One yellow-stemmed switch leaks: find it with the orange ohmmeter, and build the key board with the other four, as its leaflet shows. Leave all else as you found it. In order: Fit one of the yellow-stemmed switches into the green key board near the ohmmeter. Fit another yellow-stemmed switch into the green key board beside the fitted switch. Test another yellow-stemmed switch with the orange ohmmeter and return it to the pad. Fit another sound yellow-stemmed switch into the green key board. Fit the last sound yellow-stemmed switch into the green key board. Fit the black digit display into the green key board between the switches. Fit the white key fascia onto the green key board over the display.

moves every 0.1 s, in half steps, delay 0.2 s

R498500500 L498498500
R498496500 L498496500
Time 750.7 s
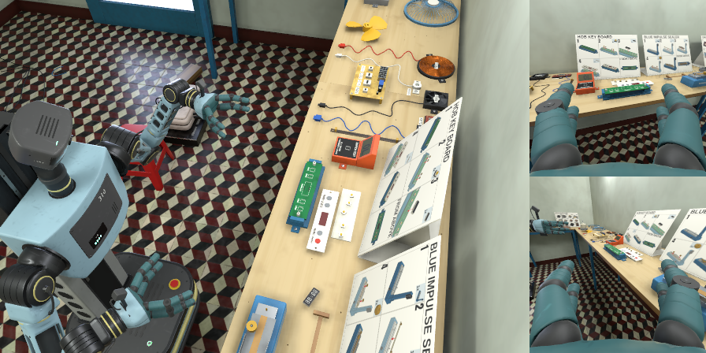C550 R433724363573507568569497427112t519434631i519566631m481566631r481434631e354785327 L463722496585507448448501415112t519566631i519434631m481434631r481566631e372780521

R498486500e500488500 L498486500e500488500
R498472500e500472500 L498472500e500474498
R498456500e498456502 L498456498e500456498
R498442500e502444498 L498442498e500444502
R498430500e507436491 L498428498e507436507
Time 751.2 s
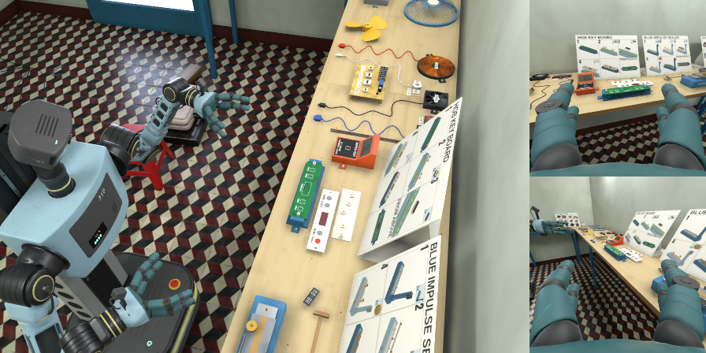C550 R433723363573507568569497427112t519434631i519566631m481566631r481434631e354784326 L463721496585507448448501415112t519566631i519434631m481434631r481566631e373779521

R498430498e507436493 L498430500e505436508
R498434498e504438496 L498434500e502438504
R498436498e502440498 L498436500e500440502
R498438500e502440500 L498438500e500440500
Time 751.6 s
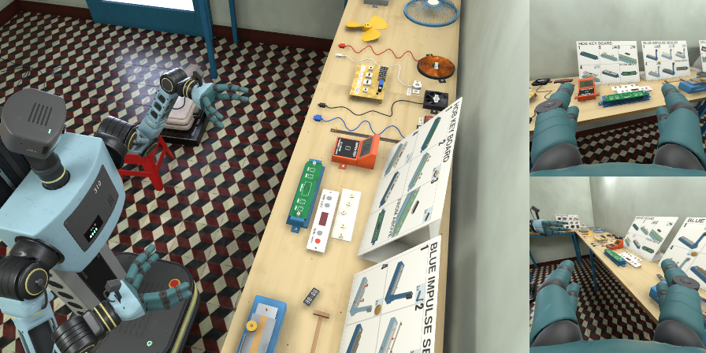C550 R433714363573507568569497427112t519434631i519566631m481566631r481434631e355775325 L463712495585507448448501415112t519566631i519434631m481434631r481566631e373769522

R498438500e500440500 L498438500e500440500
R498440500e498442502 L498440500e500442498
R498440500e498440500 L496438500e500442498
R496440500e500440500 L496438498e500440500
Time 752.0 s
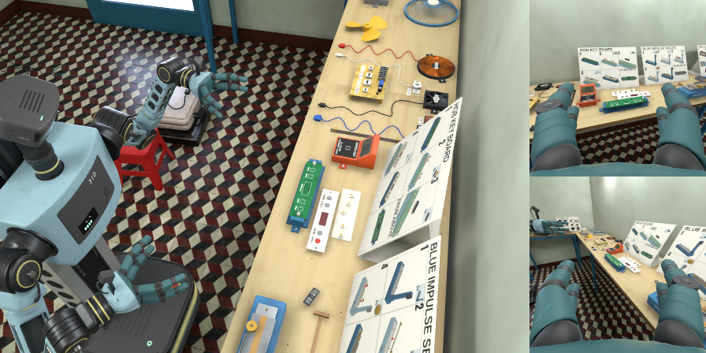C550 R433703363573507568569497427112t519434631i519566631m481566631r481434631e355765325 L463701496585507448448501415112t519566631i519434631m481434631r481566631e373760522

R496440500e500442500 L496440498e500442500
R496444500e498444502 L498444498e498444498
R498444500e498444502 L498444500e498444498
R498448500e494446505 L498448500e495446494
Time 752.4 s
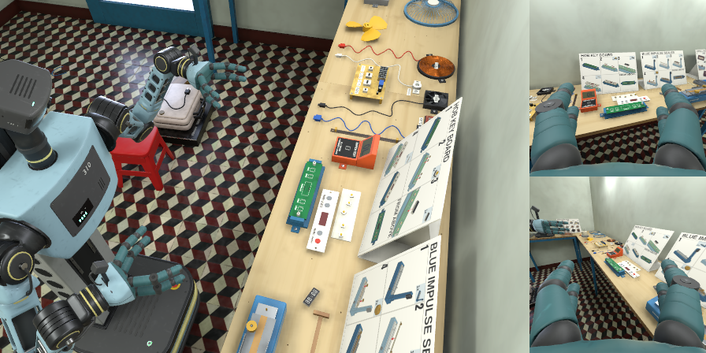C550 R433695363573507568569497427112t519434631i519566631m481566631r481434631e355756325 L463692495585507448448501415112t519566631i519434631m481434631r481566631e374751522

R498456500e491452509 L498456500e491452491
R498470498e491466509 L498470500e493466491
Le495482494
hold
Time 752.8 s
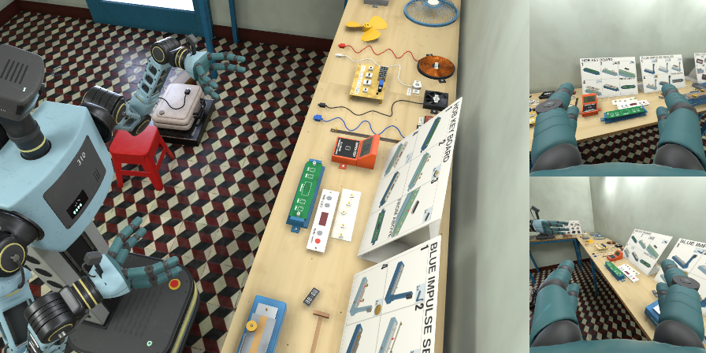C550 R433686363573507568569497427112t519434631i519566631m481566631r481434631e354747326 L463683495585507448448501415112t519566631i519434631m481434631r481566631e373742521

hold
R498498500
hold
hold
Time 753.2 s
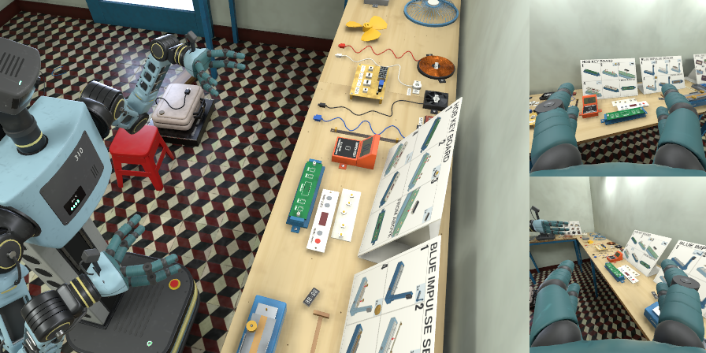C550 R433684363573507568569497427112t519434631i519566631m481566631r481434631e354745327 L463681495585507448448501415112t519566631i519434631m481434631r481566631e372740521

B501501500
B506505499
B516512498
B527520497
B536527496
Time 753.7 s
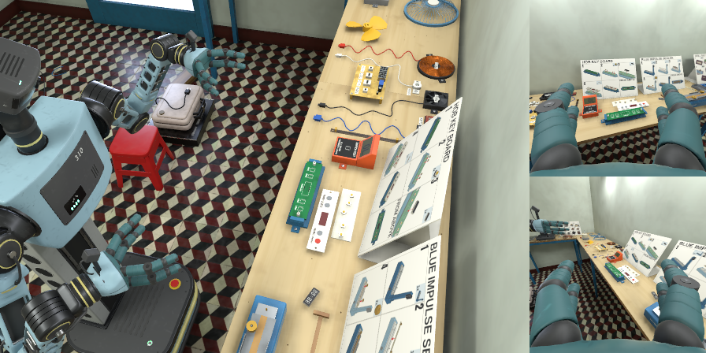C550 R434684363573507568568497427112t519434631i519566631m481566631r481434631e355745327 L463681496585507448448501415112t519566631i519434631m481434631r481566631e374740521

B543532495
B549536494
L500500500 B552538494
B551538494
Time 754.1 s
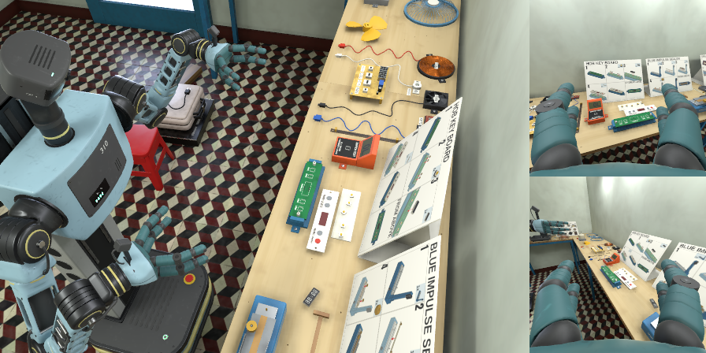C550 R450684369574507567568497426112t519434631i519566631m481566631r481434631e370745334 L481681501585507447447501415112t519566631i519434631m481434631r481566631e391740527

B549537494
B544533495
B538528496
B529521497
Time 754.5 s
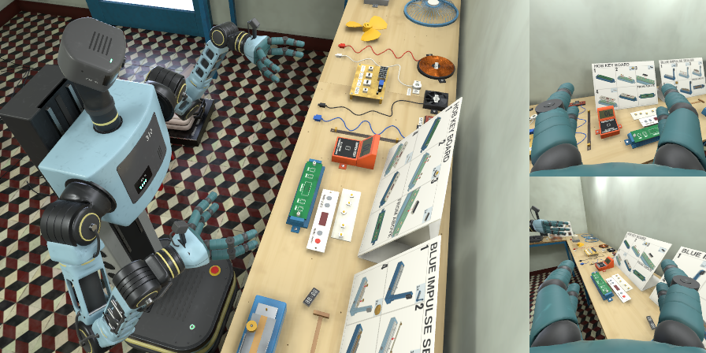C550 R474684377575507566566497425112t519434631i519566631m481566631r481434631e393745343 L508681509583507445445501416112t519566631i519434631m481434631r481566631e418740537

B518514497
B507506499
hold
hold
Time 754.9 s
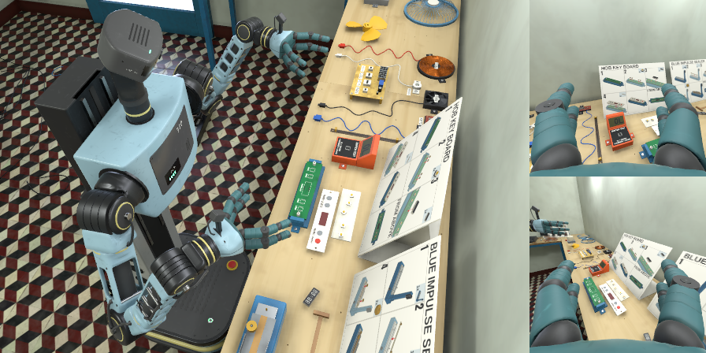C550 R489684382575508565566497425112t519434631i519566631m481566631r481434631e407745349 L524682513583507445444501417112t519566631i519434631m481434631r481566631e434740542

hold
hold
hold
hold
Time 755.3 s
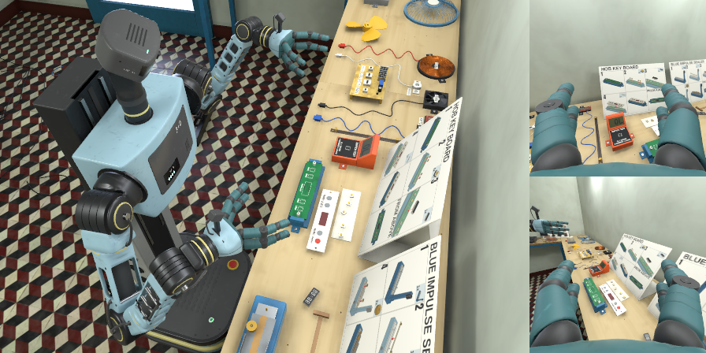C550 R488684382575507565566497425112t519434631i519566631m481566631r481434631e407745349 L522681513583507445444501417112t519566631i519434631m481434631r481566631e434740542

hold
hold
hold
hold
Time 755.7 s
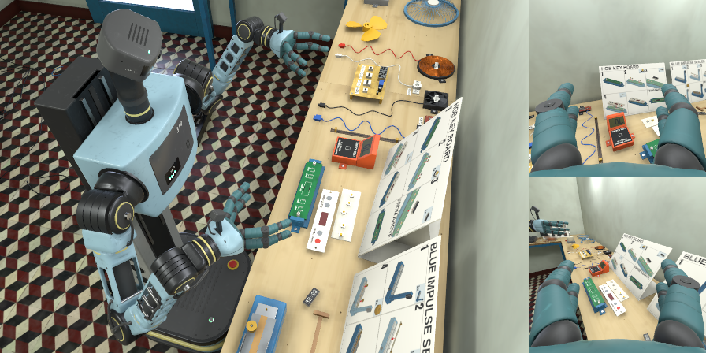C550 R488684382575507565566497425112t519434631i519566631m481566631r481434631e407745349 L523681513583507445444501417112t519566631i519434631m481434631r481566631e434740542

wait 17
R501510494500496502500t500506500i500494500m500494500r500506500 L502506496500504500500t500494500i500506500m500506500r500494500
R505522487499490506500t500512500i500488500m500488500r500512500 L505516487502508500500t500488500i500512500m500512500r500488500
R510548477497482514500t500511500 L516536474504518502500t500488500i500512500m500512500r500488500
R509574467492474521500t500511500i500489500m500489500r500511500 L524554461508528503500t500489500i500511500m500511500r500489500
R490602463482470526500t500511500i500489500m500489500r500511500 L534574442515542505500t500489500i500511500m500511500r500489500
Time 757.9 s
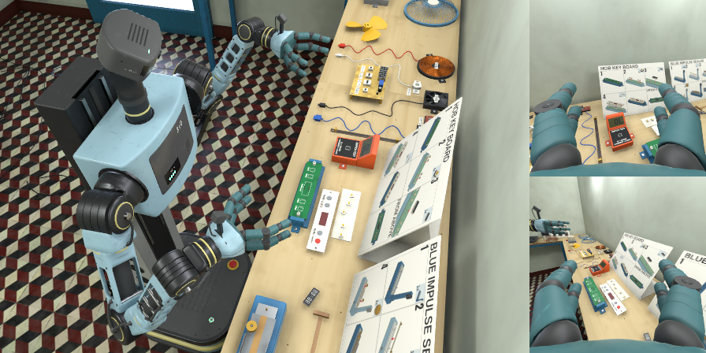C550 R489685381574508567567498426104t519440632i519560632m481560632r481440632e407745349 L524682512582507443443501418105t519560631i519439631m481439631r481561631e434740542

R468622463473470529500t500511496i500489498m500489498r500511498 L541590424523554508500t500489495i500511497m500511497r500489497
R453622474470476523500t500511489i500489492m500489492r500511492 L541598406531562509500t500489489i500511492m500511492r500489492
R452610485474484517500t500516482i500487486m500487486r500513486 L542602393537564510500t500484482i500514485m500514485r500486485
R465586493t500514485i500485483m500485483r500515483 L539600384543564510500t500486485i500515483m500515483r500485483
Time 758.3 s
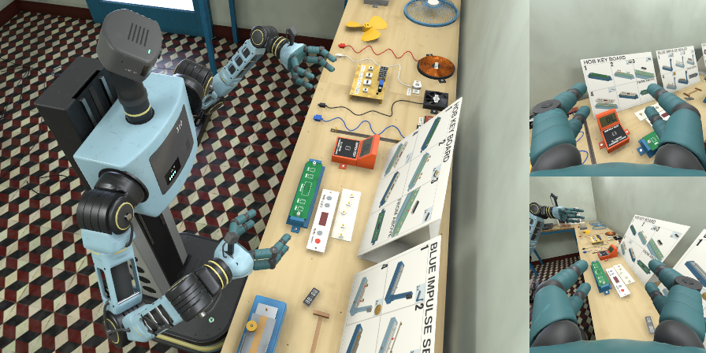C550 R488699376562521575577502436076t519455631i519547631m481547631r481453631e404744347 L529692504569513429428505430076t519545630i519453631m481453631r481547631e437740542

R480562498t500510489i500488486m500488486r500513486 L538598378547564509500t500489489i500513486m500513486r500488486
R490538499t500509494i500491490m500491490r500509490 L534594374551562509500t500491494i500509490m500509490r500491490
Rt500508497i500492494m500492494r500508494 L532592372553560509500t500491497i500509495m500509495r500491495e639412506
R496508500498500500500t500510499i500491497m500491497r500508497 L530590372557558508500t500490498i500509497m500509497r500490497e649432465
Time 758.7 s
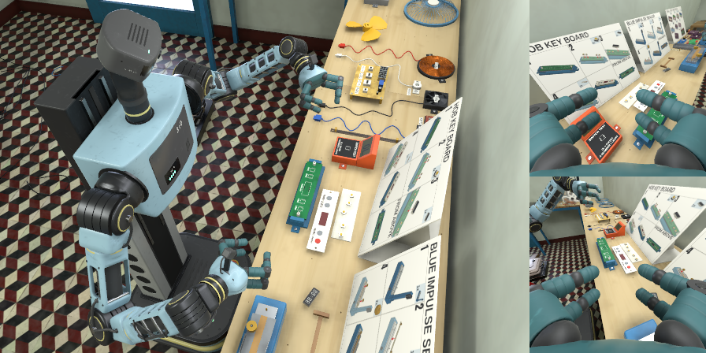C550 R483714374556533576581500441045t519471614i519532617m481532617r481468617e395745349 L534706488544529415410511457044t519529613i519468616m481468616r481532616e450732548

Rt500506499i500490498m500490498r500509498 L528586373557556506500t500495500i500510499m500510499r500490499e653460419
Ri500499498m500499498r500505498 L527580369559554504500t500496500i500506499m500506499r500494499
R498498498t500508495i500491494m500491494r500513493 L524576361559554504500t500499500
Rt500502498i500496498m500496498r500503498 L524572357560554502500t500496498i500505497m500505497r500495497
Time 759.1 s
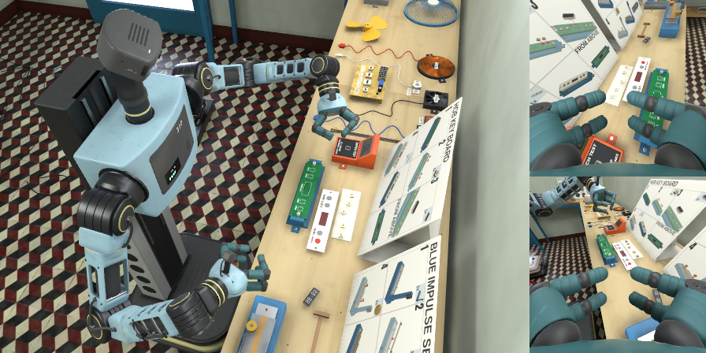C550 R482717374555534576581500441021t519483610i519520610m481520610r481479610e394745350 L539724465509557419401513497020t519517609i519481609m481481609r481519609e473721545

Rt500505497i500490495m500490495r500508496 L520570361558550500500t500499500i500501500m500501500r500499500
Rt500497503i500500503m500500503r500497503 L513570386548542499500t500497498i500505497m500505497r500495497
L506570417536530498500t500501501i500500501m500500501r500500501
L501560454
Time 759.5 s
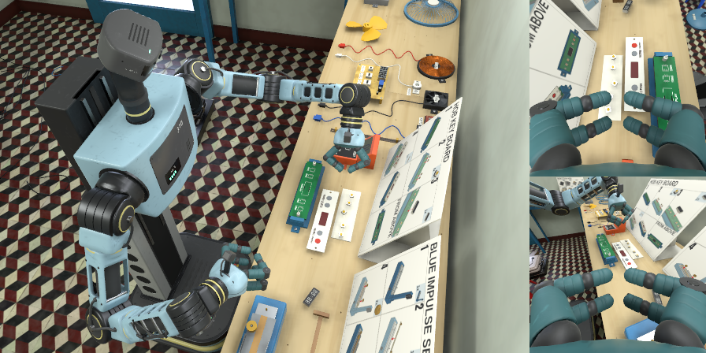C550 R482717374555535576581500441010t519487606i519514606m481514606r481487606e394745350 L543737444486579440405505529012t519514608i519486608m481486608r481514608e493718521

L500546478
L501528494i500499501m500499501r500501501
L500514498502500498500
hold
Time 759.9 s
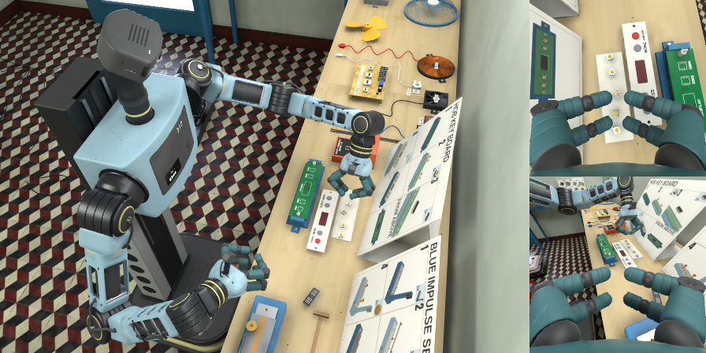C550 R482717374555534576581500441014t519485609i519515609m481515609r481485608e394745350 L544746434479586455409500542012t519514609i519486608m481486608r481514608e498716507

hold
hold
hold
hold
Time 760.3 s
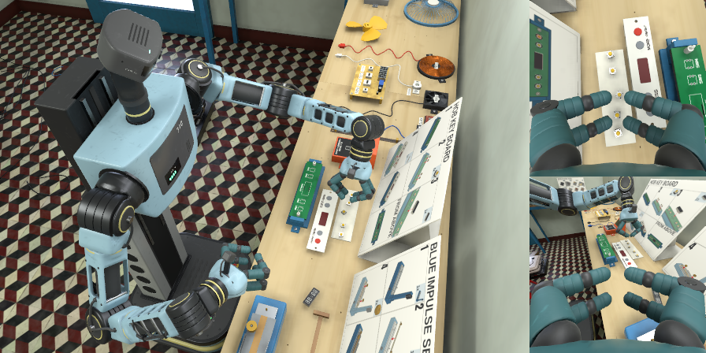C550 R482717374555534576581500441014t519485609i519515609m481515609r481484609e394745350 L544749434479587456409500542013t519515609i519486609m481486609r481514609e498716506

hold
hold
R498498502 L496498502
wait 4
L498508502
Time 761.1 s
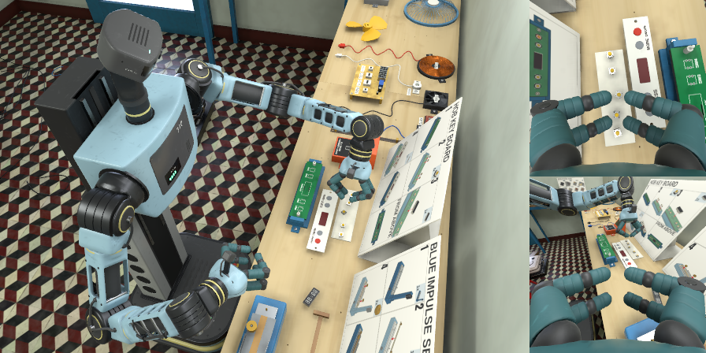C550 R482717374555534576581500441014t519485609i519515609m481515609r481484609e394745350 L544749434479587456409500542013t519515609i519486609m481486609r481514609e498716507

L498518502500502500500
L500534500500504500500
L500544500
L500544500
L498538502t500495500i500505500m500505500r500495500
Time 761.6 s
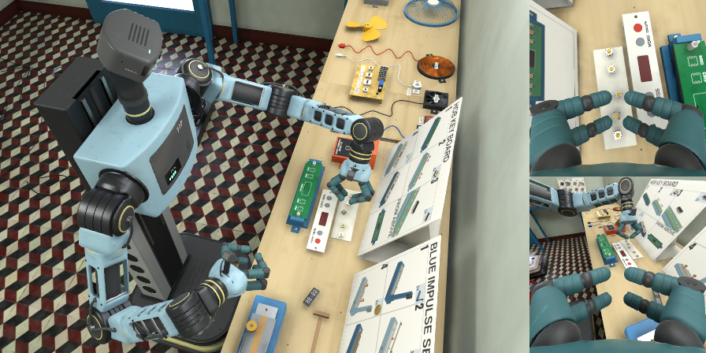C550 R482717374555534576581500441014t519485609i519515609m481515609r481484609e394745350 L544752434479587456410500543013t519515609i519486609m481486609r481514609e498717507

L498526502
L498516502t500495500i500505500m500505500r500495500
Lt500495500i500505500m500505500r500495500
Lt500495500i500505500m500505500r500495500
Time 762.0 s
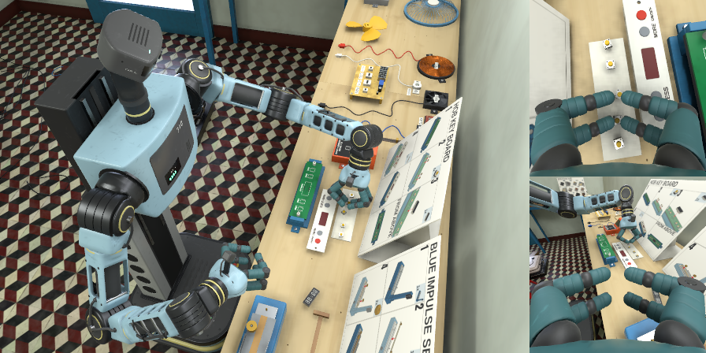C550 R482717374555534576581500441014t519485609i519515609m481515609r481484609e394745350 L544758434478587456410500544005t519511609i519489609m481489609r481511609e497719506

Lt500495500i500505500m500500501r500500501
Lt500500499i500501499m500502498r500498498
Lm500503497
L498500500
L498494500r500497498
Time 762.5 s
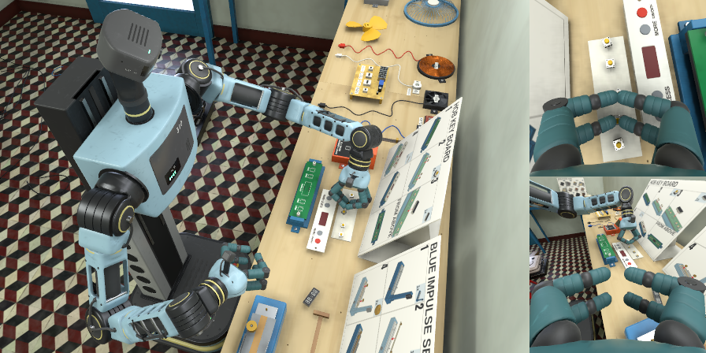C550 R482717374555534576581500441014t519485609i519515609m481515609r481484609e394745350 L544758434479587456410500544000t519507609i519493609m481491610r481509610e497719506

L498486502t500498498i500503497m500505496r500495496
L499476510t500496497i500506495m500508494r500492494
L500468522500498500500
L505466550500496500500t500499500i500501500m500504498r500496498
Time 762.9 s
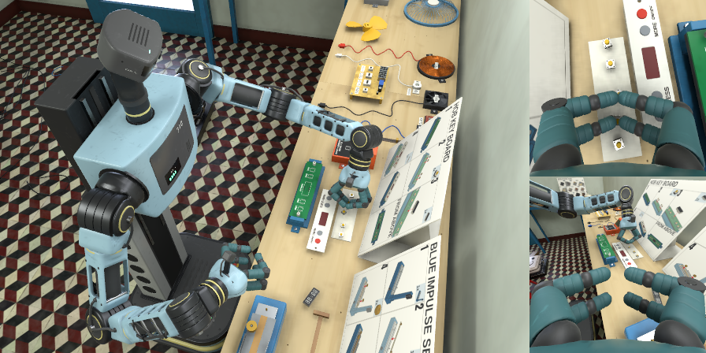C550 R482717374555534576581500441014t519485609i519515609m481515609r481484609e394745350 L544758434478587456410500544000t519507608i519494608m481491609r481509609e497719506

L508468578500494500500t500501500i500499500m500502498r500497498
L510468605500492500500t500501500i500499500
L512470623500490500500
L515470633500488500500t500499499i500502499m500504497r500496497
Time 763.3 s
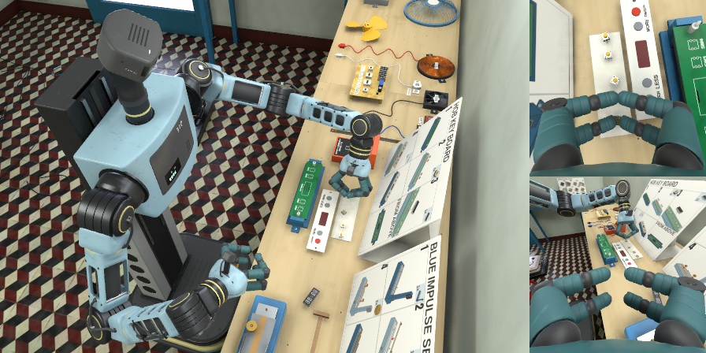C550 R482717374555534576581500441014t519485609i519515609m481515609r481484609e394745350 L545753442480587456409500542000t519507608i519493608m481491609r481509609e497718511

L516468637500488500500t500497498i500505497m500507495r500493495
L516468639500488500500t500496498i500506496m500508494r500492494
L513472635500488500500t500498499i500503498m500506496r500494496e475474573
L512490621500490502500t500500501i500499501m500503499r500497499e476476561
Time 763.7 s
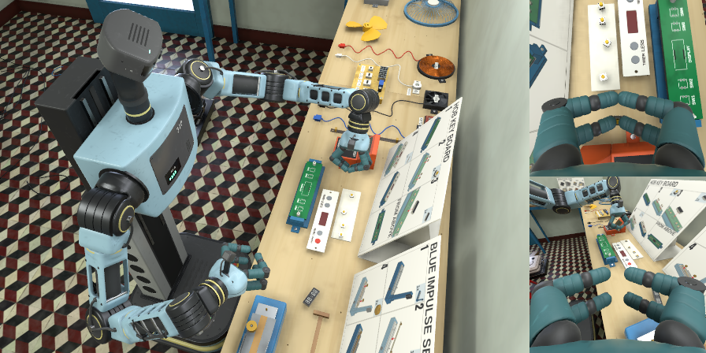C550 R482717374555534576581500441014t519485609i519515609m481515609r481484609e394745350 L548748462483587454407501536000t519507607i519494607m481491609r481509609e493717523

L510510603502492502500
L507522574r500497498
R498500500 L503526546502496500500
L500518522
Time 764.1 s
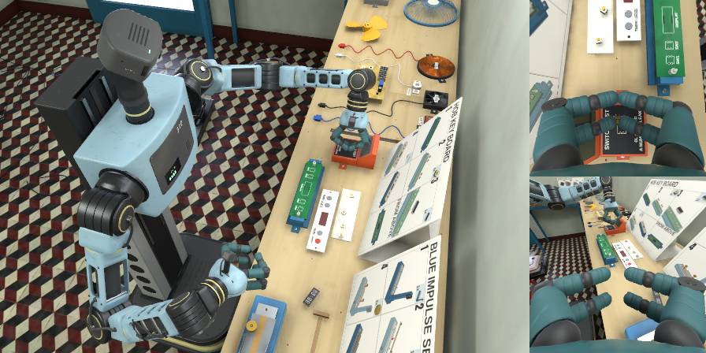C550 R482717374555534576581500441014t519485609i519515609m481515609r481484609e394745350 L550747481485587453405500531000t519507608i519493608m481491610r481509610e489713534

L499510510t500498498i500503497m500505496r500495496
Lt500496497i500506496m500508494r500492494
Lt500498498i500504497m500507495r500494495
Lt500501500i500500501m500503498r500498498
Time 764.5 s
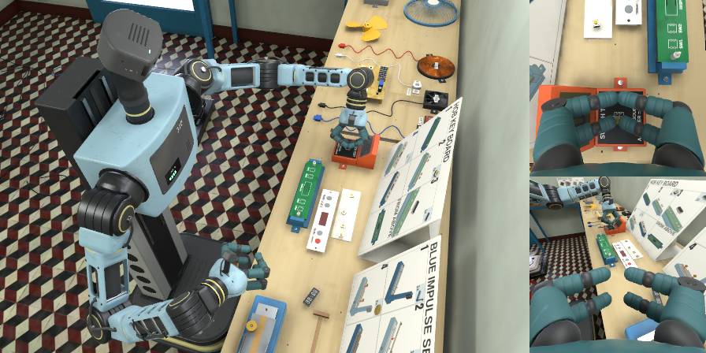C550 R482717374555535576581500441014t519485609i519515609m481515609r481484609e394745350 L551750485486587453404500529000t519507608i519493608m481491610r481509609e487713536

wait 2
Li500500499
Lt500498499i500501498m500504497r500496497
L498498498t500497498i500504496m500507495r500493495
Lt500496498i500506496m500508494r500492494
Lt500499500i500501499m500504497r500496497
Lt500501501i500499501m500502498r500497498
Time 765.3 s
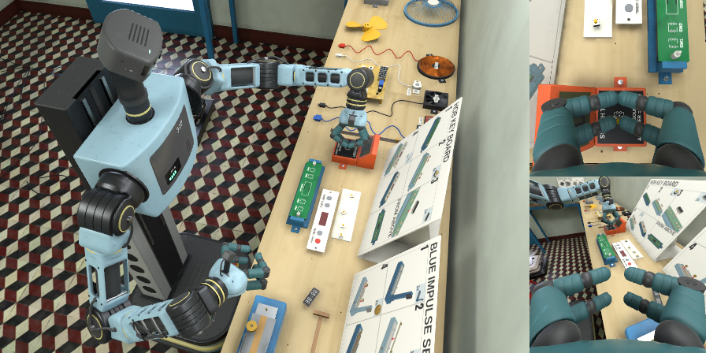C550 R482717374555535576581500441014t519485609i519515609m481515609r481484609e394745350 L551750485486587454404500529000t519506607i519494607m481491609r481509609e487713536

hold
hold
L496506500500498500500t500499499i500502499m500504497r500496497
L494514499500496500500t500497498i500505497m500507496r500493496
L494518501t500496497i500506496m500508494r500492494
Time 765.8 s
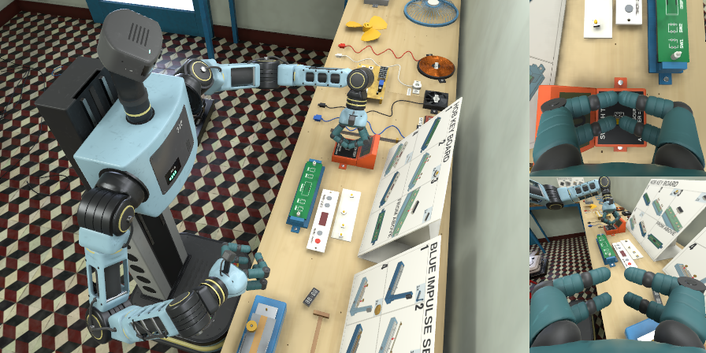C550 R482717374555535576581500441014t519485609i519515609m481515609r481484609e394745350 L551750485486587454404500529000t519507608i519493608m481491609r481509609e487713536

L496518500t500498499i500504498m500506496r500494496
Lt500500501i500499500m500503498r500497498
hold
Lt500501500i500499500
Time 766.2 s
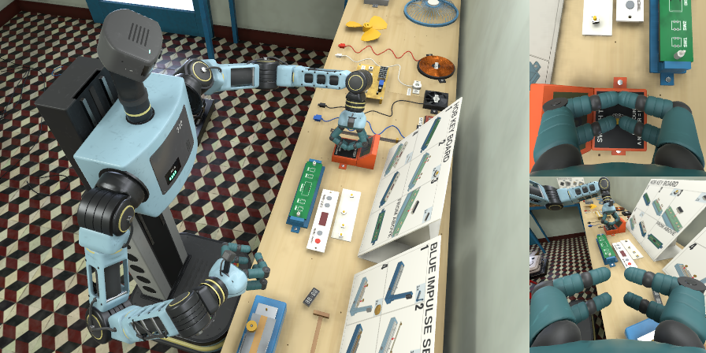C550 R482717374555535576581500441014t519485609i519515609m481515609r481484609e394745350 L550752485487587453404500528000t519506608i519494607m481491609r481509609e486714537

L498502500t500500499
Lt500499499i500502499m500504498r500496498
Lt500497498i500505497m500507496r500493496
Lt500496497i500506496m500508494r500492494
Lt500498499i500504498m500506496r500494496
Lt500501500i500499500m500503498r500497498
hold
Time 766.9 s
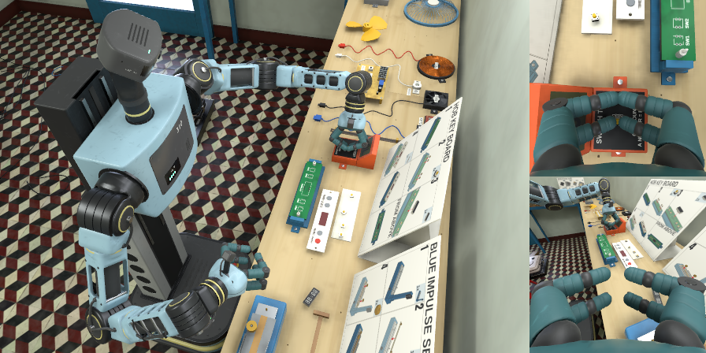C550 R482717374555534576581500441014t519485609i519515609m481515609r481484609e394745350 L550753485487588454404500528000t519507608i519494608m481491609r481509609e486714537

hold
L498502500t500499500
L498500500t500498499i500503498m500505497r500495497
L498494500t500496497i500506496m500508494r500492494
L496484498
L491468495t500499500i500501500m500504498r500496498
L483452490t500501501i500499501m500503499r500497499
L468434477
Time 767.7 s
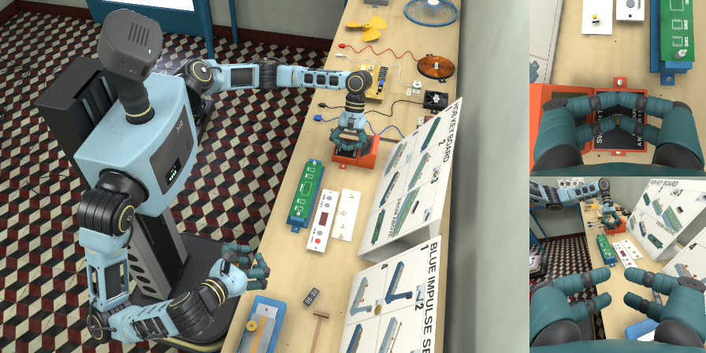C550 R482717374555535576581500441014t519485609i519515609m481515609r481484609e394745350 L550752485487587453404500528000t519506607i519494607m481491609r481509609e486714537

L448424465m500503498
L424434447
L403456433t500498499i500503498m500505496r500495496
L390488424t500496497i500506496m500508494r500492494
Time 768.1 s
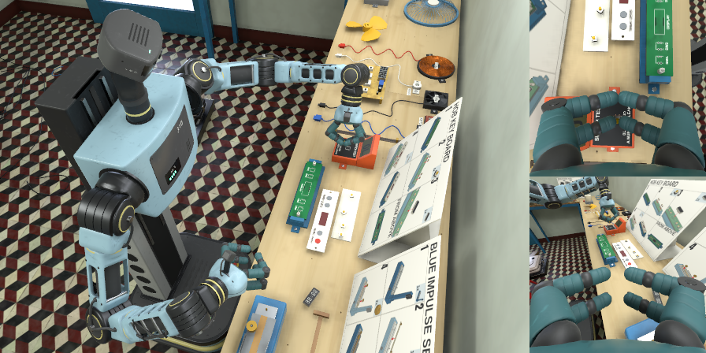C550 R482717374555535576581500441014t519485609i519515609m481515609r481484609e394745350 L546744482487588454404500527000t519507608i519493608m481491610r481509610e486713539

L388518423498502502500
L401544431t500499500i500501499m500504497r500496497
L420560446t500500501i500499501m500503498r500497498
L444558463t500501500
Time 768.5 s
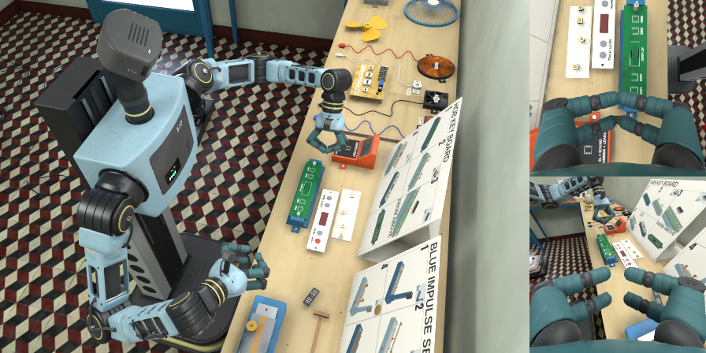C550 R482717374555534576581500441014t519485609i519515609m481515609r481484609e394745350 L531740471488588454404501527000t519506607i519495607m481491609r481509610e482713543

L464546477i500499500
L481528488498502500500i500500499
Lt500497499i500503498m500505496r500495496
Lt500496498i500506496m500508494r500492494
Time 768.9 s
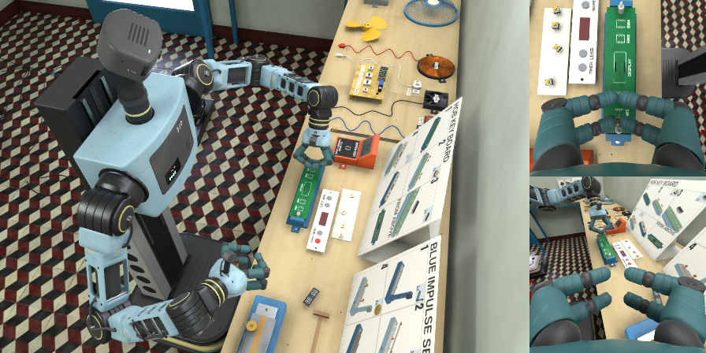C550 R482717374555534576581500441014t519485609i519515609m481515609r481484609e394745350 L521748464487588454404500528000t519508608i519493608m481491609r481509610e478716544

Li500506496
Lt500499500i500501499m500504497r500496497
Lt500501500i500499500m500503498r500497498
Lt500501500
hold
Lt500499499i500502499m500504497r500496497
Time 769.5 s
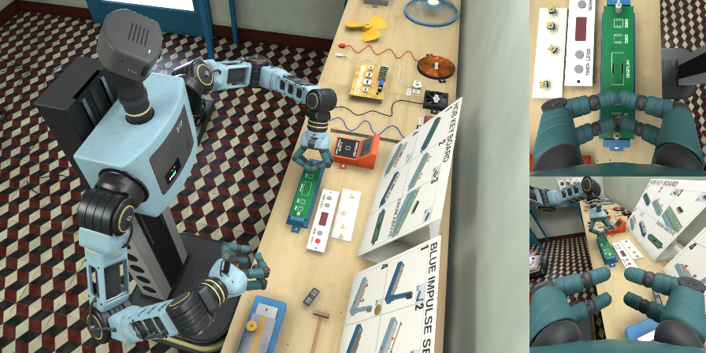C550 R482717374555535576581500441014t519485609i519515609m481515609r481484609e394745350 L520750463486587453404500529000t519507608i519493608m481491609r481509610e477717544

Lt500497498i500505497m500507495r500493495
Lt500496498i500506496m500508494r500492494
Lt500498499i500503498m500506495r500494495
L498500500t500500501i500499501m500503498r500497498
L498506500
L500512500500502500500
L500518500
L500520500i500501499
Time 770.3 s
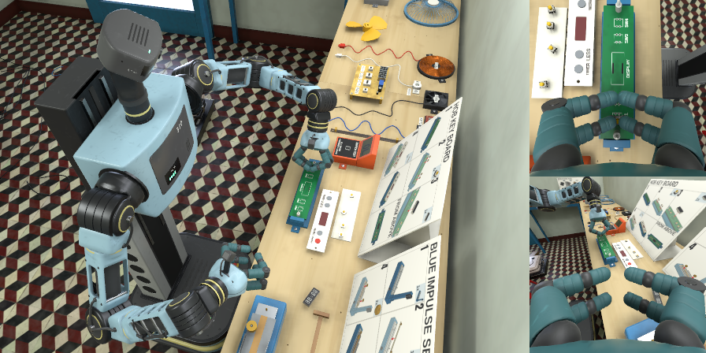C550 R482717374555534576581500441014t519485609i519515609m481515609r481484609e394745350 L520750463486587453404500529000t519507608i519493608m481491609r481509610e477717544

L498520500t500498498i500503497m500505496r500495496
L498520502t500496497i500506495m500508494r500492494
L498520502t500498498i500504497m500506496r500494496
Lt500501500i500500501m500503499r500498499
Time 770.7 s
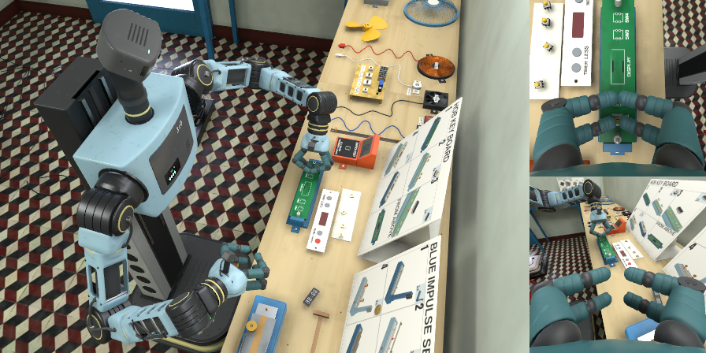C550 R482717374555534576581500441014t519485609i519515609m481515609r481484609e394745350 L520753463486587453404500530000t519507608i519493608m481491609r481509609e477718544

L500510502
L500504502m500503500
L500494504
L498486504t500498500i500501499m500504500r500496500
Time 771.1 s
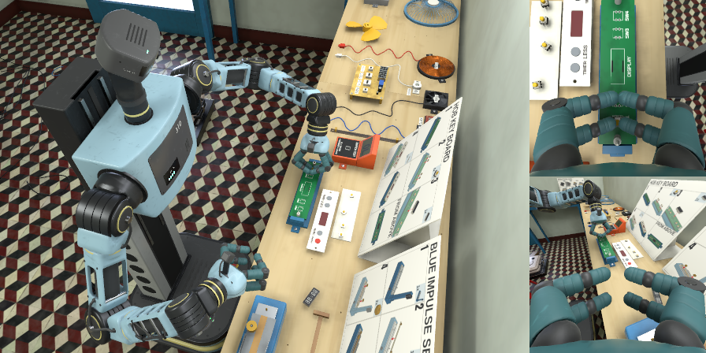C550 R482717374555534576581500441014t519485609i519515609m481515609r481484609e394745350 L520754463486588454405501530000t519508608i519493608m481490607r481509607e477718544

L498480502t500497498i500504497m500507497r500493497
L498478502t500496497i500506495m500508495r500492495
L498480500t500499499i500501499m500504497r500496497
Lt500499500m500501500r500499500
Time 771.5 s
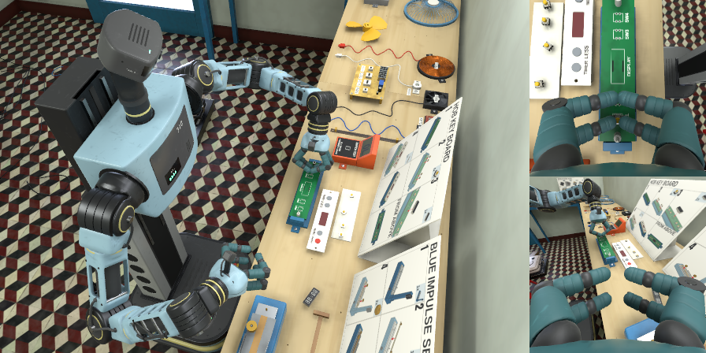C550 R482717374555535576581500441014t519485609i519515609m481515609r481484609e394745349 L520752463486587454404500530000t519507608i519494608m481491609r481509609e477718544

hold
Lt500499500i500501500
hold
hold
L502492496500494500500t500500499i500501500m500500499r500500499
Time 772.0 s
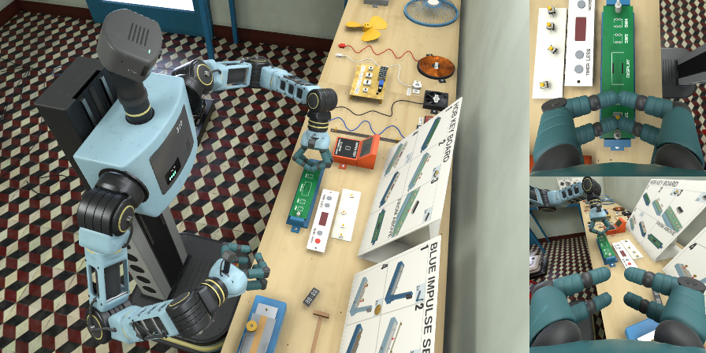C550 R482717374555535576581500441014t519485609i519515609m481515609r481484609e394745350 L520750463486587453404500530000t519507608i519493608m481493608r481507608e478717544

L507486487500488500500t500503500i500497500m500497500r500503500
L519484470500474500500t500507501i500494501m500494501r500506501
L531488453500460500500t500507501i500493501m500493501r500507501
L544496433500446500500
L554502418500436500500i500497500
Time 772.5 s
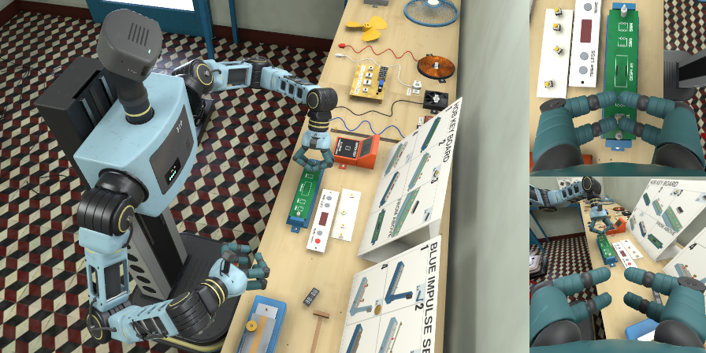C550 R482717374555535576581500441014t519485609i519515609m481515609r481484609e394745350 L522749461488587453403500524003t519510609i519491608m481491608r481509608e479718543

L559506410500430498500
L563506405500426498500
L563508403500426496500
L563508403498426496500
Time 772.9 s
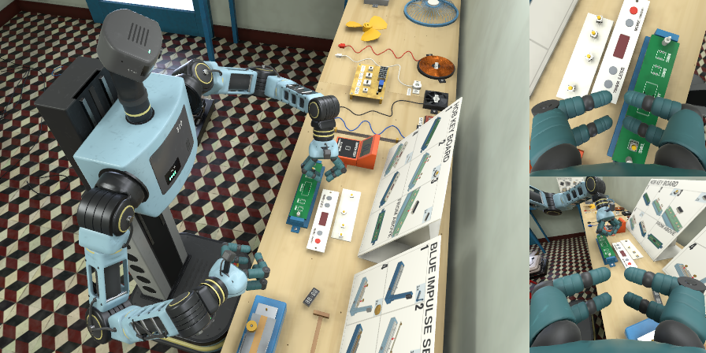C550 R482717374555535576581500441014t519485609i519515609m481515609r481484609e394745350 L529749452500588452400499498012t519514609i519486609m481486609r481514609e484721535

L557508410498430496500
L550506421498438498500
L540504438500452498500
L528502457500466498500
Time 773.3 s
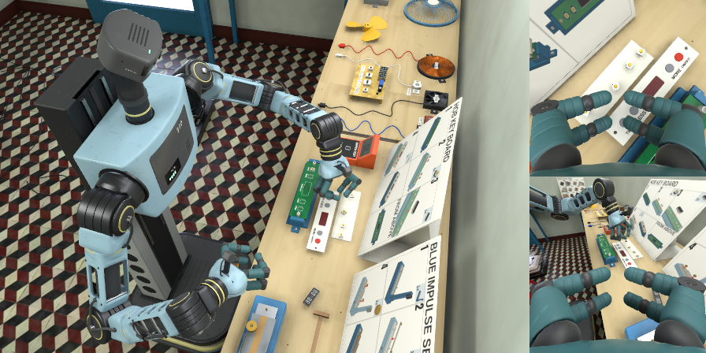C550 R482717374555535576581500441014t519485609i519515609m481515609r481484609e394745350 L540751435521588457410499456013t519515609i519486609m481486609r481515609e489725520

L516502476500478496500
L507500489
Le504496498
hold
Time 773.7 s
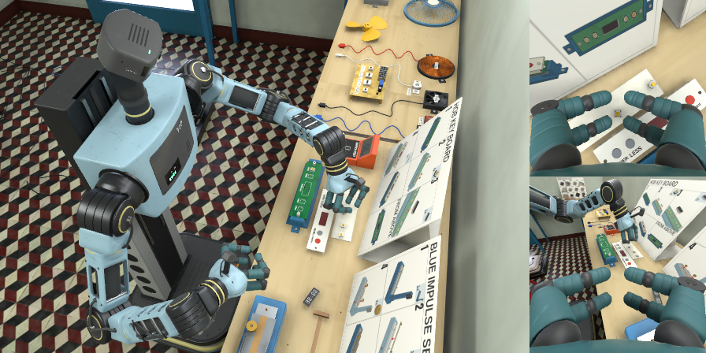C550 R482717374555534576581500441014t519485609i519515609m481515609r481484609e394745350 L546751427530588462422499437013t519515609i519486609m481486609r481515609e492726510

L500498502500500500500
L498498502
hold
hold
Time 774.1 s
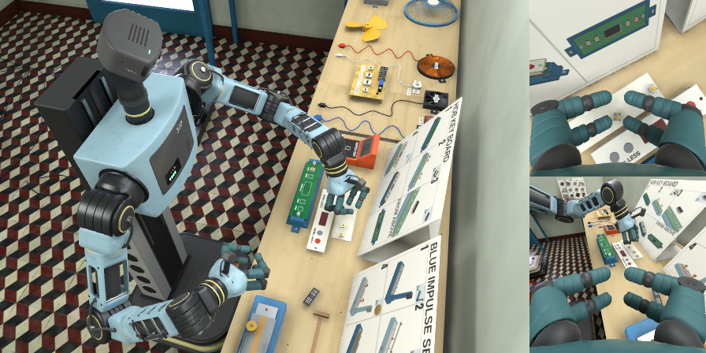C550 R482717374555534576581500441014t519485609i519515609m481515609r481484609e394745350 L547751426532587463423500436013t519515609i519486609m481486609r481515609e492726510

hold
hold
L500500502
L500500504
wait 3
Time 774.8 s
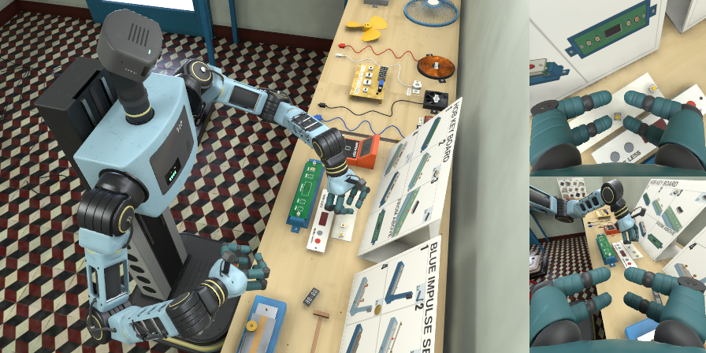C550 R482717374555534576581500441014t519485609i519515609m481515609r481484609e394745350 L547751427531587463423500436013t519515609i519486609m481486609r481515609e492725510

hold
L498506500500502500500
L496514500
L496524500500504500500
L496532502500504500500
L498532502500504500500
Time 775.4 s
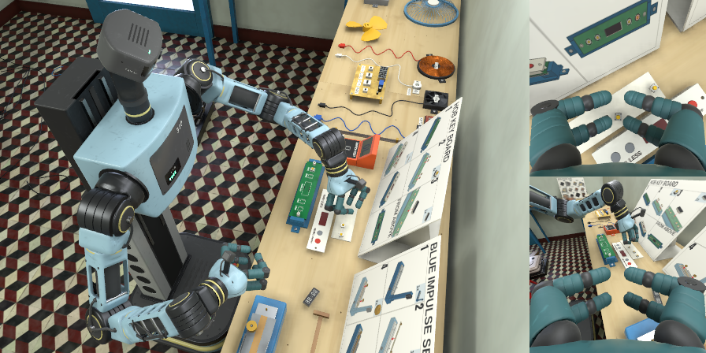C550 R482717374555534576581500441014t519485609i519515609m481515609r481484609e394745350 L547752427531587463423500436013t519515609i519486609m481486609r481515609e492726511

L498528502t500495500i500505500m500505500r500495500
L498518502
L498512502t500495500i500505500m500505500r500495500
Lt500495500i500505500m500505500r500495500
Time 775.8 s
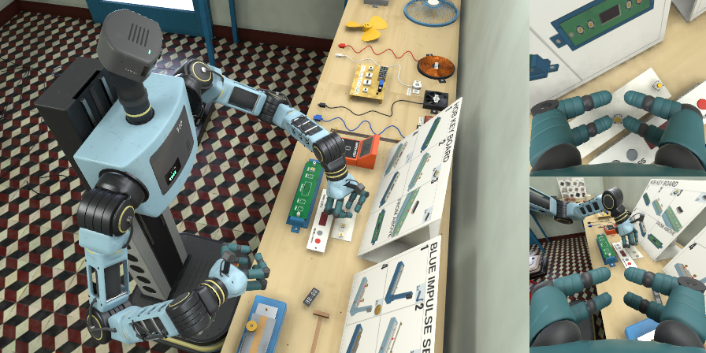C550 R482717374555534576581500441014t519485609i519515609m481515609r481484609e394745350 L546757427530588462422500438013t519514609i519486609m481486609r481514609e491727511

Lt500495500i500505500m500505500r500495500
Lt500497500i500503500m500501500r500499500
Lt500500498i500501498m500503497r500497497
Lt500500498
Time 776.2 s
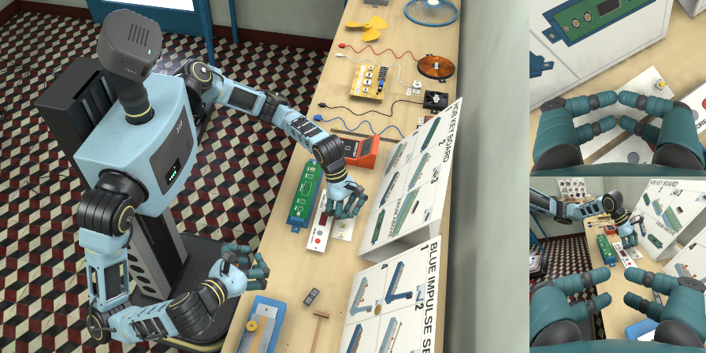C550 R482717374555534576581500441014t519485609i519515609m481515609r481484609e394745350 L546758427530587462422500438000t519507609i519493609m481491610r481509610e490728511

hold
L498494500m500503498r500497498
L498486502500502498500
L499476512498508498500
L501468528498518498500t500498499i500503498m500505497r500495497
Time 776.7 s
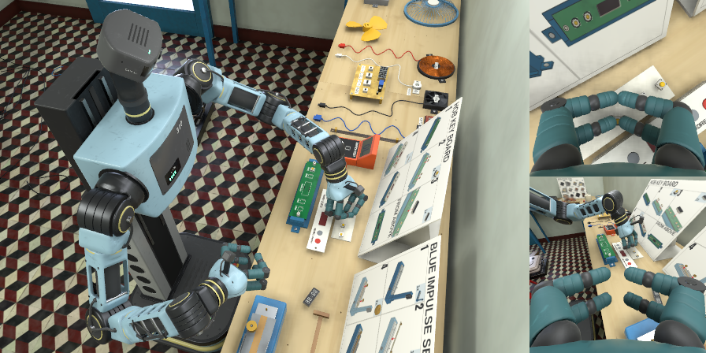C550 R482717374555534576581500441014t519485609i519515609m481515609r481484609e394745350 L546759427530588462422500438000t519507608i519493608m481491609r481509609e490728511

L504468560500530500500t500496497i500506496m500508494r500492494
L507472592500544500500t500498498i500504497m500506495r500493495
L508478620500556500500t500501500i500500501m500503498r500497498
L510478638500562500500i500500501
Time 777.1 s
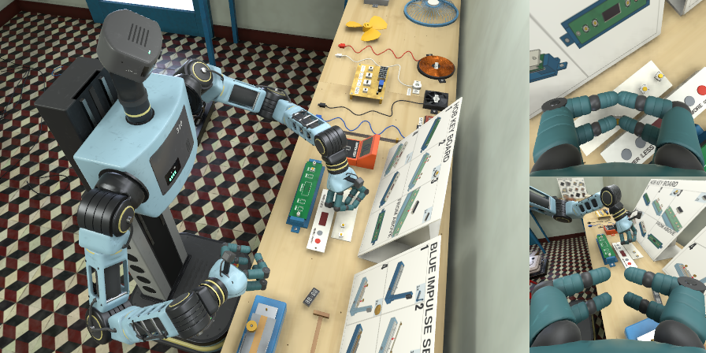C550 R482717374555534576581500441014t519485609i519515609m481515609r481484609e394745350 L547754432527587459416500446000t519506607i519494607m481491609r481509609e491726515

L512478645500566500500
L513480649500568502500i500500499
L513480649500568502500t500499500i500502499m500504498r500496498
L511480648498568502500t500497498i500504496m500507495r500493495
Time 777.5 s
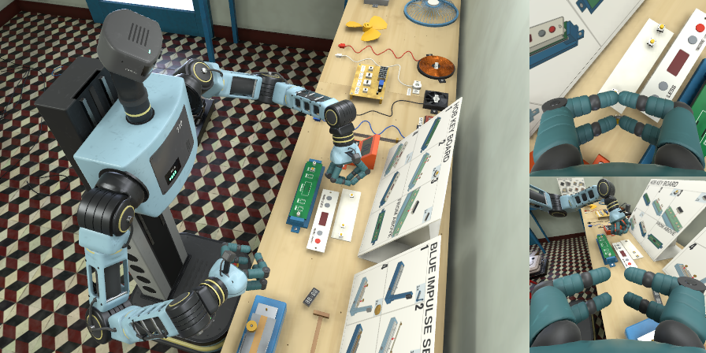C550 R482717374555534576581500441014t519485609i519515609m481515609r481484609e394745350 L548752450514587453404501472000t519507608i519493608m481491609r481509609e488722528

L510482638498564500500t500496497i500506495m500508494r500492494
L508488620498558500500t500499499i500501499m500504497r500496497
L505500588500546500500t500500501i500499501m500503498r500497498
L502512558502532500500
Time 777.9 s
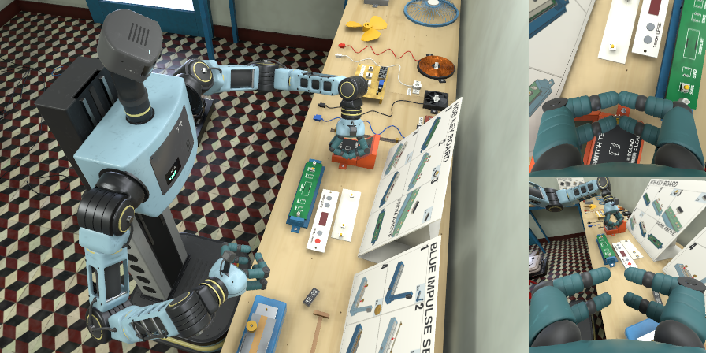C550 R482717374555534576581500441014t519485609i519515609m481515609r481484609e394745350 L549749475495587451401500512000t519506607i519494607m481491609r481509609e486716536

L501512530502518500500
hold
Lt500498498i500503497m500505496r500494496
Lt500496497i500506495m500508494r500492494
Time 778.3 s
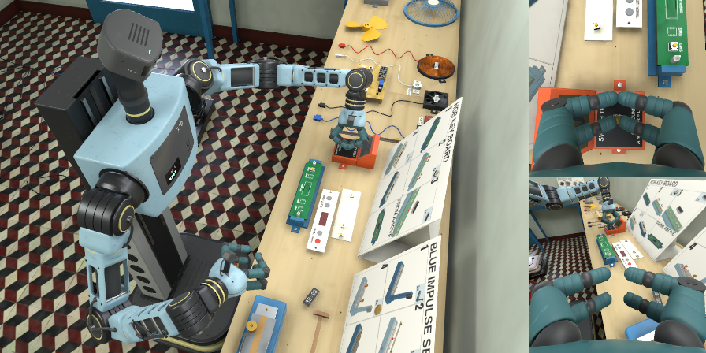C550 R482717374555535576581500441014t519485609i519515609m481515609r481484609e394745350 L550750484486587453404501529000t519507609i519493608m481491609r481509609e487714537

Lt500498498i500504497m500506495r500493495
L498500500t500501500i500500501m500503498r500497498
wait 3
Lt500499499i500501498m500504497r500496497
Lt500497498i500504496m500507495r500493495
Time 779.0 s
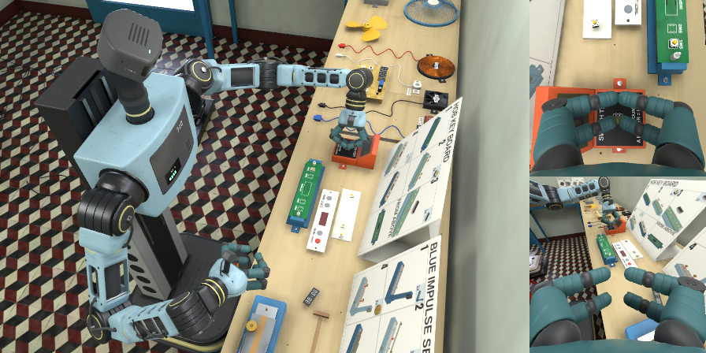C550 R482717374555535576581500441014t519485609i519515609m481515609r481484609e394745350 L550750484486587453404500529000t519507608i519493608m481491609r481509609e487714537

L498498498t500496498i500506496m500508494r500491494
Lt500499500i500501500m500504497r500496497
Lt500500501i500499501m500503498r500497498
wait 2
L498506502
L498512502500498500500t500498498i500503498m500505496r500494496
L498516502t500496497i500506496m500508494r500492494
L498516502t500498498i500504497m500506495r500493495
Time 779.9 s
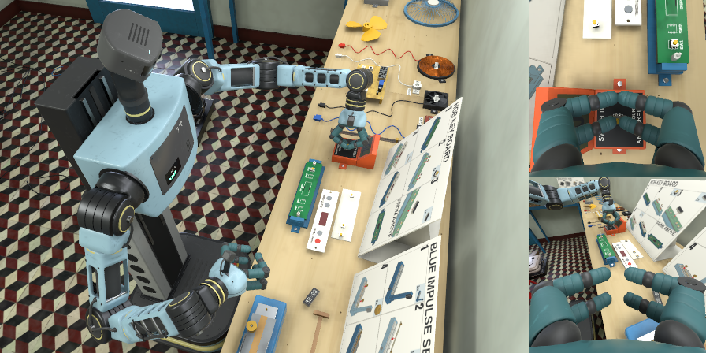C550 R482717374555535576581500441014t519485609i519515609m481515609r481484609e394745350 L550751484486587453404500529000t519507608i519493608m481491609r481509609e487714537

Lt500501500i500500501m500503498r500497498
L498506500i500499500
hold
hold
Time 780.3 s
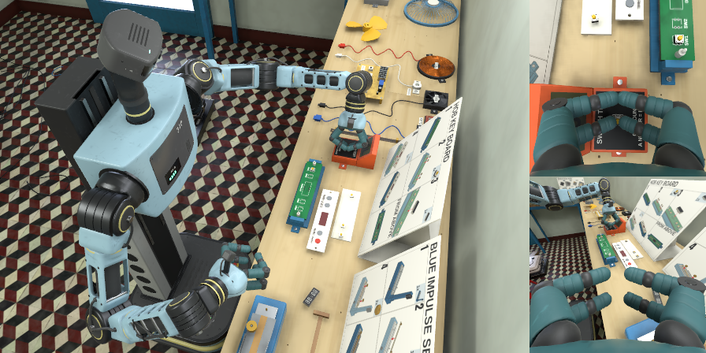C550 R482717374555535576581500441014t519485609i519515609m481515609r481484609e394745350 L550753485486587453404500528000t519507608i519494608m481491609r481509609e486715537

Lt500498499i500503498m500505497r500495497
Lt500496497i500506496m500508494r500492494
hold
Lt500499500i500501500m500504498r500496498
Lt500501501i500499501m500503499r500497499
hold
Lr500497498
hold
L498500500t500498498i500503498m500505496r500494496
L498492500t500496497i500506496m500508494r500492494
L496484498
L491472493t500499500i500501499m500504497r500496497
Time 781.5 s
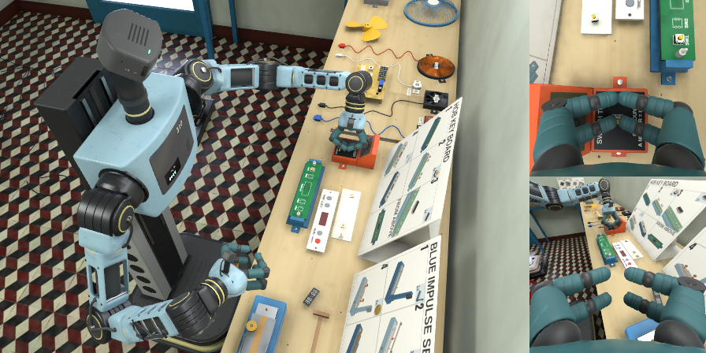C550 R482717374555534576581500441014t519485609i519515609m481515609r481484609e394745350 L550753485486587453404500528000t519507608i519494607m481491609r481509609e486715537

L480466484t500500501i500499501m500503499r500497499
L458470466t500501500r500497498
L436480446t500501500i500499500m500503498e482500522
L414488428t500499500i500500499
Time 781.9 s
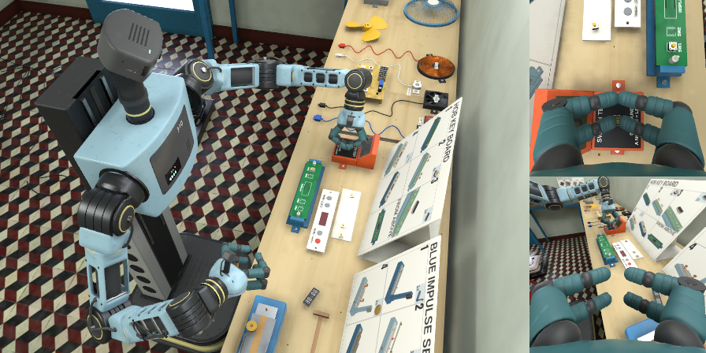C550 R482717374555535576581500441014t519485609i519515609m481515609r481484609e394745350 L549749483487587453404500528000t519507608i519493608m481491609r481509609e486714537

L401494417t500497499i500503498m500505496r500494496
L395496410498502502500t500496497i500506496m500508494r500492494
L395498410i500506496
L401502415t500500499i500501499m500504497r500496497
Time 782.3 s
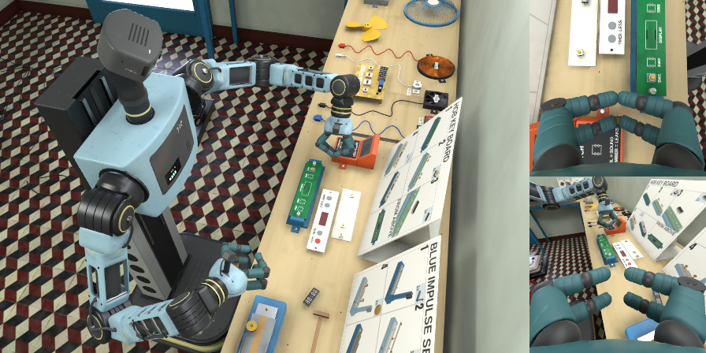C550 R482717374555534576581500441014t519485609i519515609m481515609r481484609e394745350 L536747472487588454404501528000t519506608i519493608m481491609r481509609e483714541

L414506428t500501501i500499501m500502498r500497498
L437512448t500501501
L458518466
Lt500499499i500502499m500504497r500496497
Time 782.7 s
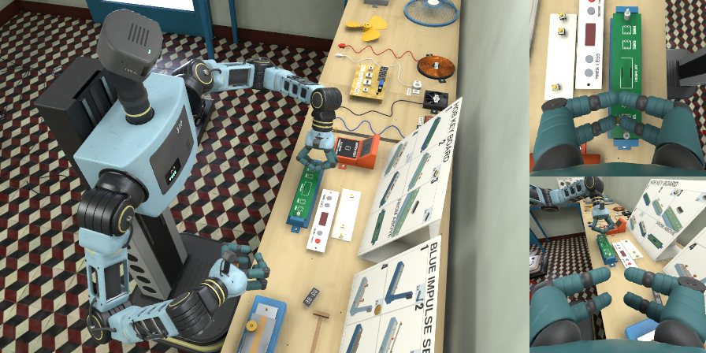C550 R482717374555534576581500441014t519485609i519515609m481515609r481484609e394745349 L522748460486588454404500529000t519507608i519493608m481491609r481509609e481717541

L489510493t500497498i500505497m500507495r500493495
Lt500496497i500506495m500508494r500492494
Lt500497498i500503497m500506495r500493495
Lt500500501i500499500m500503498r500497498
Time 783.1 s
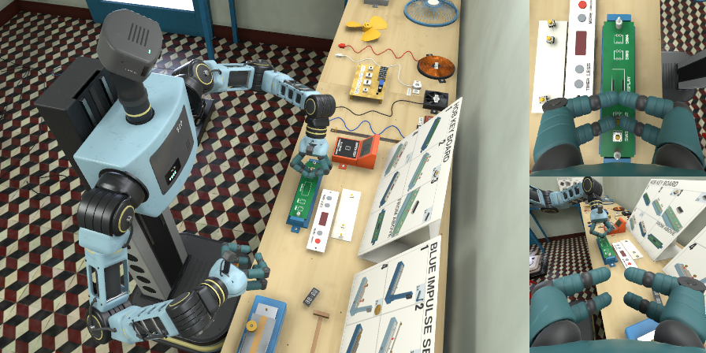C550 R482717374555535576581500441014t519485609i519515609m481515609r481484609e394745349 L518750456486587453404500529000t519507608i519494608m481491609r481509609e480719541

hold
Lt500501500
L498498500t500500499
Lt500499499i500502499m500504497r500496497
Lt500497498i500505497m500507495r500493495
Lt500496497i500506496m500508494r500492494
Lt500498499i500504498m500506496r500493496
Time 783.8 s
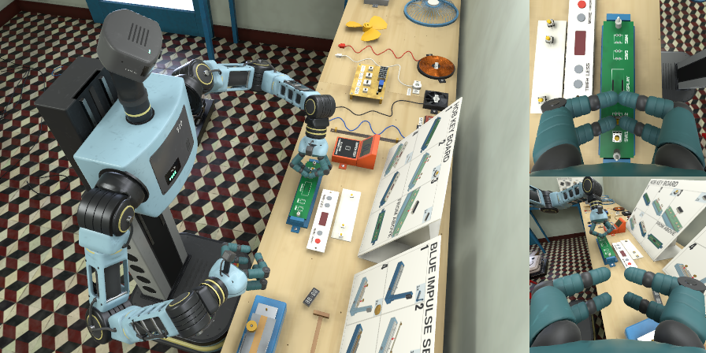C550 R482717374555534576581500441014t519485609i519515609m481515609r481484609e394745350 L518750456486587453404500529000t519507608i519493608m481491609r481509609e480719541

L498500500t500500501i500499500m500503498r500497498
L500506500
L500514502t500501500i500499500
L500518502t500500499i500501500
L498520502t500499499i500502499m500504497r500496497
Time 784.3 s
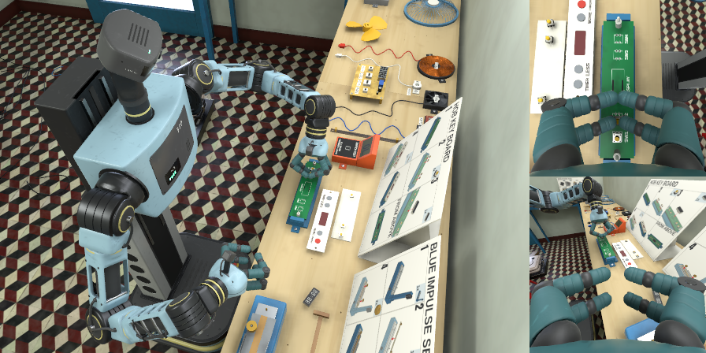C550 R482717374555534576581500441014t519485609i519515609m481515609r481484609e394745350 L518751456486587453404500529000t519507608i519493608m481491609r481509609e480719541

L498522500t500497498i500505497m500507495r500493495
L498522500t500496497i500506496m500508494r500492494
L498522502500502500500t500499500i500501499m500504498r500496498
Lt500500501i500499500m500503499r500497499
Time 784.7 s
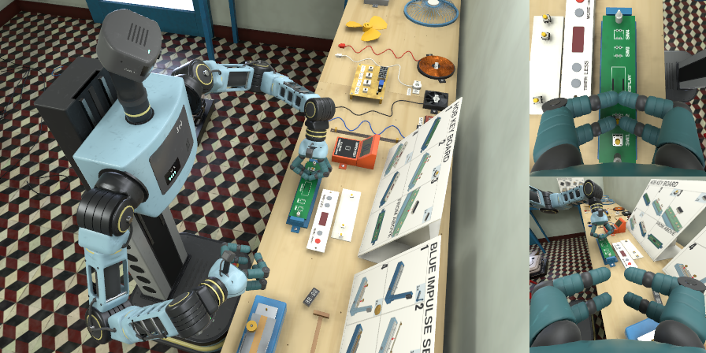C550 R482717374555534576581500441014t519485609i519515609m481515609r481484609e394745350 L518753456486587453404500529000t519507608i519494608m481491609r481509609e479719541

L500512502m500503500
L500504502r500497500
L500496502
L500488502t500498498i500503498m500505498r500495498
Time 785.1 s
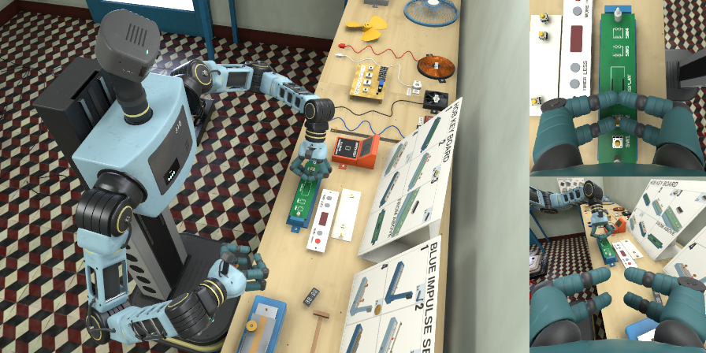C550 R482717374555534576581500441014t519485609i519515609m481515609r481484609e394745350 L518754456486588454405501530000t519507608i519493608m481491607r481509607e480720541

L498482502t500496497i500506496m500508496r500492496
L498478502i500506496m500508495r500491495
Lt500500499i500501500m500504498r500495498
Lt500500501m500501500r500497499
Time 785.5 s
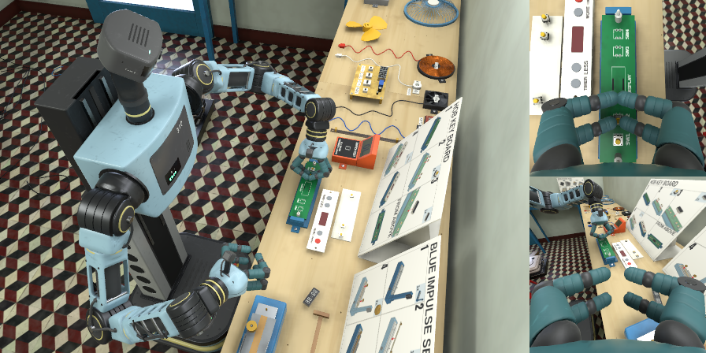C550 R482717374555535576581500441014t519485609i519515609m481515609r481484609e394745349 L519752456485587454405500530000t519506608i519494607m481491609r481510609e480719541

L498496500
hold
Lt500499499
Lm500502499
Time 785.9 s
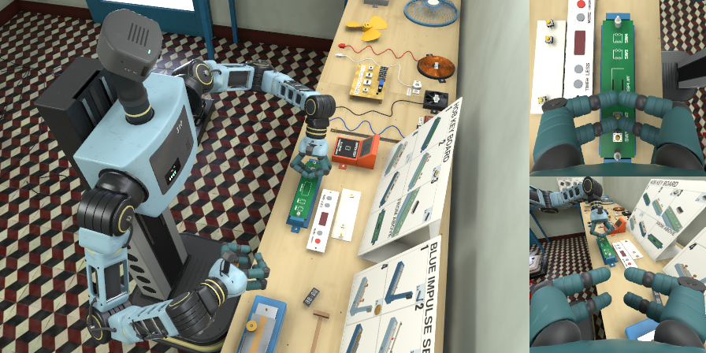C550 R482717374555534576581500441014t519485609i519515609m481515609r481484609e394745350 L518750457486587453405500530000t519507609i519493608m481493608r481507609e480719541

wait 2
L501490494m500501500r500499499
L506484483t500503500i500497500m500497500r500502499
L520484456t500507501i500493501m500493501r500506500
L533490428500502500500t500507501i500493501m500492501r500507501
L546498399500504500500r500506501
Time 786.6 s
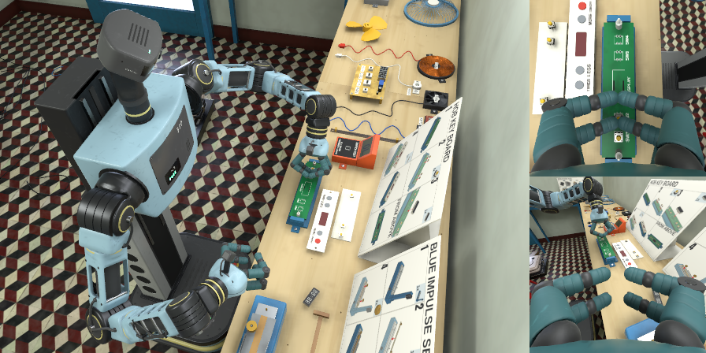C550 R482717374555534576581500441014t519485609i519515609m481515609r481484609e394745350 L519749456485587453405500530000t519507608i519493608m481493608r481508609e481719540

L554504380i500497500
L559508368500504498500
L561510363500504498500
L558510372
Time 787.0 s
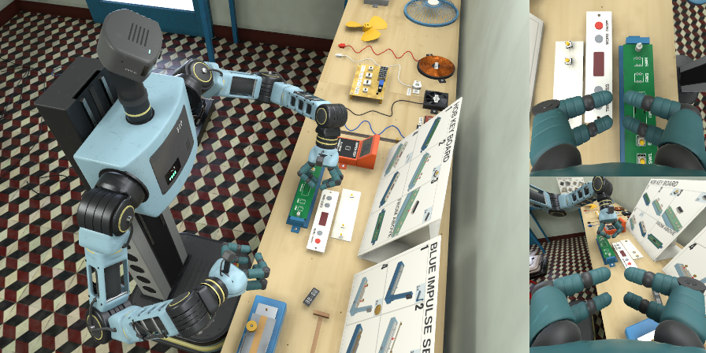C550 R482717374555535576581500441014t519485609i519515609m481515609r481484609e394745349 L524749445484587453405499531011t519514609i519487609m481486609r481514609e489722526

L551508384500502498500
L537506412498502496500
L526504437
L515502464
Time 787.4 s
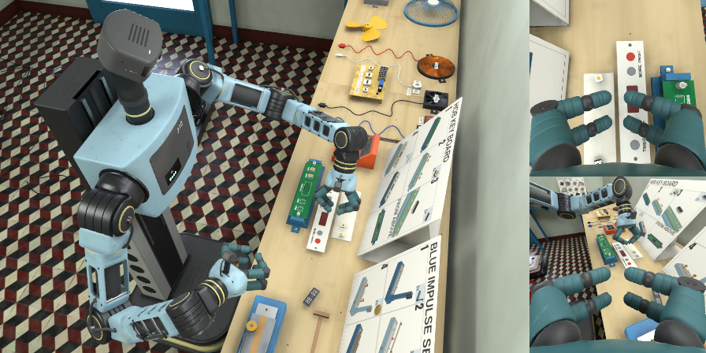C550 R482717374555535576581500441014t519485609i519515609m481515609r481484609e394745350 L535751422482587454406498534013t519514609i519485609m481485609r481515609e497720505

hold
hold
hold
L498500502500500500500
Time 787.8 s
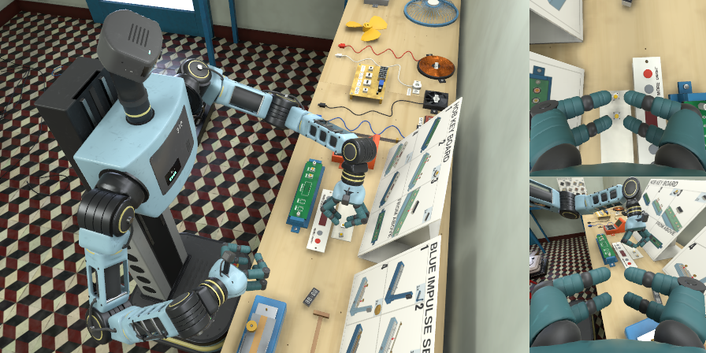C550 R482717374555534576581500441014t519485609i519515609m481515609r481484609e394745350 L538751414483587454406500534013t519514609i519485609m481485609r481515609e498718496

L498500502
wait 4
L500498502
hold
hold
hold
L498504502500498500500
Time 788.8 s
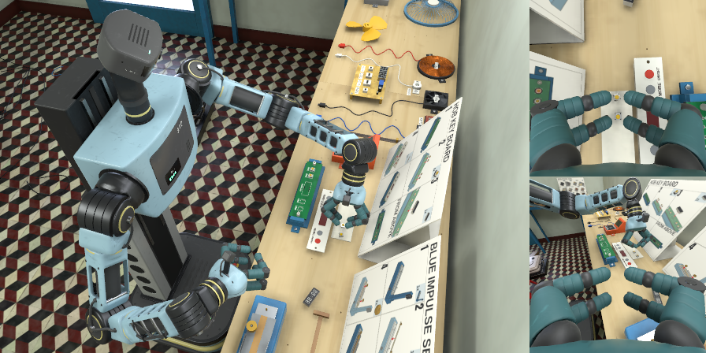C550 R482717374555534576581500441014t519485609i519515609m481515609r481484609e394745350 L539751414483587454406500534013t519514609i519485609m481485609r481515609e498718496

L498512502
L498524502500496498500
L500532502500494498500
L500532502
L500526502t500495500i500505500m500505500r500495500
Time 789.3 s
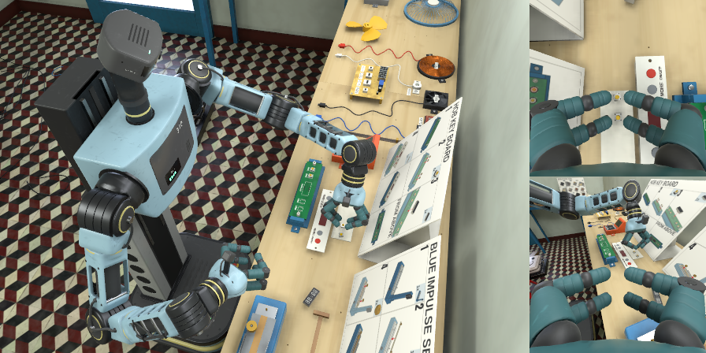C550 R482717374555534576581500441014t519485609i519515609m481515609r481484609e394745350 L539754414484587453406500533013t519514609i519485609m481485609r481515609e498718496

L498518502
L498512502t500495500i500505500m500505500r500495500
Lt500495500i500505500m500505500r500495500
Lt500495500i500505500m500505500r500495500
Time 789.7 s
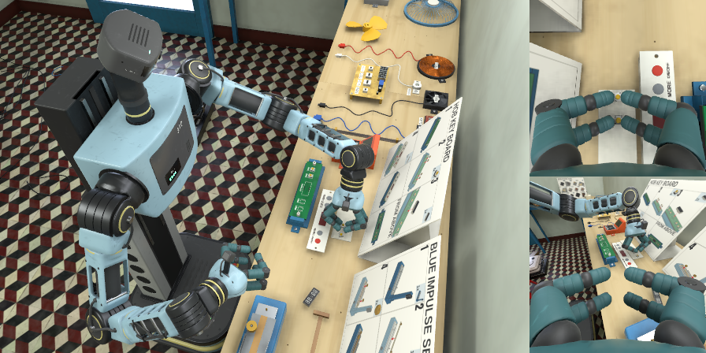C550 R482717374555534576581500441014t519485609i519515609m481515609r481484609e394745350 L539758414485587453405500531005t519510609i519489609m481489609r481511609e497720497

Li500505500m500503500r500495500
Lt500499499i500501499m500503498r500497498
Lt500500498i500501498m500503497r500497497
hold
L498494502m500503497
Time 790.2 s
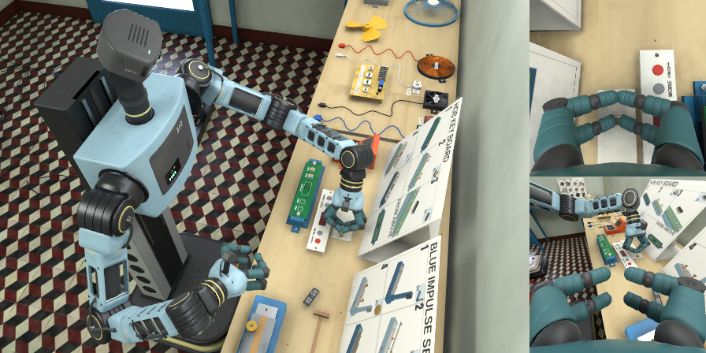C550 R482717374555534576581500441014t519485609i519515609m481515609r481484609e394745350 L539758414485587453405500531000t519506610i519493610m481491611r481509611e497721497

L498486504
L499476514
L503468530
L508470561
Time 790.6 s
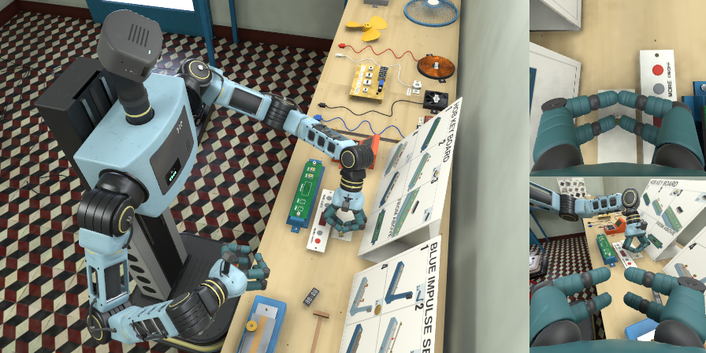C550 R482717374555534576581500441014t519485609i519515609m481515609r481484609e394745350 L539758414485587453405500531000t519507609i519493608m481491610r481509610e497721497

L513476593
L518480621e493494587
L520482639e487490596
L521484647500498502500e484488598
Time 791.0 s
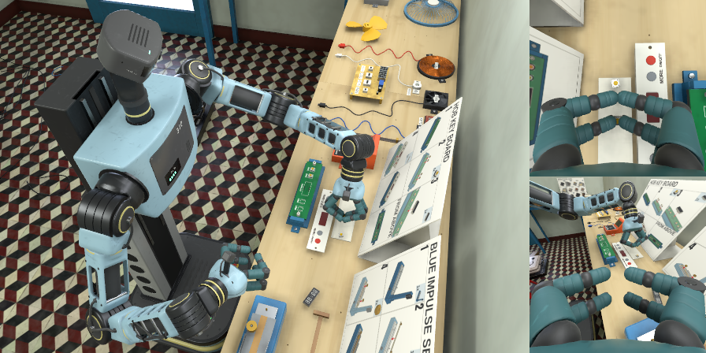C550 R482717374555534576581500441014t519485609i519515609m481515609r481484609e394745350 L540753422485587453405501531000t519507609i519493608m481491610r481509610e497720503

L521484651
L521484651
L523484650
L521484651
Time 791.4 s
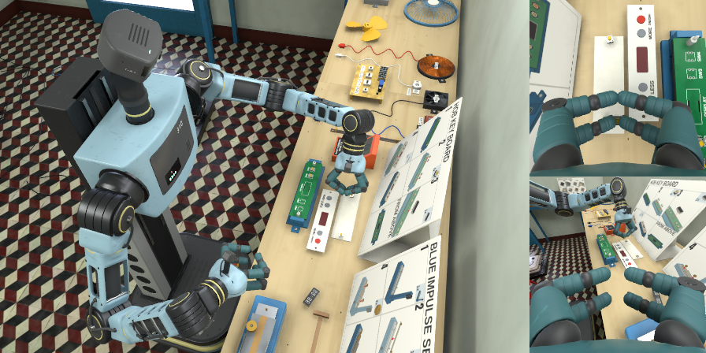C550 R482717374555534576581500441014t519485609i519515609m481515609r481484609e394745350 L544751443486587453405501530000t519507609i519493608m481491610r481509610e494719518

L521486651500500500500
L520488641
L518492623
L513502591
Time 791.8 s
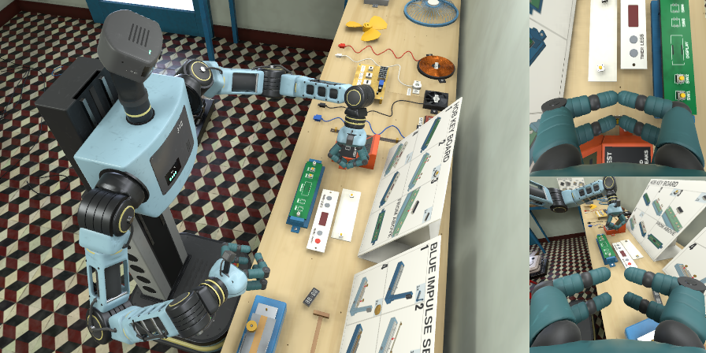C550 R482717374555534576581500441014t519485609i519515609m481515609r481484609e394745349 L547749467485587452405500530000t519507609i519493608m481491610r481509610e490716531

L508514560
hold
L499510514
L498502504502498500500
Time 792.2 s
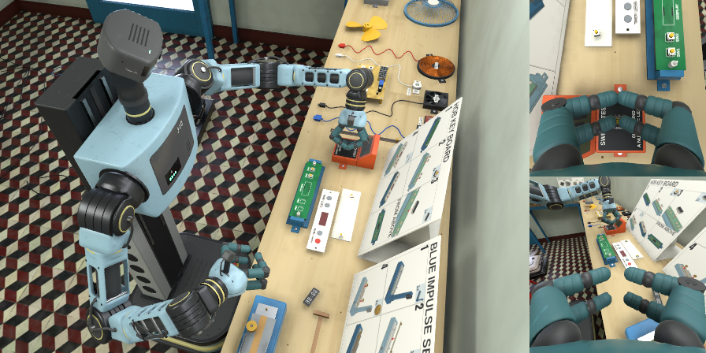C550 R482717374555534576581500441014t519485609i519515609m481515609r481484609e394745349 L550749483486586452405501530000t519507609i519493608m481491610r481509610e487713537

hold
hold
L498498500500500500500
hold
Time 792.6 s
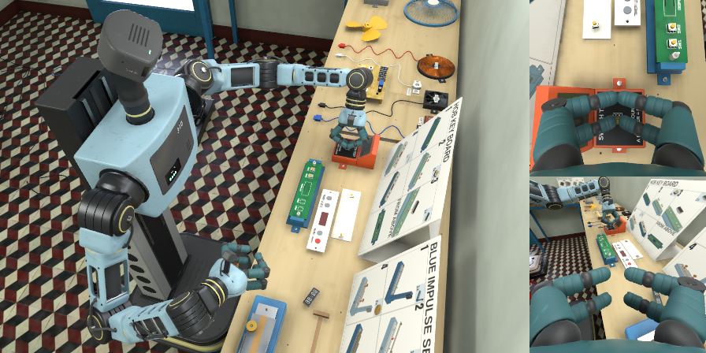C550 R482717374555535576581500441014t519485609i519515609m481515609r481484609e394745349 L550750485486587452404500529000t519507609i519493608m481491610r481509610e487714537

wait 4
L498500498
hold
hold
L496498498
L496500498
L498506500
L498510502
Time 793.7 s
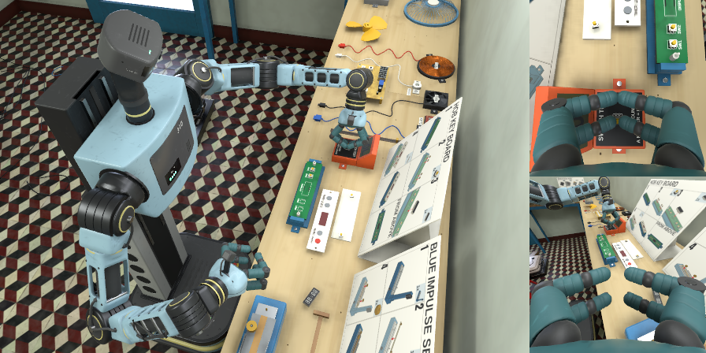C550 R482717374555535576581500441014t519485609i519515609m481515609r481484609e394745349 L550750484486587452404500529000t519507609i519493608m481491610r481509610e487714537

L498514502
L498514500500502500500
L498514500
hold
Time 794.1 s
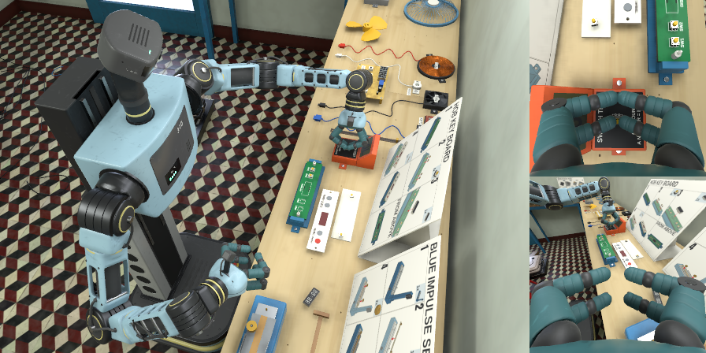C550 R482717374555535576581500441014t519485609i519515609m481515609r481484609e394745349 L550752485486587452404500529000t519507609i519493608m481491610r481509610e487714537

L498506500
hold
L498504500
hold
hold
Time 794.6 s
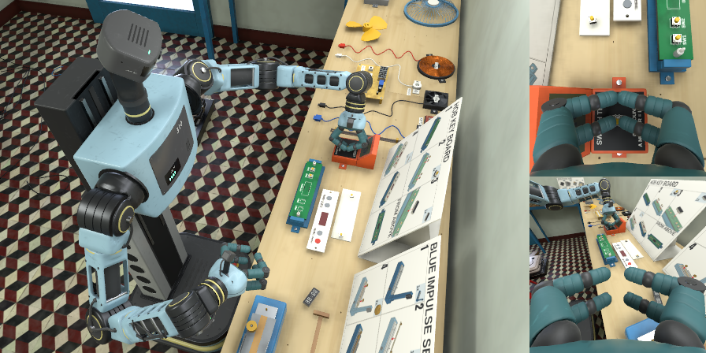C550 R482717374555534576581500441014t519485609i519515609m481515609r481484609e394745349 L550753485485587453405500530000t519507609i519493608m481491609r481509609e487714537

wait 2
L498496500
L498486498
L495474490
L494466477r500497498
L489472447
L486486417
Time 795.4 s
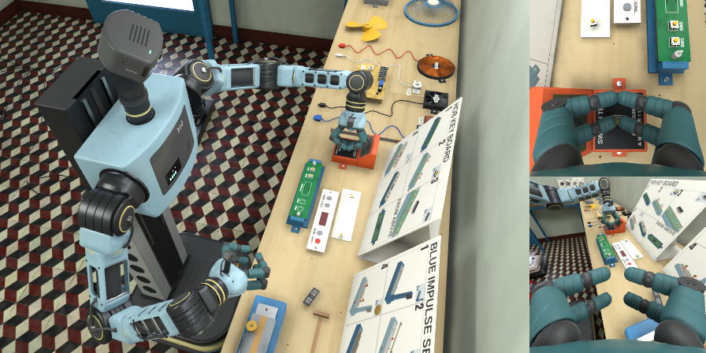C550 R482717374555535576581500441014t519485609i519515609m481515609r481484609e394745349 L550751484485587453405500530000t519507609i519493608m481491609r481509610e487714537

L481498389
L477506374e523516447
L476508364e526516439
L474508362
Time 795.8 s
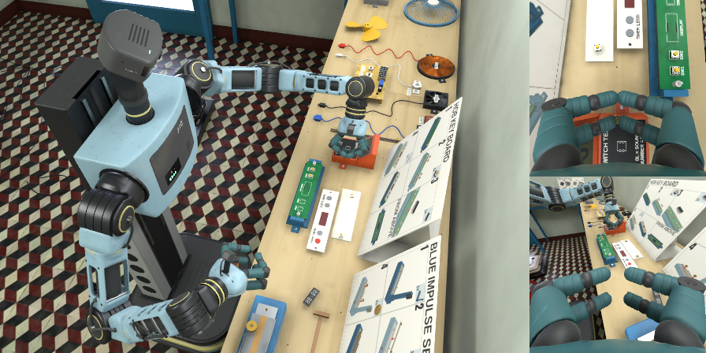C550 R482717374555535576581500441014t519485609i519515609m481515609r481484609e394745349 L548749471485587453405500530000t519507609i519493608m481491609r481509609e489715533

L474508360498502498500
L476508362
L476510362
L476508362
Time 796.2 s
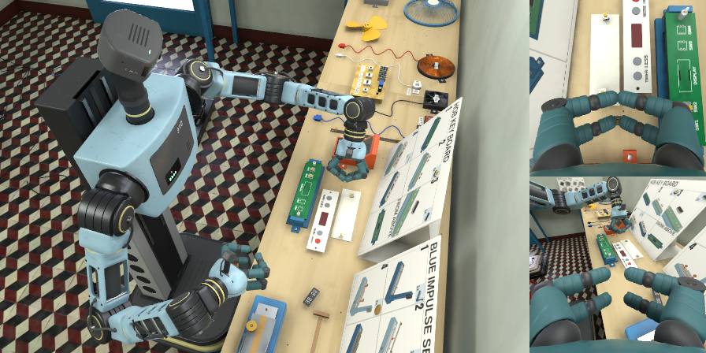C550 R482717374555535576581500441014t519485609i519515609m481515609r481484609e394745349 L544751450485587453405500531000t519507609i519493608m481491609r481509609e493718523

L476508364
L477510370500502500500
L479520392
L484528417
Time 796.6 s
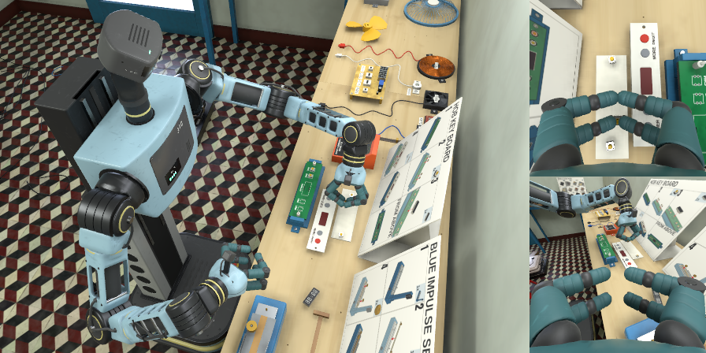C550 R482717374555535576581500441014t519485609i519515609m481515609r481484609e394745349 L541752428484587453405500531000t519507609i519493608m481491609r481509609e496719509

L489534449
L493532475
L497524492t500501500i500499500m500501499r500499499
Lt500505500i500495500m500498499r500503499
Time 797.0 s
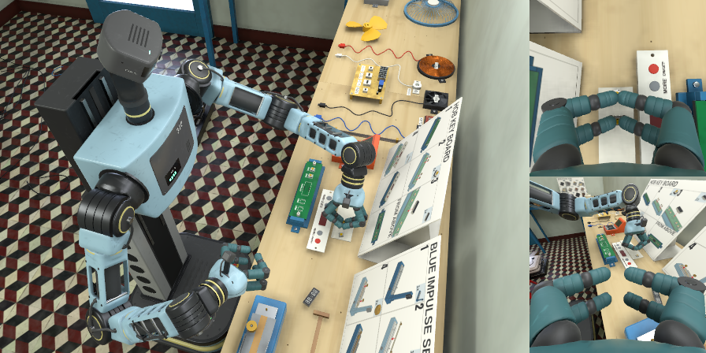C550 R482717374555534576581500441014t519485609i519515609m481515609r481484609e394745349 L539756415484587453405499532000t519507609i519493608m481491609r481509609e497720497

L498508502t500507501i500493501m500495500r500505500
Lm500495500r500506500
Lt500504500r500504500
hold
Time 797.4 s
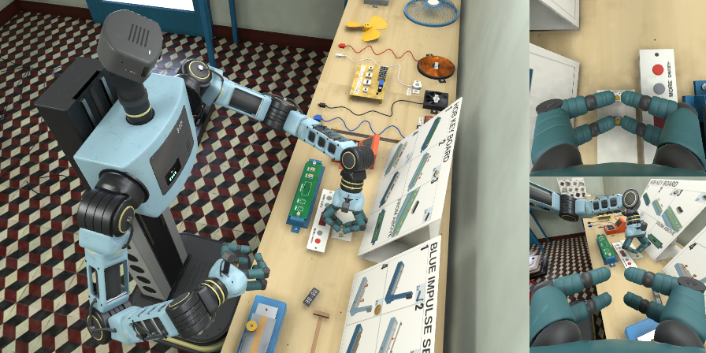C550 R482717374555534576581500441014t519485609i519515609m481515609r481484609e394745349 L539759414484587453405500532006t519511609i519489609m481489609r481511609e497721496

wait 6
L500498502
hold
hold
L498498502
hold
hold
L498492502
L498486500
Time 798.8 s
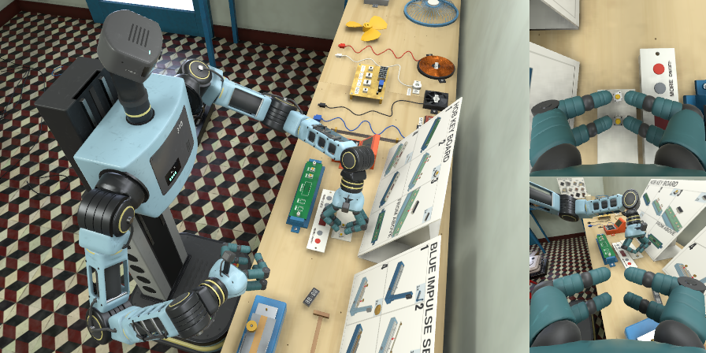C550 R482717374555534576581500441014t519485609i519515609m481515609r481484609e394745349 L539759414484587453405500532013t519515609i519486609m481486609r481515609e497721497

L497474494498494500500
L495466486498488500500
L493464473498474500500
L490466461498466500500
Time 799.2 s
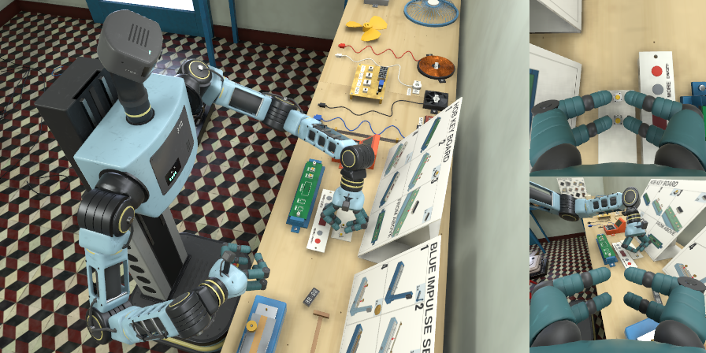C550 R482717374555534576581500441014t519485609i519515609m481515609r481484609e394745349 L539757414485587453405500531013t519515609i519486609m481486609r481515609e497720497

L490474459498466500500e499498492
L491482467498472500500
L494490480498482500500
L497494492
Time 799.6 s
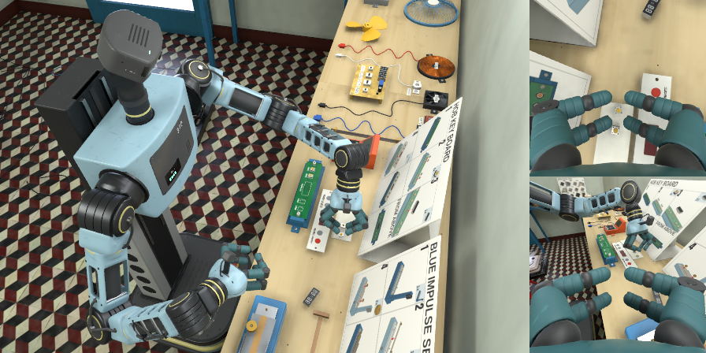C550 R482717374555534576581500441014t519485609i519515609m481515609r481484609e394745349 L538752408492586450401500515013t519515609i519486609m481486609r481515609e497720496

hold
hold
hold
hold
hold
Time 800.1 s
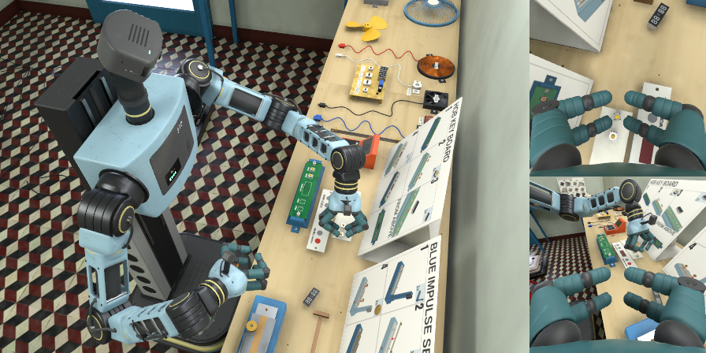C550 R482717374555534576581500441014t519485609i519515609m481515609r481484609e394745350 L538751406495586449400500509013t519515609i519486609m481486609r481515609e497720495

L500506502502496498500
L500514502502494498500
L500526502502492500500
L500534502500492500500
L500534502500494500500
L500526500t500495500i500505500m500505500r500495500
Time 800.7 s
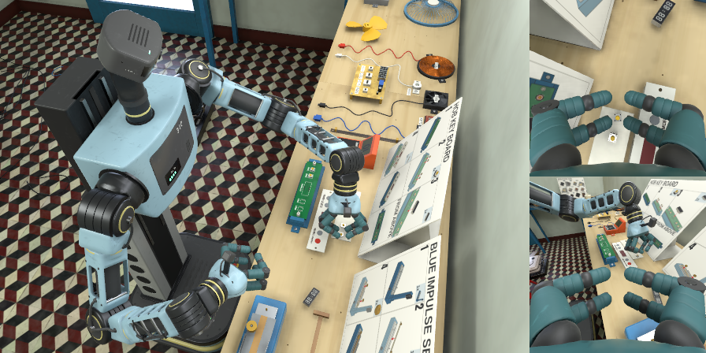C550 R482717374555534576581500441014t519485609i519515609m481515609r481484609e394745350 L538753406497587450400500507013t519515609i519486609m481486609r481515609e497721495

L500518502
L498512502t500495500i500505500m500505500r500495500
Lt500495500i500505500m500505500r500495500
Lt500495500i500505500m500505500r500495500
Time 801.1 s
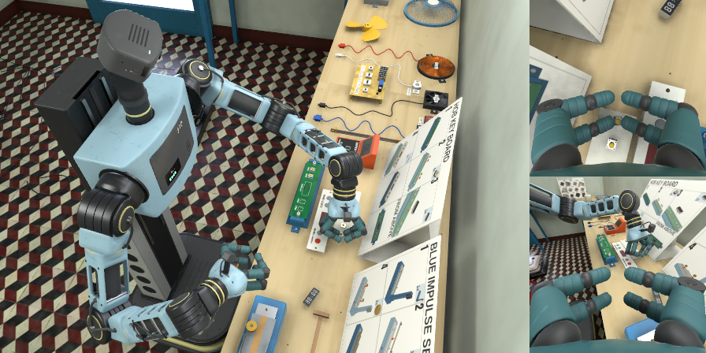C550 R482717374555534576581500441014t519485609i519515609m481515609r481484609e394745350 L538758406498587450400500504005t519511609i519490609m481489609r481511609e496723495

Lt500497500i500503500m500501500r500499500
Lt500500499i500502498m500503498r500498498
hold
Li500501498
R498498502 L498494500m500502498
L498488502
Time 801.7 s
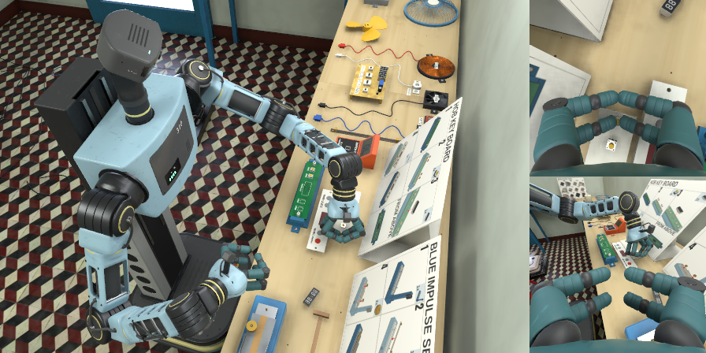C550 R482717374555534576581500441014t519485609i519515609m481515609r481484609e394745350 L538758406498587450400500504000t519507609i519493609m481491610r481510609e495723495

L495478507t500499499i500502498m500503497r500496497
L485472514500502500500t500497498i500505496m500506495r500493495
L469470531500508500500m500506496r500494496
L450470547500514500500t500501500i500500499m500502498r500498498
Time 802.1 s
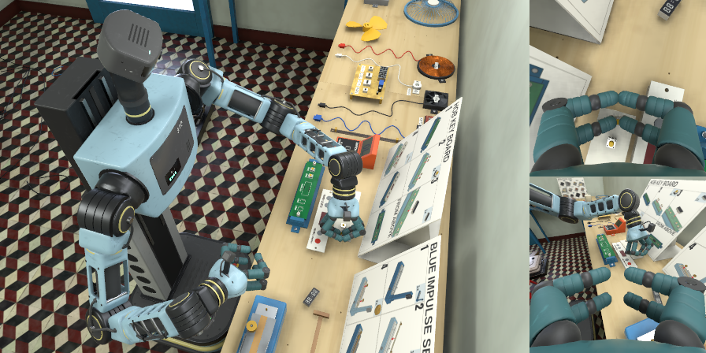C550 R482717374555534576581500441014t519485609i519515609m481515609r481484609e394745350 L538757406498587450400501504000t519507608i519494608m481491609r481510609e496723496

L432470567500520500500t500501500
L418472581500522500500
L408474589500524502500i500501500
L406476590500526502500t500498499i500503498m500505497r500495497
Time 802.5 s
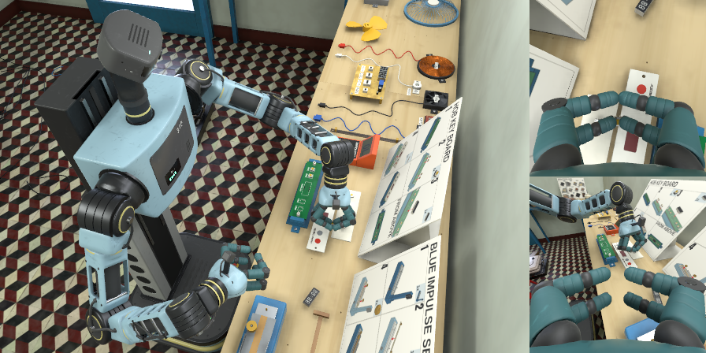C550 R482717374555534576581500441014t519485609i519515609m481515609r481484609e394745350 L530752414496586450401501511000t519508608i519494608m481491609r481510609e495724503

L414482583502524502500t500496498i500506496m500508495r500492495e474498585
L425490572502522502500
L445502552502516502500t500499500i500501500m500504498r500496498
L463512534500512504500t500501501i500499501m500502499r500498499
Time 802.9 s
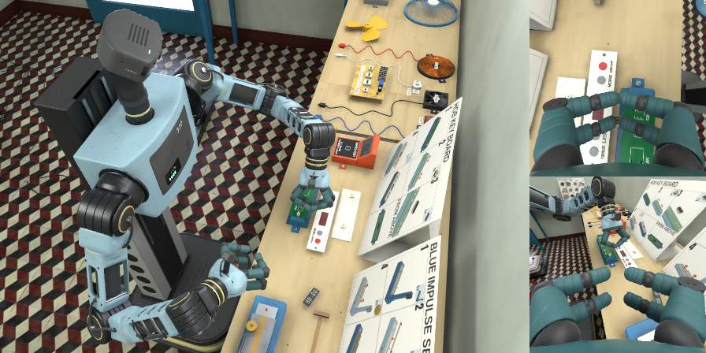C550 R482717374555534576581500441014t519485609i519515609m481515609r481484609e394745350 L517748427490587451403502523000t519507607i519495607m481491609r481510609e490725517

Li500499500
L491508509500504502500
Lt500499499i500502499m500504498r500496498
Lt500497498i500505497m500506496r500493496
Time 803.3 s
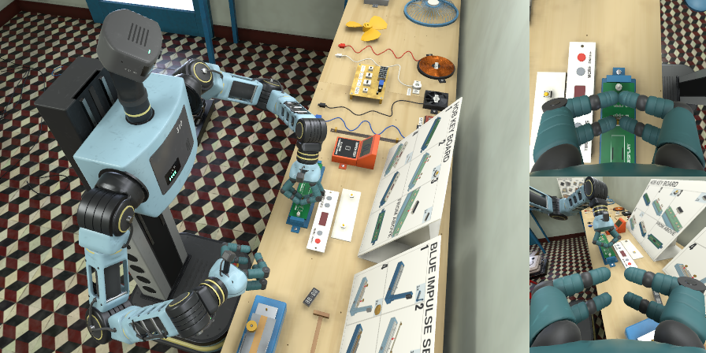C550 R482717374555534576581500441014t519485609i519515609m481515609r481484609e394745350 L511750432486586452404501529000t519508608i519493608m481491609r481510609e487725524

Lt500496497i500506496m500508494r500492494
Lt500498498i500504497m500506495r500494495
Lt500501500i500499500m500502498r500498498
hold
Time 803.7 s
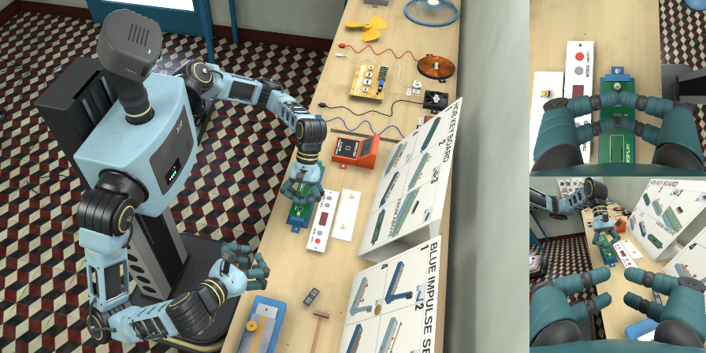C550 R482717374555534576581500441014t519485609i519515609m481515609r481484609e394745350 L511750432486587452404501529000t519507608i519495607m481491609r481509609e487725525

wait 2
L500506502t500498499i500504498m500505497r500495497
L502512504t500496497i500506495m500508494r500492494
L502518504i500506496
L500520502t500499500i500501500m500504498r500496498
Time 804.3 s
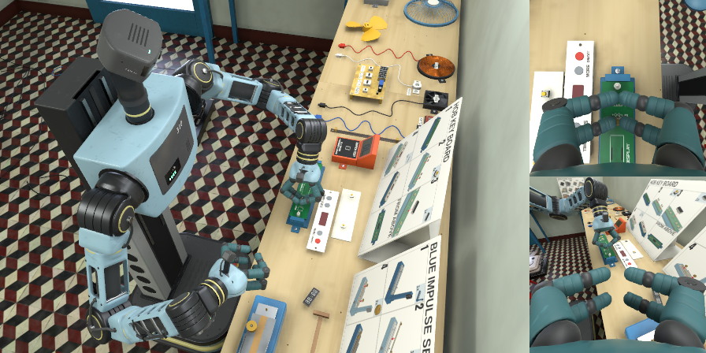C550 R482717374555534576581500441014t519485609i519515609m481515609r481484609e394745350 L511750432486587452404500529000t519507608i519494607m481491609r481509609e487725525

L498520502t500501501i500499501m500502499r500498499
L498520502i500499501
L498520502i500499500
Li500500499
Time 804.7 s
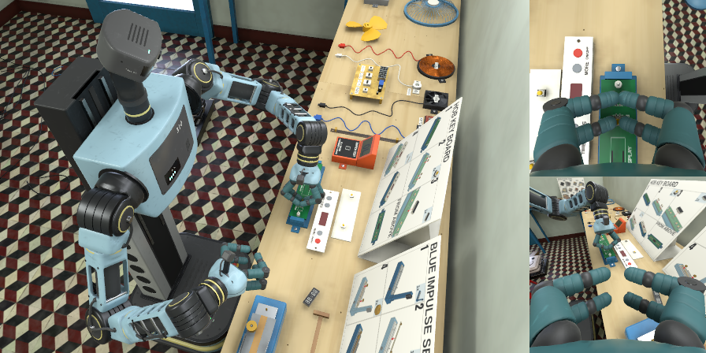C550 R482717374555534576581500441014t519485609i519515609m481515609r481484609e394745350 L511753433486587452404501529000t519508608i519494608m481491609r481509609e487726525

L500510502t500498499i500503498m500505498r500495498
L500502502t500496497i500506496m500508496r500492496
L500494502
L498486502t500499500i500501500m500504499r500496499
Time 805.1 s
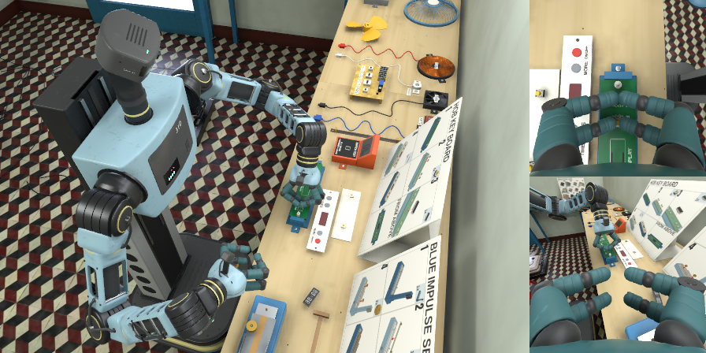C550 R482717374555534576581500441014t519485609i519515609m481515609r481484609e394745350 L511753432486587452404501529000t519508608i519494607m481491608r481510607e486726525

L498480502t500501501i500499501m500502500r500497500
L498476502m500502499r500497499
hold
Lt500498499i500502499m500503498r500497498
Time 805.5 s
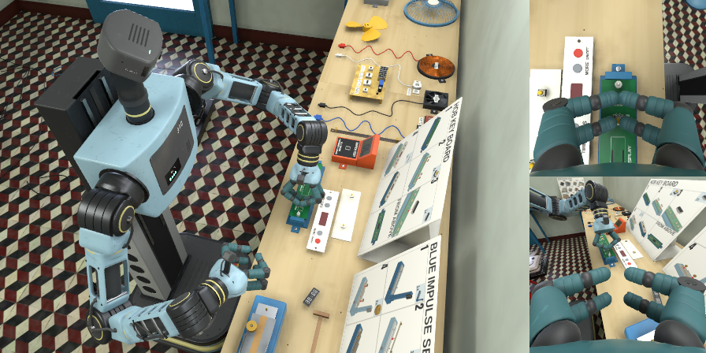C550 R482717374555534576581500441014t519485609i519515609m481515609r481484609e394745349 L511752433486587452404500529000t519507608i519494608m481491609r481510609e487726525

Lt500496498i500505497m500505497r500495497
Lt500495497i500507496m500507496r500493496
Lt500498499i500502499m500502499r500498499
Lt500499500i500501500m500501500r500499500
Lm500501500r500500499
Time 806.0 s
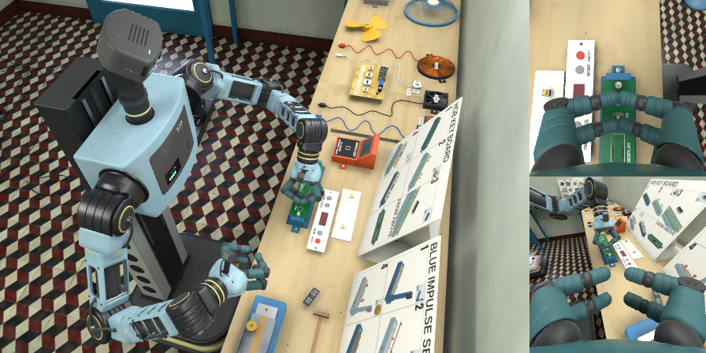C550 R482717374555534576581500441014t519485609i519515609m481515609r481484609e394745350 L511750433486587452404500529000t519507609i519494609m481494608r481507608e487725525

Lt500500499i500501499m500500499r500500499
Lt500499499m500501499r500499499
hold
L498498502500498500500
L502492502500492500500t500501500i500499500m500499500r500501500
L508486503500484500500t500505501i500494501m500495501r500505501
L521484508500468500500t500508501i500491501m500492501r500507501
L533486513500454500500
L548492517500438500500t500503500i500496500
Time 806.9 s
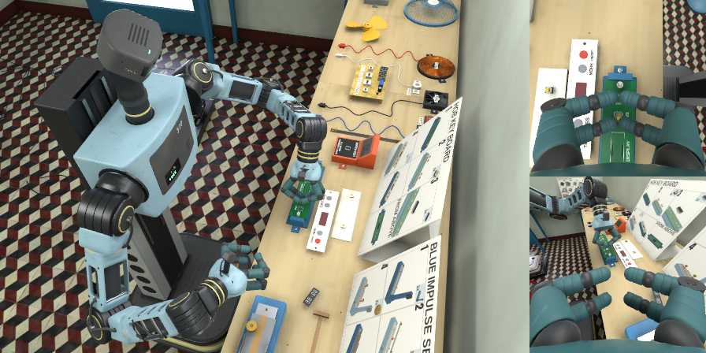C550 R482717374555534576581500441014t519485609i519515609m481515609r481484609e394745350 L512749433488587451403500524003t519510609i519491609m481491608r481510609e487725525

L558498518500430500500
L564502522500424500500
L566504522500420500500
L566504522500420500500
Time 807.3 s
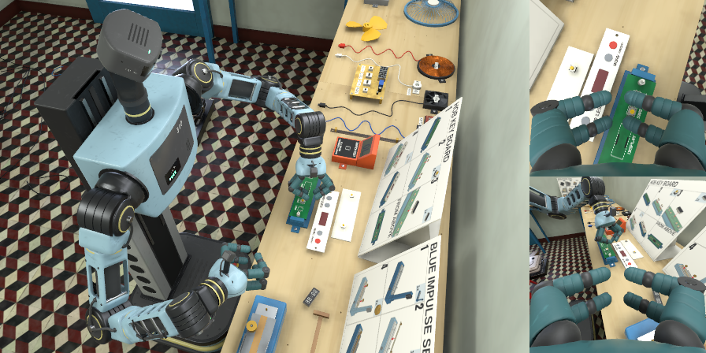C550 R482717374555534576581500441014t519485609i519515609m481515609r481484609e394745350 L520748435504587450400500492013t519515609i519486609m481486609r481514609e486724527

L566504522500418498500
L568506521502418498500
L568506519502418498500
L568506519502418498500
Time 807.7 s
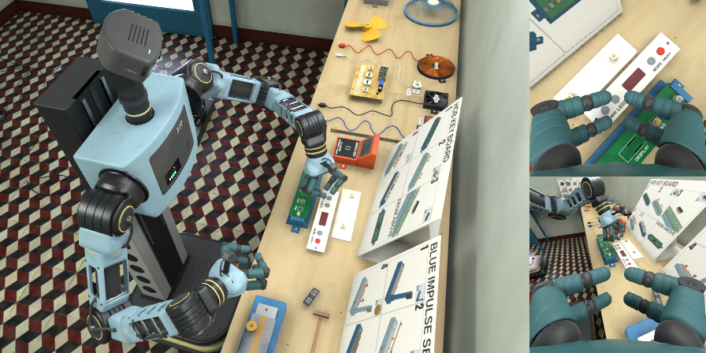C550 R482717374555534576581500441014t519485609i519515609m481515609r481484609e394745350 L531749439523587457413499451013t519515609i519486609m481486609r481514609e486725527

L568504519500418498500e516504460
L568506519500420498500
L568506519500420500500
L564504518502424500500
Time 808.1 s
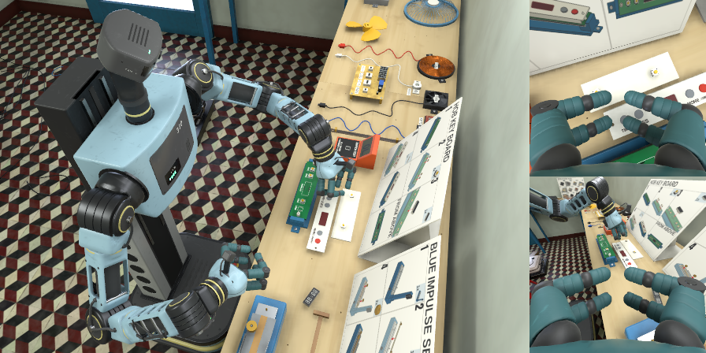C550 R482717374555535576581500441014t519485609i519515609m481515609r481484609e394745350 L543750442539587471442500419013t519515609i519486609m481486609r481514609e487727523

L558504514502430498500
L545502512502446498500
L531502509502460498500
L519500506
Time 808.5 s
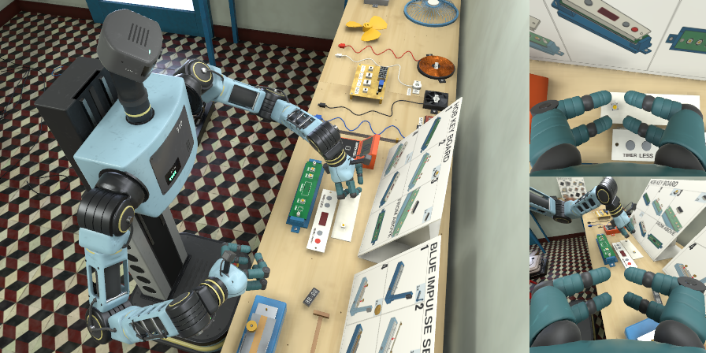C550 R482717374555535576581500441014t519485609i519515609m481515609r481484609e394745350 L553751445547588489478500403013t519515609i519486609m481486609r481514609e490727515

L508500503500488498500
hold
hold
hold
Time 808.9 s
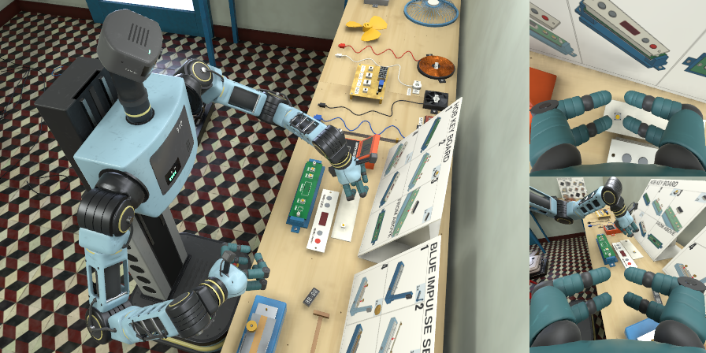C550 R482717374555534576581500441014t519485609i519515609m481515609r481484609e394745350 L556751446548587496491500400013t519515609i519486609m481486609r481514609e491727510

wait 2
L496506500
L496512502
L496524502
L496534502
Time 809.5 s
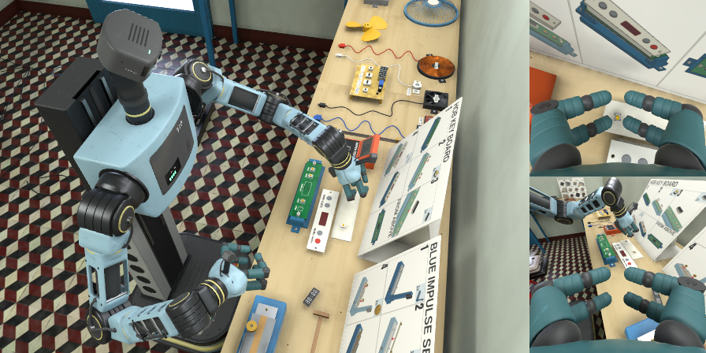C550 R482717374555534576581500441014t519485609i519515609m481515609r481484609e394745350 L556752446549587496491500400013t519515609i519486609m481486609r481514609e491727510

L498534500500502500500
L498528500t500495500i500505500m500505500r500495500
L498520502
L498512502500500500500t500495500i500505500m500505500r500495500
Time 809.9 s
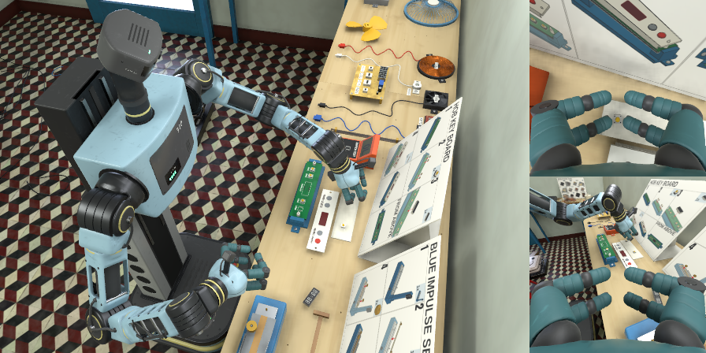C550 R482717374555534576581500441014t519485609i519515609m481515609r481484609e394745350 L556756446549587496491500400013t519515609i519486609m481486609r481514609e490729511

Lt500495500i500505500m500505500r500495500
Lt500495500i500505500m500505500r500495500
Lt500495500i500505500m500500499r500500499
Lt500500499i500501499m500503498r500497498
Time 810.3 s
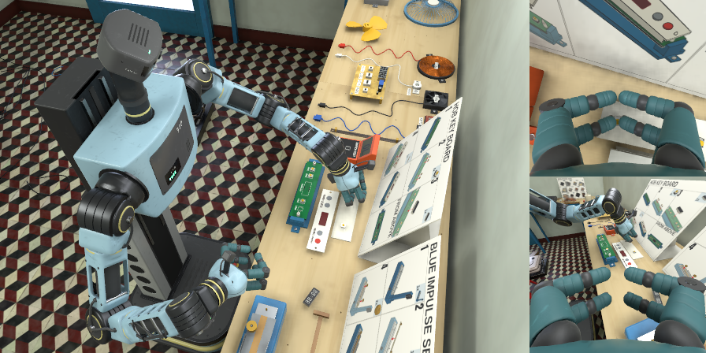C550 R482717374555534576581500441014t519485609i519515609m481515609r481484609e394745350 L556758446549587496491500400000t519508609i519492609m481491610r481509610e489730511

Li500501498m500503497r500497497
hold
L498494500
L498486500500502500500t500498498i500503497m500505496r500495496
L492478499500510500500t500496497i500506495m500508494r500492494e507488507
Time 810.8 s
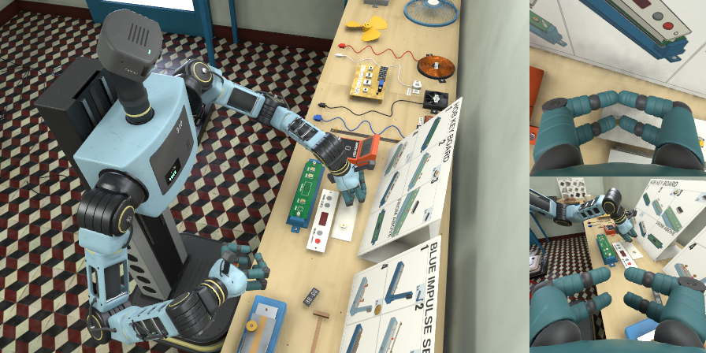C550 R482717374555534576581500441014t519485609i519515609m481515609r481484609e394745350 L556759446549587496491500400000t519507609i519493609m481491609r481509609e489730511

L483472496500520500500t500497498i500504497m500507496r500493496
L469474491500538500500t500501500i500499500m500503498r500497498
L452476485500554500500t500501500i500499500
L440482480500566500500
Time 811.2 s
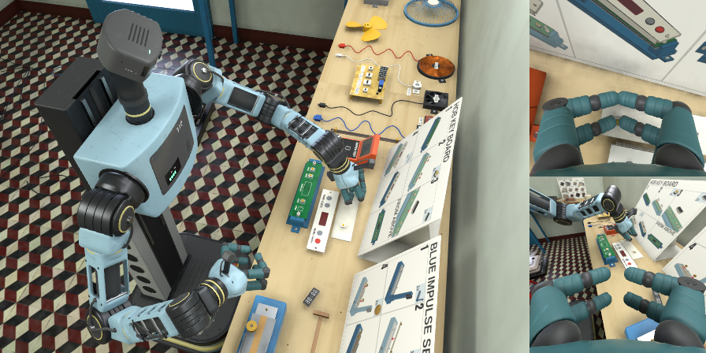C550 R482717374555534576581500441014t519485609i519515609m481515609r481484609e394745350 L555756446548587494487500401000t519506608i519494607m481491609r481509609e490728512

L431484475500572500500t500499500
L427486473500576502500t500498499i500503498m500505496r500495496
L425488471500578502500t500496497i500506496m500508494r500492494e494490539
L425486471498580502500
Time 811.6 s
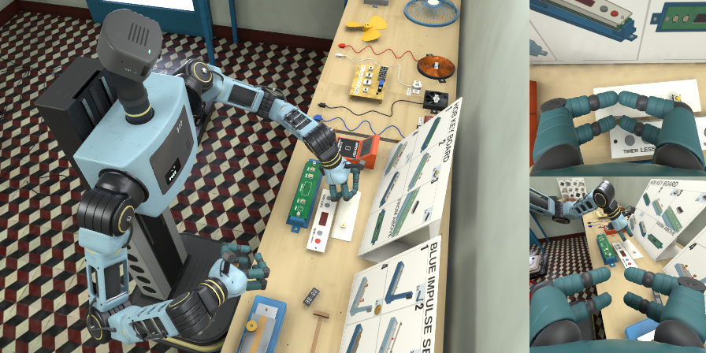C550 R482717374555534576581500441014t519485609i519515609m481515609r481484609e394745350 L547753442544587480457501410000t519507608i519493608m481491609r481509609e488728518

L425486471498580502500t500499500i500501500m500504497r500496497
L427486471498580502500t500501501i500499501m500503498r500497498
L427488471500580502500
L427486469498580500500
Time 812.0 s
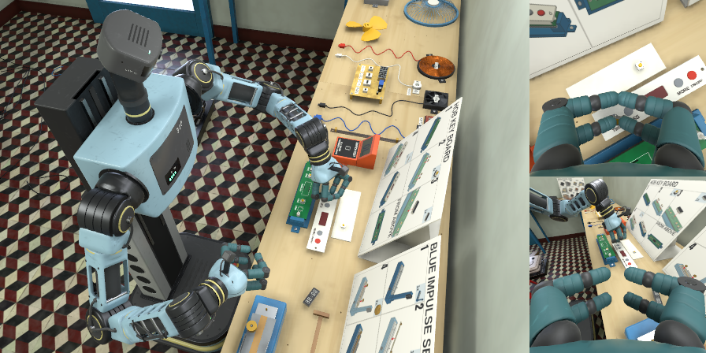C550 R482717374555534576581500441014t519485609i519515609m481515609r481484609e394745349 L535751437532587463424501435000t519506607i519494607m481491609r481509609e487726523

L425486469498580500500
L425486469498580502500t500498498i500503497m500505496r500495496
L427488469500580502500t500496497i500506496m500508494r500492494
L433494470500576502500i500506496
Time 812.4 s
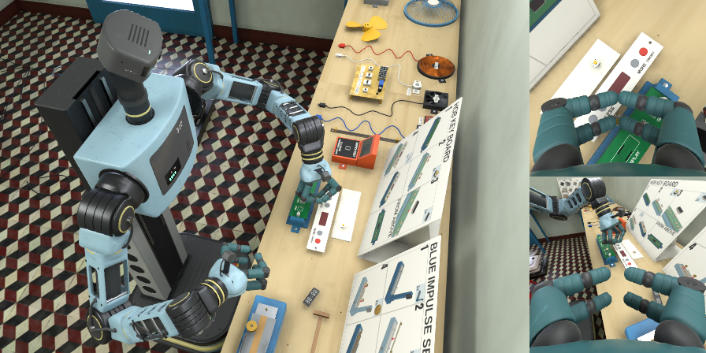C550 R482717374555534576581500441014t519485609i519515609m481515609r481484609e394745349 L524749432514588454404501472000t519507608i519493608m481491609r481509609e487725524

L441500474500568502500t500499500i500501500m500504497r500496497
L456508480498554502500t500500501i500499501m500503498r500497498
L471514489498538502500t500501501
L483512496498522500500i500499500
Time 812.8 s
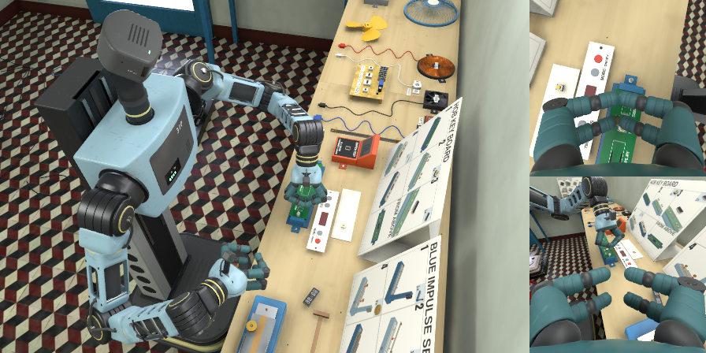C550 R482717374555534576581500441014t519485609i519515609m481515609r481484609e394745349 L513748428494588452401500513000t519506607i519494607m481491609r481509609e489725521

hold
L496502500500504500500t500498498i500503497m500505496r500495496
Lt500496497i500506496m500508494r500492494
Lt500496497i500506496
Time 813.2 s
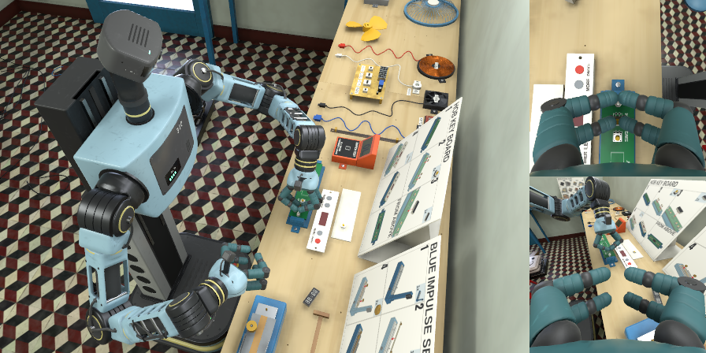C550 R482717374555534576581500441014t519485609i519515609m481515609r481484609e394745349 L509750426486587453404500529000t519507609i519493608m481491609r481509609e490726519

Lt500499500i500501500m500504497r500496497
Lt500501501i500499501m500503498r500497498
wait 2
L498506502t500499499i500502499m500504497r500496497
L498512502t500497498i500505497m500507495r500493495
L500516502t500496497i500506496m500508494r500492494
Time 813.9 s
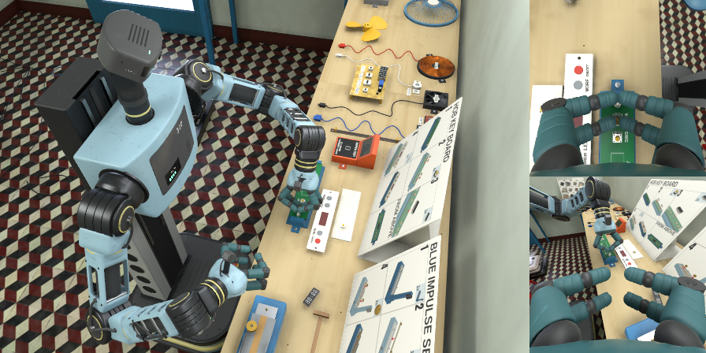C550 R482717374555534576581500441014t519485609i519515609m481515609r481484609e394745349 L509750426485587454405500530000t519507608i519493608m481491609r481509609e490726519

L500518502t500497498i500503497m500507495r500493495
L498520502t500500501i500499500m500503498r500497498
L498520502
L498518502t500501500
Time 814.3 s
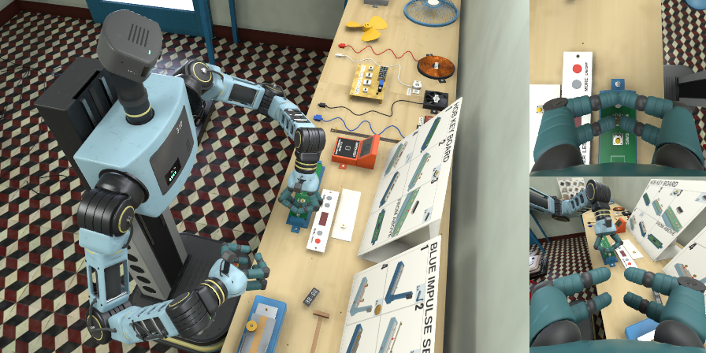C550 R482717374555534576581500441014t519485609i519515609m481515609r481484609e394745349 L509752426485587454405500530000t519506608i519495607m481491609r481509609e489726519

Lt500500499
L500510502t500499499i500502499m500504498r500496498
L500502502t500497498i500505497m500507497r500493497
L500492502t500496497i500506496m500508496r500492496
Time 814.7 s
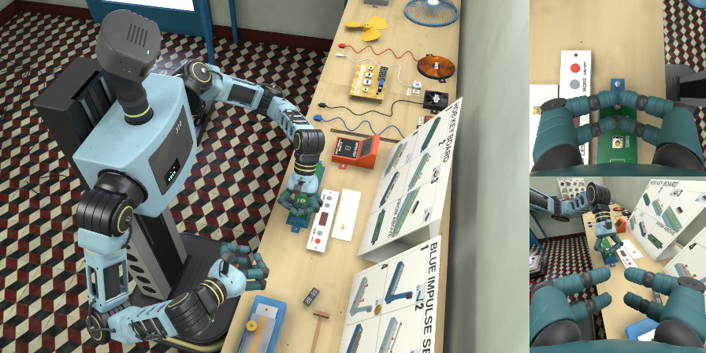C550 R482717374555534576581500441014t519485609i519515609m481515609r481484609e394745349 L509753426486588454405500530000t519507608i519493608m481491608r481509608e489726519

L498484502t500498498i500504497m500506497r500493497
L498478502t500500501i500499500m500502499r500497499
L498476502
Lm500502499r500496498
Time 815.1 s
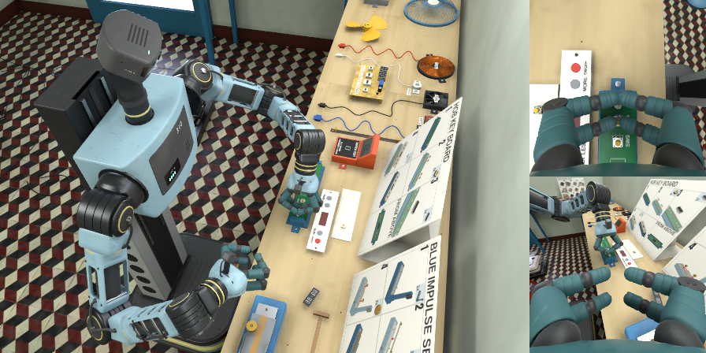C550 R482717374555534576581500441014t519485609i519515609m481515609r481484609e394745349 L509753426485588454404500530000t519506607i519494607m481491609r481510609e489726519

Li500501500
Lt500498499i500503499m500503499r500497499
Lt500496497i500506497m500505497r500495496
Lm500505497r500495497
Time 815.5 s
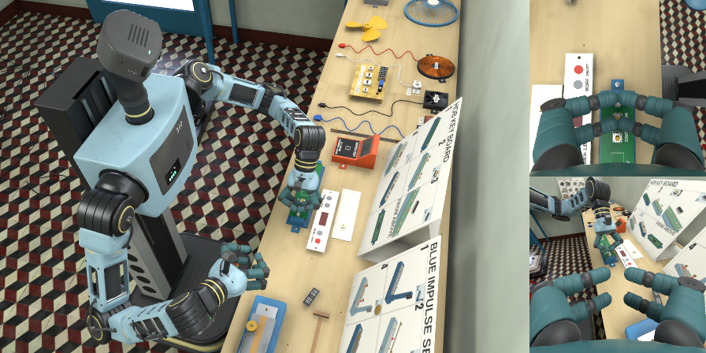C550 R482717374555534576581500441014t519485609i519515609m481515609r481484609e394745349 L509750426485587454404500530000t519507609i519493608m481493608r481507608e490726519

Lt500499500i500501500m500501500r500499500
Lr500499500
hold
Lt500499499
hold
L498498502
R506502499498500504500 L501494512
R518504498495498511500 L503490528
R540510494490496521500e552472455 L509482553498498500500
R561518492483494532500e576456438 L514474577
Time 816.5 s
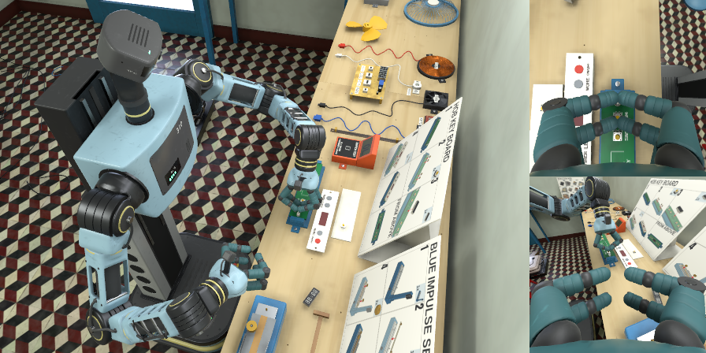C550 R482717374555535576581500441014t519485609i519515609m481515609r481484609e394745349 L509750426485587454404500530000t519506609i519493608m481493608r481507609e490726519

R587534489474494541500e604440431 L520466603496500500500
R605550488463496548500e622430438 L522460622
R616568491452500545500 L525456634496500502500i500501499
R618582494442504540500 L526452640496500502500
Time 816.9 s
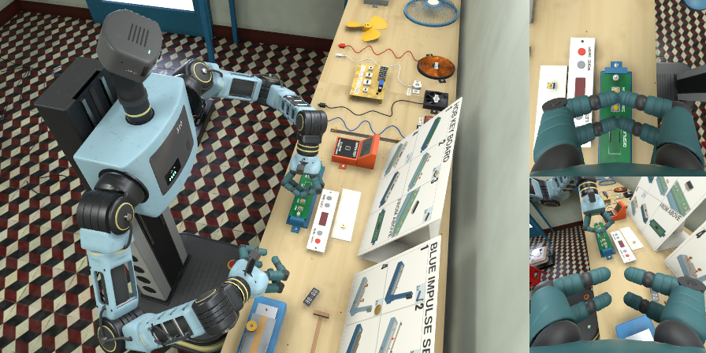C550 R493721373544550574583509444014t519485609i519515609m481515609r481484609e404740341 L512746439486587452404500529000t519506609i519493608m481493608r481507609e487723528

R610592499435506529500 L526452642496500502500
R599596504434508521500 L526450642
R573594505445506512500 L526450642496502502500
R547588505462504504500 L526450642
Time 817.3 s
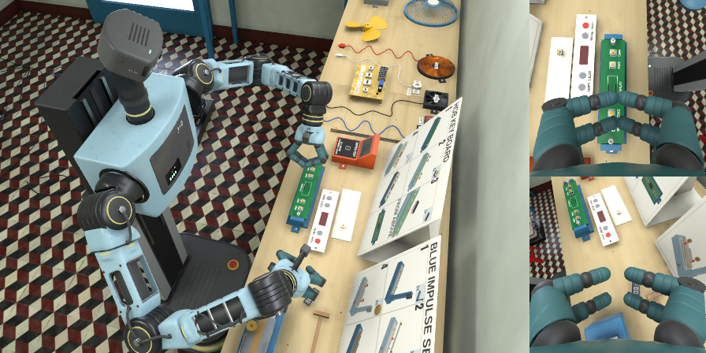C550 R511735372530578555580510441014t519485609i519515609m481515609r481484609e425730336 L516739460485585450404500528000t519506609i519493608m481493608r481507609e480715544

R522570502478502500500 L526452642496500502500
R508552501 L524452640496500500500
R502530500 L523454628
L519458615498500500500
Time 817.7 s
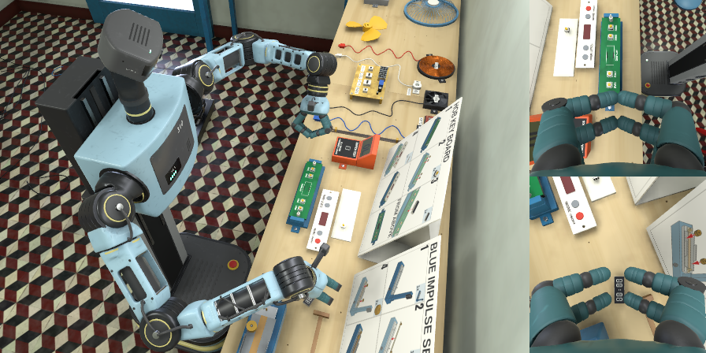C550 R518748372528588538579501439014t519485609i519515609m481515609r481484609e433728339 L521731482485584448404500529000t519506609i519493608m481493608r481507609e471702556

L515468589
L510476563
L504486538500502500500
hold
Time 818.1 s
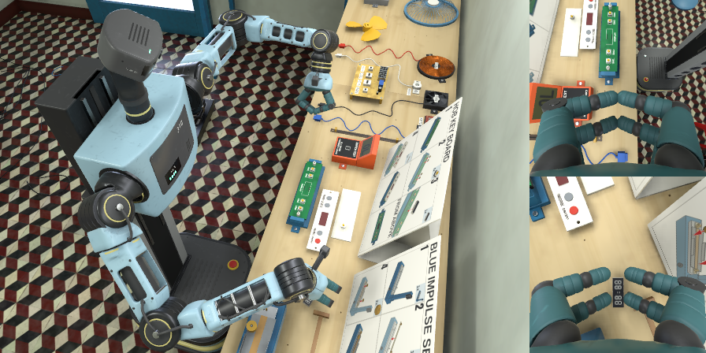C550 R519751372528589537579500439014t519485609i519515609m481515609r481484609e432729340 L524725499485583447404501528000t519506609i519493608m481493608r481507609e464687561

hold
L496498502500500500500
hold
hold
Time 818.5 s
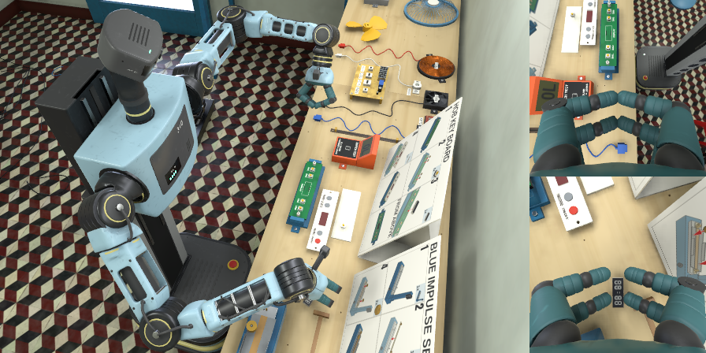C550 R519751372529589537579500439014t519485609i519515609m481515609r481484609e432729340 L525724503484583447404501529000t519506609i519493608m481493608r481507609e463683562

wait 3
L494500499
R496500498 L494500497
hold
hold
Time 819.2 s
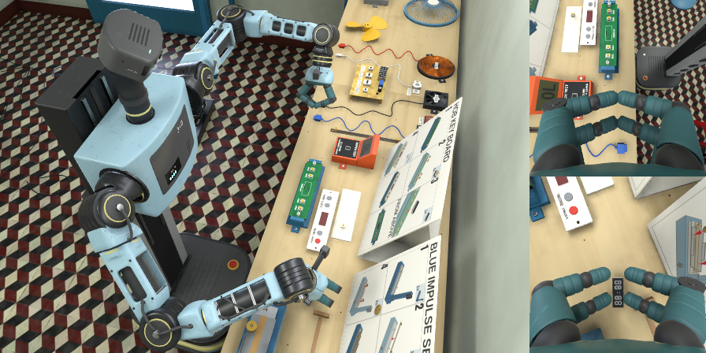C550 R519751372529589537579500439014t519485609i519515609m481515609r481484609e432729340 L525724503484583446404500529000t519506609i519493608m481493608r481507609e463683562

R498498498
L496498500
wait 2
R498508498
R498516498
R498530498
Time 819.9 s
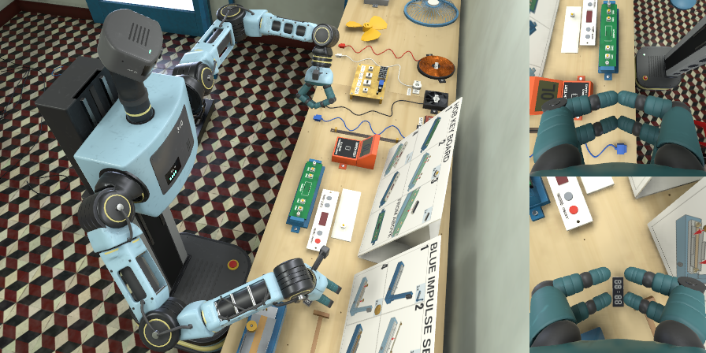C550 R519751372529589537579500439014t519485609i519515609m481515609r481484609e432729340 L524724503484583446404500529000t519506609i519493608m481493608r481507609e462682562

R498536498
R498536498
R498530498t500505500i500495500m500495500r500505501
R498522498 Li500502499
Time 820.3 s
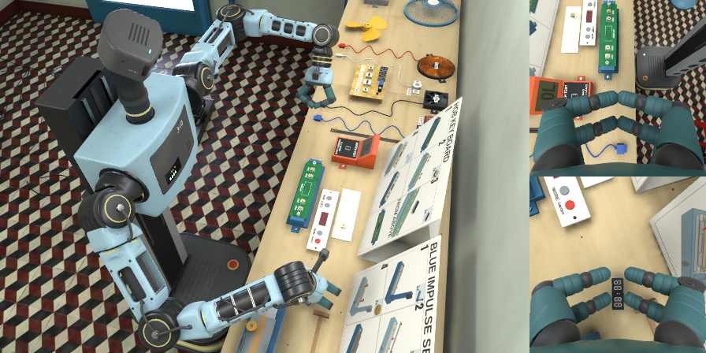C550 R519755372528589537579500439014t519485609i519515609m481515609r481484609e431730340 L524724503484583446404500529000t519506609i519493608m481493608r481507609e462682562

R498514498t500505500i500495500m500495500r500505500
Rt500505500i500495500
Rt500505500i500495500m500500499r500501500
R498506500t500505500i500495500r500500499
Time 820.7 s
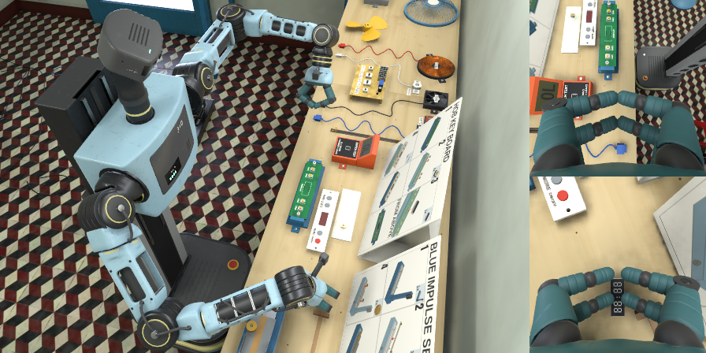C550 R519759372529588537579500439005t519489609i519511609m481512610r481487610e430731340 L524724503484583446404500529000t519506609i519493608m481493608r481507609e462682562

Rt500500499i500499499m500497498r500503498
Rt500500498i500499498
R498502498m500496499
R498498498i500498498m500495498r500505498
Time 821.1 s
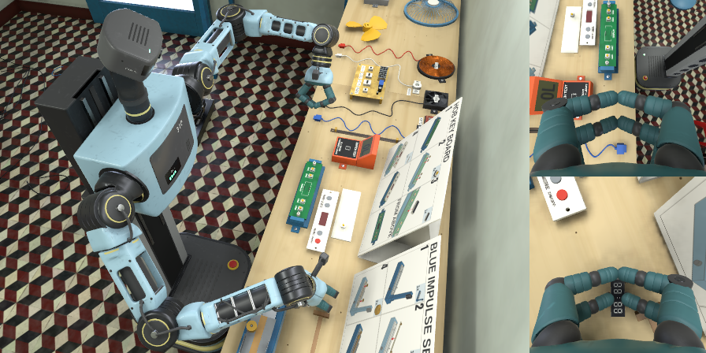C550 R519759372529589536579500439000t519493609i519507609m481512609r481487609e430731341 L524724503484583446404500529000t519506609i519493608m481493608r481507609e462682562

R498490498
R498482500i500500499m500496499r500504499
R499474506
R498470524502496500500
R499466548500492500500i500498499m500495497r500505497 Li500501499
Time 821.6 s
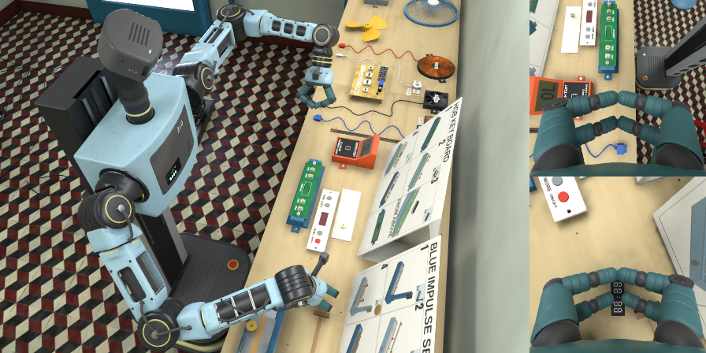C550 R519757372528589537579500439000t519493608i519507608m481512610r481487610e430731340 L525724503484583446404500529000t519506609i519493608m481493608r481507609e462682562

R498470581500488500500t500503498i500495497m500492494r500508494
R499474611500486500500t500504497i500494496m500491493r500509493
R499476631500484500500t500502499i500496498m500493495r500507495
R498476641502482498500t500499501i500501501m500497498r500503498
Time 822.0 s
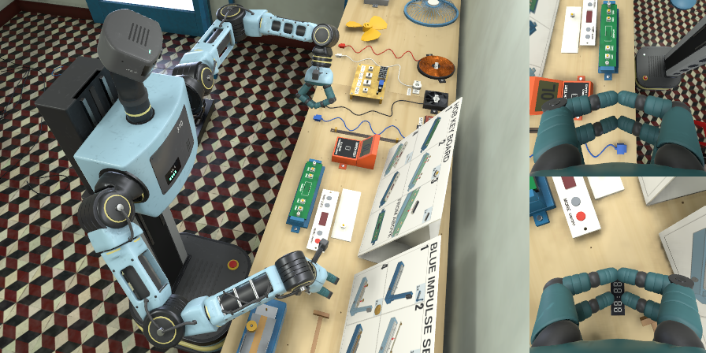C550 R519753380527589538581500442000t519494608i519506607m481512610r481487610e433730342 L524724503484583447404500529000t519506609i519493608m481493608r481507609e462682562

R498478645502482498500
R498478647502482500500t500499500i500501500
R498478647500482500500t500501500
R498476647500482500500t500502499i500497498m500494496r500506496
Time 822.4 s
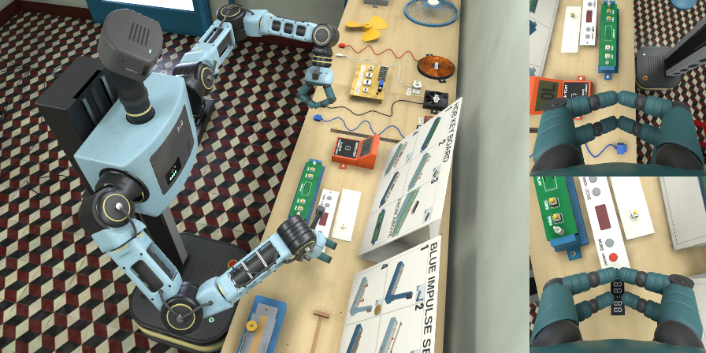C550 R519750402524588540586500449000t519493608i519507608m481512610r481487610e441731350 L524724503484583447404500529000t519506609i519493608m481493608r481507609e462682562

R498476647502482498500t500504497i500494496m500491494r500509494
R497478647502482498500i500494496m500491493r500509493
R497478647502484498500t500500499i500499500m500495497r500505497
R496480645502484500500t500499501i500501501m500497498r500503498 Li500502499
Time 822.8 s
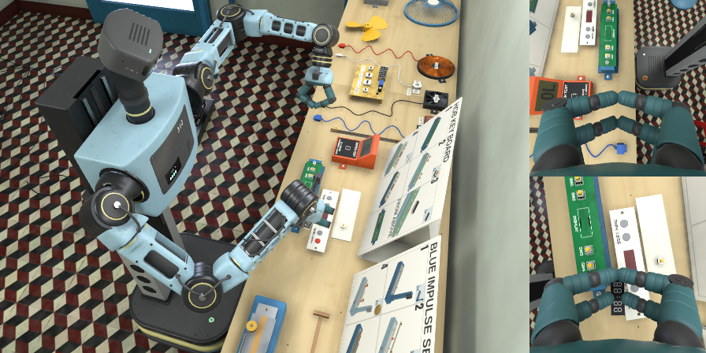C550 R519746425519589542591500458000t519494608i519506607m481512610r481488610e450730361 L524724503484583447404500529000t519506609i519493608m481493608r481507609e462682562

R499494631502484500500
R497512611502486500500 Lm500501499
R498524579500490498500t500501499i500498499m500495497r500505497
R497528549500494498500t500503498i500495497m500492495r500508495
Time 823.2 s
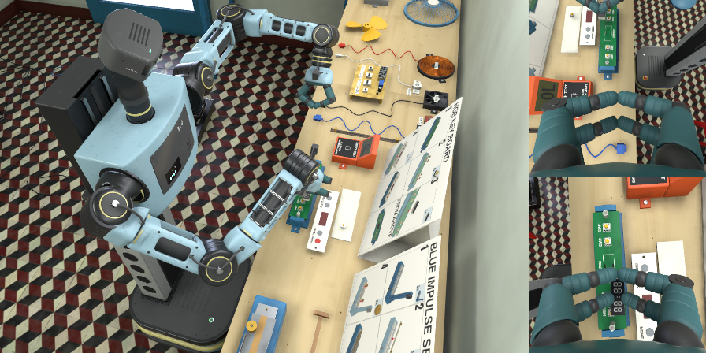C550 R519744448515589544594501466000t519493609i519507608m481512610r481487610e457727375 L524724503484583447404500529000t519506609i519493608m481493608r481507609e462682562

R498522522t500504496i500494495m500491493r500509493
Rt500503498i500497497m500493495r500507495
Rt500500501i500501500m500497497r500503497
Rr500503498
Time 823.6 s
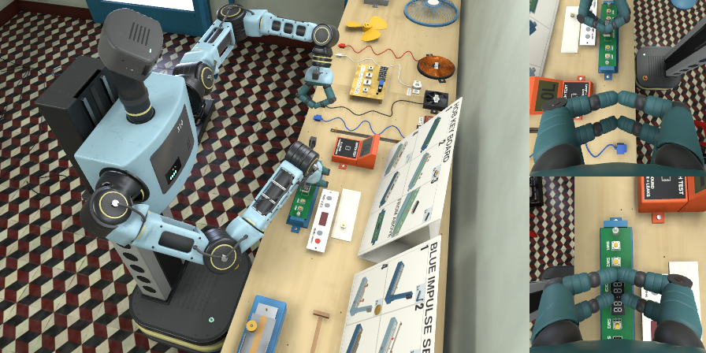C550 R519748456514589544595500470000t519494607i519505607m481512610r481488610e458726382 L524724503484583446404500529000t519506609i519493608m481493608r481507609e462682562

Rt500499500i500501500
Rt500500499
Rt500501499i500498499m500495497r500505497
Rt500503498i500495497m500492495r500508495
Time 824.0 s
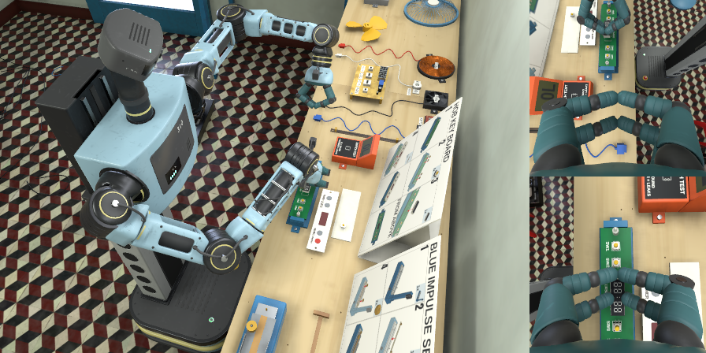C550 R519749456514589544595500470000t519493608i519507608m481512609r481487610e458726382 L524724503484583446404500529000t519506609i519493608m481493608r481507609e462682562

Rt500504497i500494496m500491494r500509494
Rt500502499i500496498m500493496r500507496
Rt500500501i500501501m500497499r500503498
Rm500497498
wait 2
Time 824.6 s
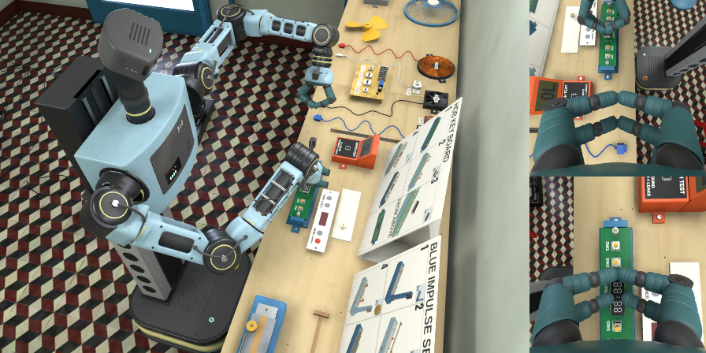C550 R519749456514589544595500470000t519493608i519507608m481512610r481487610e458726382 L524724503484583446404500529000t519506609i519493608m481493608r481507609e462682562

R494502499502498500500t500501499i500498498m500495497r500505497 Li500501499m500502499
R494506499502496500500t500503497i500495496m500492495r500508495
R494508499t500504497i500494496m500491494r500509494
R496510498t500500499i500499499m500496497r500504497
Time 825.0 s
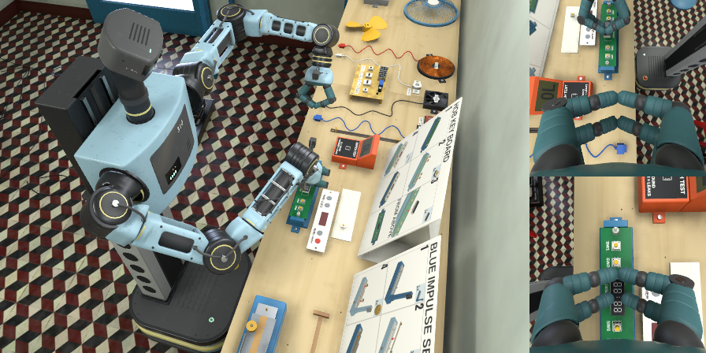C550 R519749456514588545596500470000t519493608i519507608m481512609r481487610e458727382 L524724503484583446404500529000t519506609i519493608m481493608r481507609e462682562

R496510500t500499501i500501501m500497498r500504498
R498510500
hold
Rt500501499i500498499m500495497r500505497
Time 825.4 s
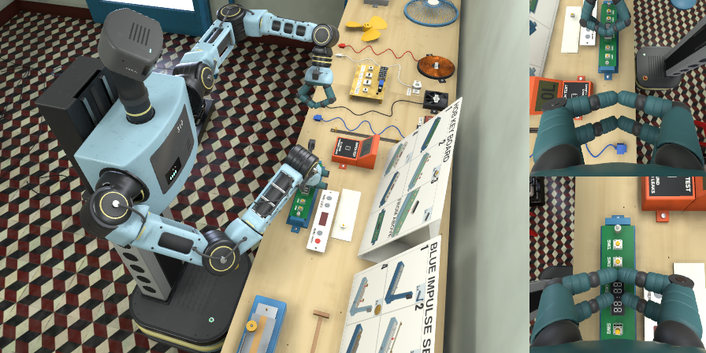C550 R518751456513588545596500472000t519493608i519507608m481512609r481487610e458727382 L524724503484583446404500529000t519506609i519493608m481493608r481507609e462682562

Rt500503498i500495497m500492495r500508495
Rt500504497i500494496m500491494r500509494
Rt500502499i500497498m500493496r500507496
Rt500499500i500501500m500497498r500503498
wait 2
Rt500501500 Li500502499
Rt500503499i500497498m500494496r500507496
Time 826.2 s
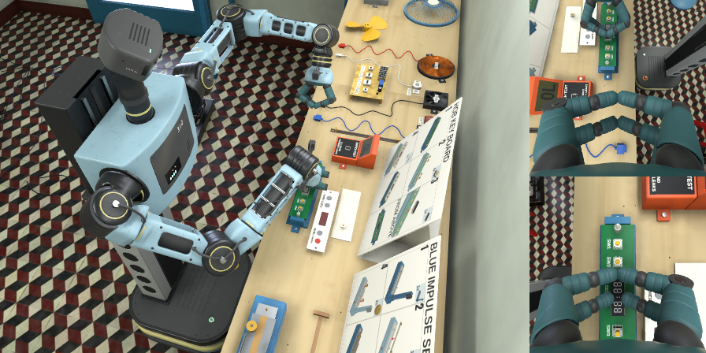C550 R518751456513588545596500472000t519494608i519507608m481512609r481487610e457728382 L524724503484583446404500529000t519506609i519493608m481493608r481507609e462682562

Rt500504497i500494496m500491494r500509493
hold
R498502498t500500499i500499500m500496498r500504497
R496508498t500499501i500501501m500497498r500503498
R496514498i500501500
R498522498
R498526498
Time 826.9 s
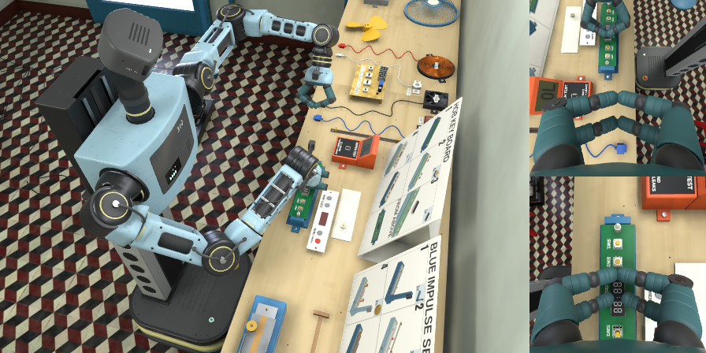C550 R518752456513588545596500472000t519493608i519506608m481512609r481487609e457728382 L524724503484583446404500529000t519506609i519493608m481493608r481507609e462682562

R498526498t500503498i500496498m500493497r500506497
R498522498t500504497i500494496m500490496r500509496
R498514498
R498504498t500501500i500500499m500495500r500504500
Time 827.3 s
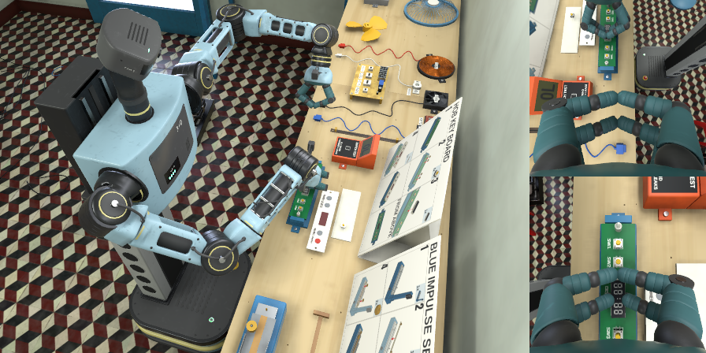C550 R518753456514588545596499472000t519494608i519506607m481513607r481488607e457728382 L524724503484583446404501529000t519506609i519493608m481493608r481507609e462682562

R498494498t500499500i500501500m500496500r500503500
R498482498t500499500
R498476498
R498472498t500501500i500498499m500495498r500505498
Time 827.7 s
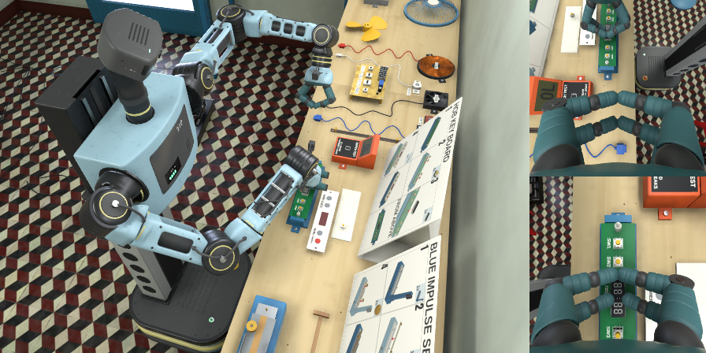C550 R518752456513589544596500472000t519493608i519507607m481513608r481488608e457728382 L524724503484583446404500529000t519506609i519493608m481493608r481507609e462683562

R496478498t500503498i500495497m500493495r500508495
Rt500504497i500494496m500493496r500507496
Rt500503499i500496498m500497499r500503499
Rt500501501i500500501m500501502r500498502
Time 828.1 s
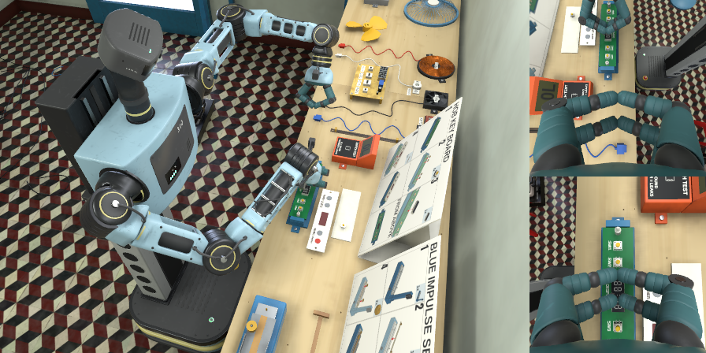C550 R518749456513588545596500472000t519493608i519506607m481507606r481493606e458727382 L524724503484583446404500529000t519506609i519493608m481493608r481507609e462682562

hold
Rr500499501
Rt500501499r500501500
Rr500501500
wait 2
R499498490496500500500
R500498478492500501500t500495502i500505502m500505503r500494503
R501496454486500503500t500484504i500515504m500515505r500485505
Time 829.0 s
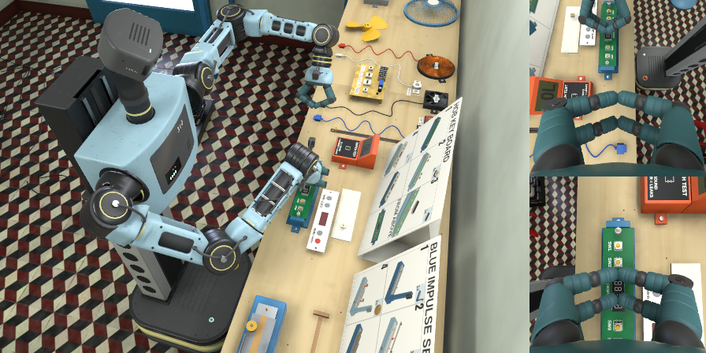C550 R518749456513588545596500472000t519493609i519507608m481507608r481492608e458727382 L524724503484583446404500529000t519506609i519493608m481493608r481507609e462682562

R503496431480500506500t500482504i500521504m500521505r500480505e511478471
R505494407475500509500t500483503i500518504r500483504
R507492389469500509500i500511502
R508492375463502512500
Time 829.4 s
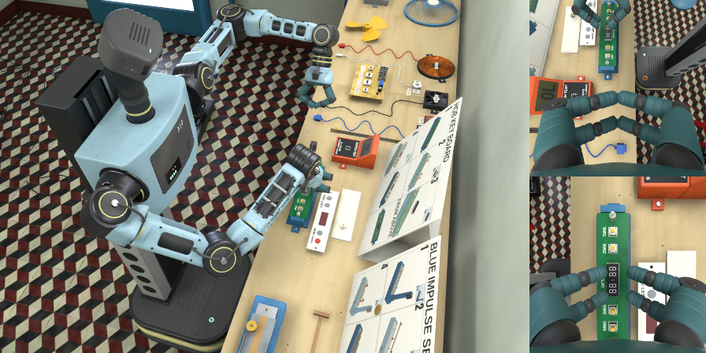C550 R519748449511592539596500472027t519478613i519521612m481522613r481478613e459725380 L524724503484583446404500529000t519506609i519493608m481493608r481507609e462682562

R509492368461502512500r500498500
R509494366461502512500e515454452
R507496369461500512500i500501500e514442442
R506510383465500512500e510442443
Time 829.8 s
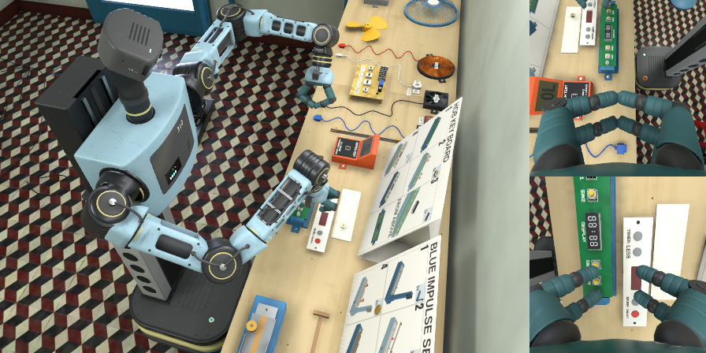C550 R520748429506598521596500471042t519471614i519529614m481529613r481471614e461721373 L524724503484583446404500529000t519506609i519493608m481493608r481507609e462682562

R504524403473500509500
R503532431480502506500
R502530458
R500520478
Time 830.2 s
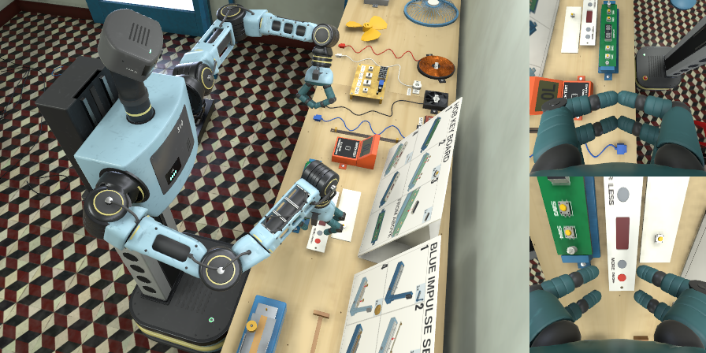C550 R522750412501600504596500471042t519471614i519529614m481529613r481470614e462713364 L525724503484583446404500529000t519506609i519493608m481493608r481507609e462682562

hold
hold
hold
hold
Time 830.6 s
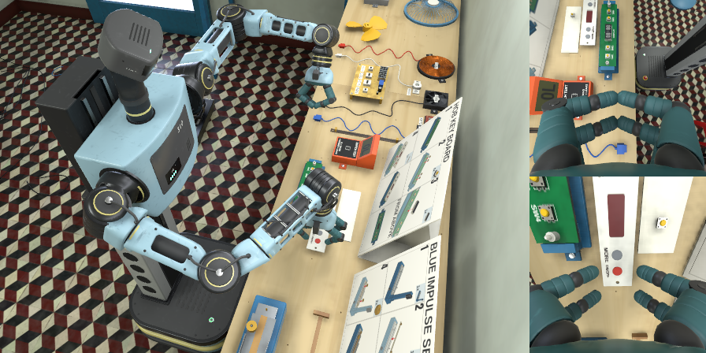C550 R522753408500600500595500470042t519471614i519529614m481529613r481470614e462713363 L525724503484583446404500529000t519506609i519493608m481493608r481507609e462682562

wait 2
R498508500 Li500501499
R496518500
R496532500500498500500
R496540500
R498540498
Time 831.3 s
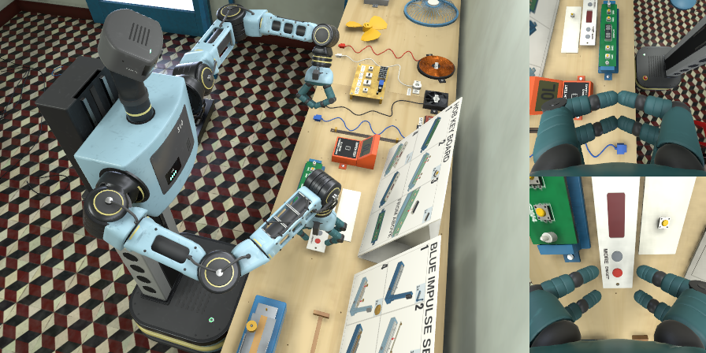C550 R522755408500600500596500470042t519471614i519529614m481529613r481470614e461713363 L525724503484583446404500529000t519506609i519493608m481493608r481507609e462682562

R498534498t500503497i500497497m500497497r500503497
R498524498
Ri500497497r500503497
R498508500t500503498i500497498m500497498r500503498
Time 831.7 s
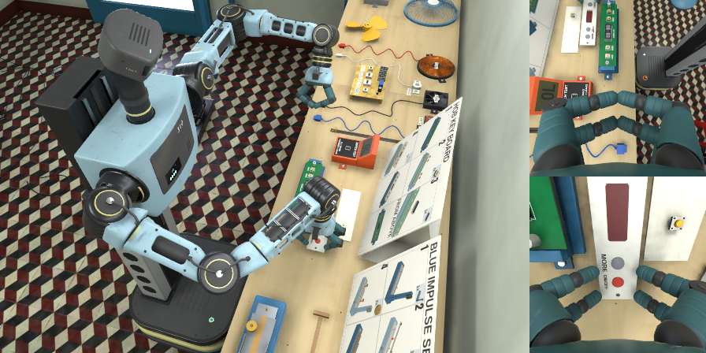C550 R522761408500600500596500471039t519472612i519528612m481528612r481472612e460716363 L525724503484583446404500529000t519506609i519493608m481493608r481507609e462682562

Rt500503498i500497498m500499500r500503498
Rt500501500i500499500r500501500
Rt500503499i500495498m500495498r500505498
Rt500506497i500490496m500490496r500509496
Rt500508496i500488494m500488494r500512494 Lm500501499
R498502498
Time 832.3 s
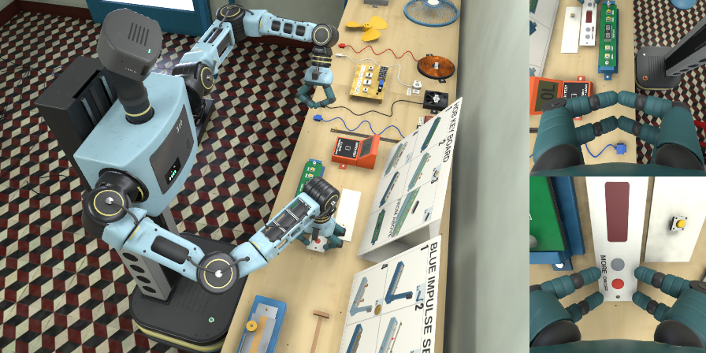C550 R522761408500600500596500471036t519474610i519526610m481526610r481474610e460716363 L524724503484583446404501529000t519506609i519493608m481493608r481507609e462682562

R498496498
R496488500
R496478502
R493460511 Li500502499m500502499
R488444519
R479426536e519466510
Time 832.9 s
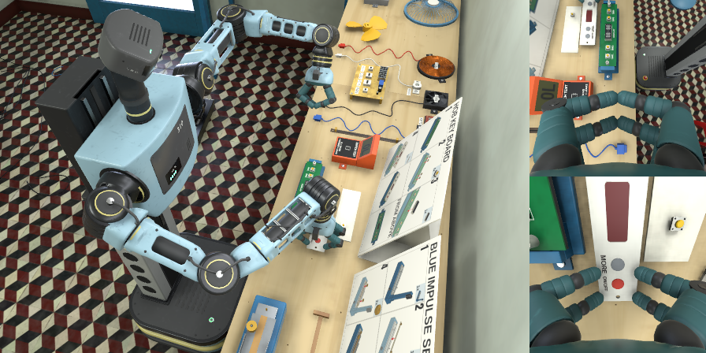C550 R522761408500600500596500471036t519474610i519526610m481526610r481474610e460716363 L525724503484583446404500529000t519506609i519493608m481493608r481506609e462682562

R473416555e527442509
R462424580e532428515
R453444597e529438527
R451478595e522464536
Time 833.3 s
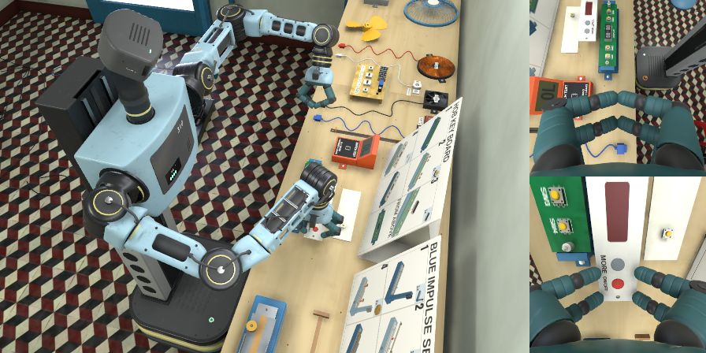C550 R520750413501600500596499471036t519474610i519526610m481526610r481474610e463712364 L525724503484583446404500529000t519506609i519493608m481493608r481507609e462682562

R458508583
R470524559
R479528536
R488520517
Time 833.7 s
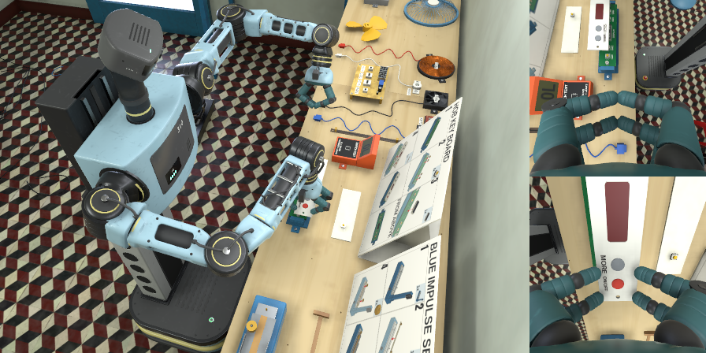C550 R513744427501600499596499471036t519474610i519526610m481526610r481474610e466704368 L524724503484583446404500529000t519506609i519493608m481493608r481507609e462682562

hold
hold
hold
R498500500
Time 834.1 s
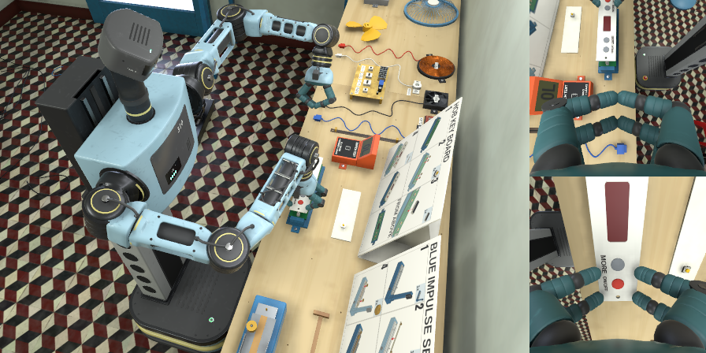C550 R511748432500600500596500471036t519474610i519526610m481526610r481474610e467706371 L524724503484583446404500529000t519506609i519493608m481493608r481507609e462682562

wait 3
R498506498
R498514498
R498520498
R498522498
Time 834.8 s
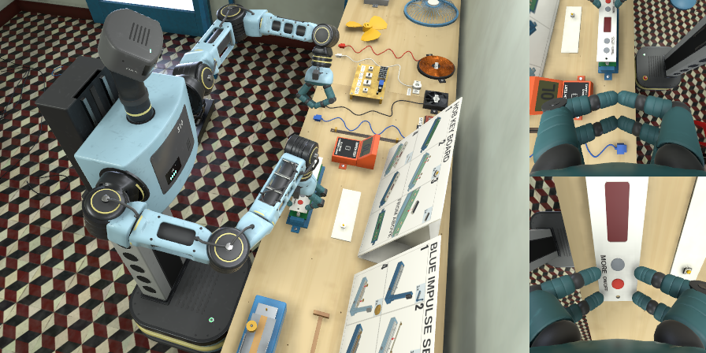C550 R511749432500600500596500471036t519474610i519526610m481526610r481474610e466706371 L524724503484583446404500529000t519506609i519493608m481493608r481507609e462682562

R500522498498502500500
R498524498496502500500
R498524498494500503500
R498526498492500503500
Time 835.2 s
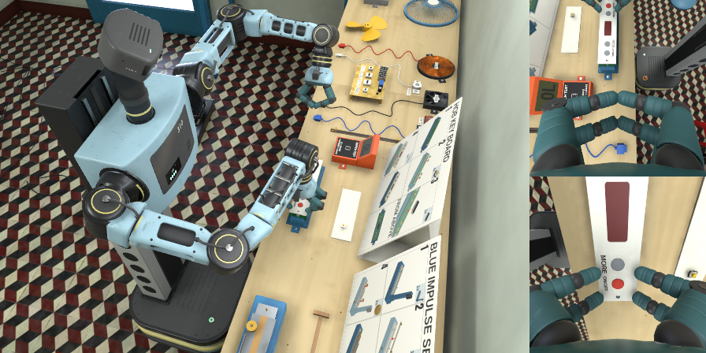C550 R511752432500600499596500471036t519474610i519526610m481526610r481474610e466708371 L524724503484583446404500529000t519506609i519493608m481493608r481507609e462682562

R498526498
R498524498
R498518498498500502500
R498510498500500502500
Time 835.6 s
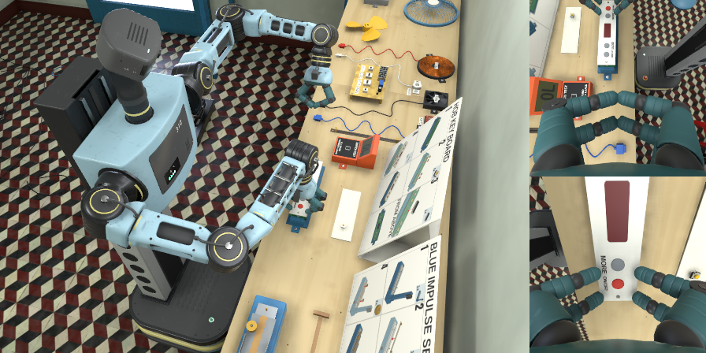C550 R511753432500600498596500471036t519474610i519526610m481526611r481474610e466708372 L524724503484583446404501529000t519506609i519493608m481493608r481507609e462682562

R498502498502500500500
R498494498504500500500
hold
R498494498
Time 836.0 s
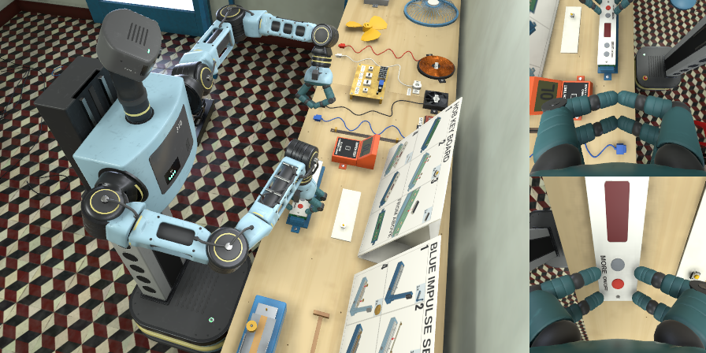C550 R511753432500600498596500471036t519474610i519526610m481526611r481474610e466708372 L524724503484583446404500529000t519506609i519493608m481493608r481507609e463683562

hold
hold
hold
R498494498
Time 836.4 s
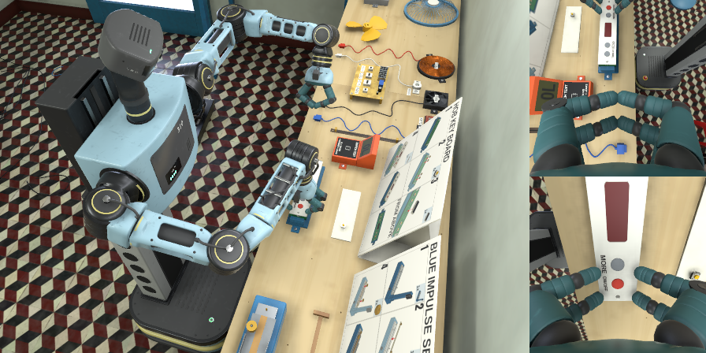C550 R511753432500600499596500471036t519474610i519526611m481526610r481474610e466708371 L525724503484583446404500529000t519506609i519493608m481493608r481507609e462682562

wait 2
R498496498t500504498i500494497m500494497r500506497
R498498498t500501500i500500499m500501500r500501500
R498496498t500499501i500501501m500501501r500499501
R498494498t500497503i500503503m500503503r500497503
R498494498t500490507i500509507m500509507r500491507
R498494500t500492506
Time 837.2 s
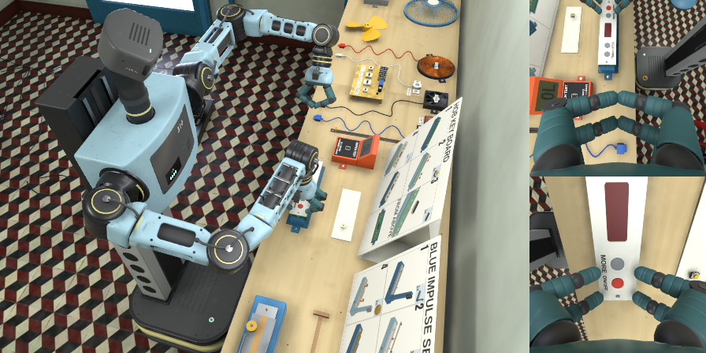C550 R511753432500600500596500471037t519474611i519526611m481527611r481474611e466708371 L524724503484583446404500529000t519506609i519493608m481493608r481507609e462682562

R498492500
R498492500
hold
hold
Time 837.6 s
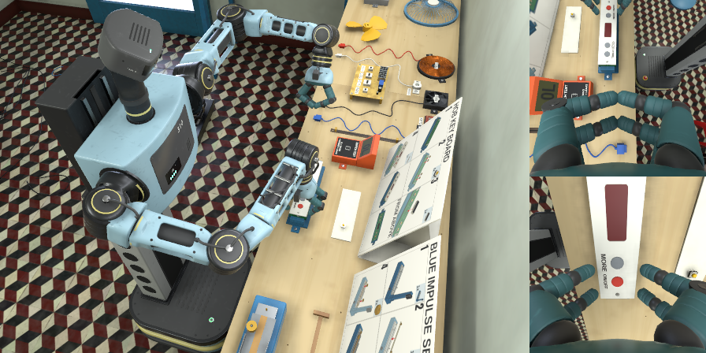C550 R511752432500600500596500471052t519465617i519534617m481534617r481466617e466708371 L525724503484583446404500529000t519506609i519493608m481493608r481507609e462682562

hold
R496488498t500497503i500503503m500503503r500497503
R494474497
R487450489504502498500r500498502
R478430480510506495500e498468458
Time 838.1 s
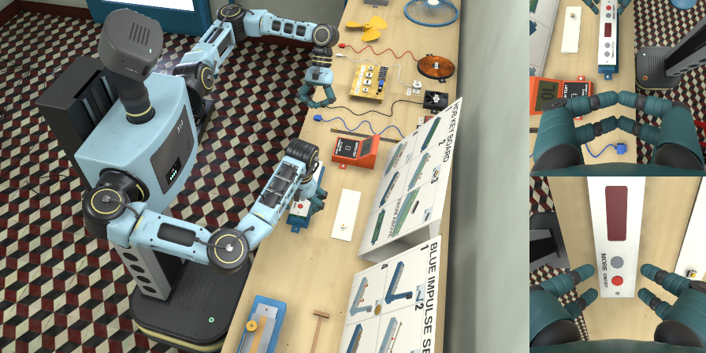C550 R511751432500600500596500471055t519464618i519535618m481536618r481464618e466708371 L525724503484583446404500529000t519506609i519493608m481493608r481507609e462682562

R456418464517512492500e484468421
R432414446527516489500e463480389
R415418432533520487500
R404426427537522486500
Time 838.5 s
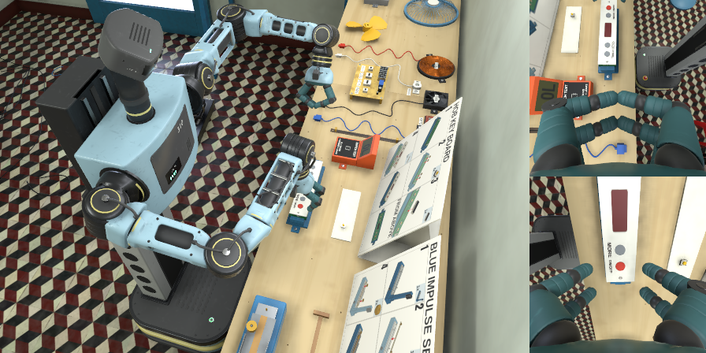C550 R509744431502600503595499469059t519462620i519538620m481538620r481462620e466704365 L525724503484583446404500529000t519506609i519493608m481493608r481507609e462682562

R409436429537520486500
R415444436533518489500
R435458450525514491500
R452470465518510496500
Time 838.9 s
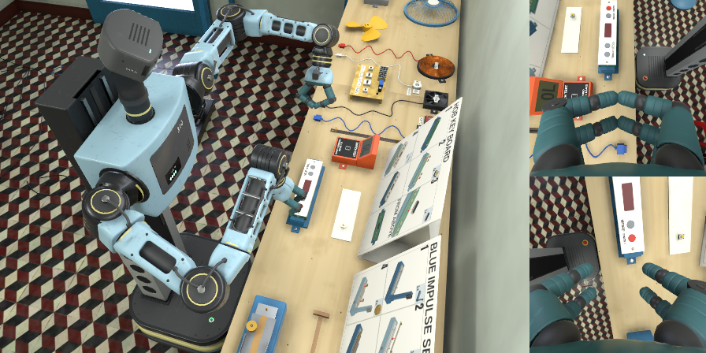C550 R496730420512597522591498458059t519462620i519538620m481538620r481462620e455705345 L524724503484583446404500529000t519506609i519493608m481493608r481507609e462682562

R472484479510506499500
R485492489
hold
hold
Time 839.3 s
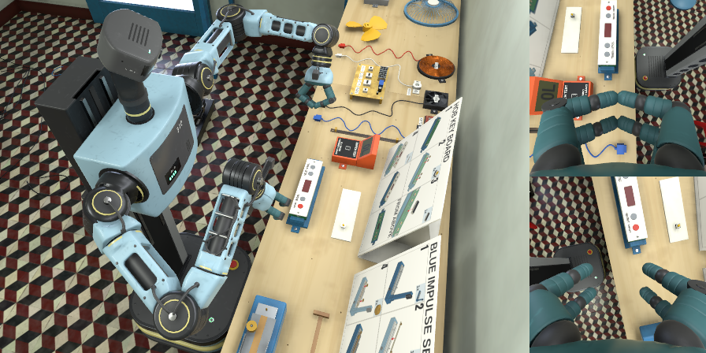C550 R487724414518593532588499452059t519462620i519538620m481538620r481462620e445707335 L524724503484583446404500529000t519506609i519493608m481493608r481507609e462682562

hold
Li500501500
Lt500505502i500495502m500496502r500504501
Lt500516505i500484505m500485505r500515505
Lt500521505i500478505m500478505r500522505
Lt500518503i500481504m500480504r500520504
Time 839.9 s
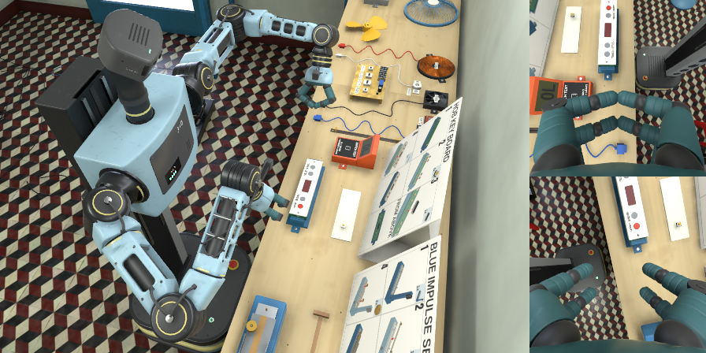C550 R487724413518593533587500452059t519462620i519538620m481538620r481462620e445707335 L524724503484583446404500529000t519507609i519492609m481493609r481507609e462682562

hold
hold
Lr500502500
hold
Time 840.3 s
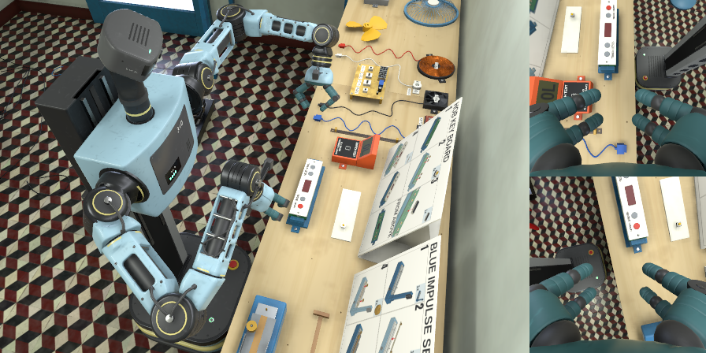C550 R487724413518593533587500452059t519462620i519538620m481538620r481462620e445707335 L524724503484583446404500529041t519529614i519472614m481472614r481528614e462682562

hold
hold
hold
hold
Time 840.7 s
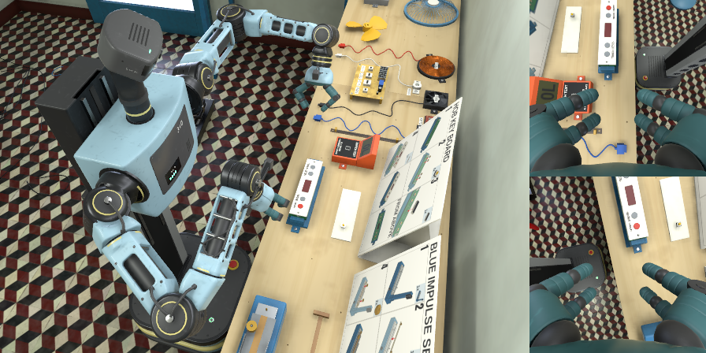C550 R487724413518593533587500452059t519462620i519538620m481538620r481462620e445707335 L524724503484583446404500529044t519530614i519470614m481470614r481530614e462682562

hold
hold
hold
hold
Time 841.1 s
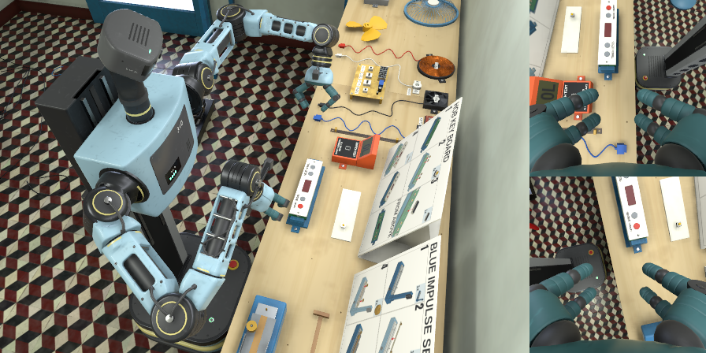C550 R487724413518593533587500452059t519462620i519538620m481538620r481462620e445707335 L524724503484583446404500529044t519530614i519470614m481470614r481530614e462682562

done
